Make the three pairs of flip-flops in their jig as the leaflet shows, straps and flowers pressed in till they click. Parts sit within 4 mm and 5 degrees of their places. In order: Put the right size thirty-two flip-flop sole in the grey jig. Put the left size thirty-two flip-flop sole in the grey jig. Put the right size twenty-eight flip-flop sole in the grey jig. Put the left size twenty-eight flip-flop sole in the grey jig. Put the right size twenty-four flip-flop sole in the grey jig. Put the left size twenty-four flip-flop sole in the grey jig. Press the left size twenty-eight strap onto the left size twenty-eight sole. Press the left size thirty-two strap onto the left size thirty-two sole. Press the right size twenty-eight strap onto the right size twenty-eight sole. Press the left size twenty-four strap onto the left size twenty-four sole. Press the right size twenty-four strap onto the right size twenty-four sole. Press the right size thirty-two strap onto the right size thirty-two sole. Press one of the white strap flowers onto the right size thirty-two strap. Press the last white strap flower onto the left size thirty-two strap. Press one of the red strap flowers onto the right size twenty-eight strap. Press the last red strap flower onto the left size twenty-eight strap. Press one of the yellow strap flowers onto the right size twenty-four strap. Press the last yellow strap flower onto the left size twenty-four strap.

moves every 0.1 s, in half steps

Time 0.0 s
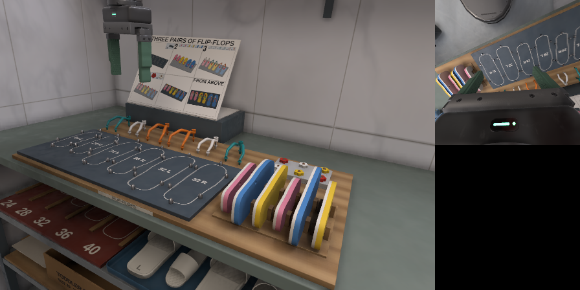C521 R455523396500600500429500570110e420422321

R500498497
B505502500
B517507500
B530513500
B537516500
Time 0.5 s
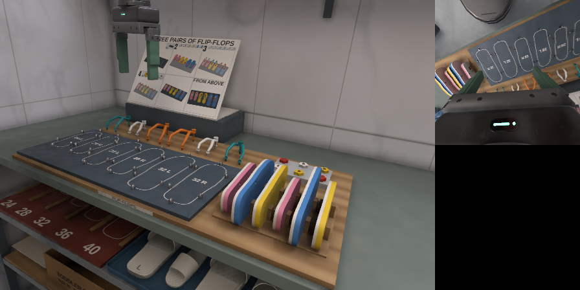C521 R458523404500600500429500570110e422422328

B535515500
B524510500
hold
hold
hold
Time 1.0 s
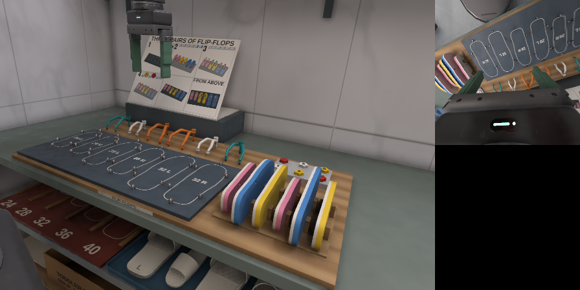C521 R461522412500600500429500570110e426422338

hold
hold
R500500500
hold
hold
R526508484500498500460
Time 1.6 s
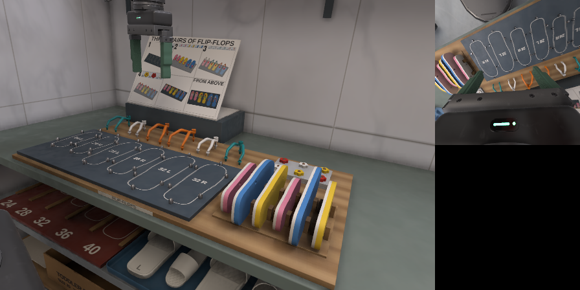C521 R462523413500600500429500570110e426422339

R556518470500494500460
R577524458500492500460
R586528453500492500500
R592530451502492499500
R592530451502492499460
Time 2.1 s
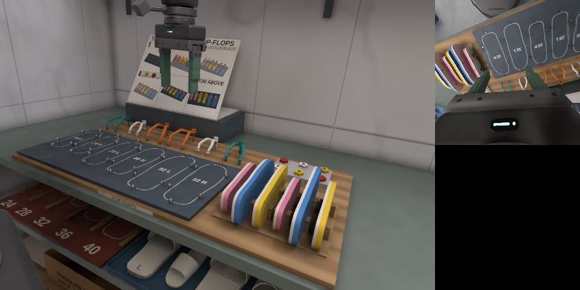C521 R482530403499600500424499565070e434423339

R590530449499490498460
R592530451499490498473
R590530452499492498500
R590530452500492497500
R590530452500490497500
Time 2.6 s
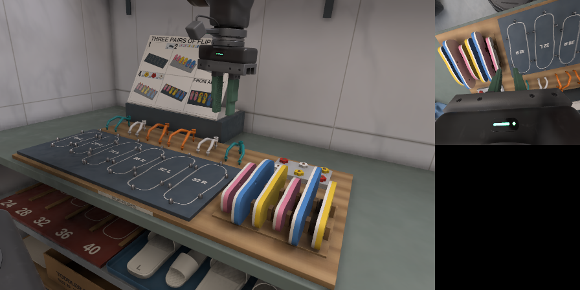C521 R507538390500600500419500558024e447427342

R590528449500490500500
R590528449500492500500
R590530452500492497500
R590530452500490497500
R587530452499490498500
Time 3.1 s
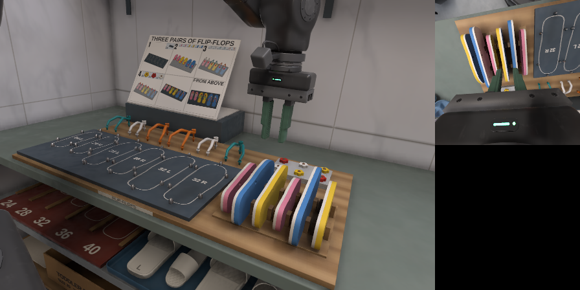C521 R532547377500600500414499551024e464434343

R578530457500492500500
R566528464502494499500
R547524475500496497500
R526518484499498498500
R511512494
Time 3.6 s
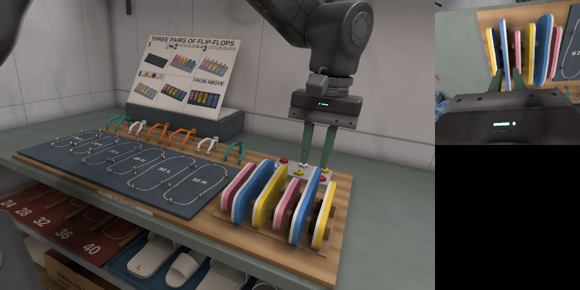C521 R548554368500600500411499546024e477442343

R503510497
hold
R497500500
hold
hold
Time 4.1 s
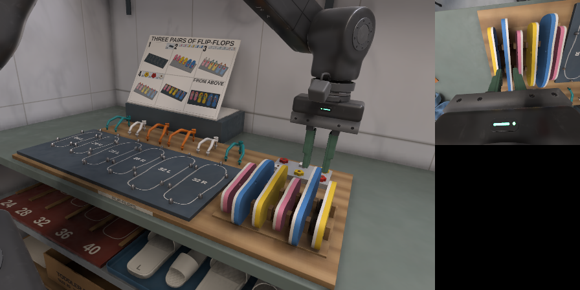C521 R548556368500600500411500546024e478442343

hold
hold
R496498498
R496496498
hold
R497498500
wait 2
R497516500
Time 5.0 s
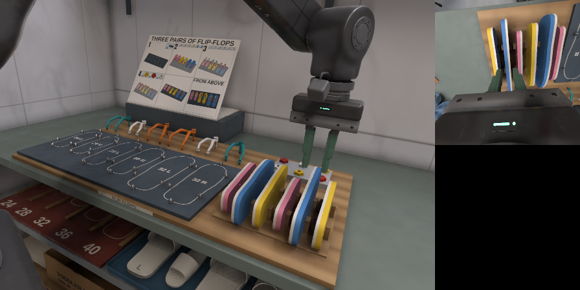C521 R548556368500600500411500546024e477442343

R497532500
R497540500
R497538500
R497530500
R497522500
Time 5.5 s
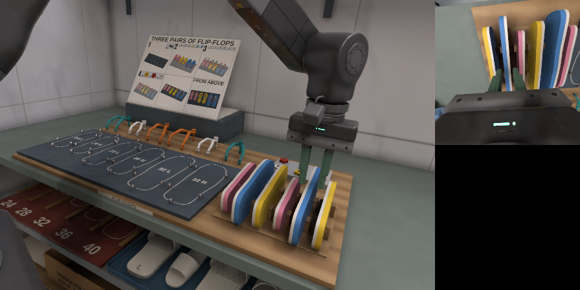C521 R548565368500600500411500546024e481446346

R497512500
hold
hold
R499498498500500500483
hold
R497498500
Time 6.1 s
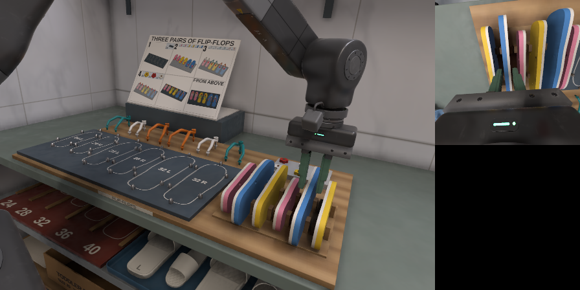C521 R548567368500600500411500546014e482447346

hold
R497492500
R499468498
R499440498
R497414500
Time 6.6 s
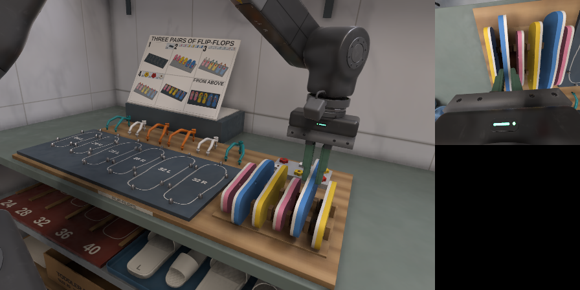C521 R548562368500600500411500546013e479444344

R496400501
R487400506498500494500
R472414513494500489500
R446450529489502483500
R426490540485502476500
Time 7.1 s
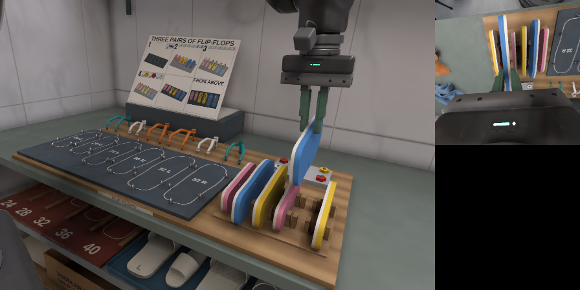C521 R542538371507600496412508547013e465433340

R419516546484502471500
R417524544484504471500
R417526544484504471500
R419526543484502471500
R419526543484502471500
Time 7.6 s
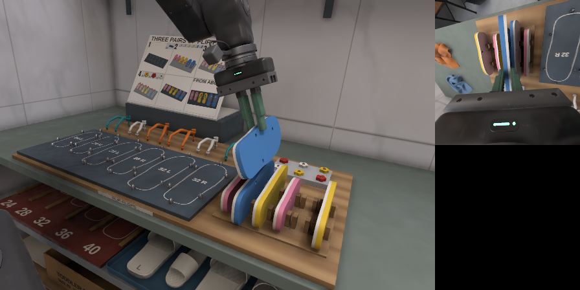C521 R522544382531593481419536546013e449430349

R419524543484504471500
R416524543484504471500
R418526542486502473500
R425530538487502475500
R434534533487504477500
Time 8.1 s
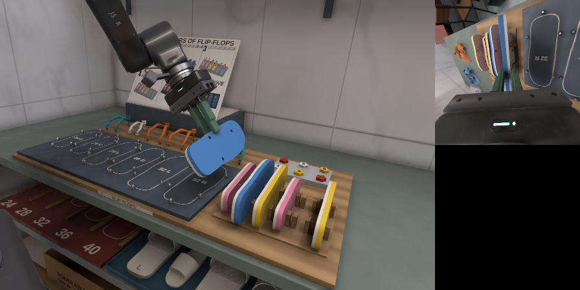C521 R500551395554578468433563540013e437436365

R451542525490504485500
R469548515494502489500
R485548504498500494500
R493544501
R497536497
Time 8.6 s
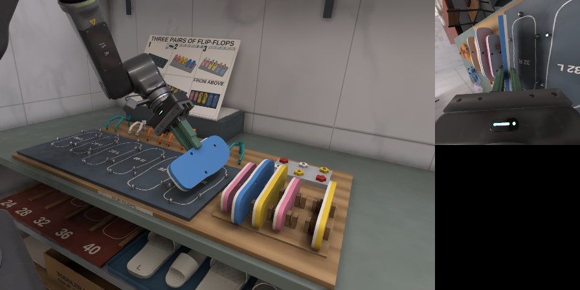C521 R490564400562568462442573536013e434447379

R500530497
R500520497
R500512497
hold
hold
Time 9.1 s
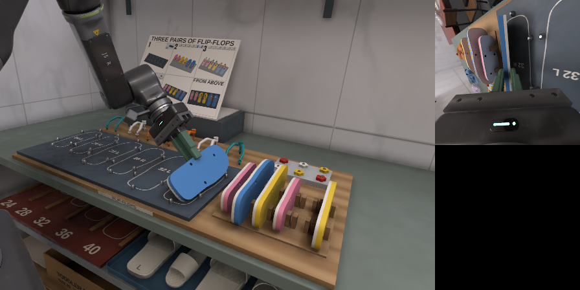C521 R490569400562569462442573536013e435450382

hold
hold
hold
R502498496
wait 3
R499498498499500498520
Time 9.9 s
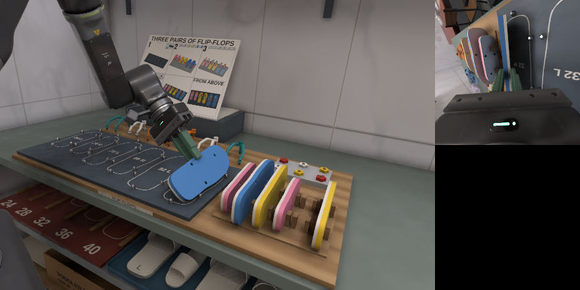C521 R490569400562568462442573536013e435450382

hold
hold
hold
hold
hold
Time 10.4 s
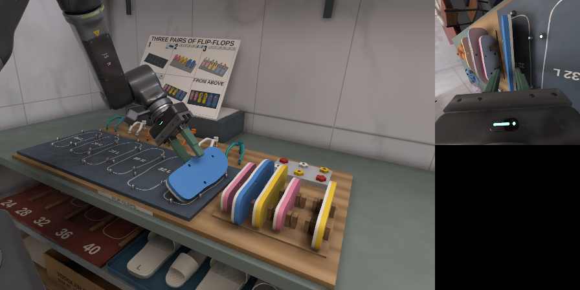C521 R490569400562568461442573536033e435450383

R494508499505500506500
R485526504510500515500
R484534505514500520500
R488534505516500523500
R497524500512500518500
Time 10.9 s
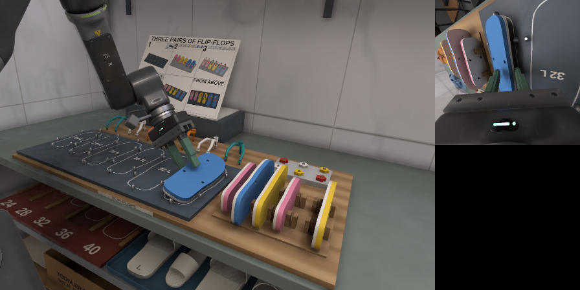C521 R487577401551580469432560542033e436450382

R506512495506500511500
R506504495
R502500496
R494496499
R487490506
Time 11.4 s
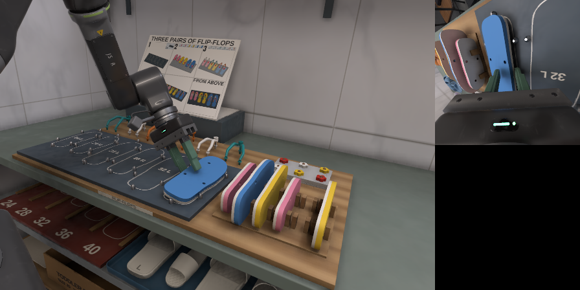C521 R488578401549582470430557543033e438449381

R488474507
R496452501
R517444486504500507500
R544446472510498518500
R564454461515496524500
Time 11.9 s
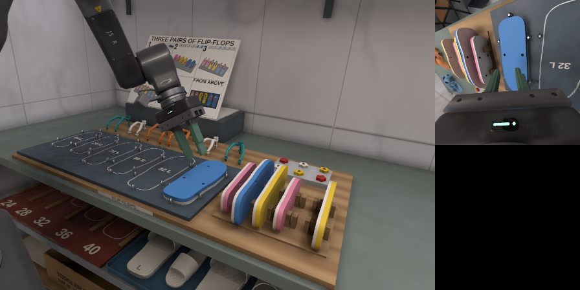C521 R493565398541587475425549545033e439441371

R571464457517496527500
R570470456516496529500
R570470456516496529500
R571468457517496527500
R570468459517496527500
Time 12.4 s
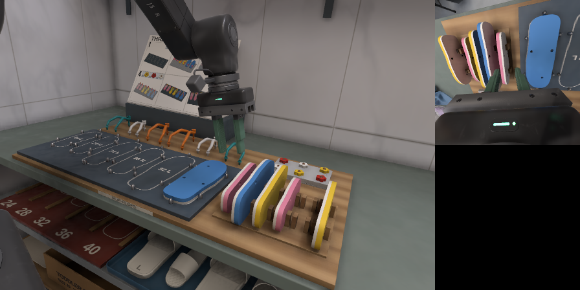C521 R512557387517598491414519548033e451433354

R564472461513496525500
R553480467511496522500
R538490474508496516500
R524498483506498511500
R512502490504500505500
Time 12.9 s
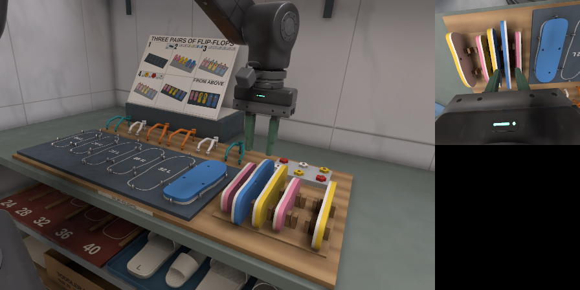C521 R524554380500600500411500546033e462434347

R505506496
R499506498500500500500
hold
R499500498
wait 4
R497498500
hold
R497500500
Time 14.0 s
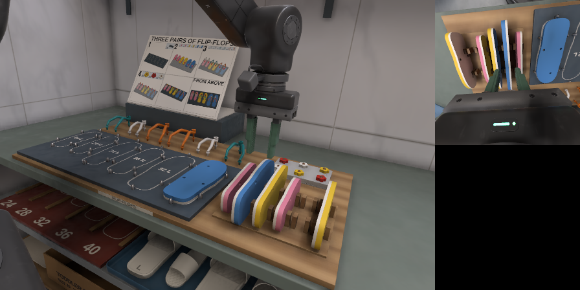C521 R524555380500600500411500546033e463435347

hold
hold
R499514498500500500491
R497532500
R498540501
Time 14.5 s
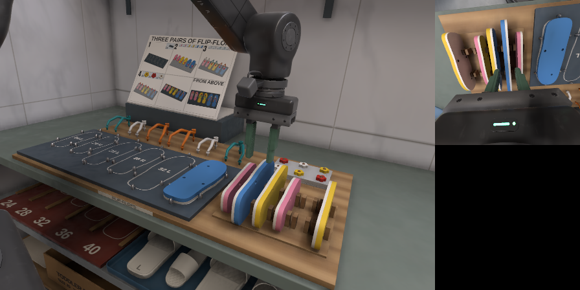C521 R524559380500600500411500546033e465437348

R499538498
R499532498
R499524498
R497512500
hold
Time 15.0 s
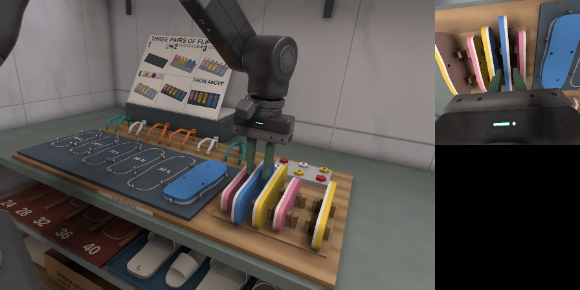C521 R524567380500600500411500546024e468440351

hold
R499498498
R499498498500500500483
hold
hold
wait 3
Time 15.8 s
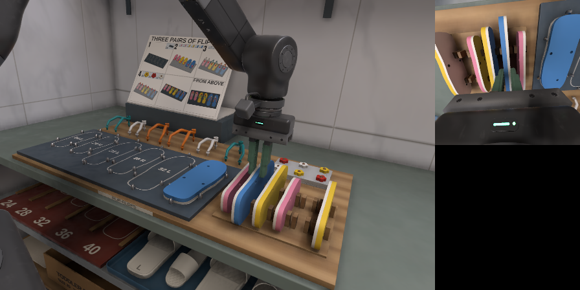C521 R524567380500600500411500546013e468440351

R499494498
R499470498
R499440498
R496416501499500498500
R487410506496500495500
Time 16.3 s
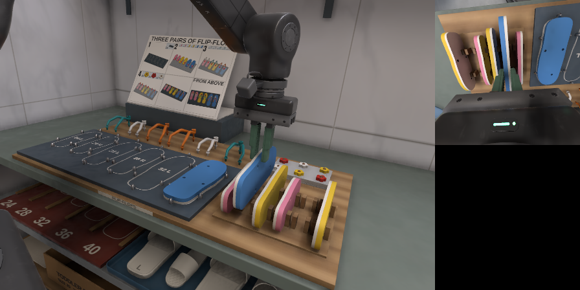C521 R524555380500600500411500546013e463435347

R458438521493500485500
R430476537488502476500
R416500546484502471500
R416508546483500470500
R415512544483500470500
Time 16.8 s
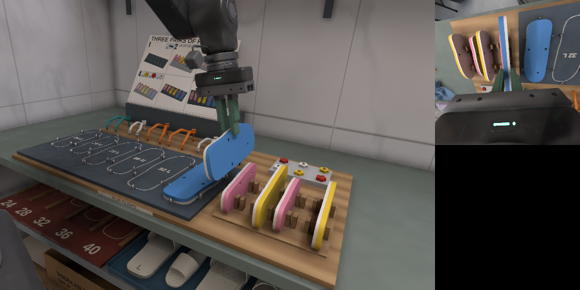C521 R506548390522597488414525545013e446430349

R415512544486502470500
R416512543484502471500
R416510543484502471500
R416508543484502471500
R416510543484502471500
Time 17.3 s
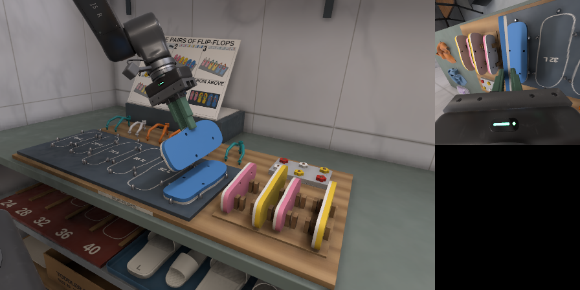C521 R484551402547584473426554540013e431434363

R422516541486502473500
R430522537487502475500
R446532526490502482500
R464542516493500488500
R482546507
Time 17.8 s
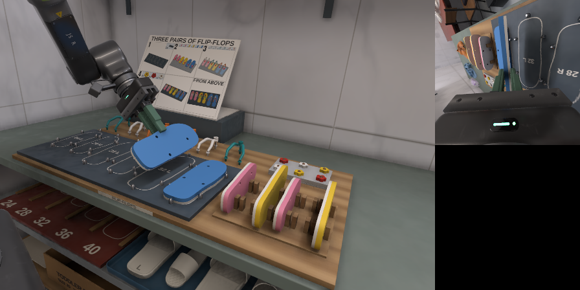C521 R467559411563569464440573534013e418445380

R493546501499500498500
R499538498
R500528497
R500518497
R500512497
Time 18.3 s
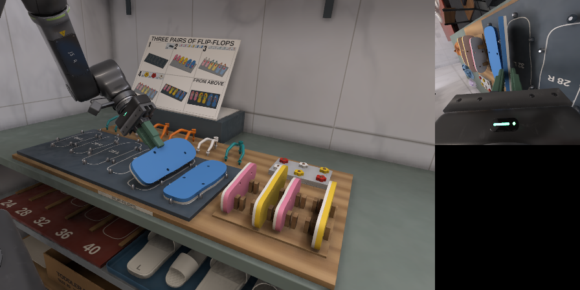C521 R466569412564568464441573533013e417452386

hold
hold
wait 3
R502498496
hold
hold
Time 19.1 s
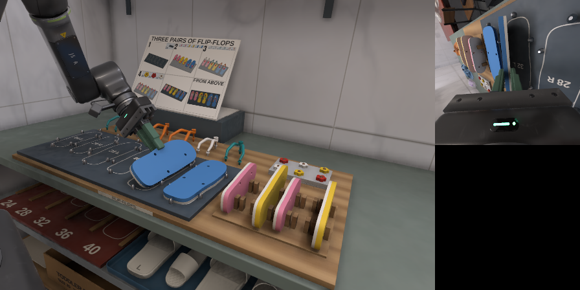C521 R466569412563568464441573533013e418452386

hold
R500498497502500499520
hold
hold
hold
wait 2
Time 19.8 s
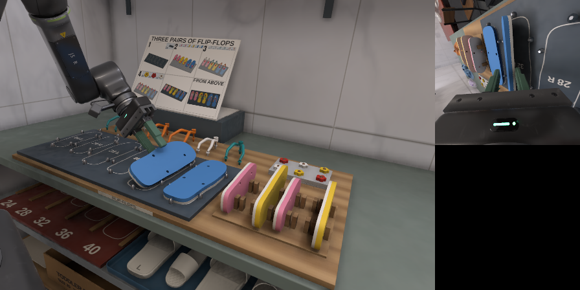C521 R466569412564568464441573534033e417452386

R496508501502500506500
R487526506508500516500
R485536507513500523500
R490534503515500524500
R497524500512500518500
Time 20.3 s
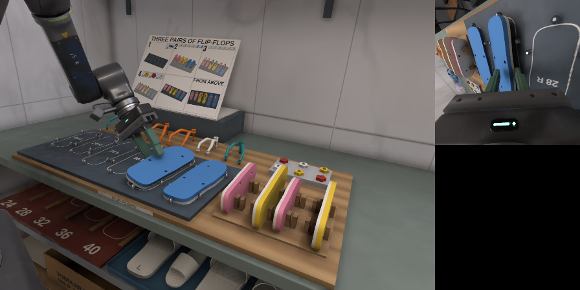C521 R464576413553579470431561539033e419451386

R505512496
R508504494
R503500495
R496494498
R485490504
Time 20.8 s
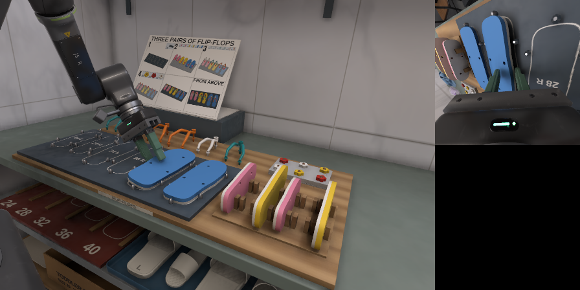C521 R464578413550582472429557541033e421451385

R487472506
R496448501
R523438487502500506500
R556450467506500513500
R583466453510498518500
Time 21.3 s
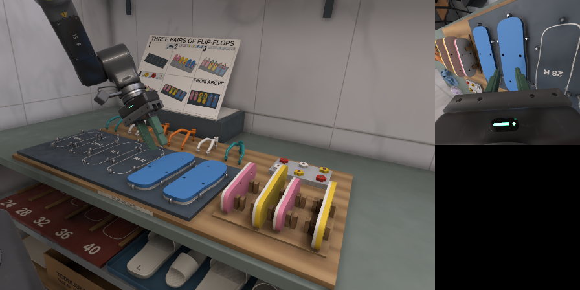C521 R468566411546585474426553542033e424442376

R589478448511498520500
R589484448511498520500
R590486449511498520500
R589486448511500520500
R589484448511500520500
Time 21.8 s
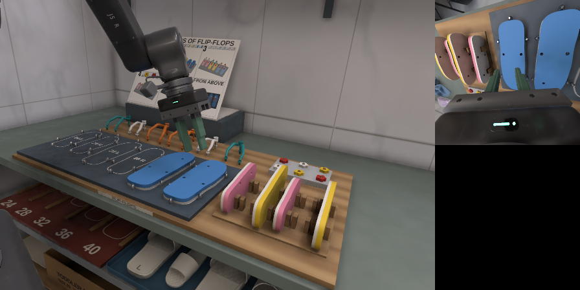C521 R493562398529594484417533545033e441435362

R589486448510498518500
R590484449511498517500
R589484451511498520500
R589484451511498520500
R584488452510498518500
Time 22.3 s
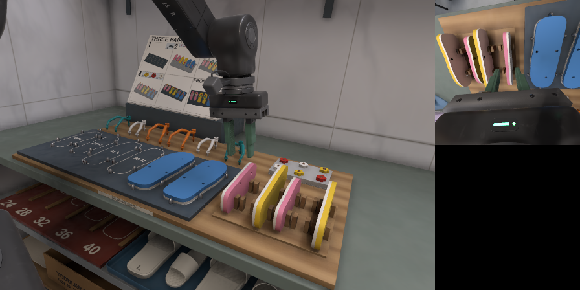C521 R517558384511599494412512546033e457434351

R576490454508498516500
R561496463507500512500
R541502477504500507500
R520506486501500504500
R506508495
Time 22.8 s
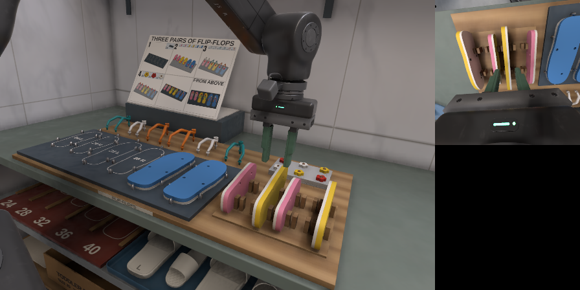C521 R532558376500600500411500546033e469438347

R500506497
hold
R497500500
hold
hold
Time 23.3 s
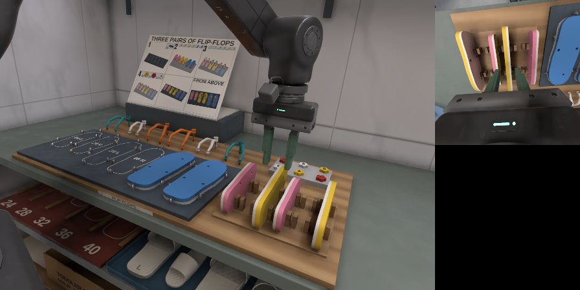C521 R532559376500600500411500546033e469439347

hold
hold
R497500500
hold
R497498500
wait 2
R497522500500500500491
R498544501
R500548500
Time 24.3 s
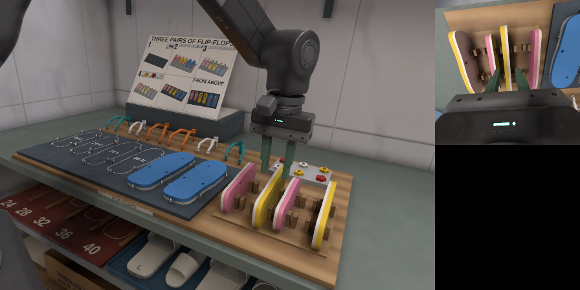C521 R532565376500600499411500546033e471441349

R500536500
R497520500502500499500
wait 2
R499498498
hold
R499498498
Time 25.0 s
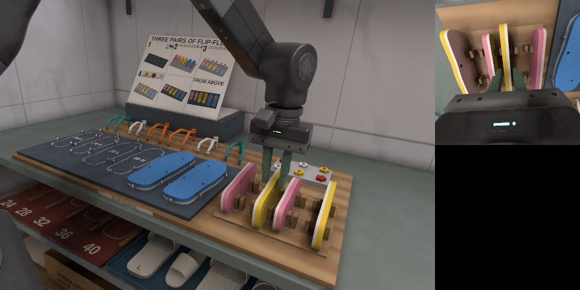C521 R532569376500600500411500546024e474443351

hold
hold
R499498498500500500483
hold
hold
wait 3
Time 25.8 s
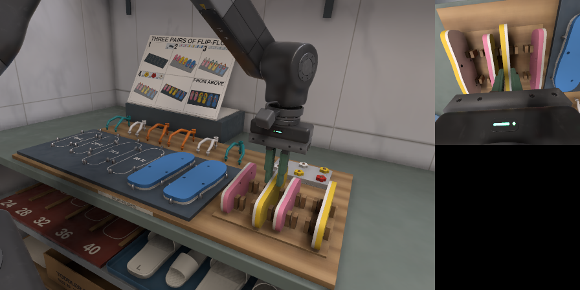C521 R532569376500600500411500546013e474443350

R497482500
R497450500
R494422502
R487406506499500498500
R466422518495500491500
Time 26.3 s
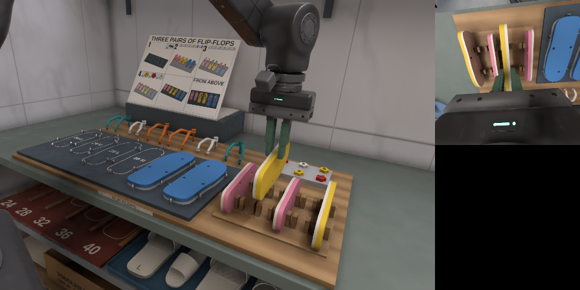C521 R530552377502600500411502546013e466436346

R434460536490502485500
R414490550488502482500
R409504553488502479500
R408508552489502478500
R410508551489502478500
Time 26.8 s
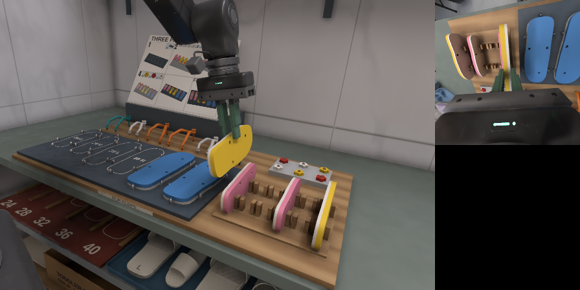C521 R510551389519598489414522547013e448431350

R410506551488502479500
R410506551489502480500
R410506551489502480500
R408508549488502479500
R410508551488502479500
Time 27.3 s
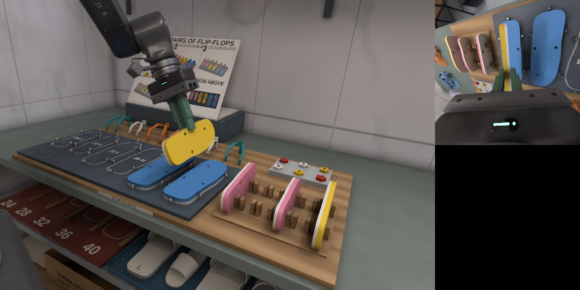C521 R482553405540589477423546544013e433433361

R410506551489502480500
R411506549489502480500
R411504549488504479500
R411506549488504479500
R414512547489502480500
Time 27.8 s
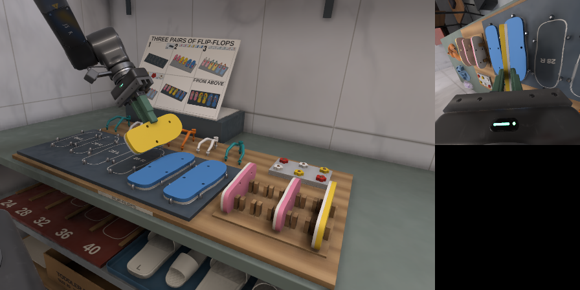C521 R458555420556576466435565540013e417442376

R426522540489502483500
R442534530491502486500
R461542519495500491500
R481546508
R494544502500500500500
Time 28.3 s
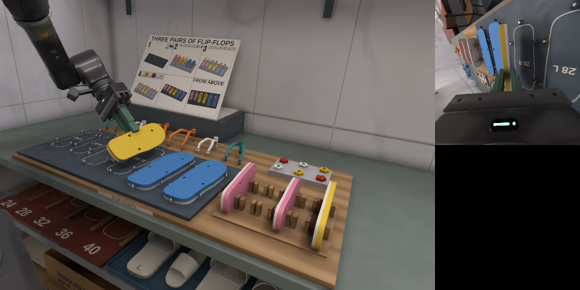C521 R446565426562568462442573536013e406455388

R500538500
R500528497
R500518497
R499508498
hold
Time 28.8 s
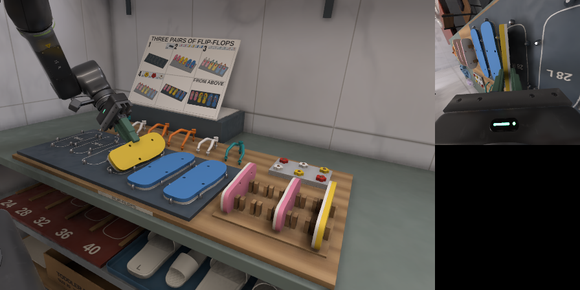C521 R446571426562568461442573536013e405460392

R500498497
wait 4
R502498496
hold
hold
hold
R502498499500500500520
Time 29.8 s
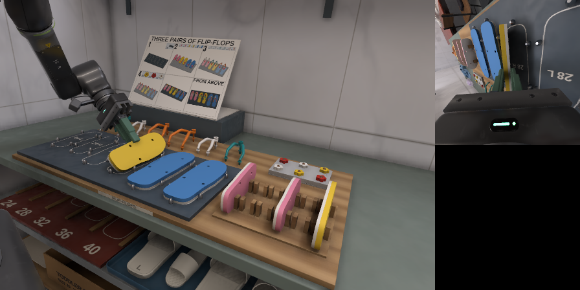C521 R447571426562568462442573536013e405459391

hold
hold
hold
hold
hold
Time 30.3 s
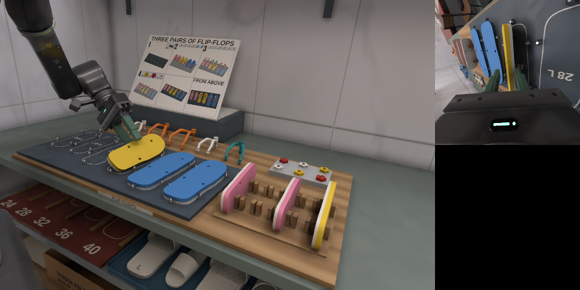C521 R447571426562568462442573536033e406459392

R494508499504500505500
R490522503509500514500
R488528505514500520500
R493524504515500524500
R497518500511500520500
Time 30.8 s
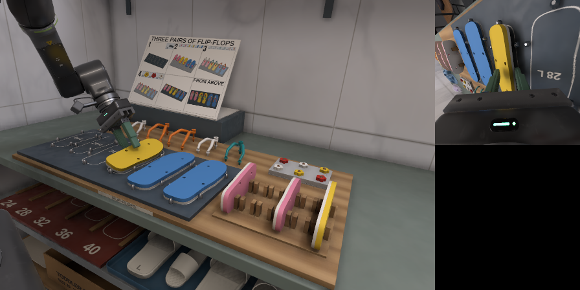C521 R445577427551580468432560542033e407458390

R505510496508500509500
R506504495
R505500493500500500500
R497496500
R487490506
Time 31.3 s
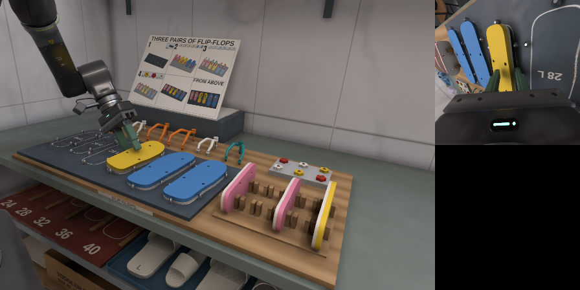C521 R445578427549582470430558543033e409457390

R487472506
R497446500
R523438484503500503500
R559452462505500509500
R585470449507498512500
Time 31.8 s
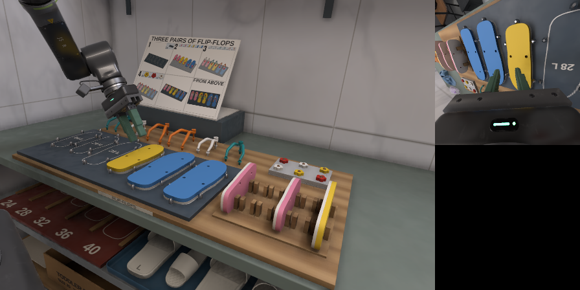C521 R452566423545585472428553544033e413448382

R592484445507498512500
R592490445507498512500
R592490445507498512500
R592490445507498512500
R592490445507498512500
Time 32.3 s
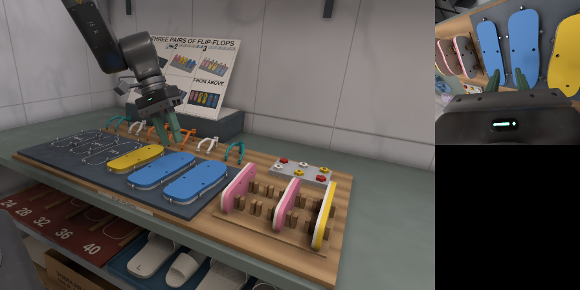C521 R477563409535591479421541546033e430439371

R592490445506498511500
R592490445506498511500
R592490445507498512500
R591490444507500512500
R591490444506500511500
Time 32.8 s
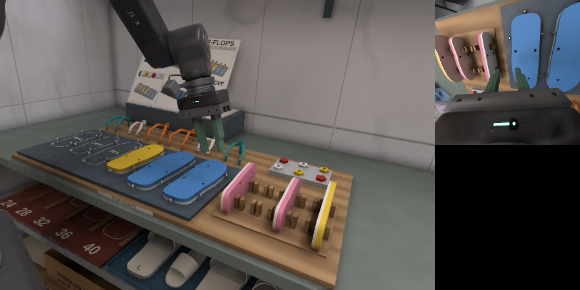C521 R500561396525596485417529547033e446435360

R592490445506498511500
R592490445507498512500
R592490445507498512500
R591490444506498511500
R589488445506498511500
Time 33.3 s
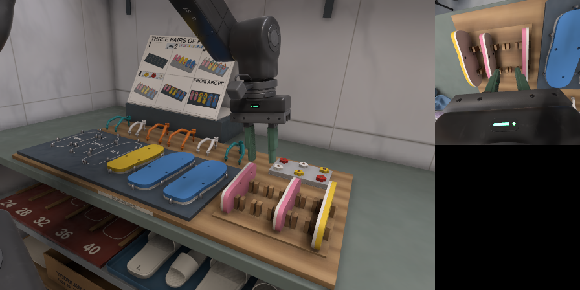C521 R528559379513599492413515547033e462436351

R591488447507498512500
R592490445507498512500
R586492448506498511500
R577494452505500509500
R562498462505500506500
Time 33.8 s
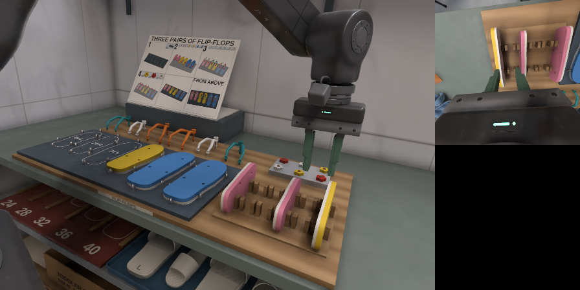C521 R552557366502600499412502547033e478443343

R541504474504498505500
R523508487
R507510496500500500500
R499508498
R497502500
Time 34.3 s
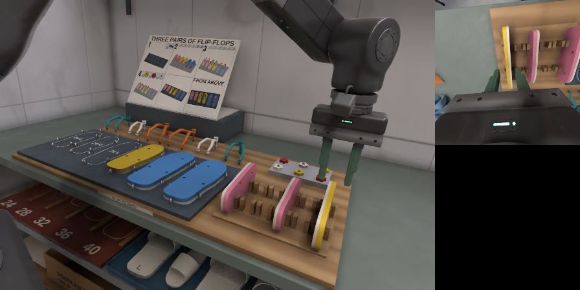C521 R556559363500600500411500546033e484446342

hold
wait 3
R494498502
hold
hold
hold
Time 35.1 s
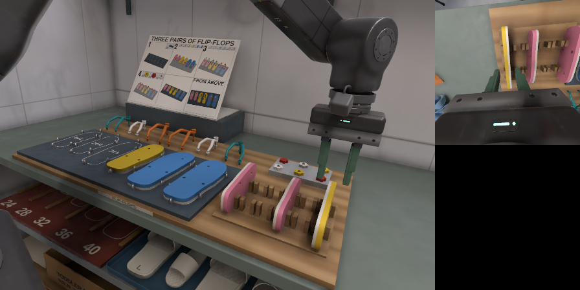C521 R556559364500600500411500546033e483446342

R496522501500500500491
R495544504
R495546504
R496536501
R497518500
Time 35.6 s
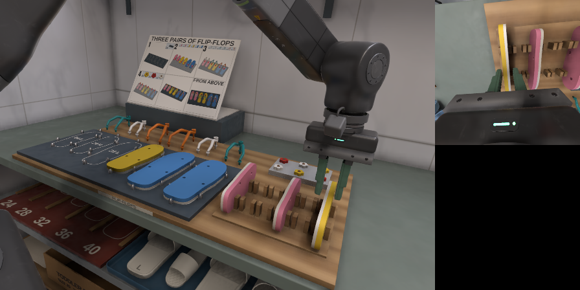C521 R555568364500600500411500546024e487450345

hold
hold
hold
R499500498
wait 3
R497498500500500500483
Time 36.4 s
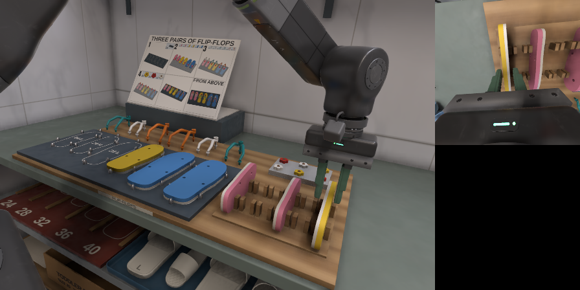C521 R555569364500600500411500546024e487451345

hold
hold
hold
hold
hold
R498480501
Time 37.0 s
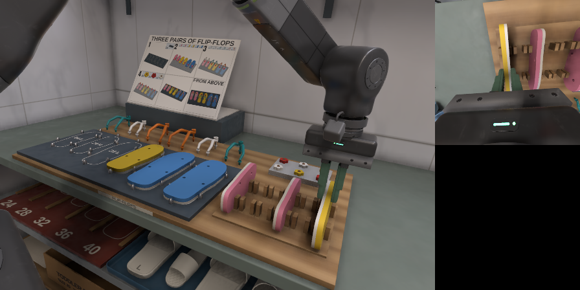C521 R555569364500600500411500546013e487451345

R498450501
R493422501
R484406505499500498500
R462420520498502494500
R432456537494502489500
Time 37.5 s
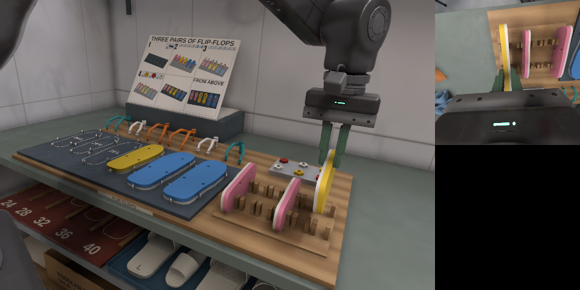C521 R553552365502600500411502546013e477441342

R411486549491500486500
R404500553491500486500
R402504551491500486500
R405504552493500485500
R405504552493500485500
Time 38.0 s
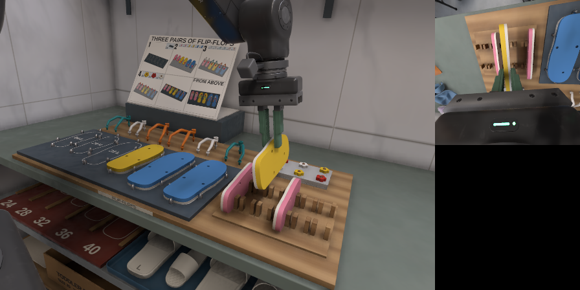C521 R527550380516598491413518546013e458433347

R405504552493502485500
R405504552493502485500
R405506552493500488500
R407504550493500488500
R406504549493500485500
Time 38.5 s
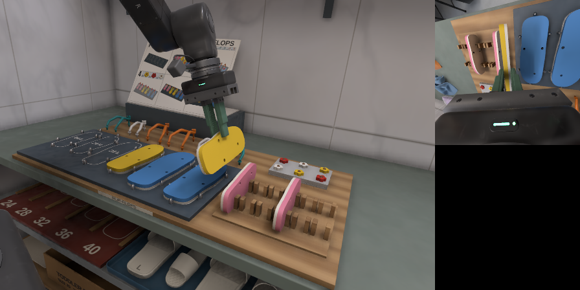C521 R501551395529594484417534544013e443431355

R406504549493502485500
R406504549493502488500
R407504550493500488500
R407504550493500485500
R405504552493502485500
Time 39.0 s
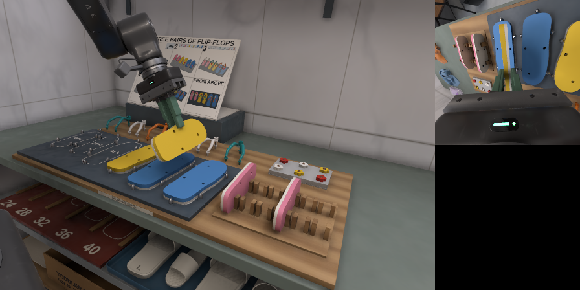C521 R475553409542588477423548542013e428434365

R407504550491502486500
R406504549491500486500
R406502549491500486500
R407502550494500487500
R408504549494502487500
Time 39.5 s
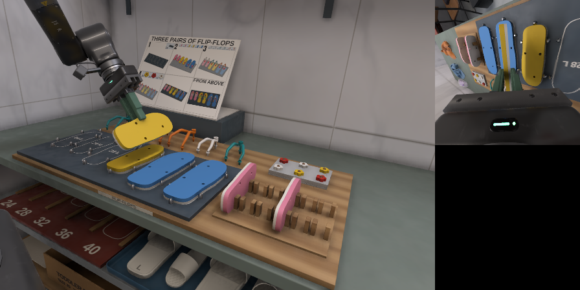C521 R449554423554579470431562538013e411443376

R410506548491502486500
R411508547491500486500
R422518541493500488500
R439532532495500491500
R461542522498500494500
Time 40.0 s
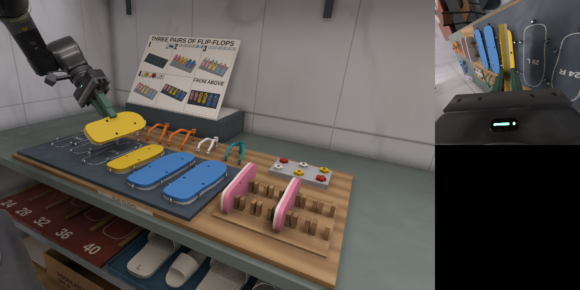C521 R427559436562570464439572534013e396457388

R479546509
R491544502499500498500
R499538498500500500500
R502528499
R502518499
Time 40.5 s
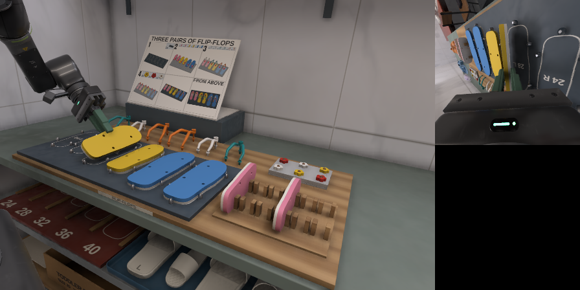C521 R424570437563568464441573534013e392465393

R500508497
R500502497
hold
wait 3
R502498496
hold
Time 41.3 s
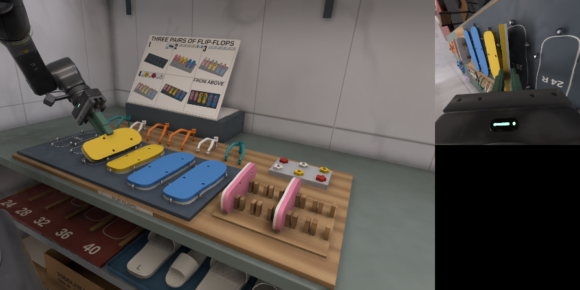C521 R425571437563568464440573534013e392466393

hold
hold
R502500499500500500520
hold
R500498497
hold
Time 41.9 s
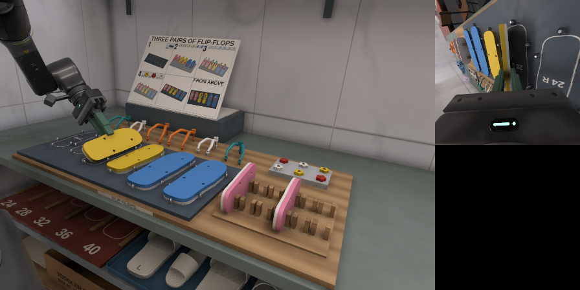C521 R425571437563568464440573534013e392466393

R500498497
hold
R497506500504500505500
R491520505509500514500
R489526506512500521500
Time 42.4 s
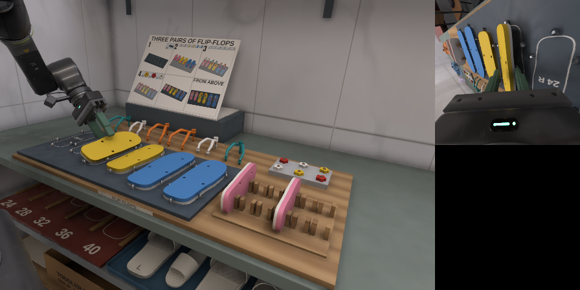C521 R424574438559574467436567537033e393466393

R491526505515500524500
R497518500511500520500
R505510493
R508504494503500503500
hold
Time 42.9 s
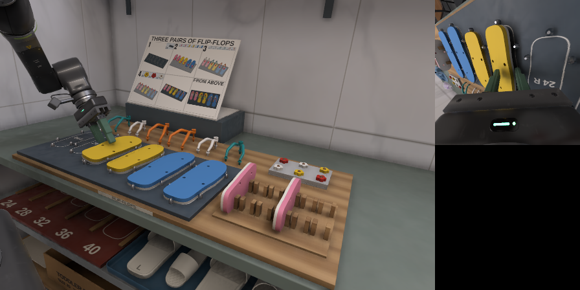C521 R424578438550582472429557541033e396463392

R497494500
R488488505
R485472504
R493450501
R520442486503500503500
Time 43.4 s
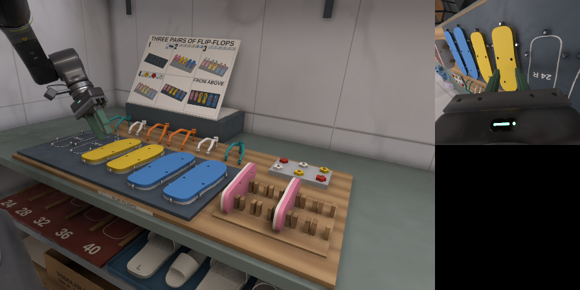C521 R422570439550582472428557541033e395460390

R556454467505500509500
R579470454506500513500
R585484449506500513500
R586492447507498512500
R588494449509498514500
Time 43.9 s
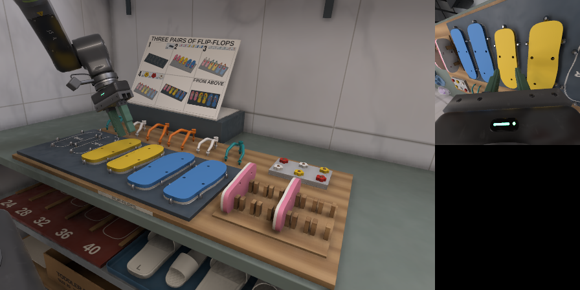C521 R441565428541588477423547543033e410446379

R588492449509500514500
R586492448509500514500
R586492448509498514500
R586492448509498514500
R586494448506500513500
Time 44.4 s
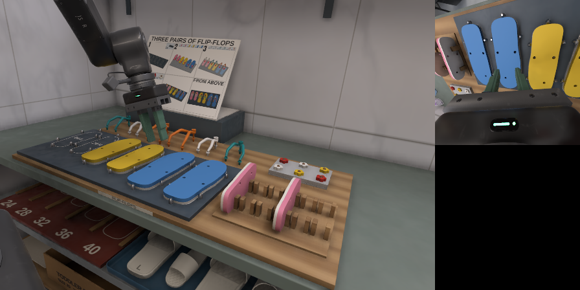C521 R465563414528595485417532545033e426437369

R586494448506500513500
R586492448509498514500
R586490448509498514500
R586492448507500512500
R586492448507500512500
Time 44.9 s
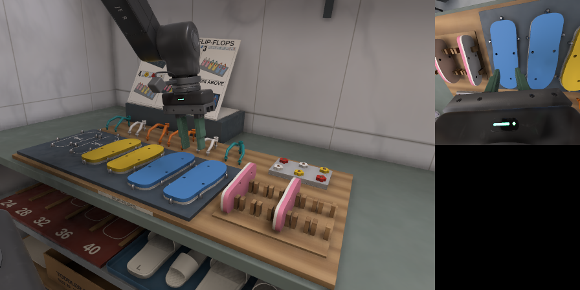C521 R491562399514599492413516547033e442434359

R586492448507500512500
R586494448507498512500
R580496453507498512500
R571498457506500511500
R555500466505500509500
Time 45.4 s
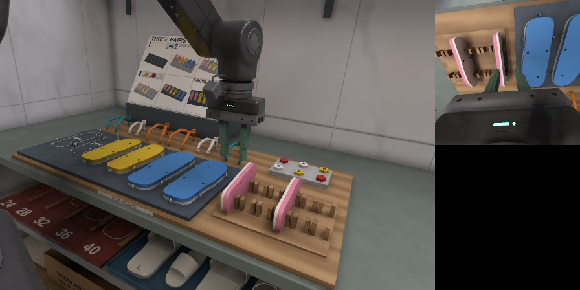C521 R513561386502600499411502546033e457435352

R535504476502500506500
R518508488
R505510496500500500500
R499506498
hold
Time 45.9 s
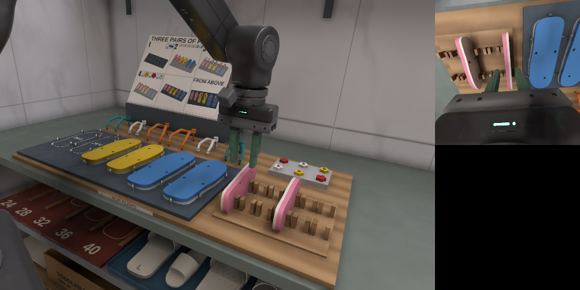C521 R516563384500600500411500546033e462437351

R499500498
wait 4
R497498500
hold
hold
hold
R497520500500500500491
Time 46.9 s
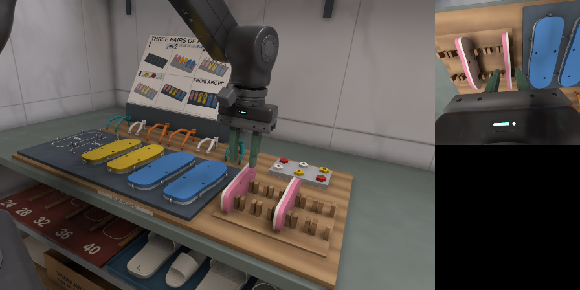C521 R516563384500600500411500546033e462437351

R497538500
R499540498
R499530498
R499516498
hold
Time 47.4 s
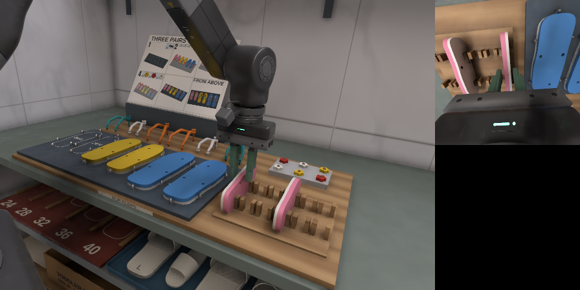C521 R516572385500600500411500546024e465441355

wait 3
R497500500500500500483
hold
hold
R499498498
hold
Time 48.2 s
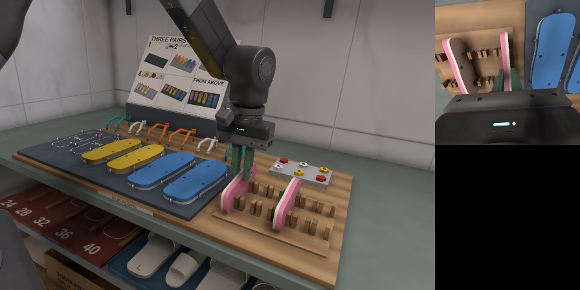C521 R516572385500600500411500546013e465441356

hold
R499482498
R499454498
R497426500
R491408502499500498500
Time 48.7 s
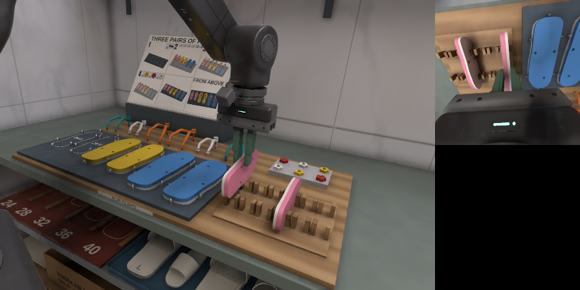C521 R516560385500600500411500546013e461436351

R471420516496500495500
R441454535494500489500
R418484549490502485500
R411498552492502484500
R412504551492502484500
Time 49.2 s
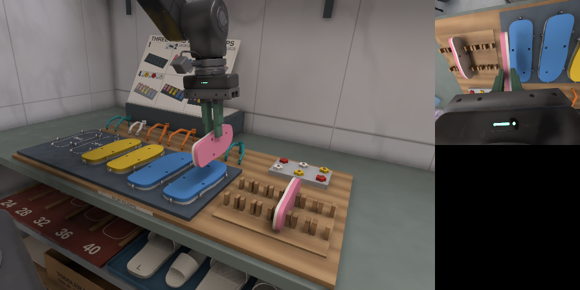C521 R500552394511599494413513547013e446430351

R411506549492502484500
R412506551491500486500
R412504551491500486500
R414504550492502484500
R413504548492502484500
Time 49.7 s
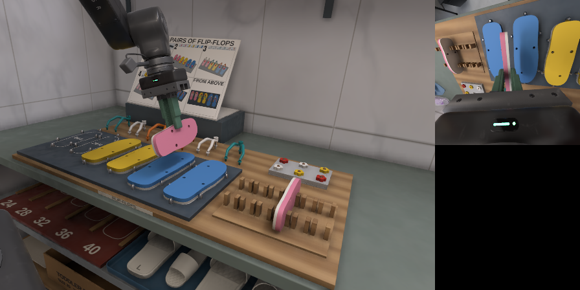C521 R474553410528595484417532546013e431432360

R412504551491502486500
R412504551491502486500
R414504550492502484500
R414504550492502484500
R414504550490502485500
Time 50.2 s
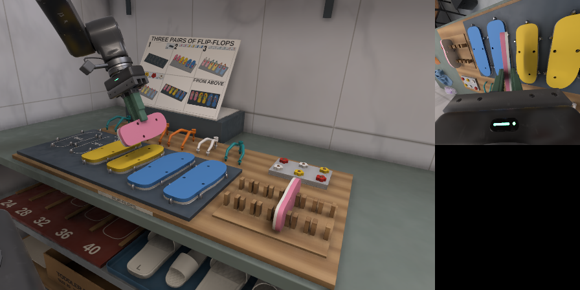C521 R450555425541588475424548544013e416439372

R416504548490502485500
R414504550492500484500
R414502550493500485500
R414502550490502485500
R416502548490502485500
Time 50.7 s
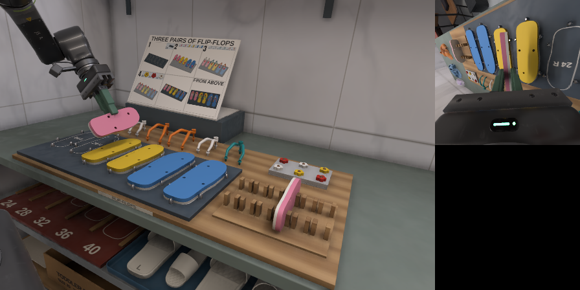C521 R426556439553578467433563540013e400452384

R417508547492502484500
R420512545493502485500
R432522537493500488500
R450534528495500491500
R470542517498500494500
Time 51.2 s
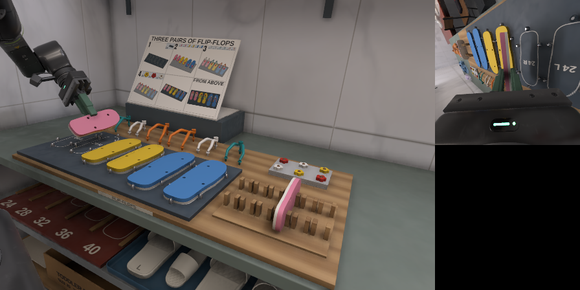C521 R408562450562569462442573536013e386471394

R485546507
R496542501500500500500
R502534499
R502524499
R500516497
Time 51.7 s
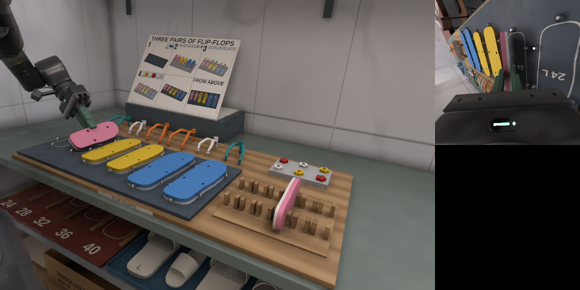C521 R407572450562568462442573536013e384479398

R500508497
hold
hold
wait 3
R503498497
hold
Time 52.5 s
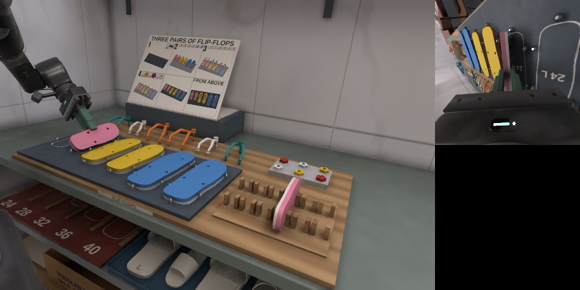C521 R407573450562568462442573536013e384480398

hold
hold
R500498497500500500520
hold
hold
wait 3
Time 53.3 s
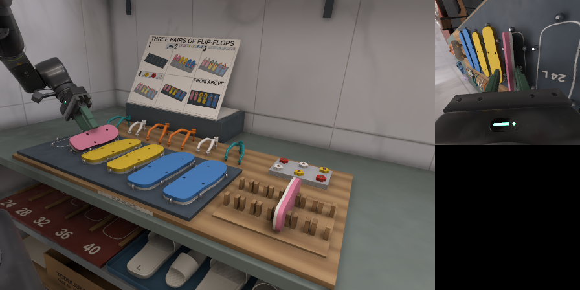C521 R407573450562568462442573536033e384480398

R497504500504500505500
R493516504510500515500
R493520504513500523500
R496518501515500524500
R499512498512500518500
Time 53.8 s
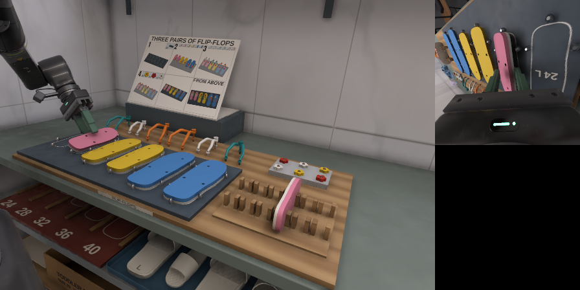C521 R406577451552579468433561542033e386475397

R503508495
R508504494
hold
R497494500
R487488506
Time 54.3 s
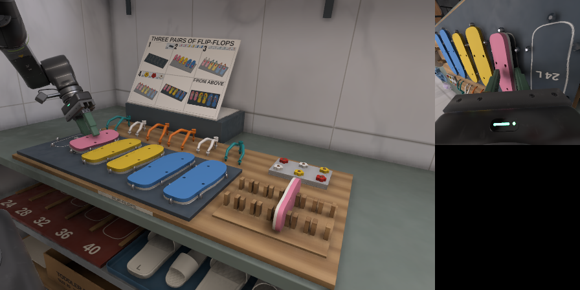C521 R407578451549582470430557543033e387473396

R487474506
R496450501
R520442486503500503500
R555454466504500507500
R580472450505500509500
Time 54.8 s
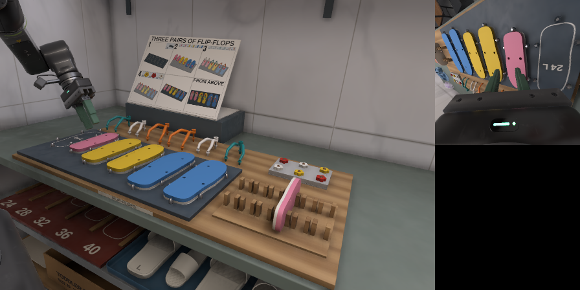C521 R410567449547584471429555544033e391464391

R588484446505498509500
R588492446505498509500
R588494446506498511500
R588496446506498511500
R589494445505500509500
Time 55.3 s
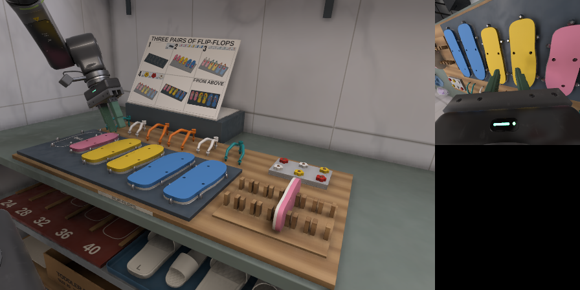C521 R434565434539589476423545545033e407449382

R588494446505500509500
R588494446506498511500
R588494446508498509500
R589494445506500508500
R588494446505498509500
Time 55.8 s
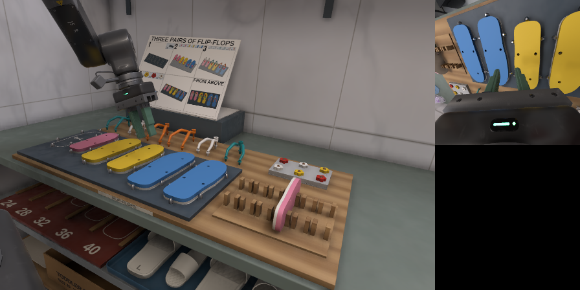C521 R459564420531593482419536547033e422440373

R588494446505498509500
R588494446505498509500
R588494446505498509500
R589496445506500508500
R589494445508500509500
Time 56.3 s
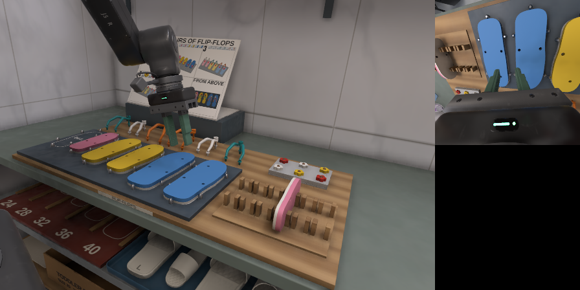C521 R483563406522597487416525547033e438436364

R587494445506498511500
R587494445505498509500
R587494445505500509500
R588494446505500509500
R588494446505498509500
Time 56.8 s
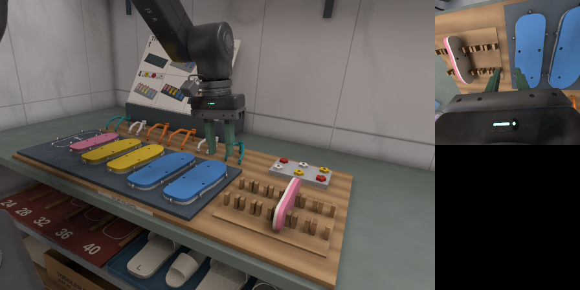C521 R507562391512599493413514547033e453435356

R588494446506498508500
R588494446506498508500
R585494446505498509500
R580496450505500509500
R573500456504500507500
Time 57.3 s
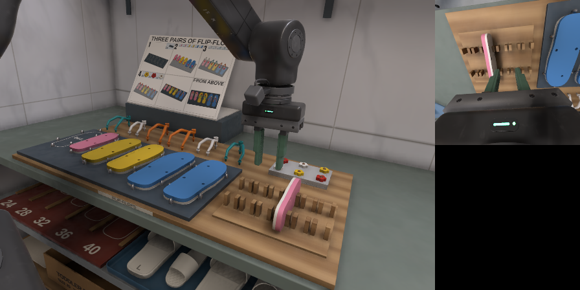C521 R531561377503600498412503547033e468439348

R556502464504498505500
R535506476
R518508488501500502500
R505510496
R499506498
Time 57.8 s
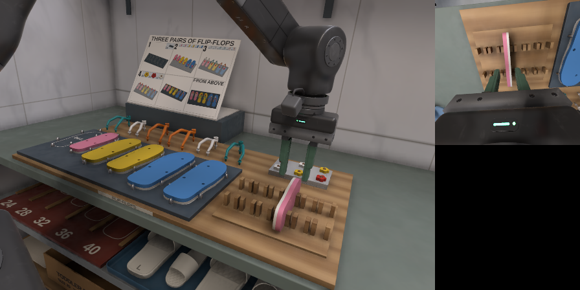C521 R540563372499600501411499546033e476442346

R497502500
hold
hold
R499498498
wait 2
R496498501
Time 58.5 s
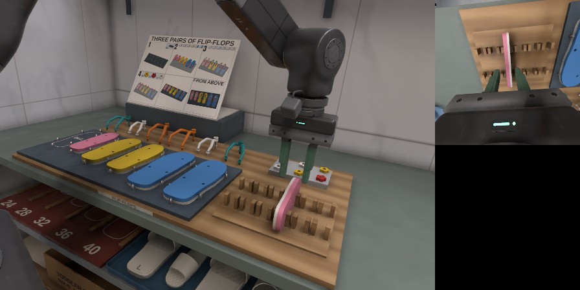C521 R540563372500600500411500546033e476443346

hold
hold
hold
R499518498500500500491
R497538500
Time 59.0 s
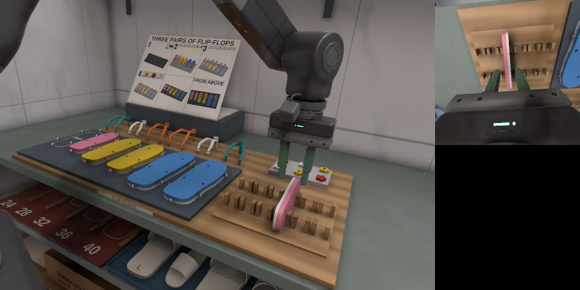C521 R540566372500600500411499546032e476443347

R498540501
R498530501
R499516498
hold
hold
hold
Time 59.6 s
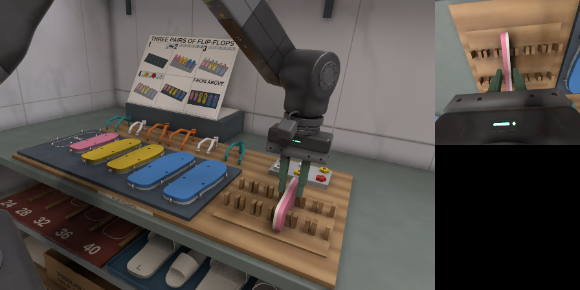C521 R540572372500600500411499546024e479447349

R497498500499500498483
hold
hold
hold
hold
hold
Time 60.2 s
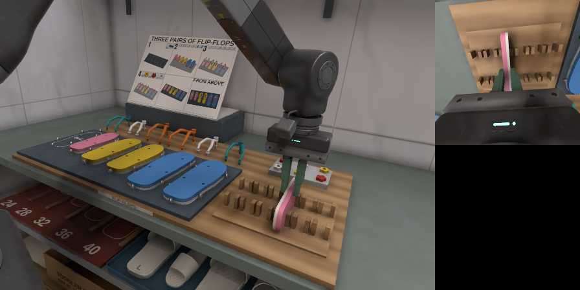C521 R540572372500600500411500546013e479446349

R500482500
R500452500
R494424499
R488408505
R468420518497500497500
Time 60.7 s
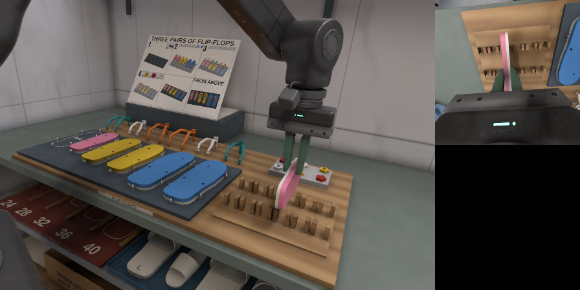C521 R539557372500600500411500546013e472440345

R438454535495502491500
R416484548494502489500
R408496552493500488500
R410502551493500488500
R408504549495500488500
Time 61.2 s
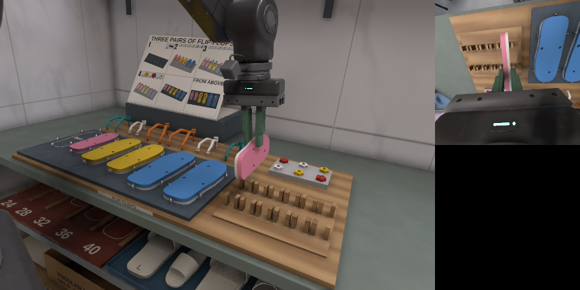C521 R518552385511599494412512546013e455432348

R410504551495500488500
R410502551494500489500
R410504551494500489500
R410504551494502489500
R408502549494502489500
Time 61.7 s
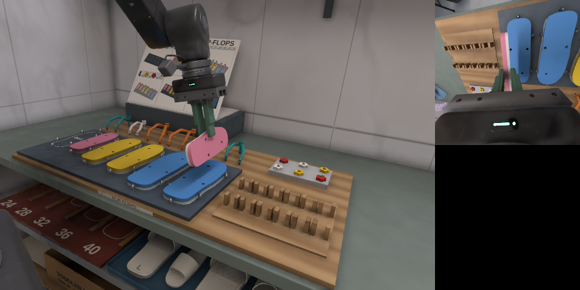C521 R494553399522597488415525546013e441431355

R408502549495500488500
R410504548495500488500
R411504549494500489500
R411502549493500488500
R411502549493500488500
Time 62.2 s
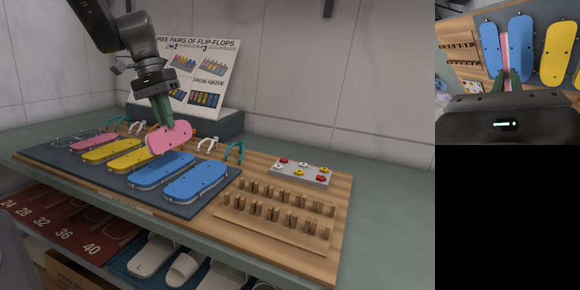C521 R469554413533593482419538544013e426434364

R411504549494502489500
R411502549494502489500
R411502549494500489500
R411502549494500489500
R411502549494500489500
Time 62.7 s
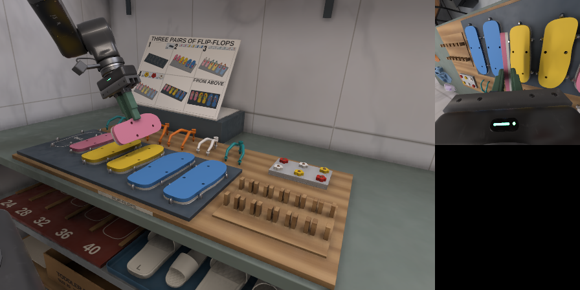C521 R447555426542588477423548542013e412441375

R411502549494500489500
R411502549493500488500
R413502548493502488500
R413504548495502488500
R411502549495500488500
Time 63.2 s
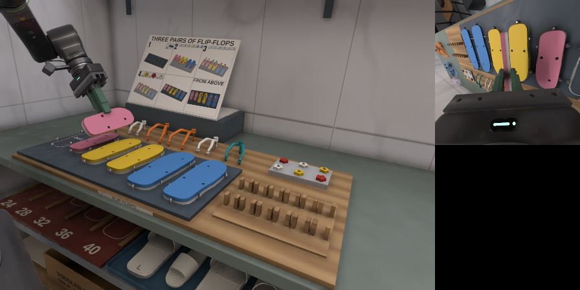C521 R423556440551580470430559539013e396454385

R410502548493500488500
R411502549493500488500
R416506548494500489500
R420510545494500489500
R431520536495500491500
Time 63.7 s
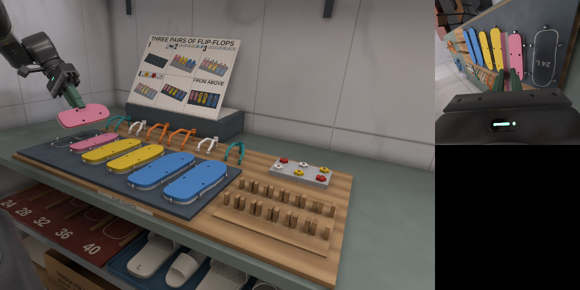C521 R396557455561571465438570535013e380476395

R448534527496500493500
R468542518499500496500
R485546507500500497500
R496542501
R500536500500500500500
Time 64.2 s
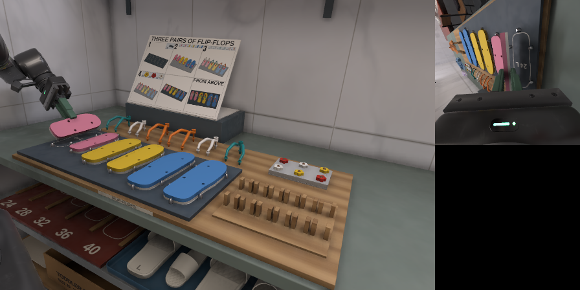C521 R388568460564568464441573534013e374493400

R502524499
R500516497
R500508497
hold
hold
hold
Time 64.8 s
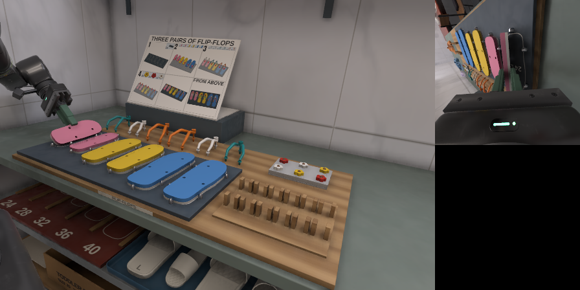C521 R388573460564568464441573534013e373496400

hold
R503498497
hold
hold
hold
R500498497500500500520
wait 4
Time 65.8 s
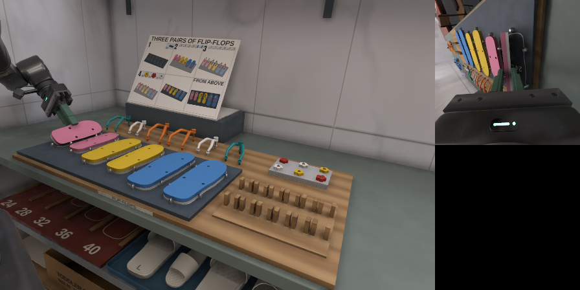C521 R388573460564568464441573534028e373495400

hold
R499504498504500505500
R493516504510500515500
R493520504513500523500
R494518502515500524500
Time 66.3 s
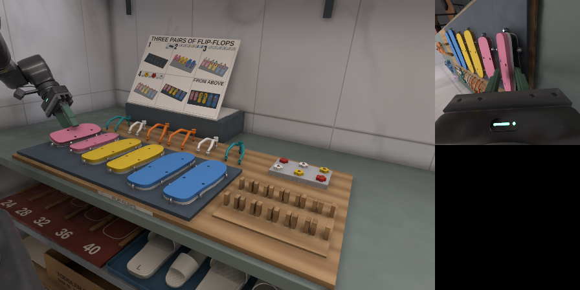C521 R387575461558574467436567537033e375491399

R499512498511500520500
R506506495
R508502494
hold
R497496500
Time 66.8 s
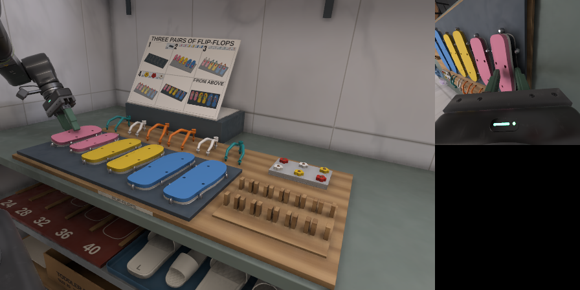C521 R387578460550582472429558540033e377486398

R488490505
R486474509
R495454507501500502500
R511442514505500509500
R528444531510500518500
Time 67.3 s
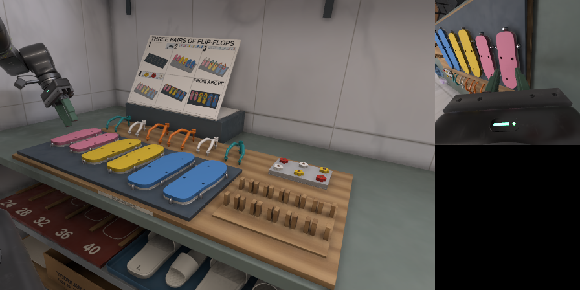C521 R386569463548584473427555541033e378482397

R539462548513498525500
R540484555516498529500
R541496557517498527500
R543502558517498527500
R544502557517498530500
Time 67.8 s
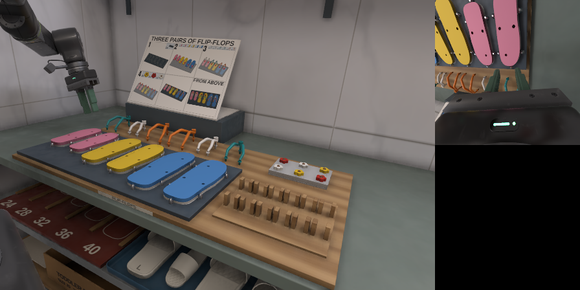C521 R397565478525596486416529546033e391478400

R543500555517498530500
R538500549516498526500
R531504542513498523500
R524506532510498518500
R516508520506500511500
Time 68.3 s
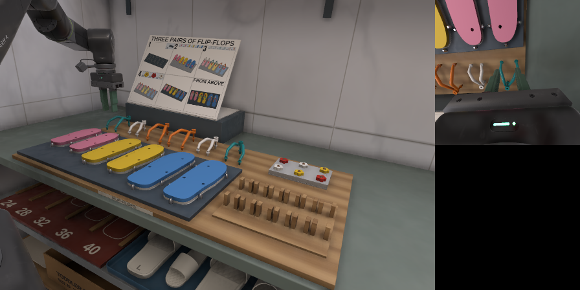C521 R406566491504600498412505546033e403480404

R508508509504500505500
R501508502
R500506497501500502500
hold
R500498497
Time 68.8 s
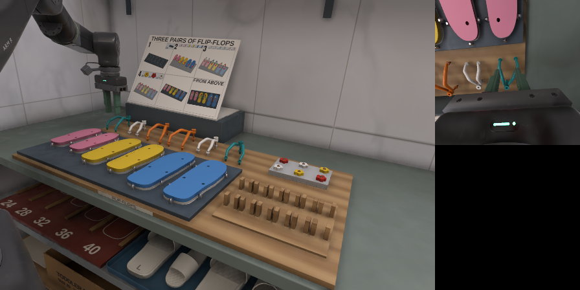C521 R407569493500600500411500546033e404482404

hold
hold
hold
R500498497500500500537
hold
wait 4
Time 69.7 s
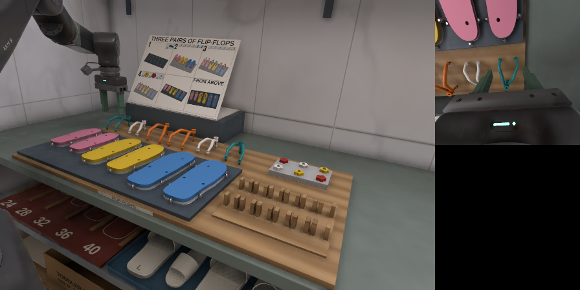C521 R407569493500600500411500546067e404482405

R500500497
R501512502
R501528504500498500500
R500536503
R500534500
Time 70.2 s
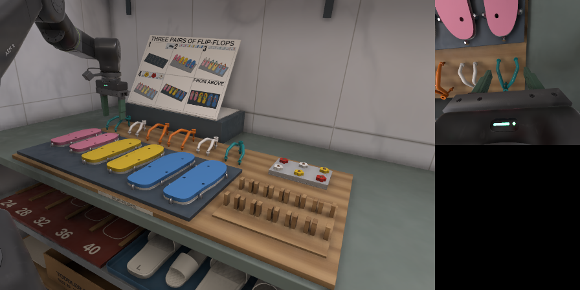C521 R407574494500600500411500546070e404486406

R500528497
R500520497
R500510497
hold
hold
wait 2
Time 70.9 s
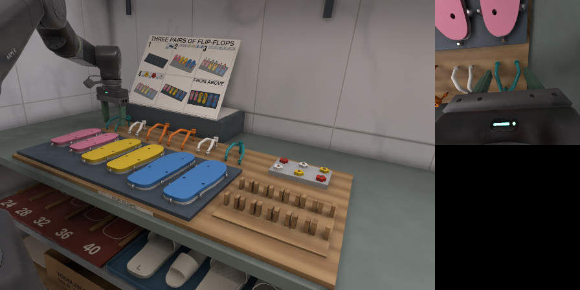C521 R408579494500600500411500546070e404488407

R500498497502500499477
hold
hold
hold
hold
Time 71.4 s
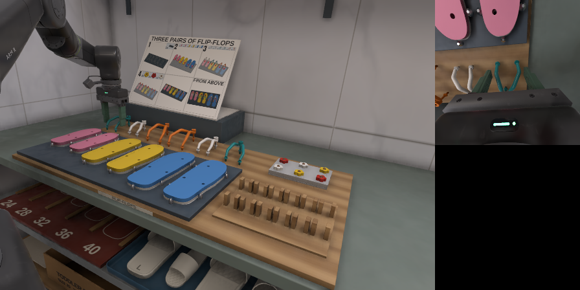C521 R408579494500600500411500546066e404488407

hold
hold
hold
R499480493
R501452486
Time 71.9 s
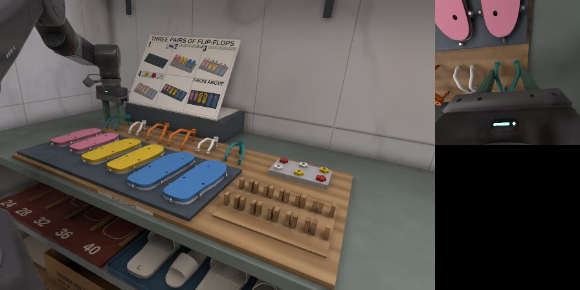C521 R408577494500600500411500546056e404487407

R511436463
R524440431
R531456408
R532476397
R533490392
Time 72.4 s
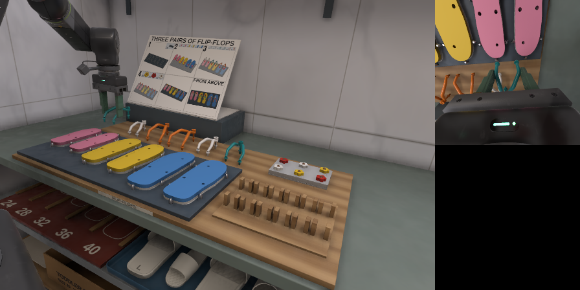C521 R414566472500600501411500546056e407462394

R533494392
R533494392
R533494392
R533496398
R531498405
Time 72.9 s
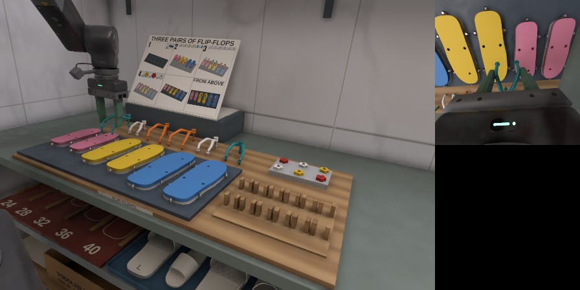C521 R424565444500600501411500546056e412444378

R523502424
R517506448
R510510471
R504510489
R500508497
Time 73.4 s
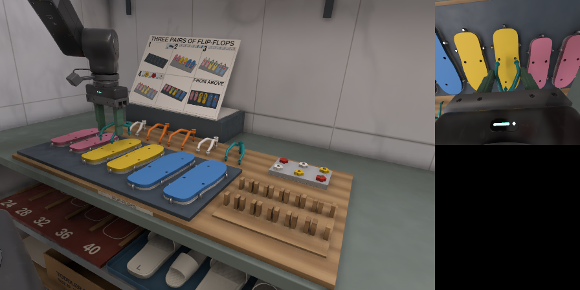C521 R427567435500600500411500546056e414440373

hold
hold
hold
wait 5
R500514497500502500500
R500528497
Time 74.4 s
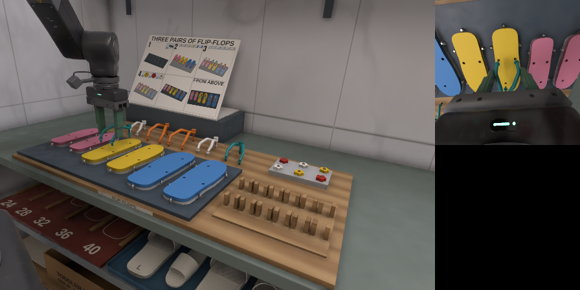C521 R427570435500600500411500546056e414441374

R500530497
R500526497
R500524497
R500522497
R500506497
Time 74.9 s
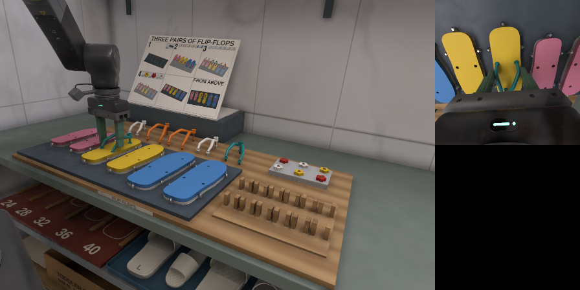C521 R427576435500600500411500546056e414445379

R500496497
hold
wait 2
R500496497500500500513
hold
hold
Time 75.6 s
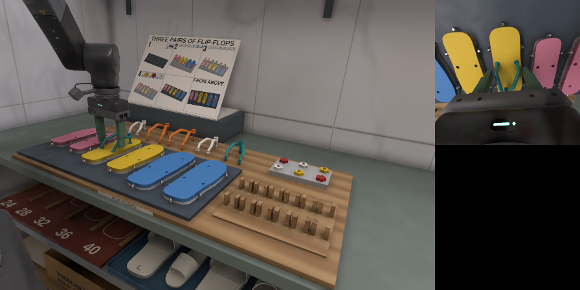C521 R427576435501600500411500546069e414444378

hold
R500482497
R500454497
R510430502
R526418513
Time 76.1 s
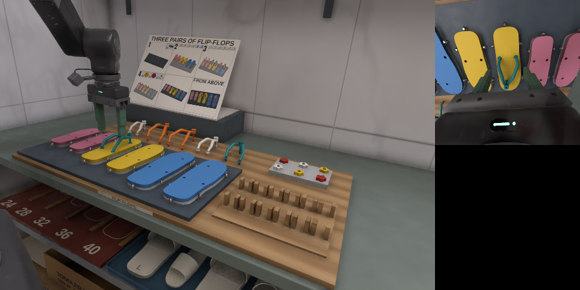C521 R428565436500600500411500546069e415440373

R552434525
R574468537
R589496546
R593512548
R595518546
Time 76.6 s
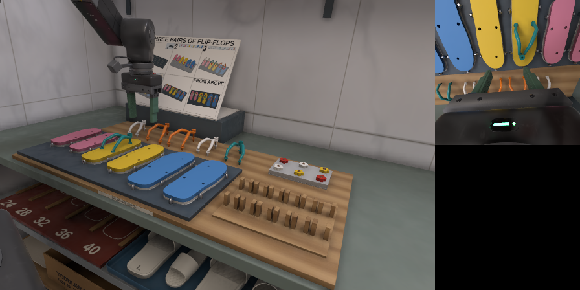C521 R447560446500600500411500546069e425443377

R592518546
R585518544
R574518537
R558518527
R538516518
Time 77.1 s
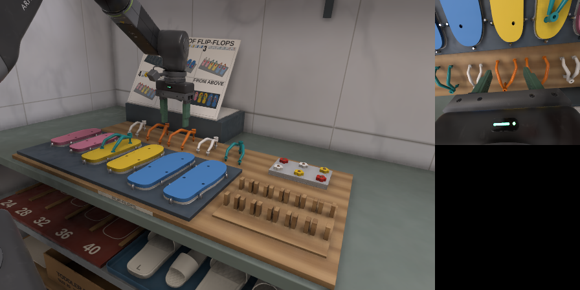C521 R470566458500600500411500546069e436455387

R520512509
R507510502
R502506499
hold
hold
hold
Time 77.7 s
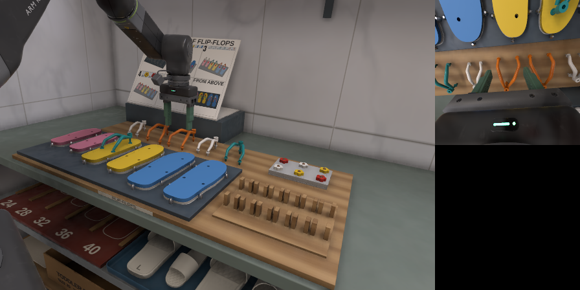C521 R471568459500600500411500546069e438458389

R499522498500500500508
R498544501500498500500
R500550500
R500538500
R500520497
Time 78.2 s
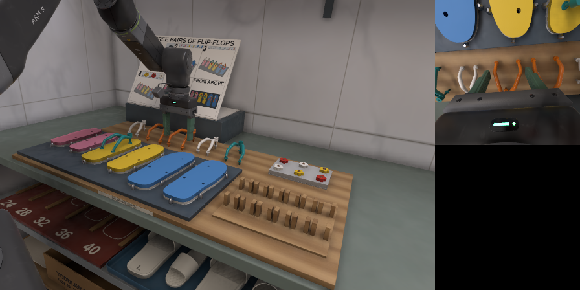C521 R471578459500600500411500546077e439463393

R500504497
hold
hold
R500498497500500500478
hold
hold
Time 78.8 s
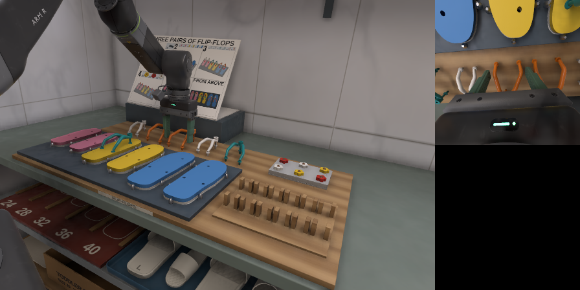C521 R471579459500600500411500546077e439463393

hold
hold
hold
R499494496
R499472486
R497450468
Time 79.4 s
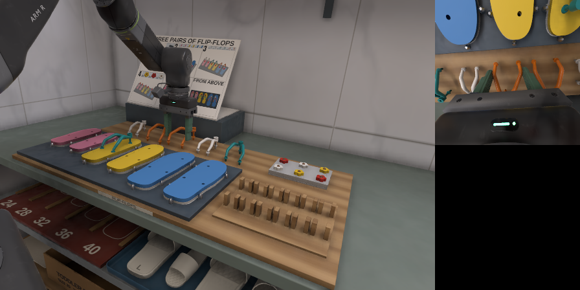C521 R471575457500600500411500546065e439461392

R496450436
R495464409
R495474393
R494480391
R493482390
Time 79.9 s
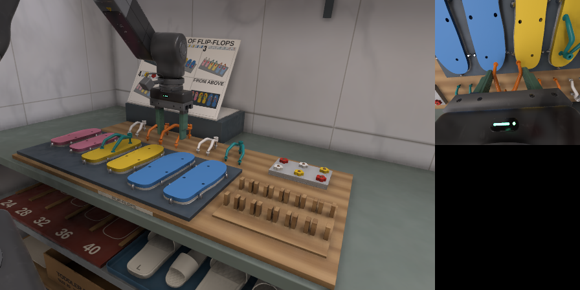C521 R470567435500600500411500546065e437444376

R494484391
R496488400
R494492414
R495498437
R498504460
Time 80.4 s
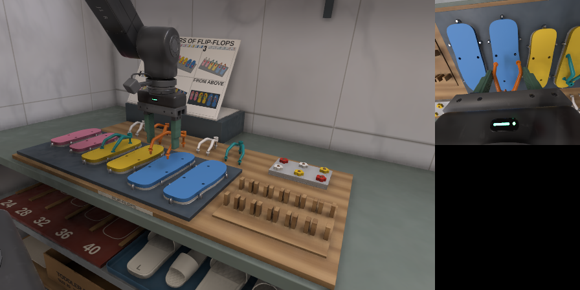C521 R468565410500600500411500546065e436434362

R500508482
R499510493
hold
hold
R499498498
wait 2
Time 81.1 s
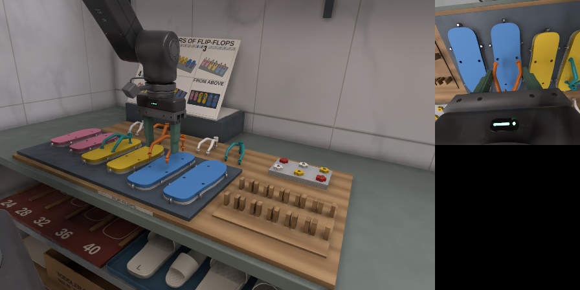C521 R468567409500600500411500546065e436434363

hold
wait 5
R499514496500502500500
R498528494
R497530497
R499526498
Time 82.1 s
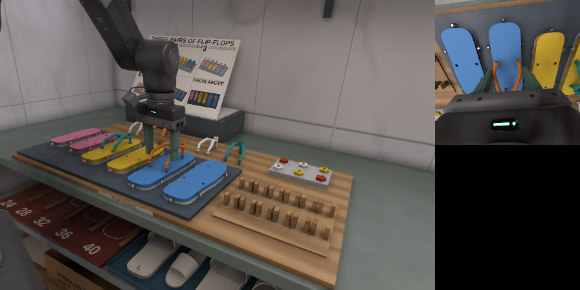C521 R468572408500600500411500546065e437437366

R499524496
R499522496
R500508497
R500498497
R500496497500500500500
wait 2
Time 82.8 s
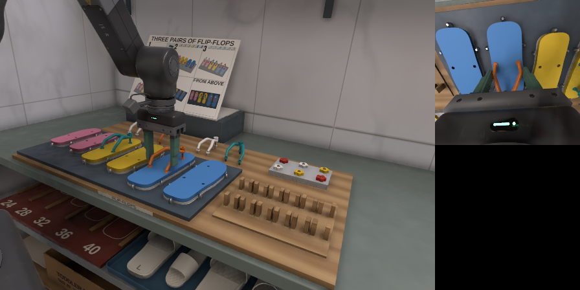C521 R468575408500600500411500546065e438438368

R499496498500500500513
hold
hold
hold
hold
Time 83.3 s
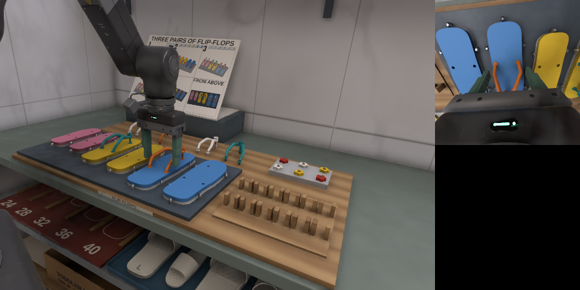C521 R468575408500600500411500546078e438438368

hold
R500494497
R500466497
R503436500
R520420509
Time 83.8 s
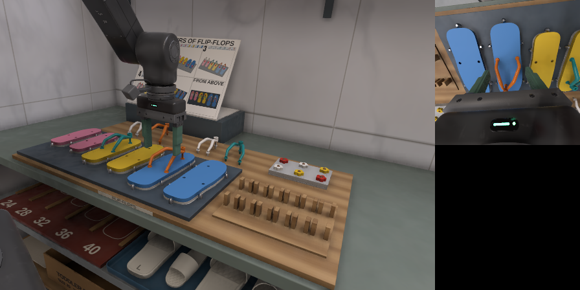C521 R469566409500600500411500546078e437435363

R545424523
R571456540
R589492551
R597514555
R596518554
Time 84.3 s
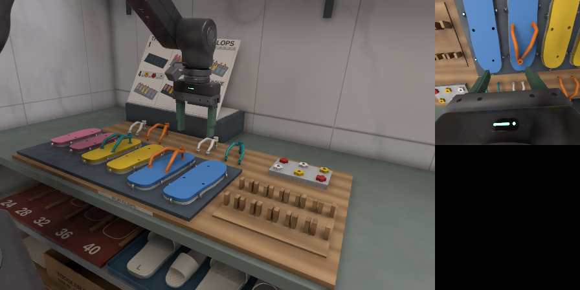C521 R490560421500600500411500546078e445438366

R594520552
R593520553
R585522550
R575522542
R555518530
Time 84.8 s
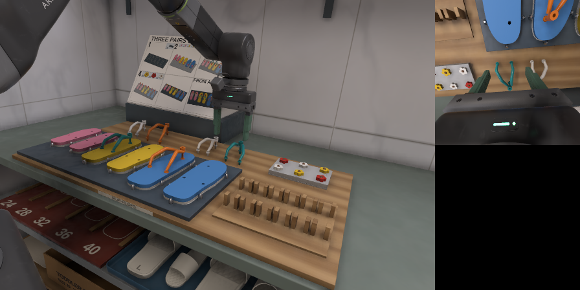C521 R513566435499600499411500546078e460454377

R532516517
R514512507502498499500
R504510502
hold
hold
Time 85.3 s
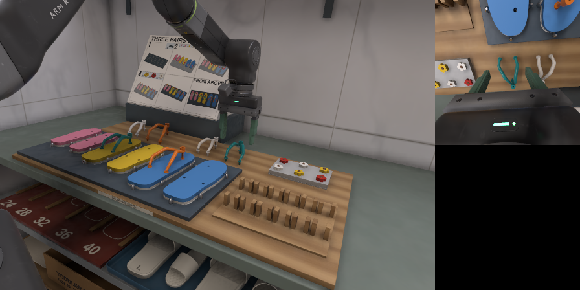C521 R516569437500600500411500546078e463459380

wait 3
R499500498
hold
hold
R497498497
hold
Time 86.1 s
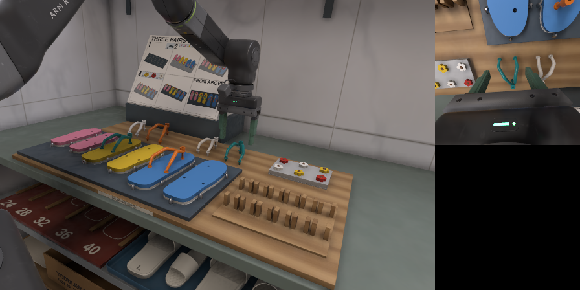C521 R516569436500600500411500546078e463459380

R499502498500500500492
R501522502500502500500
R500542503
R498548501
R499540498
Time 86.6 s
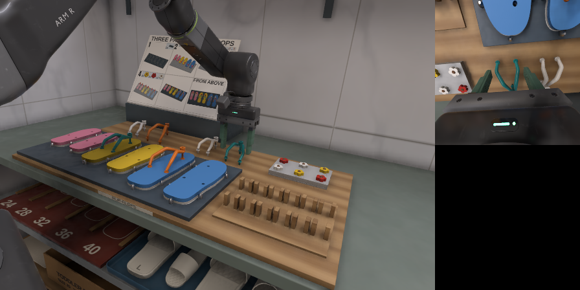C521 R516578437500600500411500546070e464463383

R500520497
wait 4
R499498498500500500477
hold
hold
hold
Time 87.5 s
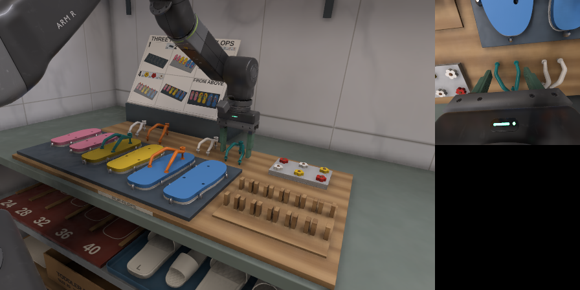C521 R516579437500600500411500546069e465465383

hold
hold
R499484498
R499456498
R482434494
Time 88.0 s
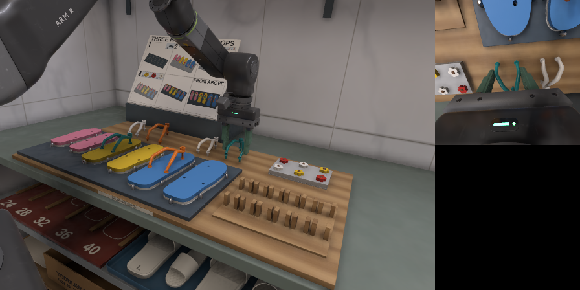C521 R516575437500600500411500546056e464462382

R456426490
R429438486
R412460481
R403476479
R400484479
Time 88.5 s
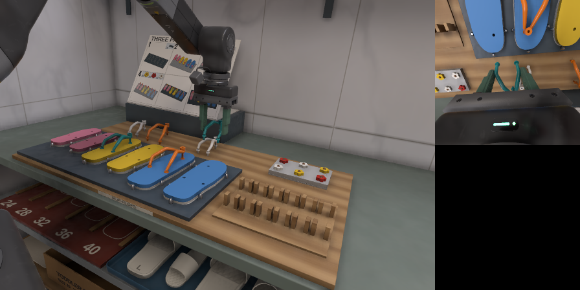C521 R497562433500600500411500546056e451447375

R400488479
R400490479
R400488479
R400488479
R400492479
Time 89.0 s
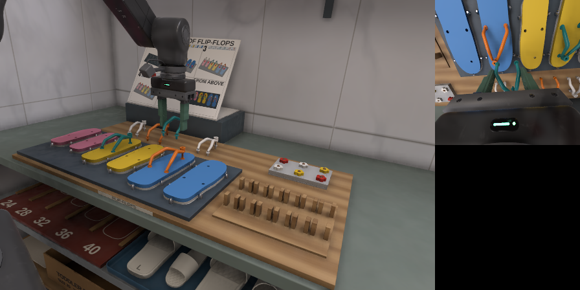C521 R469559428500600500411501546056e436438368

R400498479
R411510480
R430526485
R454534488
R478532492
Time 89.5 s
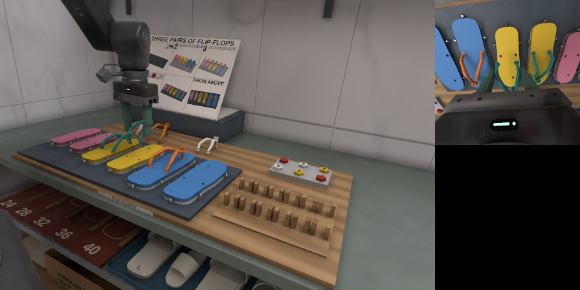C521 R448563424500600500411501546056e425436367

R493524495
R499514498
R502506499
R500502497
hold
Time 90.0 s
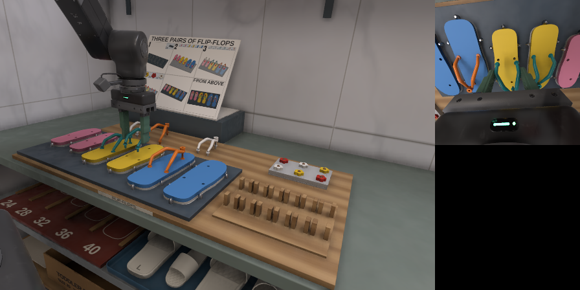C521 R447568424500600500411500546056e425437369

hold
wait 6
R502512496
R502526496
R500530497
R500526497
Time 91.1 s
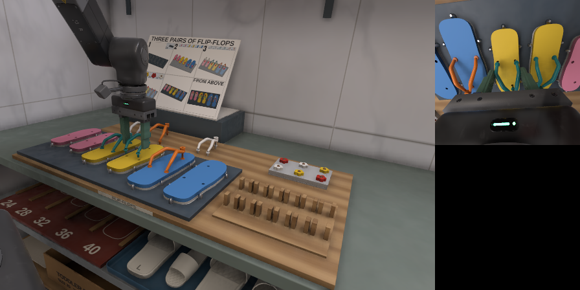C521 R447572424500600500411500546056e426440372

R500524497
R500520497
R500508497
R500496497
R499494496
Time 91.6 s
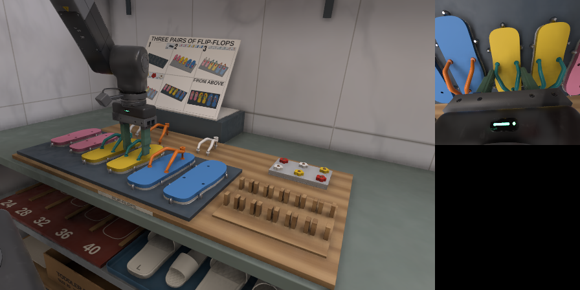C521 R448576424500600500411500546056e426441375

hold
hold
R500498497500498500500
hold
hold
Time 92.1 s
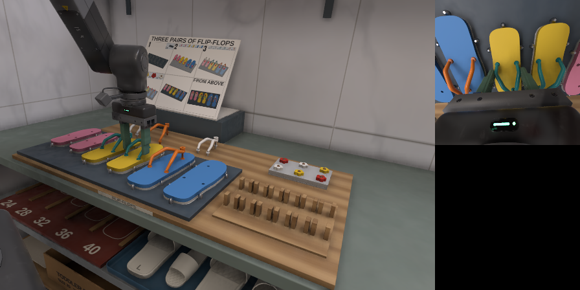C521 R448576424500600500411500546056e426441374

hold
hold
R500498497500500500513
hold
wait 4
R500482497
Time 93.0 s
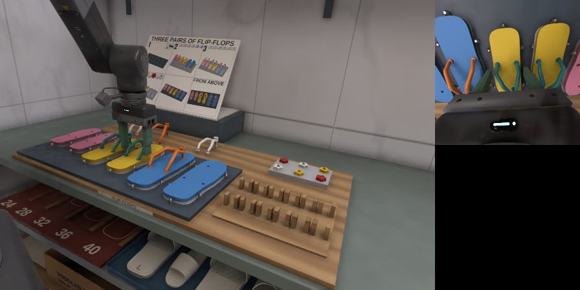C521 R448575424500600500411500546069e426441375

R500452497
R513430503
R534424516
R559444532
R580476543
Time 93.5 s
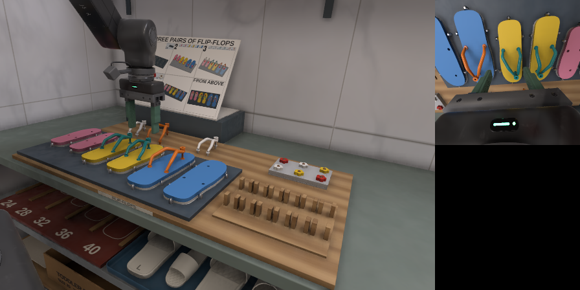C521 R455560427500600500411500546069e428436367

R590502550
R591514552
R590518550
R590518550
R586518546
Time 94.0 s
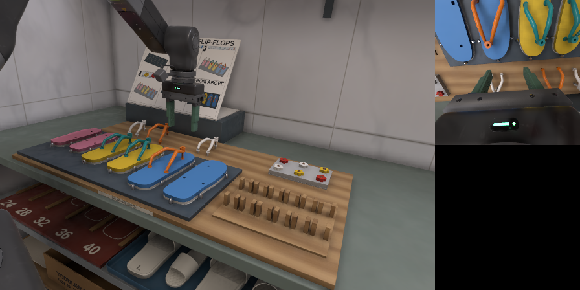C521 R479563442500600499411500546069e442448379

R576518539
R558518530
R536516519
R520512509
R507510502
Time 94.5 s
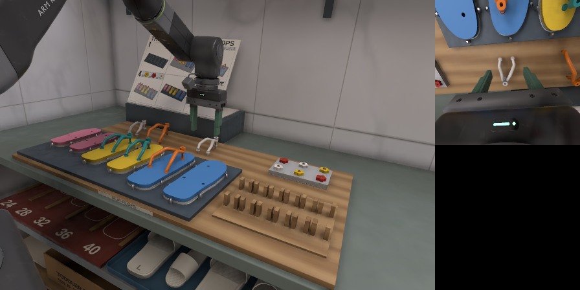C521 R493568450500600500411500546069e450458385

R500508500
hold
hold
hold
R500522497500500500492
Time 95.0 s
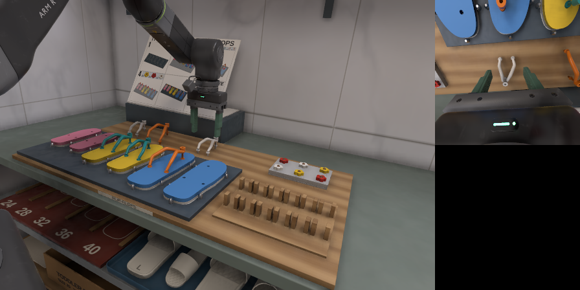C521 R493570450500600500411500546069e450459386

R500544497
R500550497
R500538497
R500520497
hold
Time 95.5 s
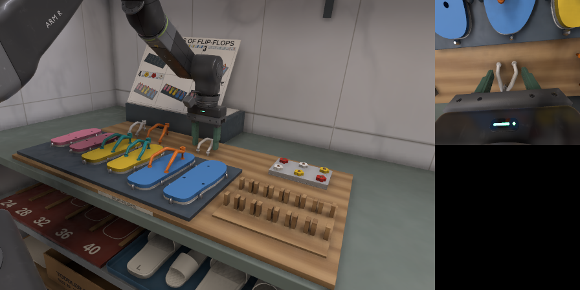C521 R493580450500600500411500546061e452464390

hold
hold
hold
hold
R499498498500500500477
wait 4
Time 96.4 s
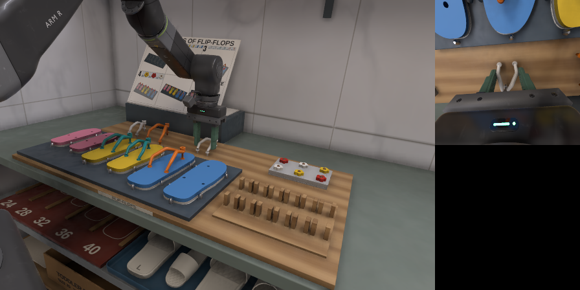C521 R493580450500600499411500546048e452464390

hold
R496482498
R490454498
R466436499
R434436502
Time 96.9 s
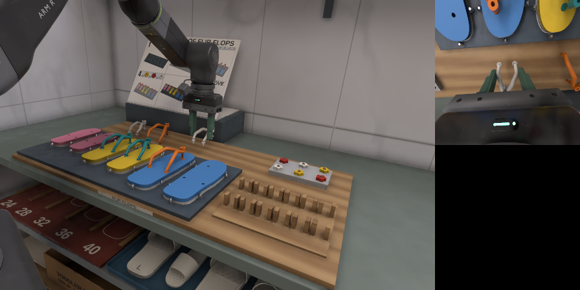C521 R488570450500600500411500546047e449459387

R409452505
R397472507
R393484508
R393488508501500502500
R391488506
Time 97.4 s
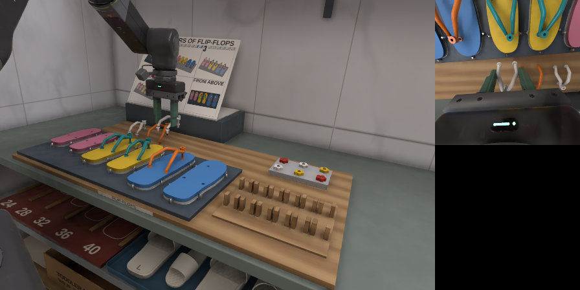C521 R460564453500600500411500546047e433451384

R391488506
R390488507
R391486506
R391488506
R391488506
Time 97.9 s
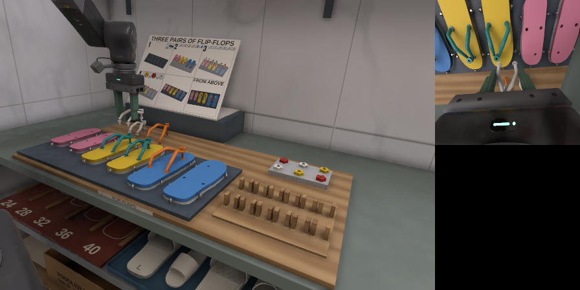C521 R430561455500600500411500546047e417447382

R393488508
R393488508
R391490506
R391492506
R400504504
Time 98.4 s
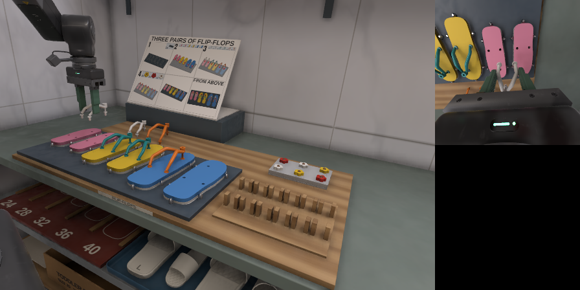C521 R400559458500600500411500546047e403448381

R416524504
R441536504
R470534501
R492526499
R500516497
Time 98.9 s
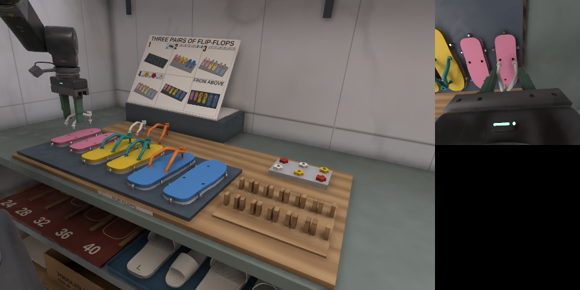C521 R389568459500600500411500546047e395453384

R500508497500502500500
hold
hold
R502498499
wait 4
R503498497
hold
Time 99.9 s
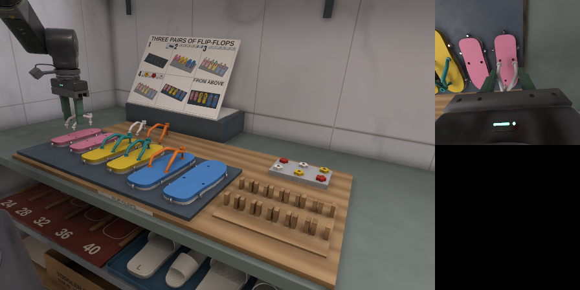C521 R389568459500600500411500546047e395454385

R500498497
hold
hold
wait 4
R502512499
R502526499500498500500
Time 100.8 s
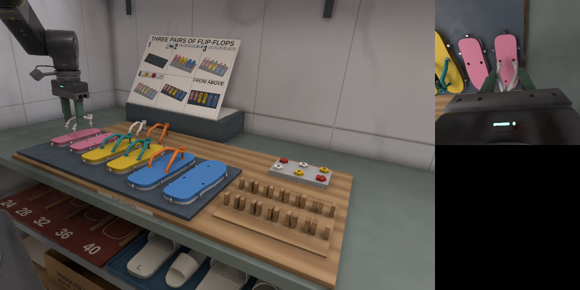C521 R390570459500600500411500546047e395454385

R502532499
R502528499
R502524499
R500518497
R500506497
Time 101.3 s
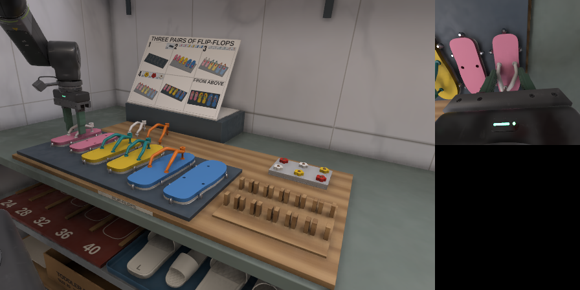C521 R390577459500600500411500545047e394458388

R500498497
R500496497
hold
hold
hold
R500498497500500500513
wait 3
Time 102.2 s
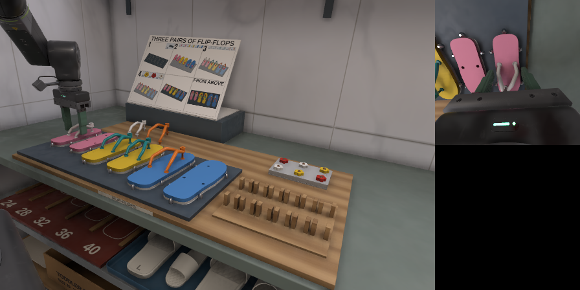C521 R390576459500600500411500546060e394458388

R500482497
R500456497
R511434504
R527426514
R550440529
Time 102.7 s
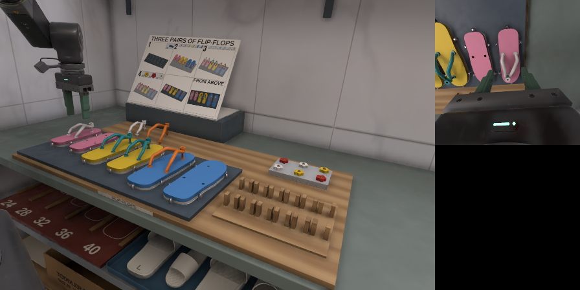C521 R392564460500600500411500545060e397453384

R571470540
R584496545
R586512548500502500500
R585516550
R585518547
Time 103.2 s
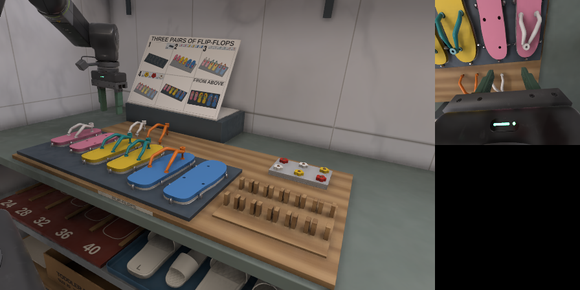C521 R416563474500600499411500546060e408460392

R578516542
R565516535
R547516526
R531514516
R516512507
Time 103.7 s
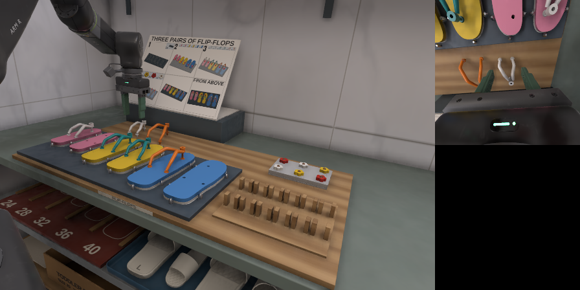C521 R430568482500600499411500546060e416470399

R506510501
R500506497
hold
hold
hold
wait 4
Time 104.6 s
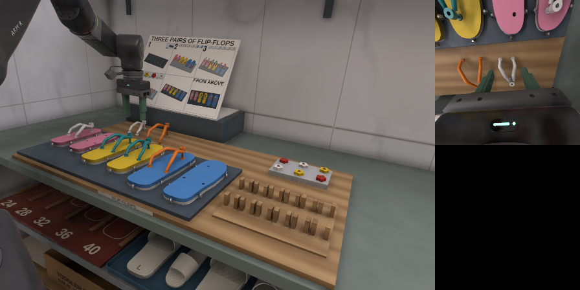C521 R430570483500600500411500546060e416471400

R502522499
R503544500
R503550500
R502538499
R501520494
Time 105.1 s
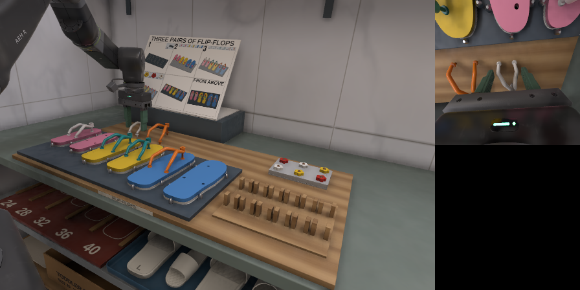C521 R431580483500600500411500546060e416476403

hold
R500496497
hold
R499498498500500500477
hold
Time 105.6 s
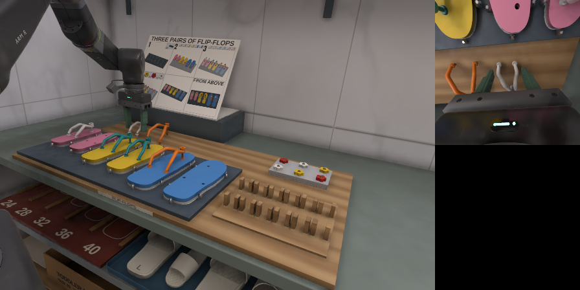C521 R431580483500600500411500546060e416476403

R500498497
hold
hold
hold
R499494496
R490472482
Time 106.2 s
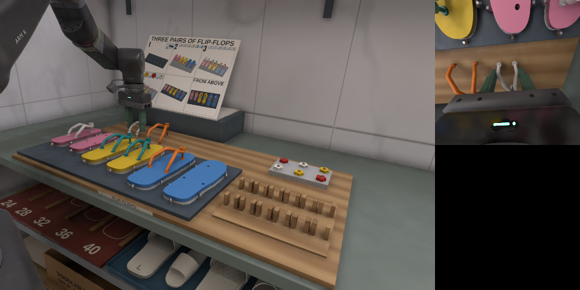C521 R430579482500600499411500546047e416476403

R479450465
R462446441
R448458421
R442470410
R441476409500500500500
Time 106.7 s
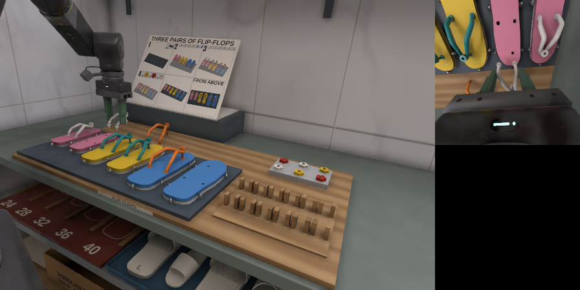C521 R418568464500600500411500546047e411457390

R446482415
R454488424
R464496444
R478502464
R490508482
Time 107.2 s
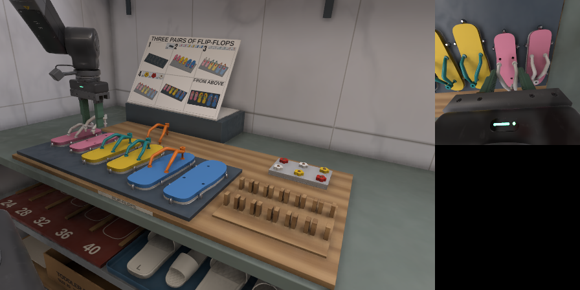C521 R408567449500600500411500546047e405447380

R496510493
hold
hold
hold
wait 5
R502512499500498500500
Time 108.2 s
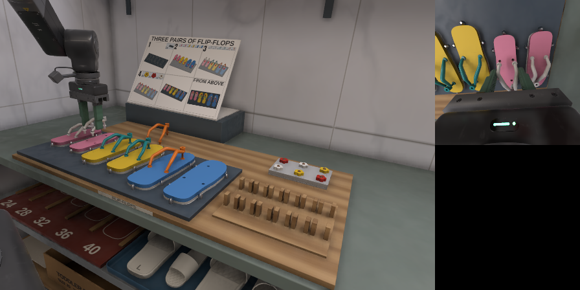C521 R408568448500600500411500546047e404447380

R503526500500496500500
R503532500500496500500
R502528499
R500524497
R500520497
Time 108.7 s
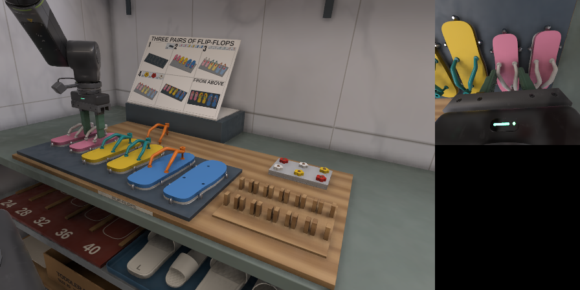C521 R408576449500600500410500544047e404451384

R500508497
R500496497
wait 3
R500496497500500500514
hold
hold
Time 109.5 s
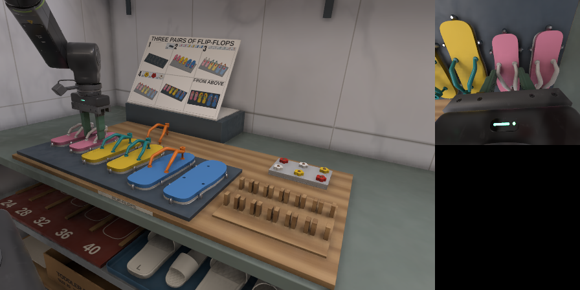C521 R409576449500600500410500544047e404451384

hold
hold
hold
R500484497
R500456497
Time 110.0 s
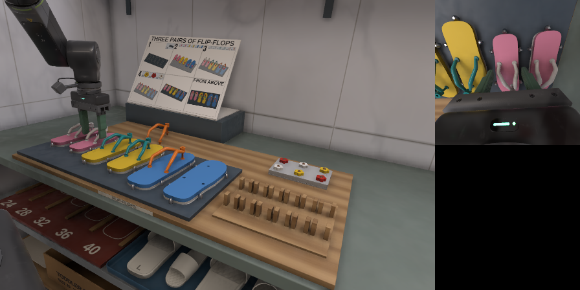C521 R409574449500600500410500544061e404451384

R508430501
R523418509
R548434520500502500500
R573466533500504500500
R590492540
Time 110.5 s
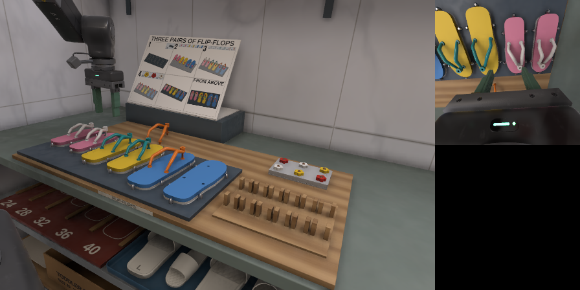C521 R421559455500600500411500546061e410445379

R594508542500504500500
R591516542500504500500
R590518540500504500500
R584516537
R573516533502502499500
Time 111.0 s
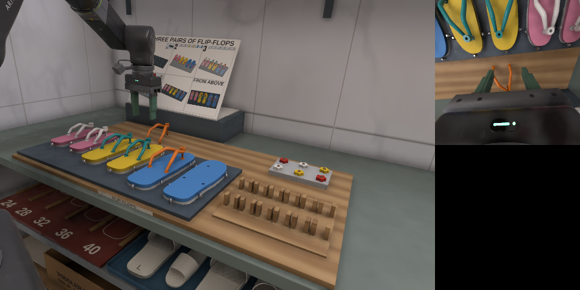C521 R445564466500600500412500548061e423455389

R556516524502502499500
R535516515
R518512506
R506508501
R502506499
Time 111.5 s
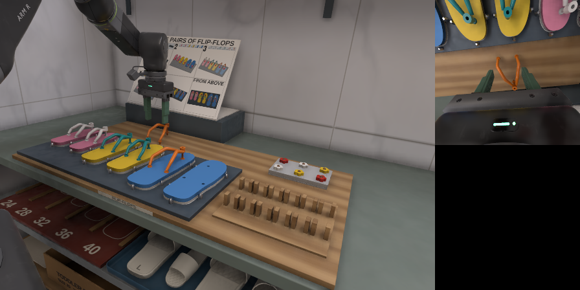C521 R452568470500600500413500549061e428461393

hold
R500500497
hold
hold
R499512498500498500517
R497526500500494500500
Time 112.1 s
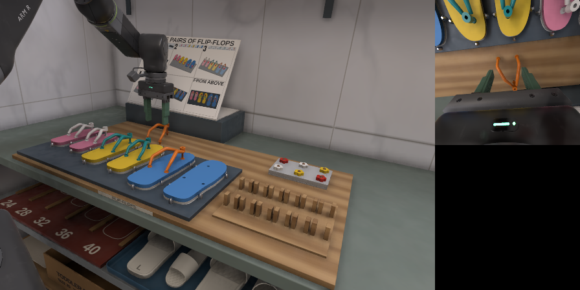C521 R452569470500600500412500548061e428462394

R499536498
R500536497
R500530497
R499520498
R499510498
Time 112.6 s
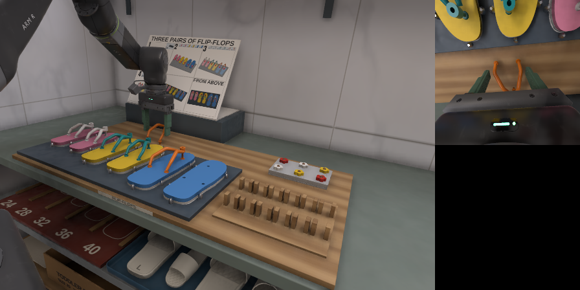C521 R452578470500600500412500547078e428467397

hold
R500498497
hold
R500498497500498500477
hold
hold
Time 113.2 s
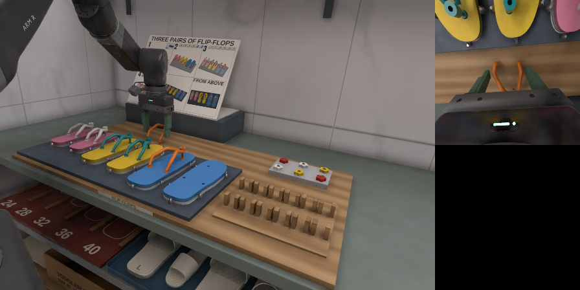C521 R452579470500600500411500546068e428467397

hold
hold
hold
R500492497
R502468496
R502440490
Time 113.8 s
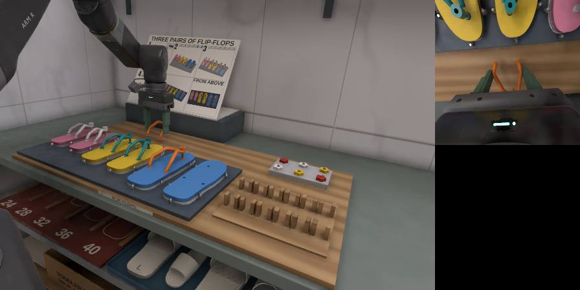C521 R452574470500600500411500546065e428466396

R516428469
R530430445
R540450423
R544470412
R549484408
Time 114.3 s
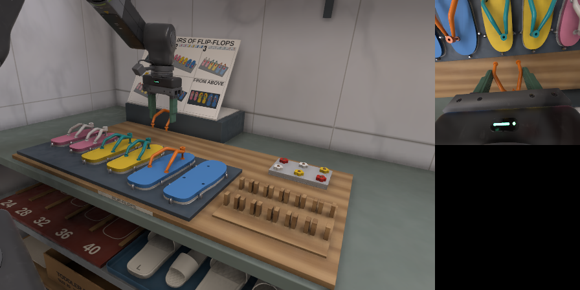C521 R461561452500600500411500546065e431450383

R550488407
R549490405
R549490405
R551490407
R551490407
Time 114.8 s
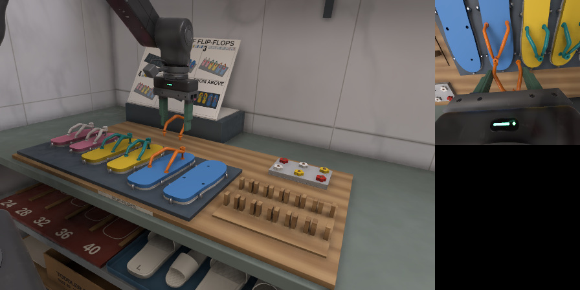C521 R475559427500600500411500546065e438439369

R549490405
R548490407
R549494408
R547502410
R540520423
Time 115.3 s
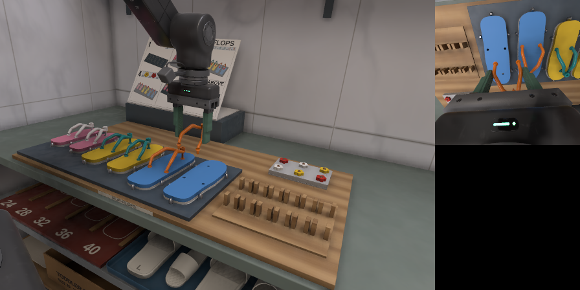C521 R488558402500600500411500546065e444433356

R530534442
R516536466
R506528485
R499520496
R499512498
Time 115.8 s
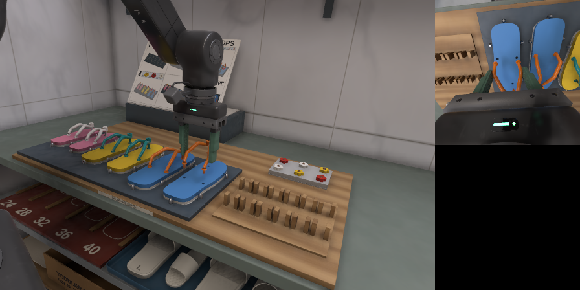C521 R491566396500600500411500546065e449435358

hold
hold
hold
hold
R500500500
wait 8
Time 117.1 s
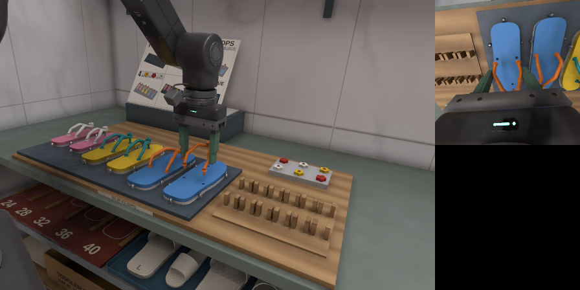C521 R491567397500600500411500546065e449435358

R497514497500502500500
R497528497
R499530498502502499500
R499526498
R497526497
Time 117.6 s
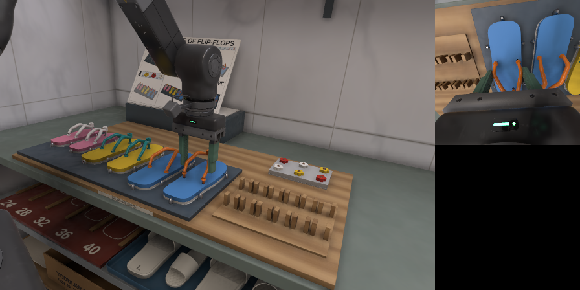C521 R491573396500600500412500547065e452438362

R499522498
R499506498
R499498498
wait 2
R499498498500500500513
hold
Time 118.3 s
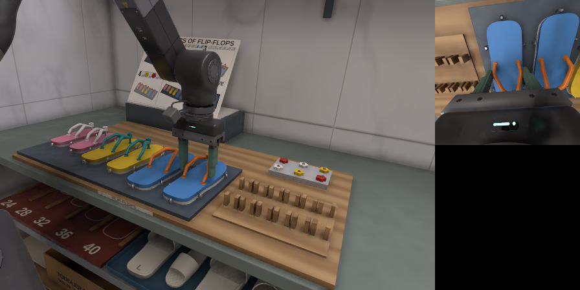C521 R491575396501600500412500547065e452439363

hold
hold
hold
hold
R499482498
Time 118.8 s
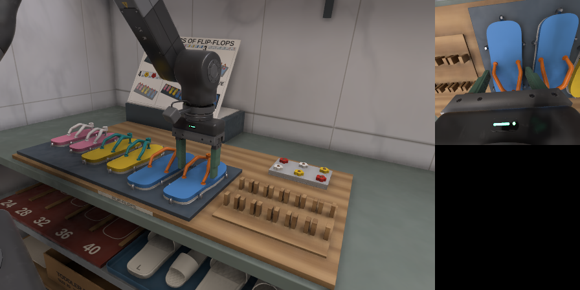C521 R491575396500600500412500547078e452439363

R499456498
R507434502
R521424506
R545442517
R572478531
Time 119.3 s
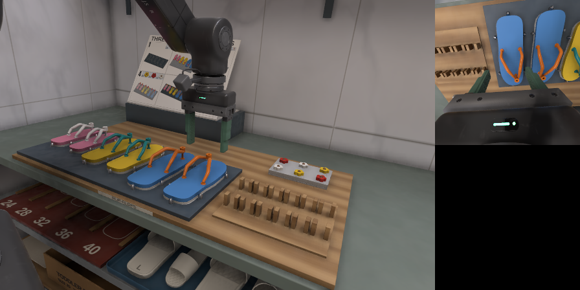C521 R496560398501600500412500547078e450434355

R589508539
R593518541
R591520539500498500500
R590520540
R590520540
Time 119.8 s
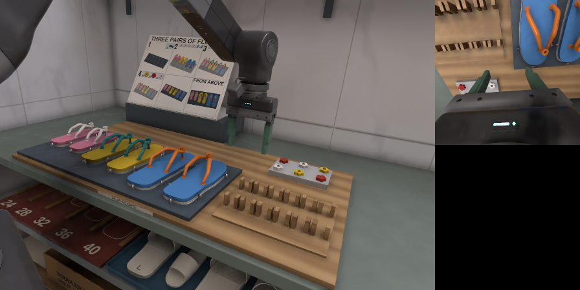C521 R523565411500600500411500546078e465447365

R590522540
R583522535
R572520531
R555518523
R533516515
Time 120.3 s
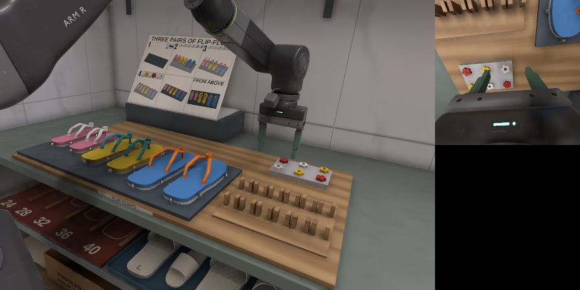C521 R543571420500600500411500546078e478463372

R516514507
R506510501
R502506499
hold
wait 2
R497498500500500500460
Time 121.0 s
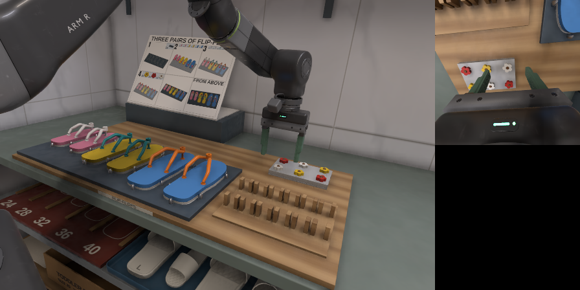C521 R544573420500600500411500546078e480466374

R497498500500500500460
R499498498500500500460
hold
R499498498500500500472
hold
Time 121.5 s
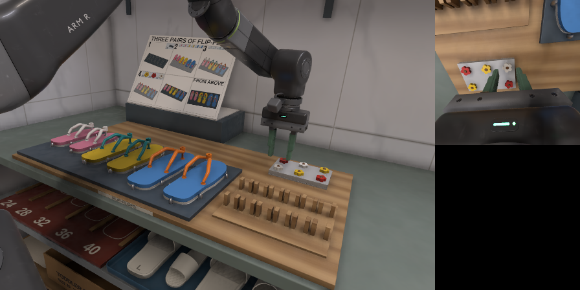C521 R544573420500600500411500546038e480466374

hold
hold
R499510498
R500528497
R500538497
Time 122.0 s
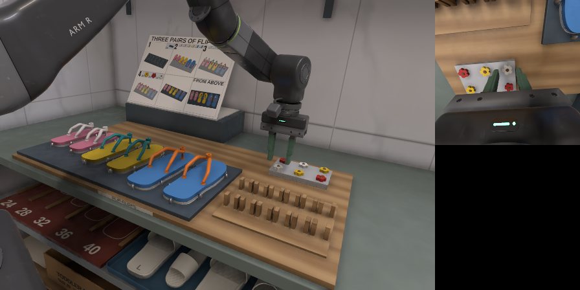C521 R544577420500600500411500546038e480468374

R502532499
R499520498
R499508498
hold
hold
R499498498502500499475
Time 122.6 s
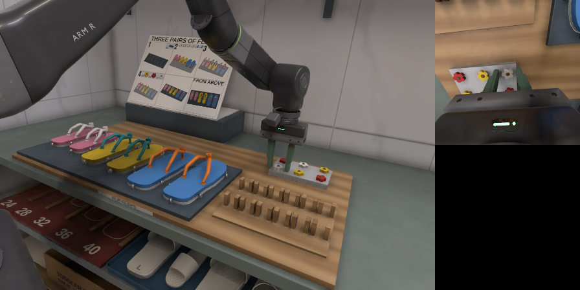C521 R545581420500600500411500546038e482471376

hold
hold
hold
hold
hold
R494482499
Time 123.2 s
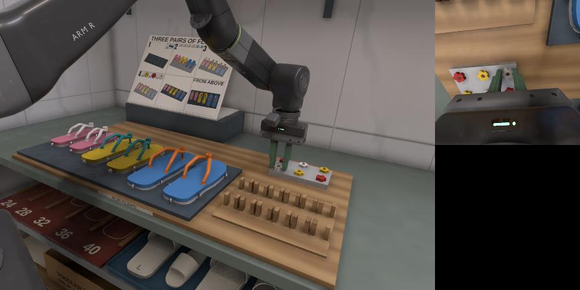C521 R545581420500600500411500546023e481470375

R487454497
R465440492
R431446489
R406456486
R398464486
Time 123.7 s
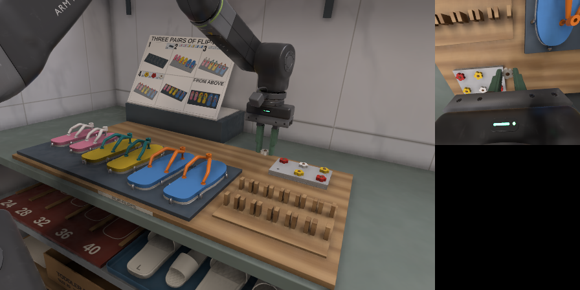C521 R534570419501600501411500546023e471456371

R395468485
R395470485498502501500
R402474485
R411478485
R429486489
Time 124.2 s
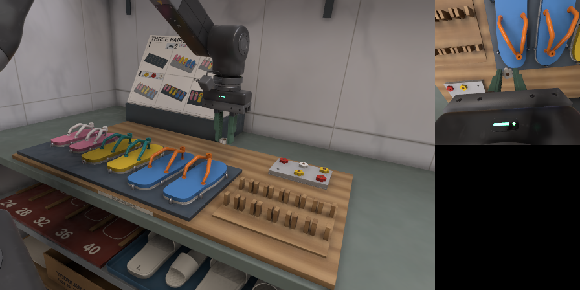C521 R504561414501600500412501547023e455442365

R451494491
R472502494
R487506497
R496506498
hold
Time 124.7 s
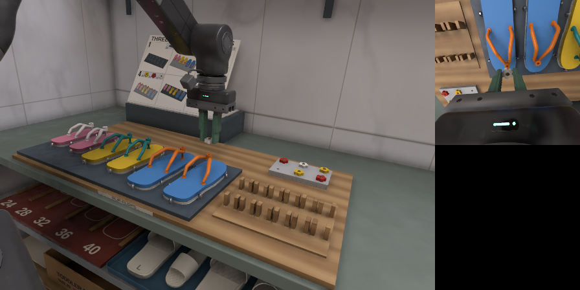C521 R497562414500600500412500547023e451440364

R500500497
hold
hold
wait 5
R499510498
R499522498
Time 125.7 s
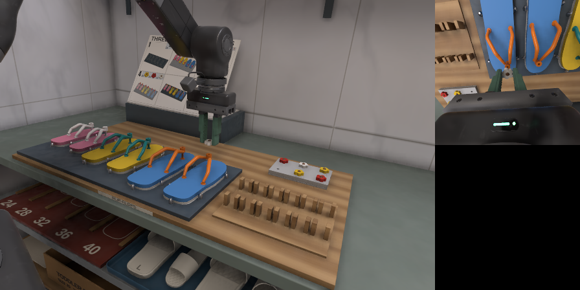C521 R497564413500600500412500547023e451440365

R499526498
R499524498
R497524497
R499522498
R499518498
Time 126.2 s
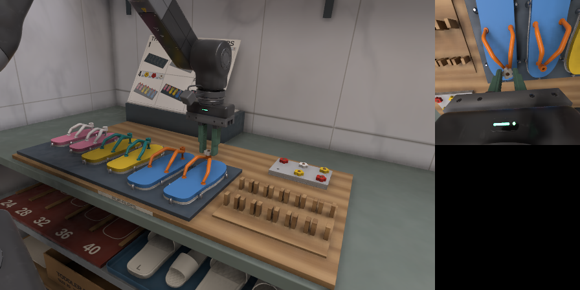C521 R497570413500600500412500547023e453443368

R499518498
R499518498
R499516498
R499510498
R499502498
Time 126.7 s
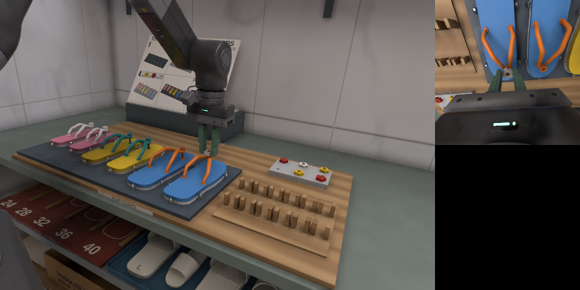C521 R497570413500600500412500547023e453443369

R499500498
hold
hold
R499500498500500500514
hold
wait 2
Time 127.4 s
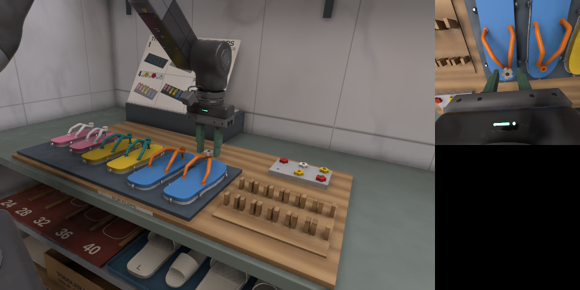C521 R497570413500600500412500547037e453443369

R500482497
R500454497
R521444501
R560458510
R591484516
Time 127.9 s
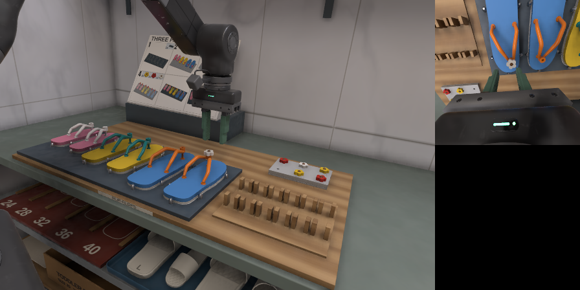C521 R503561414500600500412500547037e454441365

R600504519
R600512519
R599514517
R601516516
R602516517502498499500
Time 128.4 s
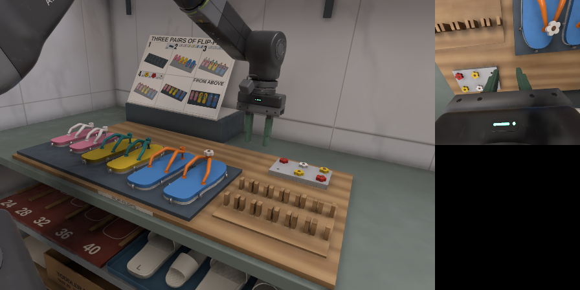C521 R531564420500600500412500547037e470455371

R600516519
R600516519
R594518516
R584518514
R563518511
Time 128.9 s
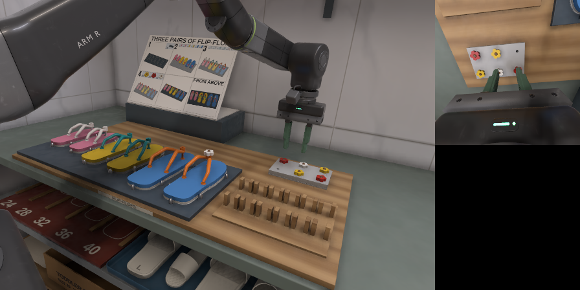C521 R557569425500600500411500546037e486476376

R542516507
R521512504
R506510501
R500506500
hold
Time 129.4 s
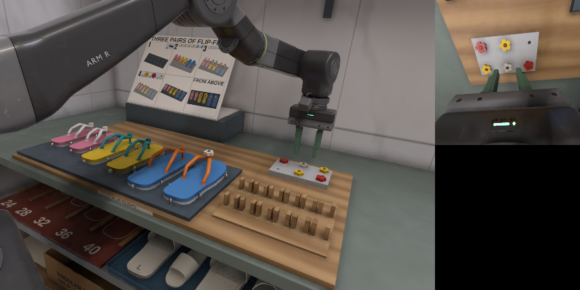C521 R563573426500600500411500546037e490484377

hold
hold
R499518498
R499536498
R499540498
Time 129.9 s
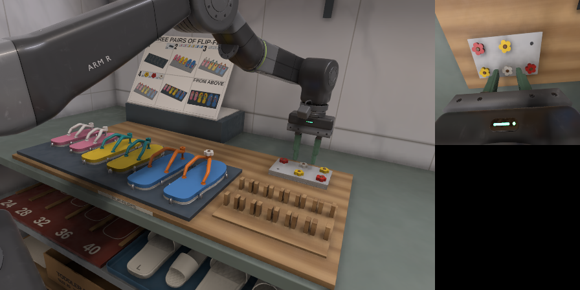C521 R563578426500600500411500546037e491487377

R500526500
R499514498
hold
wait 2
R499498498500500500475
hold
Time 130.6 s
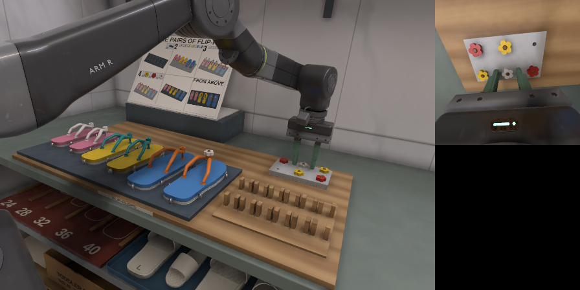C521 R563581426500600500411500546037e491489378

hold
hold
hold
hold
R497482500
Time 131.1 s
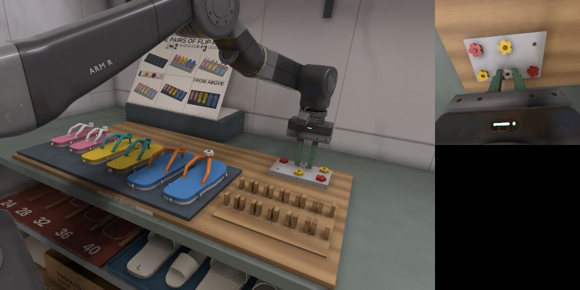C521 R563581426500600500411500546023e491489378

R492452499
R467438498
R429446496
R402462495
R392474495
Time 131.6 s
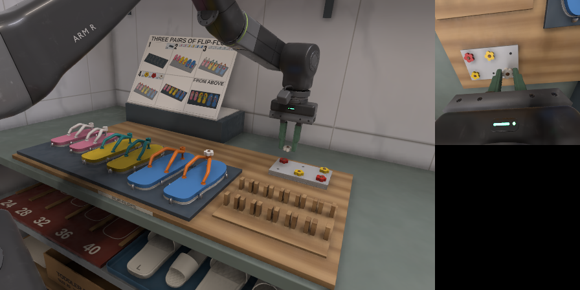C521 R547568426501600500411500546023e482471376

R391482496
R390484495
R391484493
R391484493
R390484495
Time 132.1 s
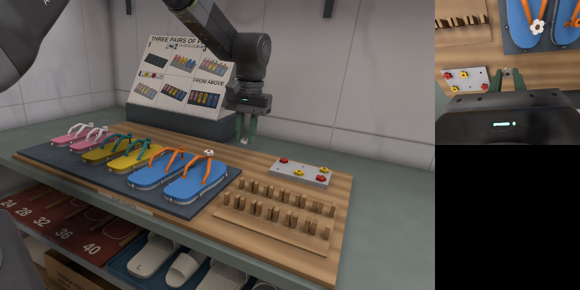C521 R518564424501600500411500546023e465453373

R390484495
R391484493
R391484493
R397486494
R405488495
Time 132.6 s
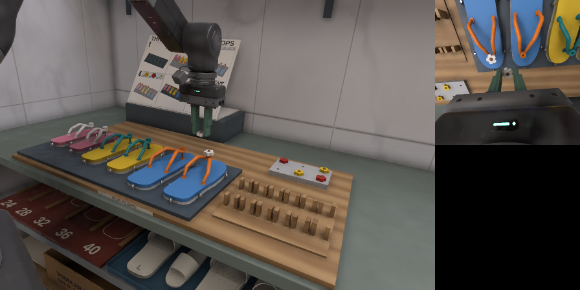C521 R489561423501600500411501546023e447441369

R425494497
R449500498
R472506497
R489508496
R497508497
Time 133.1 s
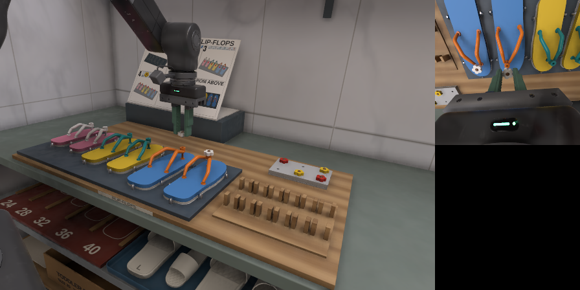C521 R479562423500600500411500546023e441439368

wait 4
R500498497
hold
hold
hold
R499510496
R499522496
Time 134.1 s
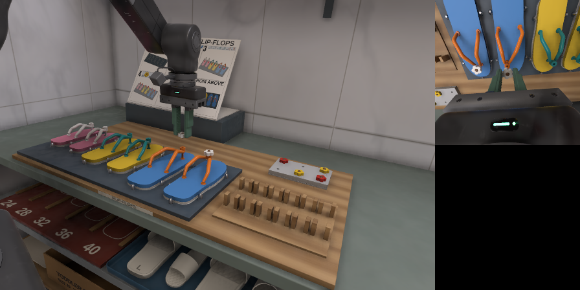C521 R479563423500600500411500546023e441439368

R500526497
R500524497
R499522498
R499520498
R499520498
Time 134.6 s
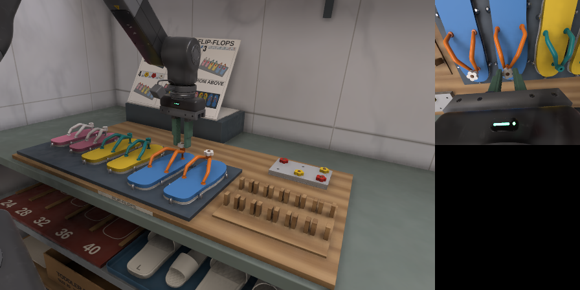C521 R479570423500600500411500546023e443443372

R500518497
R500518497
hold
R499510498
R499502498
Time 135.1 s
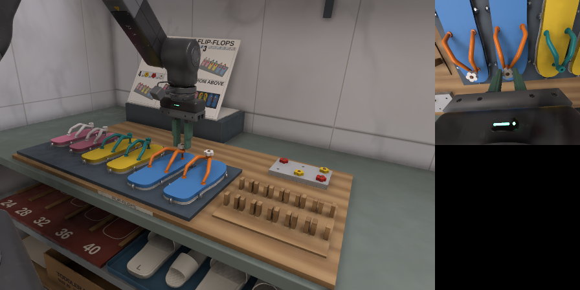C521 R479570423500600500411500546023e443443372

R499500498
hold
hold
R499500498500500500514
hold
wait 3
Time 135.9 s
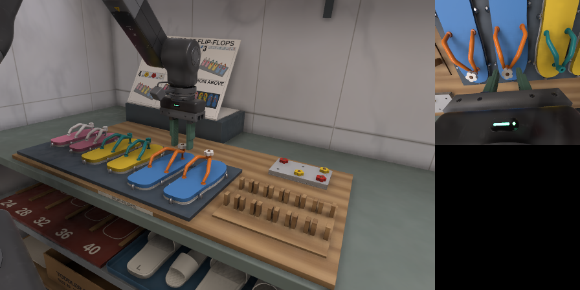C521 R479570423500600500411500546037e443443372

hold
R500480497
R502450499
R525442503
R568462507
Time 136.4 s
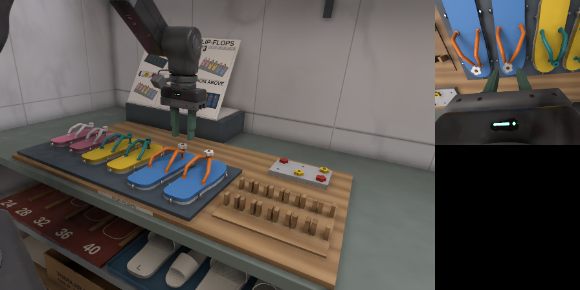C521 R481562423500600500411500546037e442440368

R599488510
R608504512
R608512512
R608516512
R607516514
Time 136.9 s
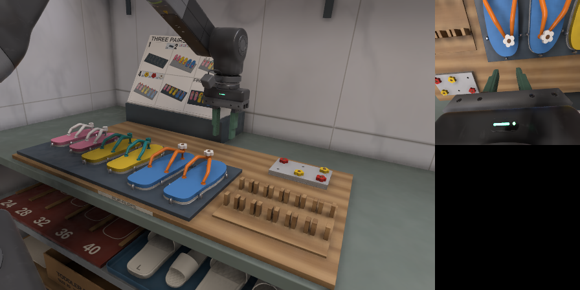C521 R509563427500600500411500546037e458449373

R607516514
R608516512
R608516512
R603516512
R591516511
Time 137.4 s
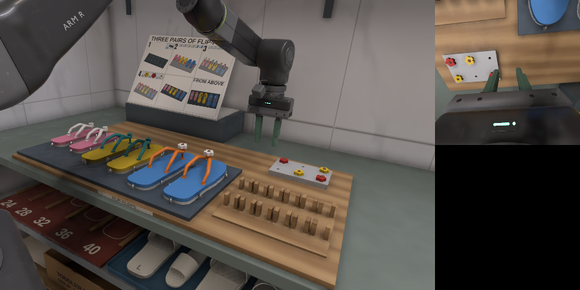C521 R539568431500600500411500546037e476467378

R572516509
R549516506
R525514503
R508512501
R500508500
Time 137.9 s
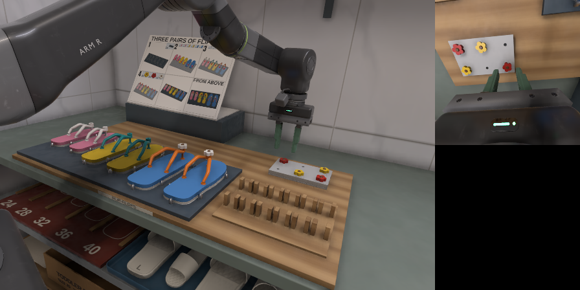C521 R551572433500600500411500546037e483478380

hold
hold
hold
R499516498
R499534498
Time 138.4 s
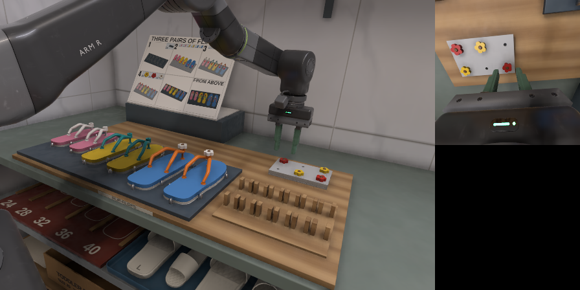C521 R551574433500600500411500546037e483479380

R499538498
R499528498
R497514497
hold
R499498498
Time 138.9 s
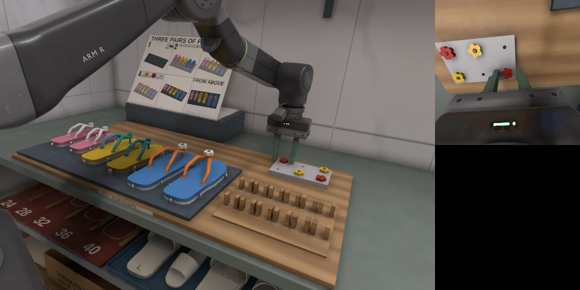C521 R551581433500600500411500546037e484482381

hold
R499498498500500500475
hold
R499498498
hold
hold
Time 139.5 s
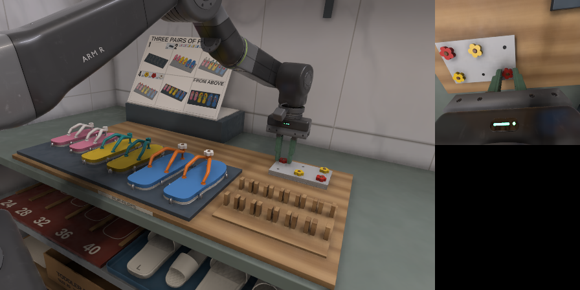C521 R551581433500600500411500546024e484482381

hold
R499494498
R496468498
R484440500
R449440501
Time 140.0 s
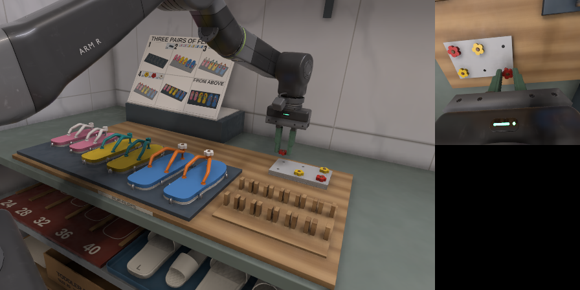C521 R548573433500600500411500546023e482478380

R412458503
R393472505
R389480506
R389486506
R390486505
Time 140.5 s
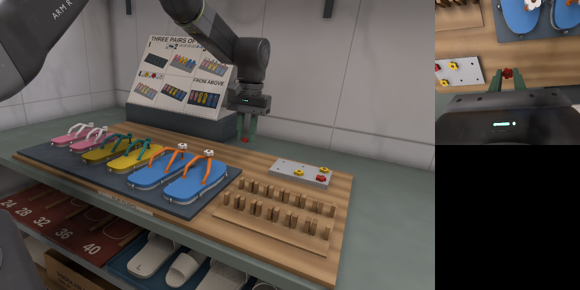C521 R519567434501600500411501546023e466460379

R390486505
R390486505
R389486506
R389486506
R390486505
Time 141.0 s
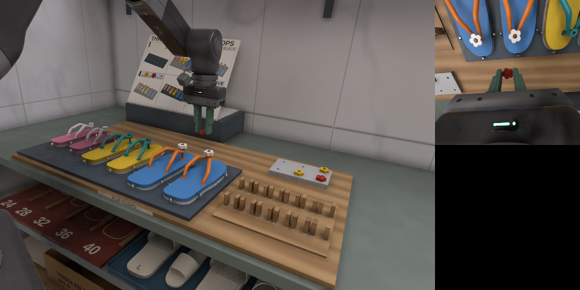C521 R489564436501600500411501546023e449448377

R390486505
R390486505501500502500
R392486503
R399488503
R412494503
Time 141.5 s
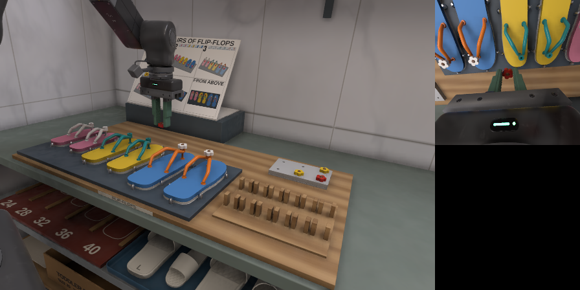C521 R460560438501600500411500546023e433442374

R436498501
R459504500
R480506498
R495508497
R500506497
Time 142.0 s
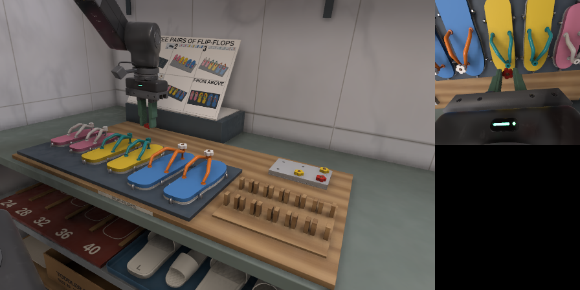C521 R453562438500600500411500546023e428441374

hold
hold
hold
hold
hold
hold
R502496496
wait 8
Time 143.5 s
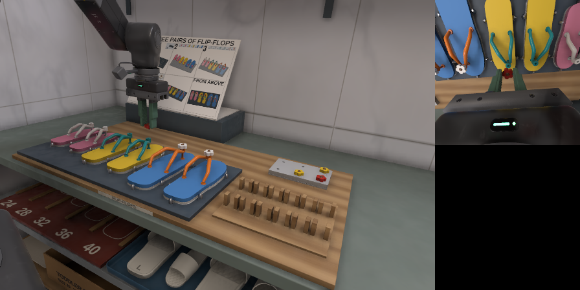C521 R453562438500600500411500546023e428441374

R496510495
R493522495
R496526495
R499524496
R500522497
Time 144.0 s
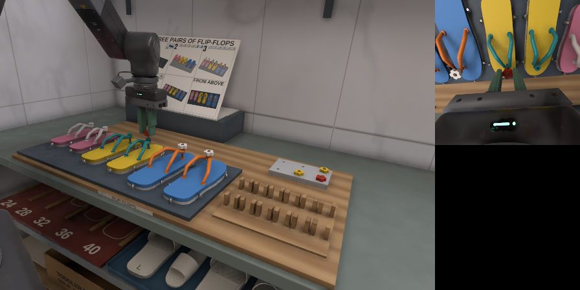C521 R452568438500600500411500546023e428443377

R500520497
R500518497
R500516497
R500516497
hold
R500506497
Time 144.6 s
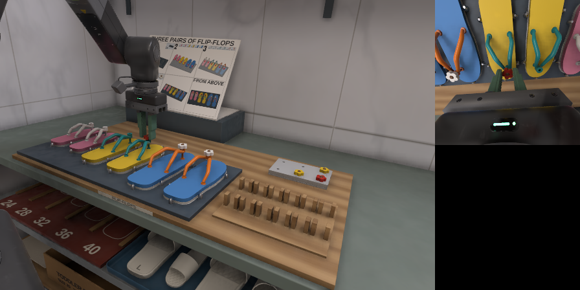C521 R452571438500600501411500546023e428445379

R500500497
R500498497
hold
hold
R500498497500500500514
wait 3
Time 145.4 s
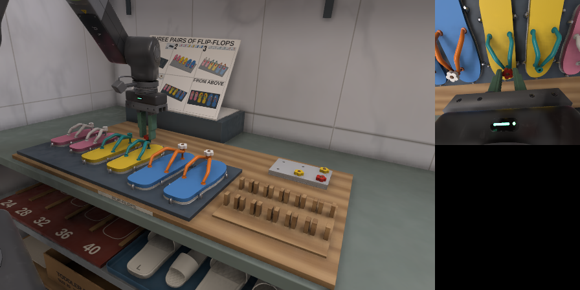C521 R452571438500600500411500546023e428445379

hold
hold
R500480497
R500450497
R524440491
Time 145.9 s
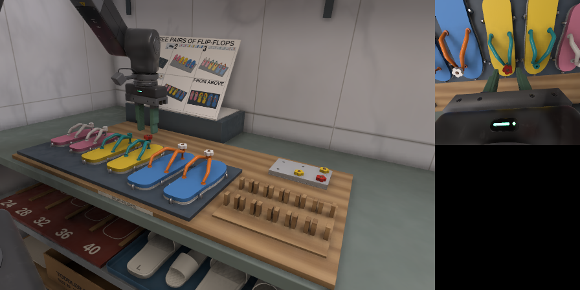C521 R453564438500600500411500546037e428443376

R563456479
R595480471
R607496469
R607506469
R607508469
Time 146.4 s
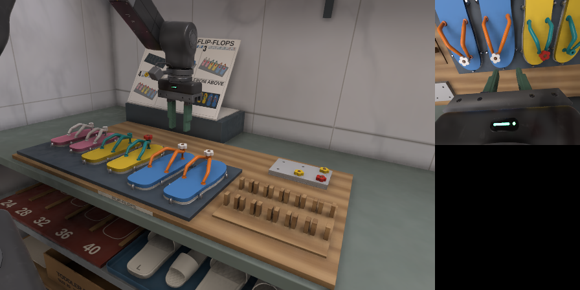C521 R479561431500600500411500546037e440441372

R607508469
R607508469
R607510469
R605510471
R605508471
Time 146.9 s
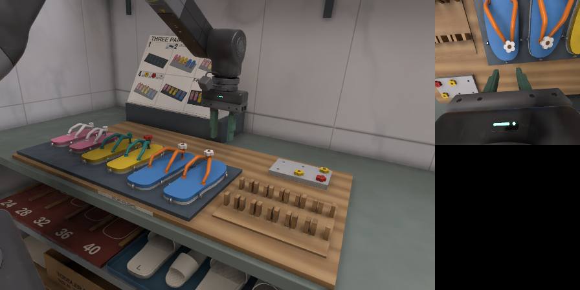C521 R508564423499600500411500546037e456447371

R607508469
R607508469
R605508471
R604510469
R605510471
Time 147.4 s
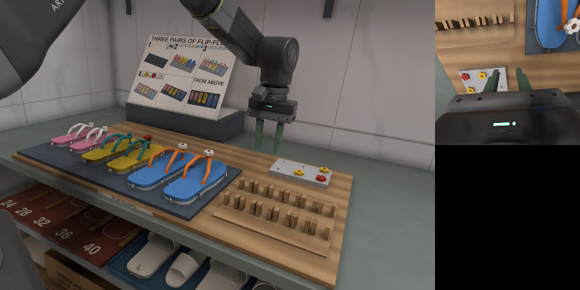C521 R537567415499600500411500546037e473456370

R605508471
R605508471
R601510472
R591512475
R570512479
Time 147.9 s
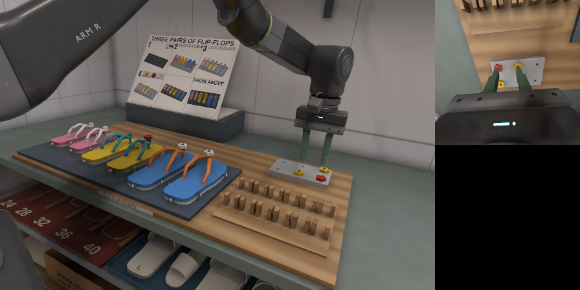C521 R564570408499600500411499546037e490471367

R545512486
R525512493
R509512498
R502508499
hold
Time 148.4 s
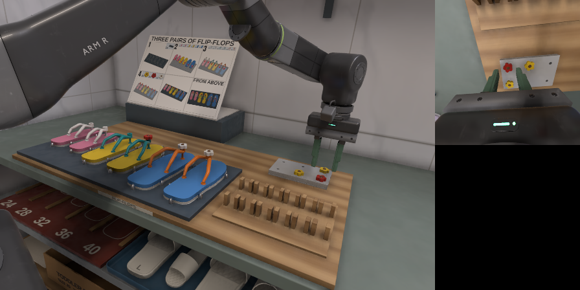C521 R570573407500600500411500546037e494477367

hold
R497498500
hold
hold
hold
R496498501
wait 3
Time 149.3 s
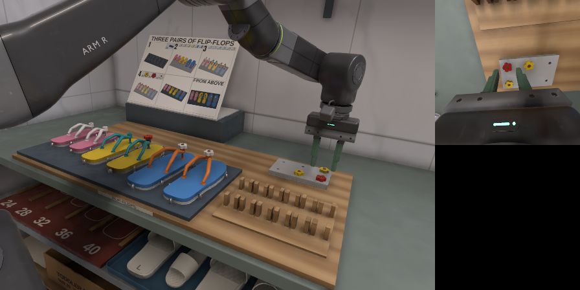C521 R569573407500600500411500546037e494477367

R497518500
R497536500
R496538501
R498528501
R497514500
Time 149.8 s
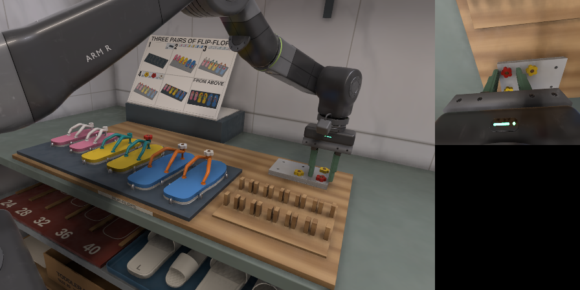C521 R569581408500600500411500546037e495481369

hold
hold
hold
R499498498500500500475
hold
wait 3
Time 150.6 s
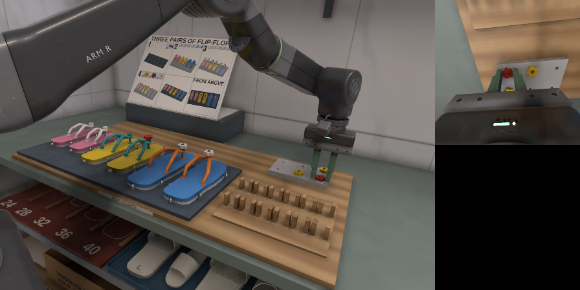C521 R569581408500600500411500546024e495481369

hold
R497494500
R496470501
R487444503
R453442512
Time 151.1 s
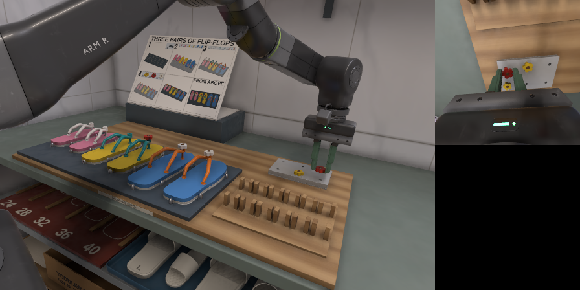C521 R567573408500600500411500546023e494477368

R420458522
R402474529
R398484530
R398490530
R399490528
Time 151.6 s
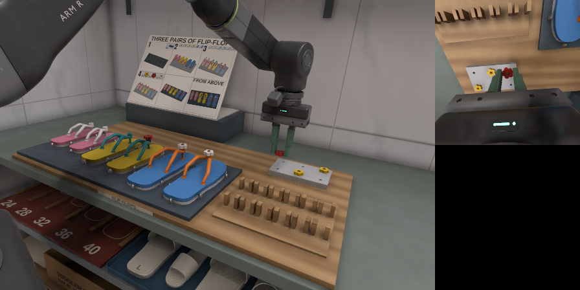C521 R540568416500600500411500546023e478461370

R399490528
R398490530
R398490530
R399490528
R399490528
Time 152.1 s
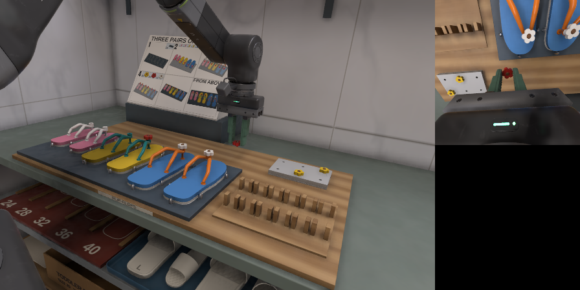C521 R513566424500600500411500546023e462451372

R398490530
R396490528
R399488528
R399490528
R399490528
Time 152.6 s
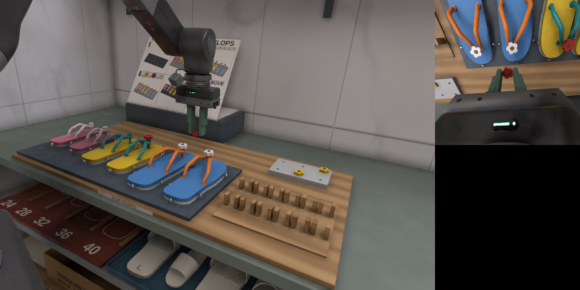C521 R488564432500600500411500546023e446445374

R399490528
R399490525
R398490527
R399490528
R399490528
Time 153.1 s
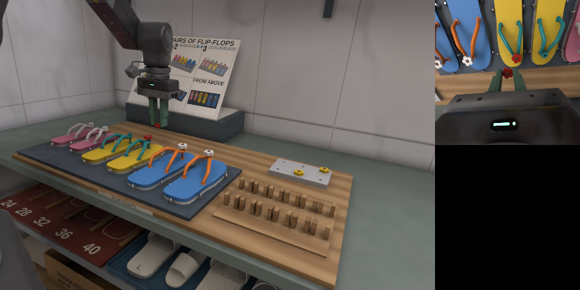C521 R457561441500600500411501546023e431443375

R402492526
R411494524
R424496521
R446500513
R467504507
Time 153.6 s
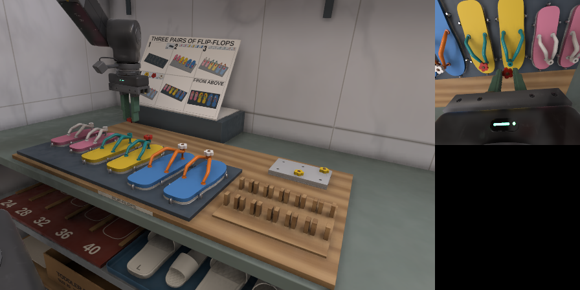C521 R437561447500600500411500546023e420443377

R484508503
R494508499
hold
R500500497
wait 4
R502498496
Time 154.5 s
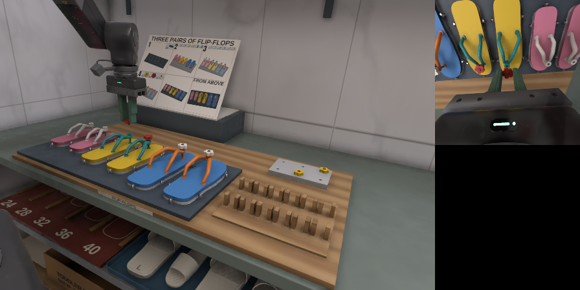C521 R436562447500600500411500546023e419444378

hold
R502498496
hold
hold
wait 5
R500510497
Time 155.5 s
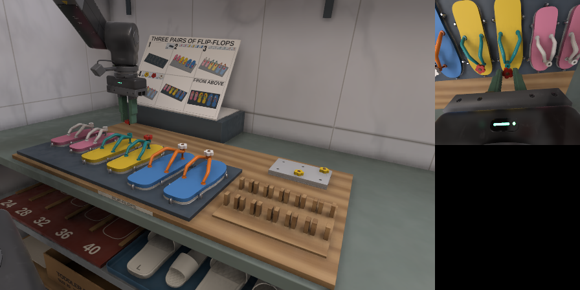C521 R436563447500600500411500546023e419444378

R499522496
R499526498
R499524498
R500522497
R500520497
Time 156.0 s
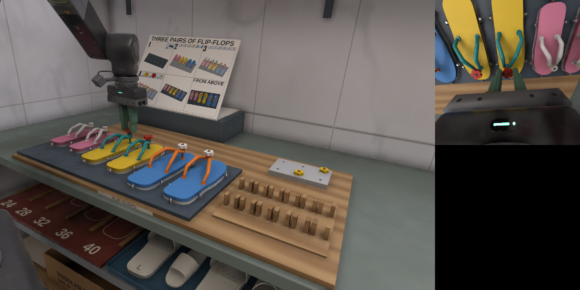C521 R436570447500600500411500546023e419447381

R500518497
R500518497
hold
hold
R500508497
R500500497
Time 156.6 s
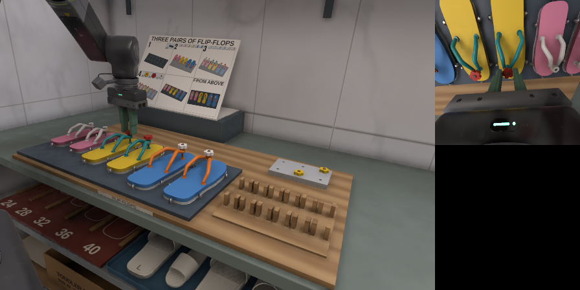C521 R436571447500600500411500546023e419448382

hold
hold
R500498497
hold
hold
hold
R500498497500500500514
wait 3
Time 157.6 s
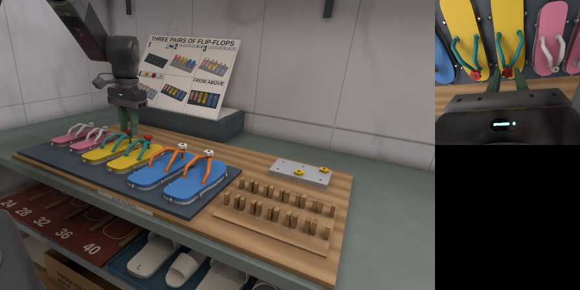C521 R436571447500600500411500546038e419448382

R500496497
R500474497
R502448496
R531444487
R569460477
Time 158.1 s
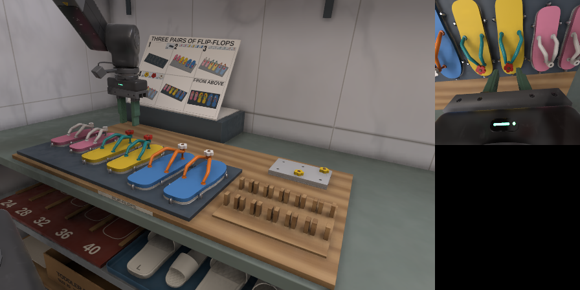C521 R437564447500600500411500546037e421444378

R594482472
R601498472
R601506472
R600506470
R601506469
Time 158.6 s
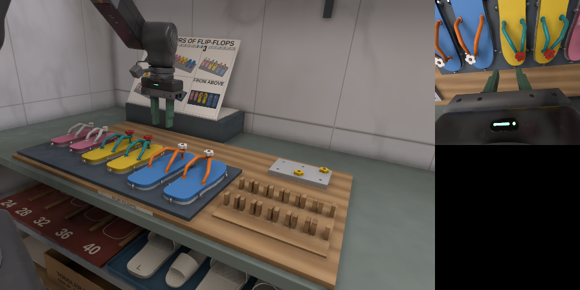C521 R465561439499600500411499546037e434443375

R601508469
R601508469
R601508469
R601508469
R600508470
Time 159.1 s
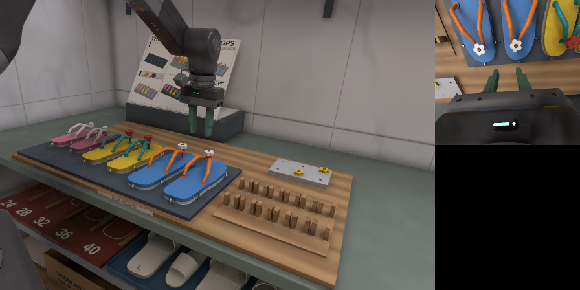C521 R490564432499600500411499546037e449447374

R600508470
R602506470
R602508470
R600508470
R600508470
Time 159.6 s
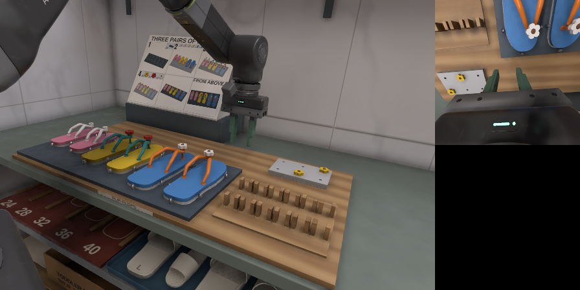C521 R521566423499600500411499546037e465454373

R600506470
R600508470
R600508470
R589510473
R578510478
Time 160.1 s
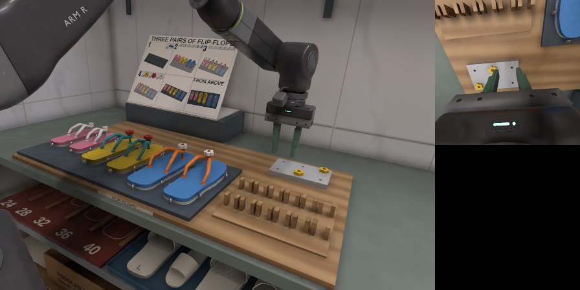C521 R548569416499600500411499546037e481465371

R556512483
R535512489
R516510495
R503510497
R499506498
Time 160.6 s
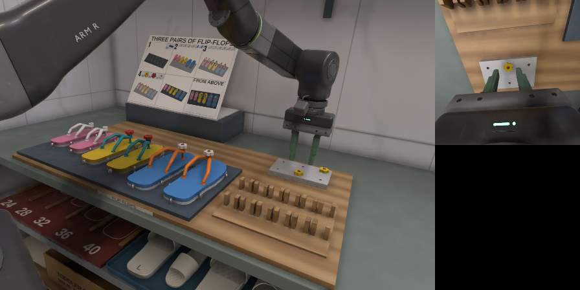C521 R557572413499600500411499546037e487471370

hold
hold
hold
R497498500
R496498501
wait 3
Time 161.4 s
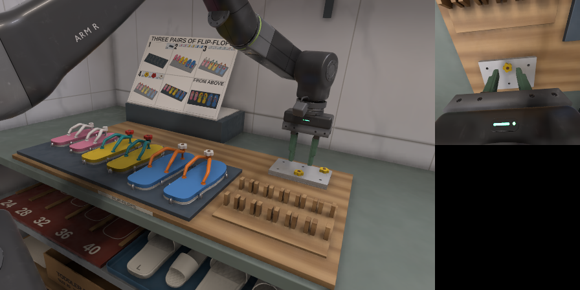C521 R557573414500600500411500546037e487471370

R497518500
R497536503
R497538503
R498528501
R499514498
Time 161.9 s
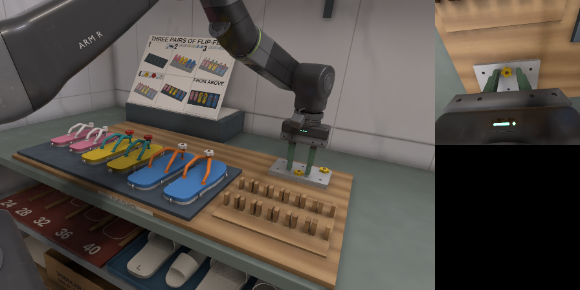C521 R556580414500600500411500546037e488475372

hold
hold
R499498498502500499475
hold
hold
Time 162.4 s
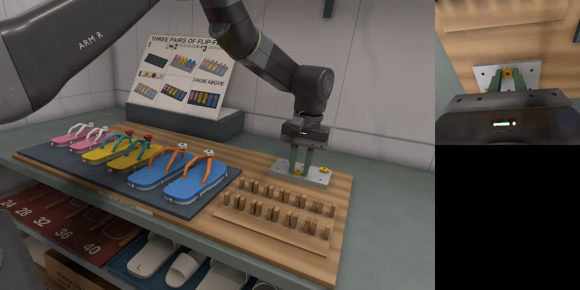C521 R557581414500600501411500546024e488475372

hold
R497494500
R496468501
R487444503
R455444514
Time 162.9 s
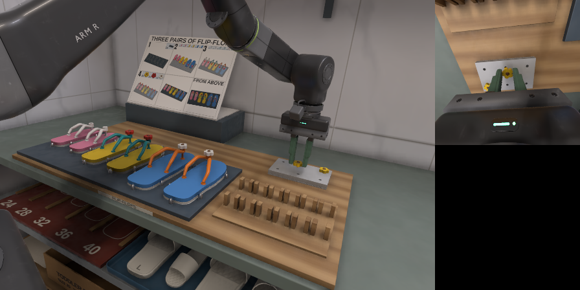C521 R554573415500600501411500546023e486471371

R419460525
R402476531
R399486531498500501500
R399490531
R396490531
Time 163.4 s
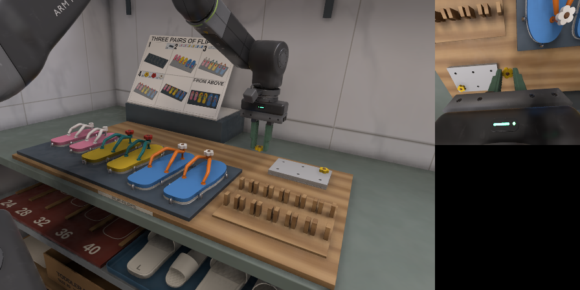C521 R528568424500600500411500546023e471458373

R396490531
R399492531500498500500
R399492531
R399492531
R399490531
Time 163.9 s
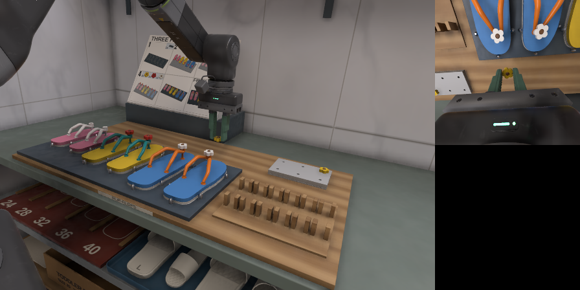C521 R503567432501600500411501546023e455451376

R399490531
R399492531
R399492531
R398492530
R399490531
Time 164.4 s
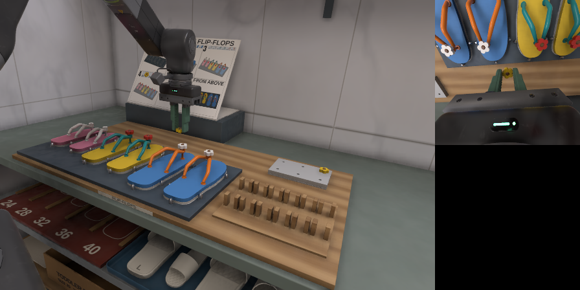C521 R472564442501600500411501546023e440447378

R399490531
R400490530
R400490530
R399490531501498502500
R399492531
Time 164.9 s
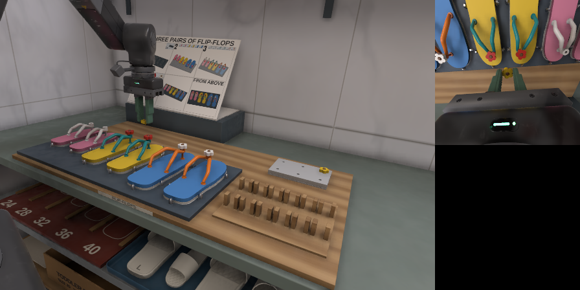C521 R445562451501600500411501545023e425446380

R399492528
R399492528
R400490530
R411494527
R424498524
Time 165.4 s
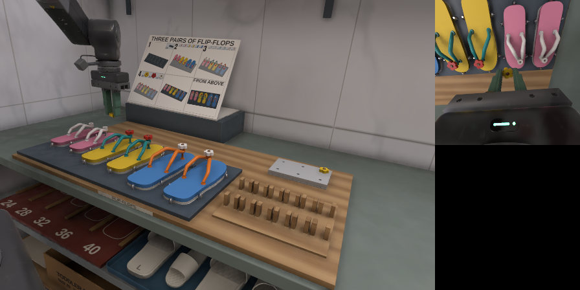C521 R419561459501600500411501545023e411449383

R446502516
R465504508
R484508503
R496508498
R500504497
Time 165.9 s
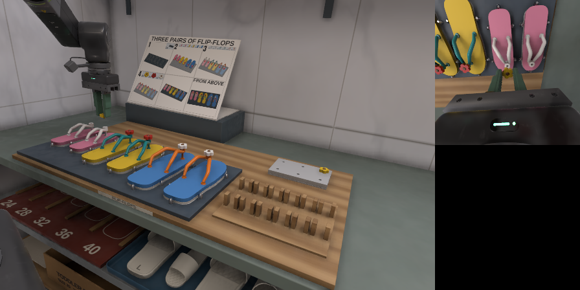C521 R412563461500600500411500545023e407451385

hold
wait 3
R502498496
hold
R503498497
hold
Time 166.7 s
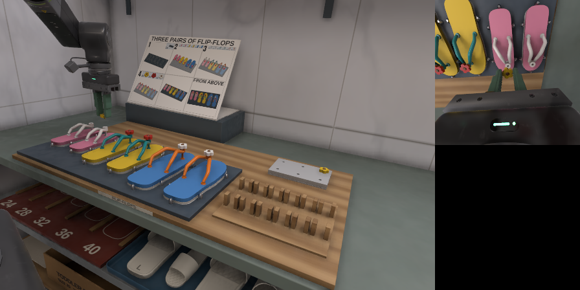C521 R412563461500600500411500545023e407451385

hold
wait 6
R499510496
R497522497
R499526498
R500524497
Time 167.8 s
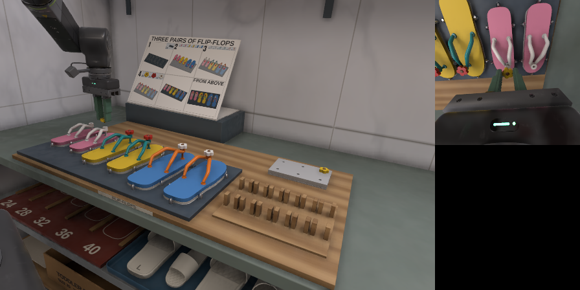C521 R412567461500600500411500545023e407453386

R500522497
R500520497
R500518497
R500516497
R500518497
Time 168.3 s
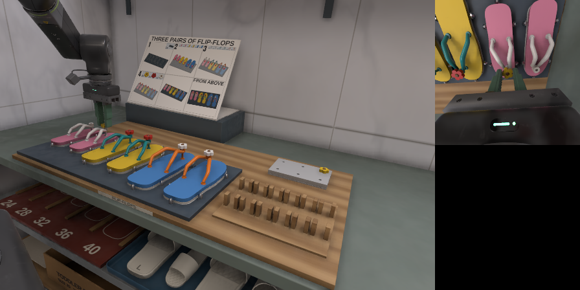C521 R412571461500600501411500545023e406455388

R500516497
R500508497
R500500497
R500498497
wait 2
R500498497500500500514
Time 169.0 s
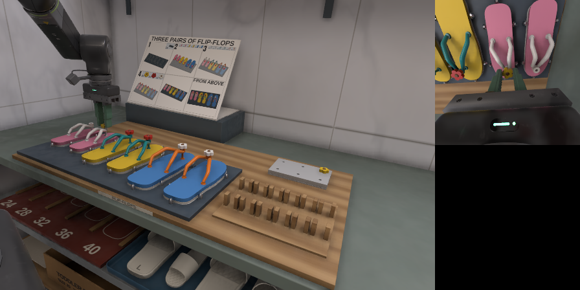C521 R412571461500600500411500545023e406455388

hold
hold
hold
hold
hold
R500482497
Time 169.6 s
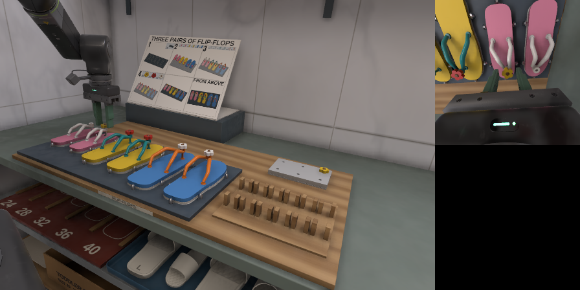C521 R412571461500600500411500545037e406455388

R502450496
R524438491
R564452481
R595476474
R604494472
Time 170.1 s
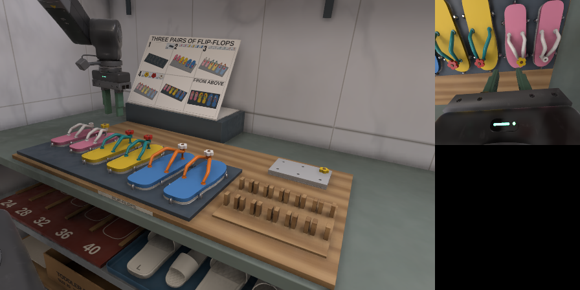C521 R424560458500600500411500545037e413448382

R607502472
R607506472
R605504471
R607504469
R607504469
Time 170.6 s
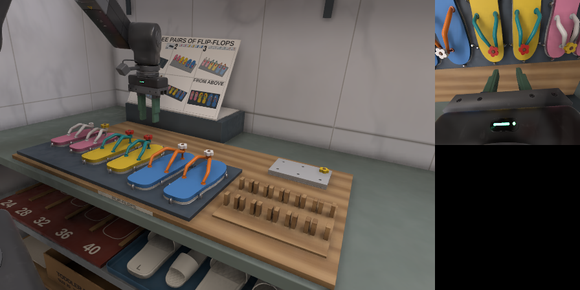C521 R450562451500600500411500545037e428447381

R605506471
R607506472
R608504471
R607506469500502500500
R605506471
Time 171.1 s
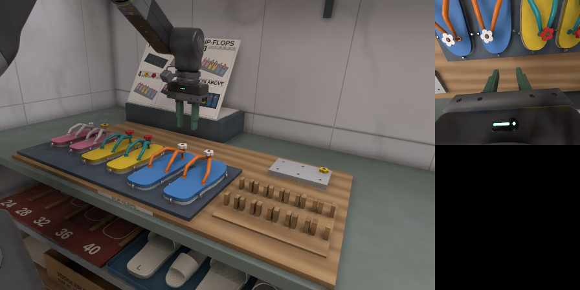C521 R483564443499600500411499545037e444450380

R605504471
R605504471
R605506471
R605506471
R607504469
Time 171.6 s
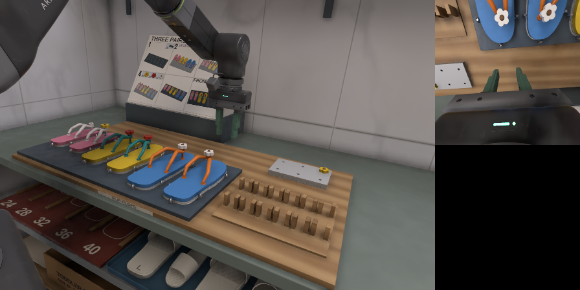C521 R509566437499600500411499545037e460456378

R607504472
R605506471
R605506471
R605504471
R607506472
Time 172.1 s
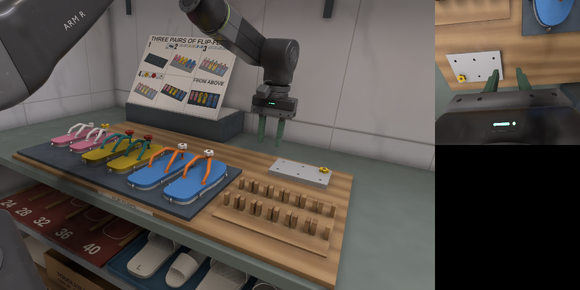C521 R541567428499600500411499545037e477466376

R607506472
R604506472
R599506473500502497500
R591508475
R572510480
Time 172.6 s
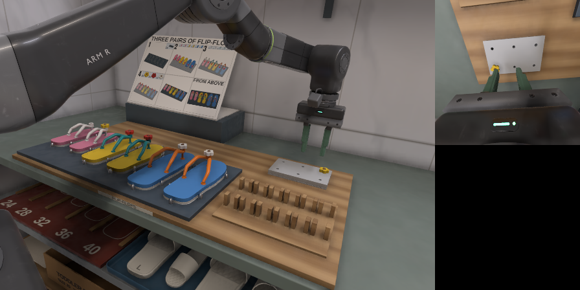C521 R569569421500600500411500546037e493485374

R545512486
R523512494
R507510496
R502506499
R499502498
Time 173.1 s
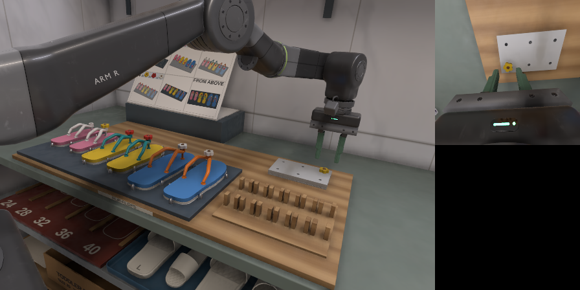C521 R576573420500600500411500546037e497494374

hold
hold
R497498500
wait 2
R496500501
hold
R494498499
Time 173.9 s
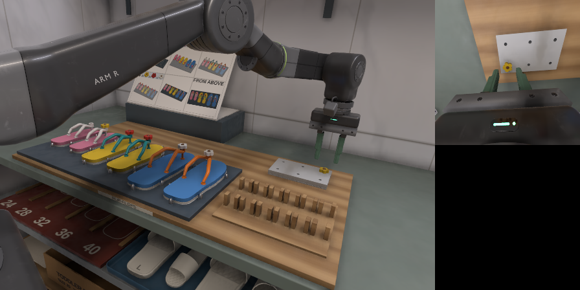C521 R576573420500600500411500546037e497494374

hold
hold
R499516498
R497534500
R497538500
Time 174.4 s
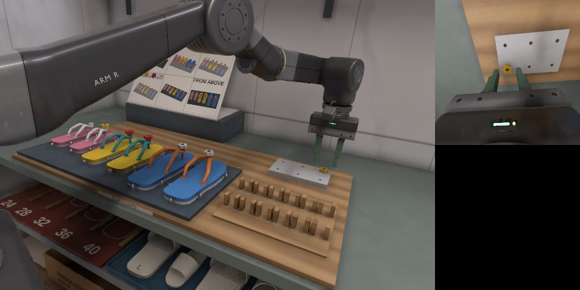C521 R575577420500600500411500546037e497495374

R497528500
R499514498
hold
hold
hold
R496498498500500500475
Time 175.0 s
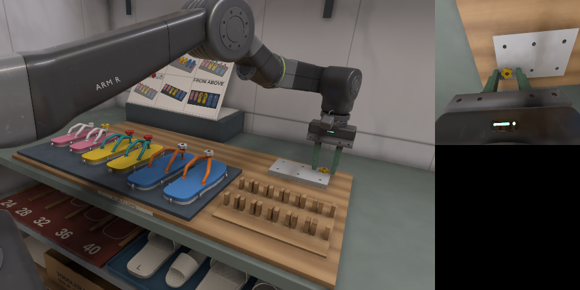C521 R575581420500600500411500546037e498497375

hold
hold
hold
hold
hold
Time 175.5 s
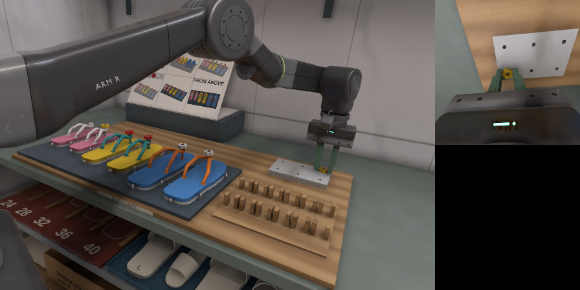C521 R575581420500600500411500546023e498497375

R497482500
R493452501
R468438508
R429452517
R399470525
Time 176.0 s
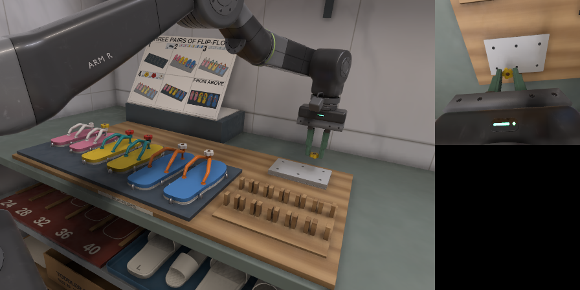C521 R565571423500600500411500546023e492485375

R392482529
R392490529
R392492529
R392492529
R391492527
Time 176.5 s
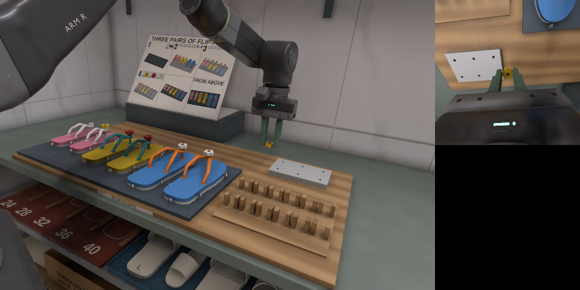C521 R536568431501600500411500546023e475466377

R391492527
R392490529
R392492529
R393492528
R393492528
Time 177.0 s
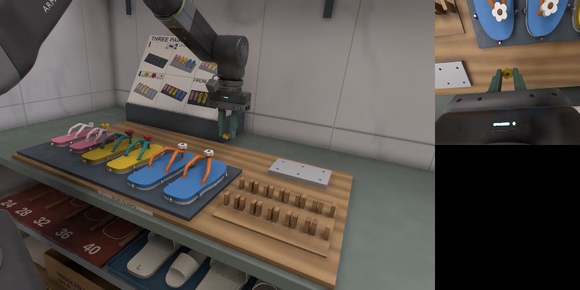C521 R506566439501600500411501546023e458456380

R393492528
R393492528
R393490528
R392492526
R393492528
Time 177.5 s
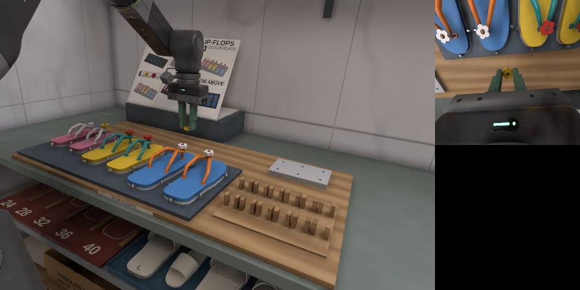C521 R477565447501600500411501546023e442451382

R393492528
R393492528
R392492526
R392492526
R393492528
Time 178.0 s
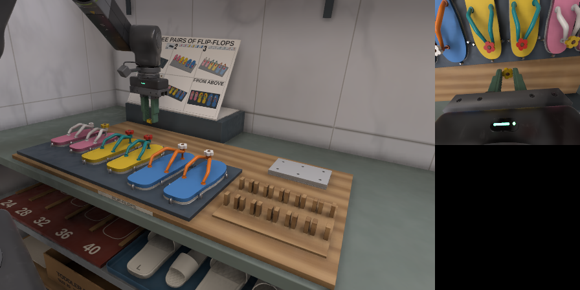C521 R448563455501600500411501546023e426449383

R393492528
R395492526
R393492528
R393492528
R392492526
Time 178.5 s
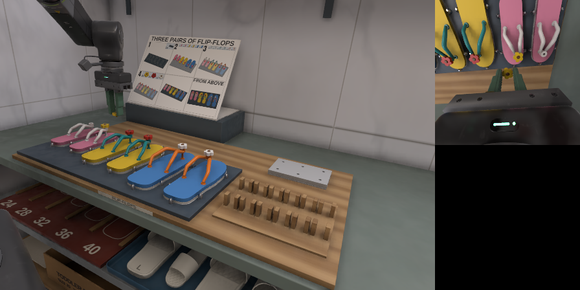C521 R418561464501600500411501546023e411452386

R399492525
R407496522
R424500518
R448504512
R474506506
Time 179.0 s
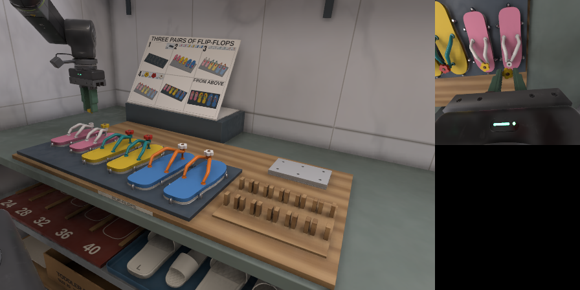C521 R398562469501600500411501546023e400457388

R490508500
R499506498501502502500
hold
hold
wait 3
R502498496
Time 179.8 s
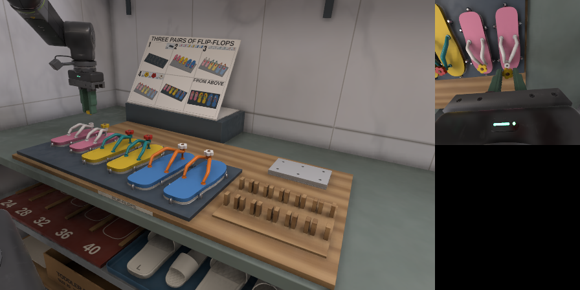C521 R398563469500600500412500547023e399457389

hold
hold
hold
R500498497
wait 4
R499510496
R498522494
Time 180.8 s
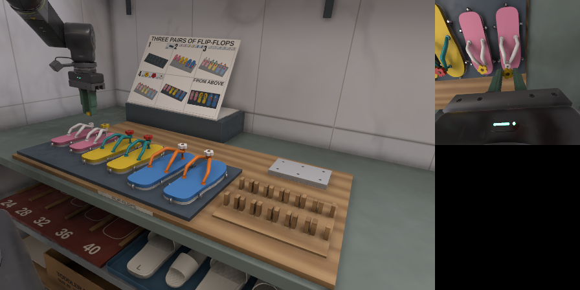C521 R398565469500600500412500547023e400458389

R498526494
R499524496
R500522497
R500520497
R500518497
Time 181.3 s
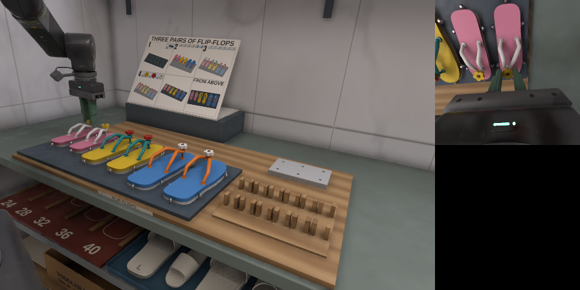C521 R397571468500600500412500547023e399460391

R500518497
hold
hold
R502506496
R502500496
R502498496
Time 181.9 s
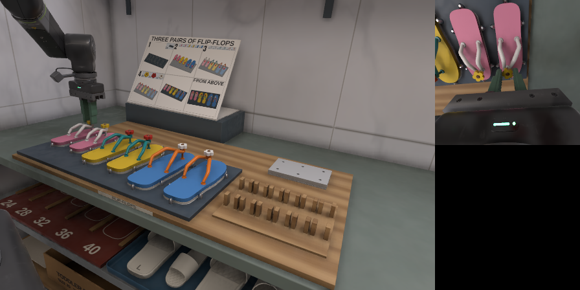C521 R397571469500600501412500547023e399461391

hold
hold
R500498497500500500527
hold
hold
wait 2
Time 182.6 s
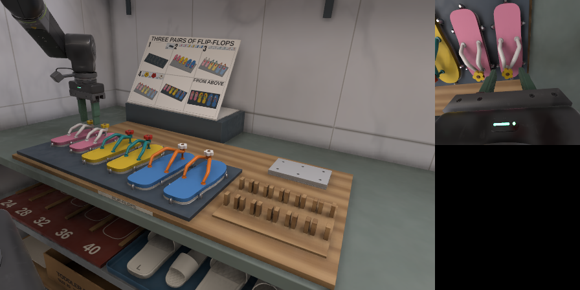C521 R397571468500600501412500547050e399460391

hold
R500482497
R500454497
R500428487
R499414470
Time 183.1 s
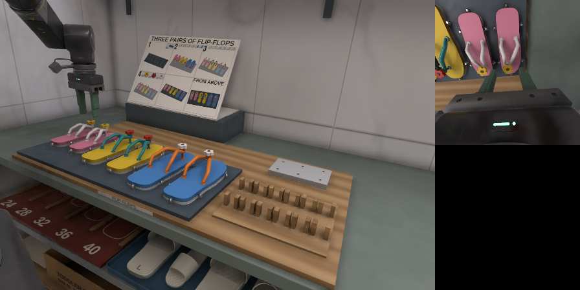C521 R397563468500600501412500547050e400456388

R497416446
R495430424
R495448419
R495464424
R496476439
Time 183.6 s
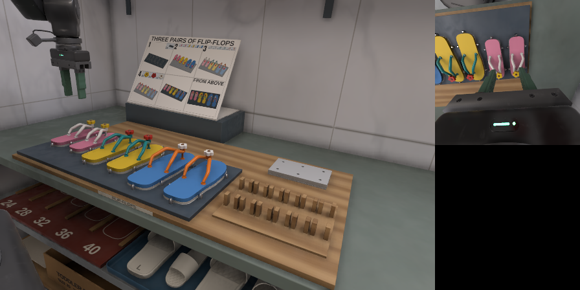C521 R396546450500600501412499547050e401439370

R499482457
R500490474
hold
R500498497
hold
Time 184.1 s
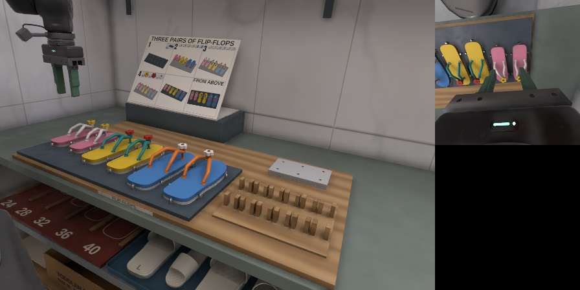C521 R396544444500600501412500547050e402436365

hold
hold
hold
hold
hold
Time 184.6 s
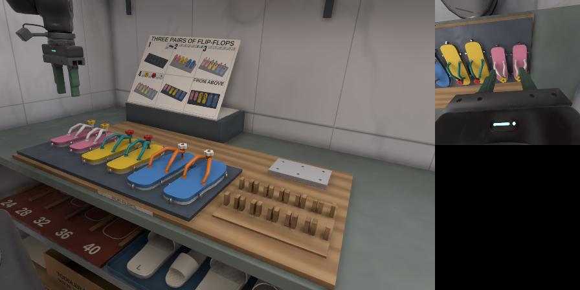C521 R396544444500600501412500547050e402436365

hold
hold
hold
hold
hold
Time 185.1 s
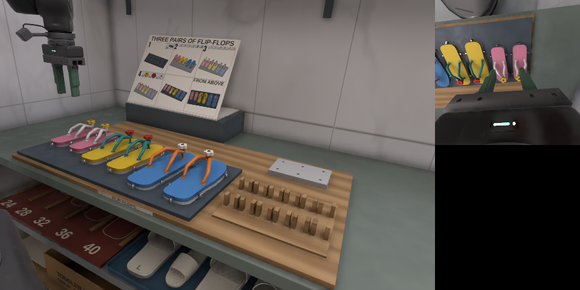C521 R396544444500600501412500547050e402436365

done
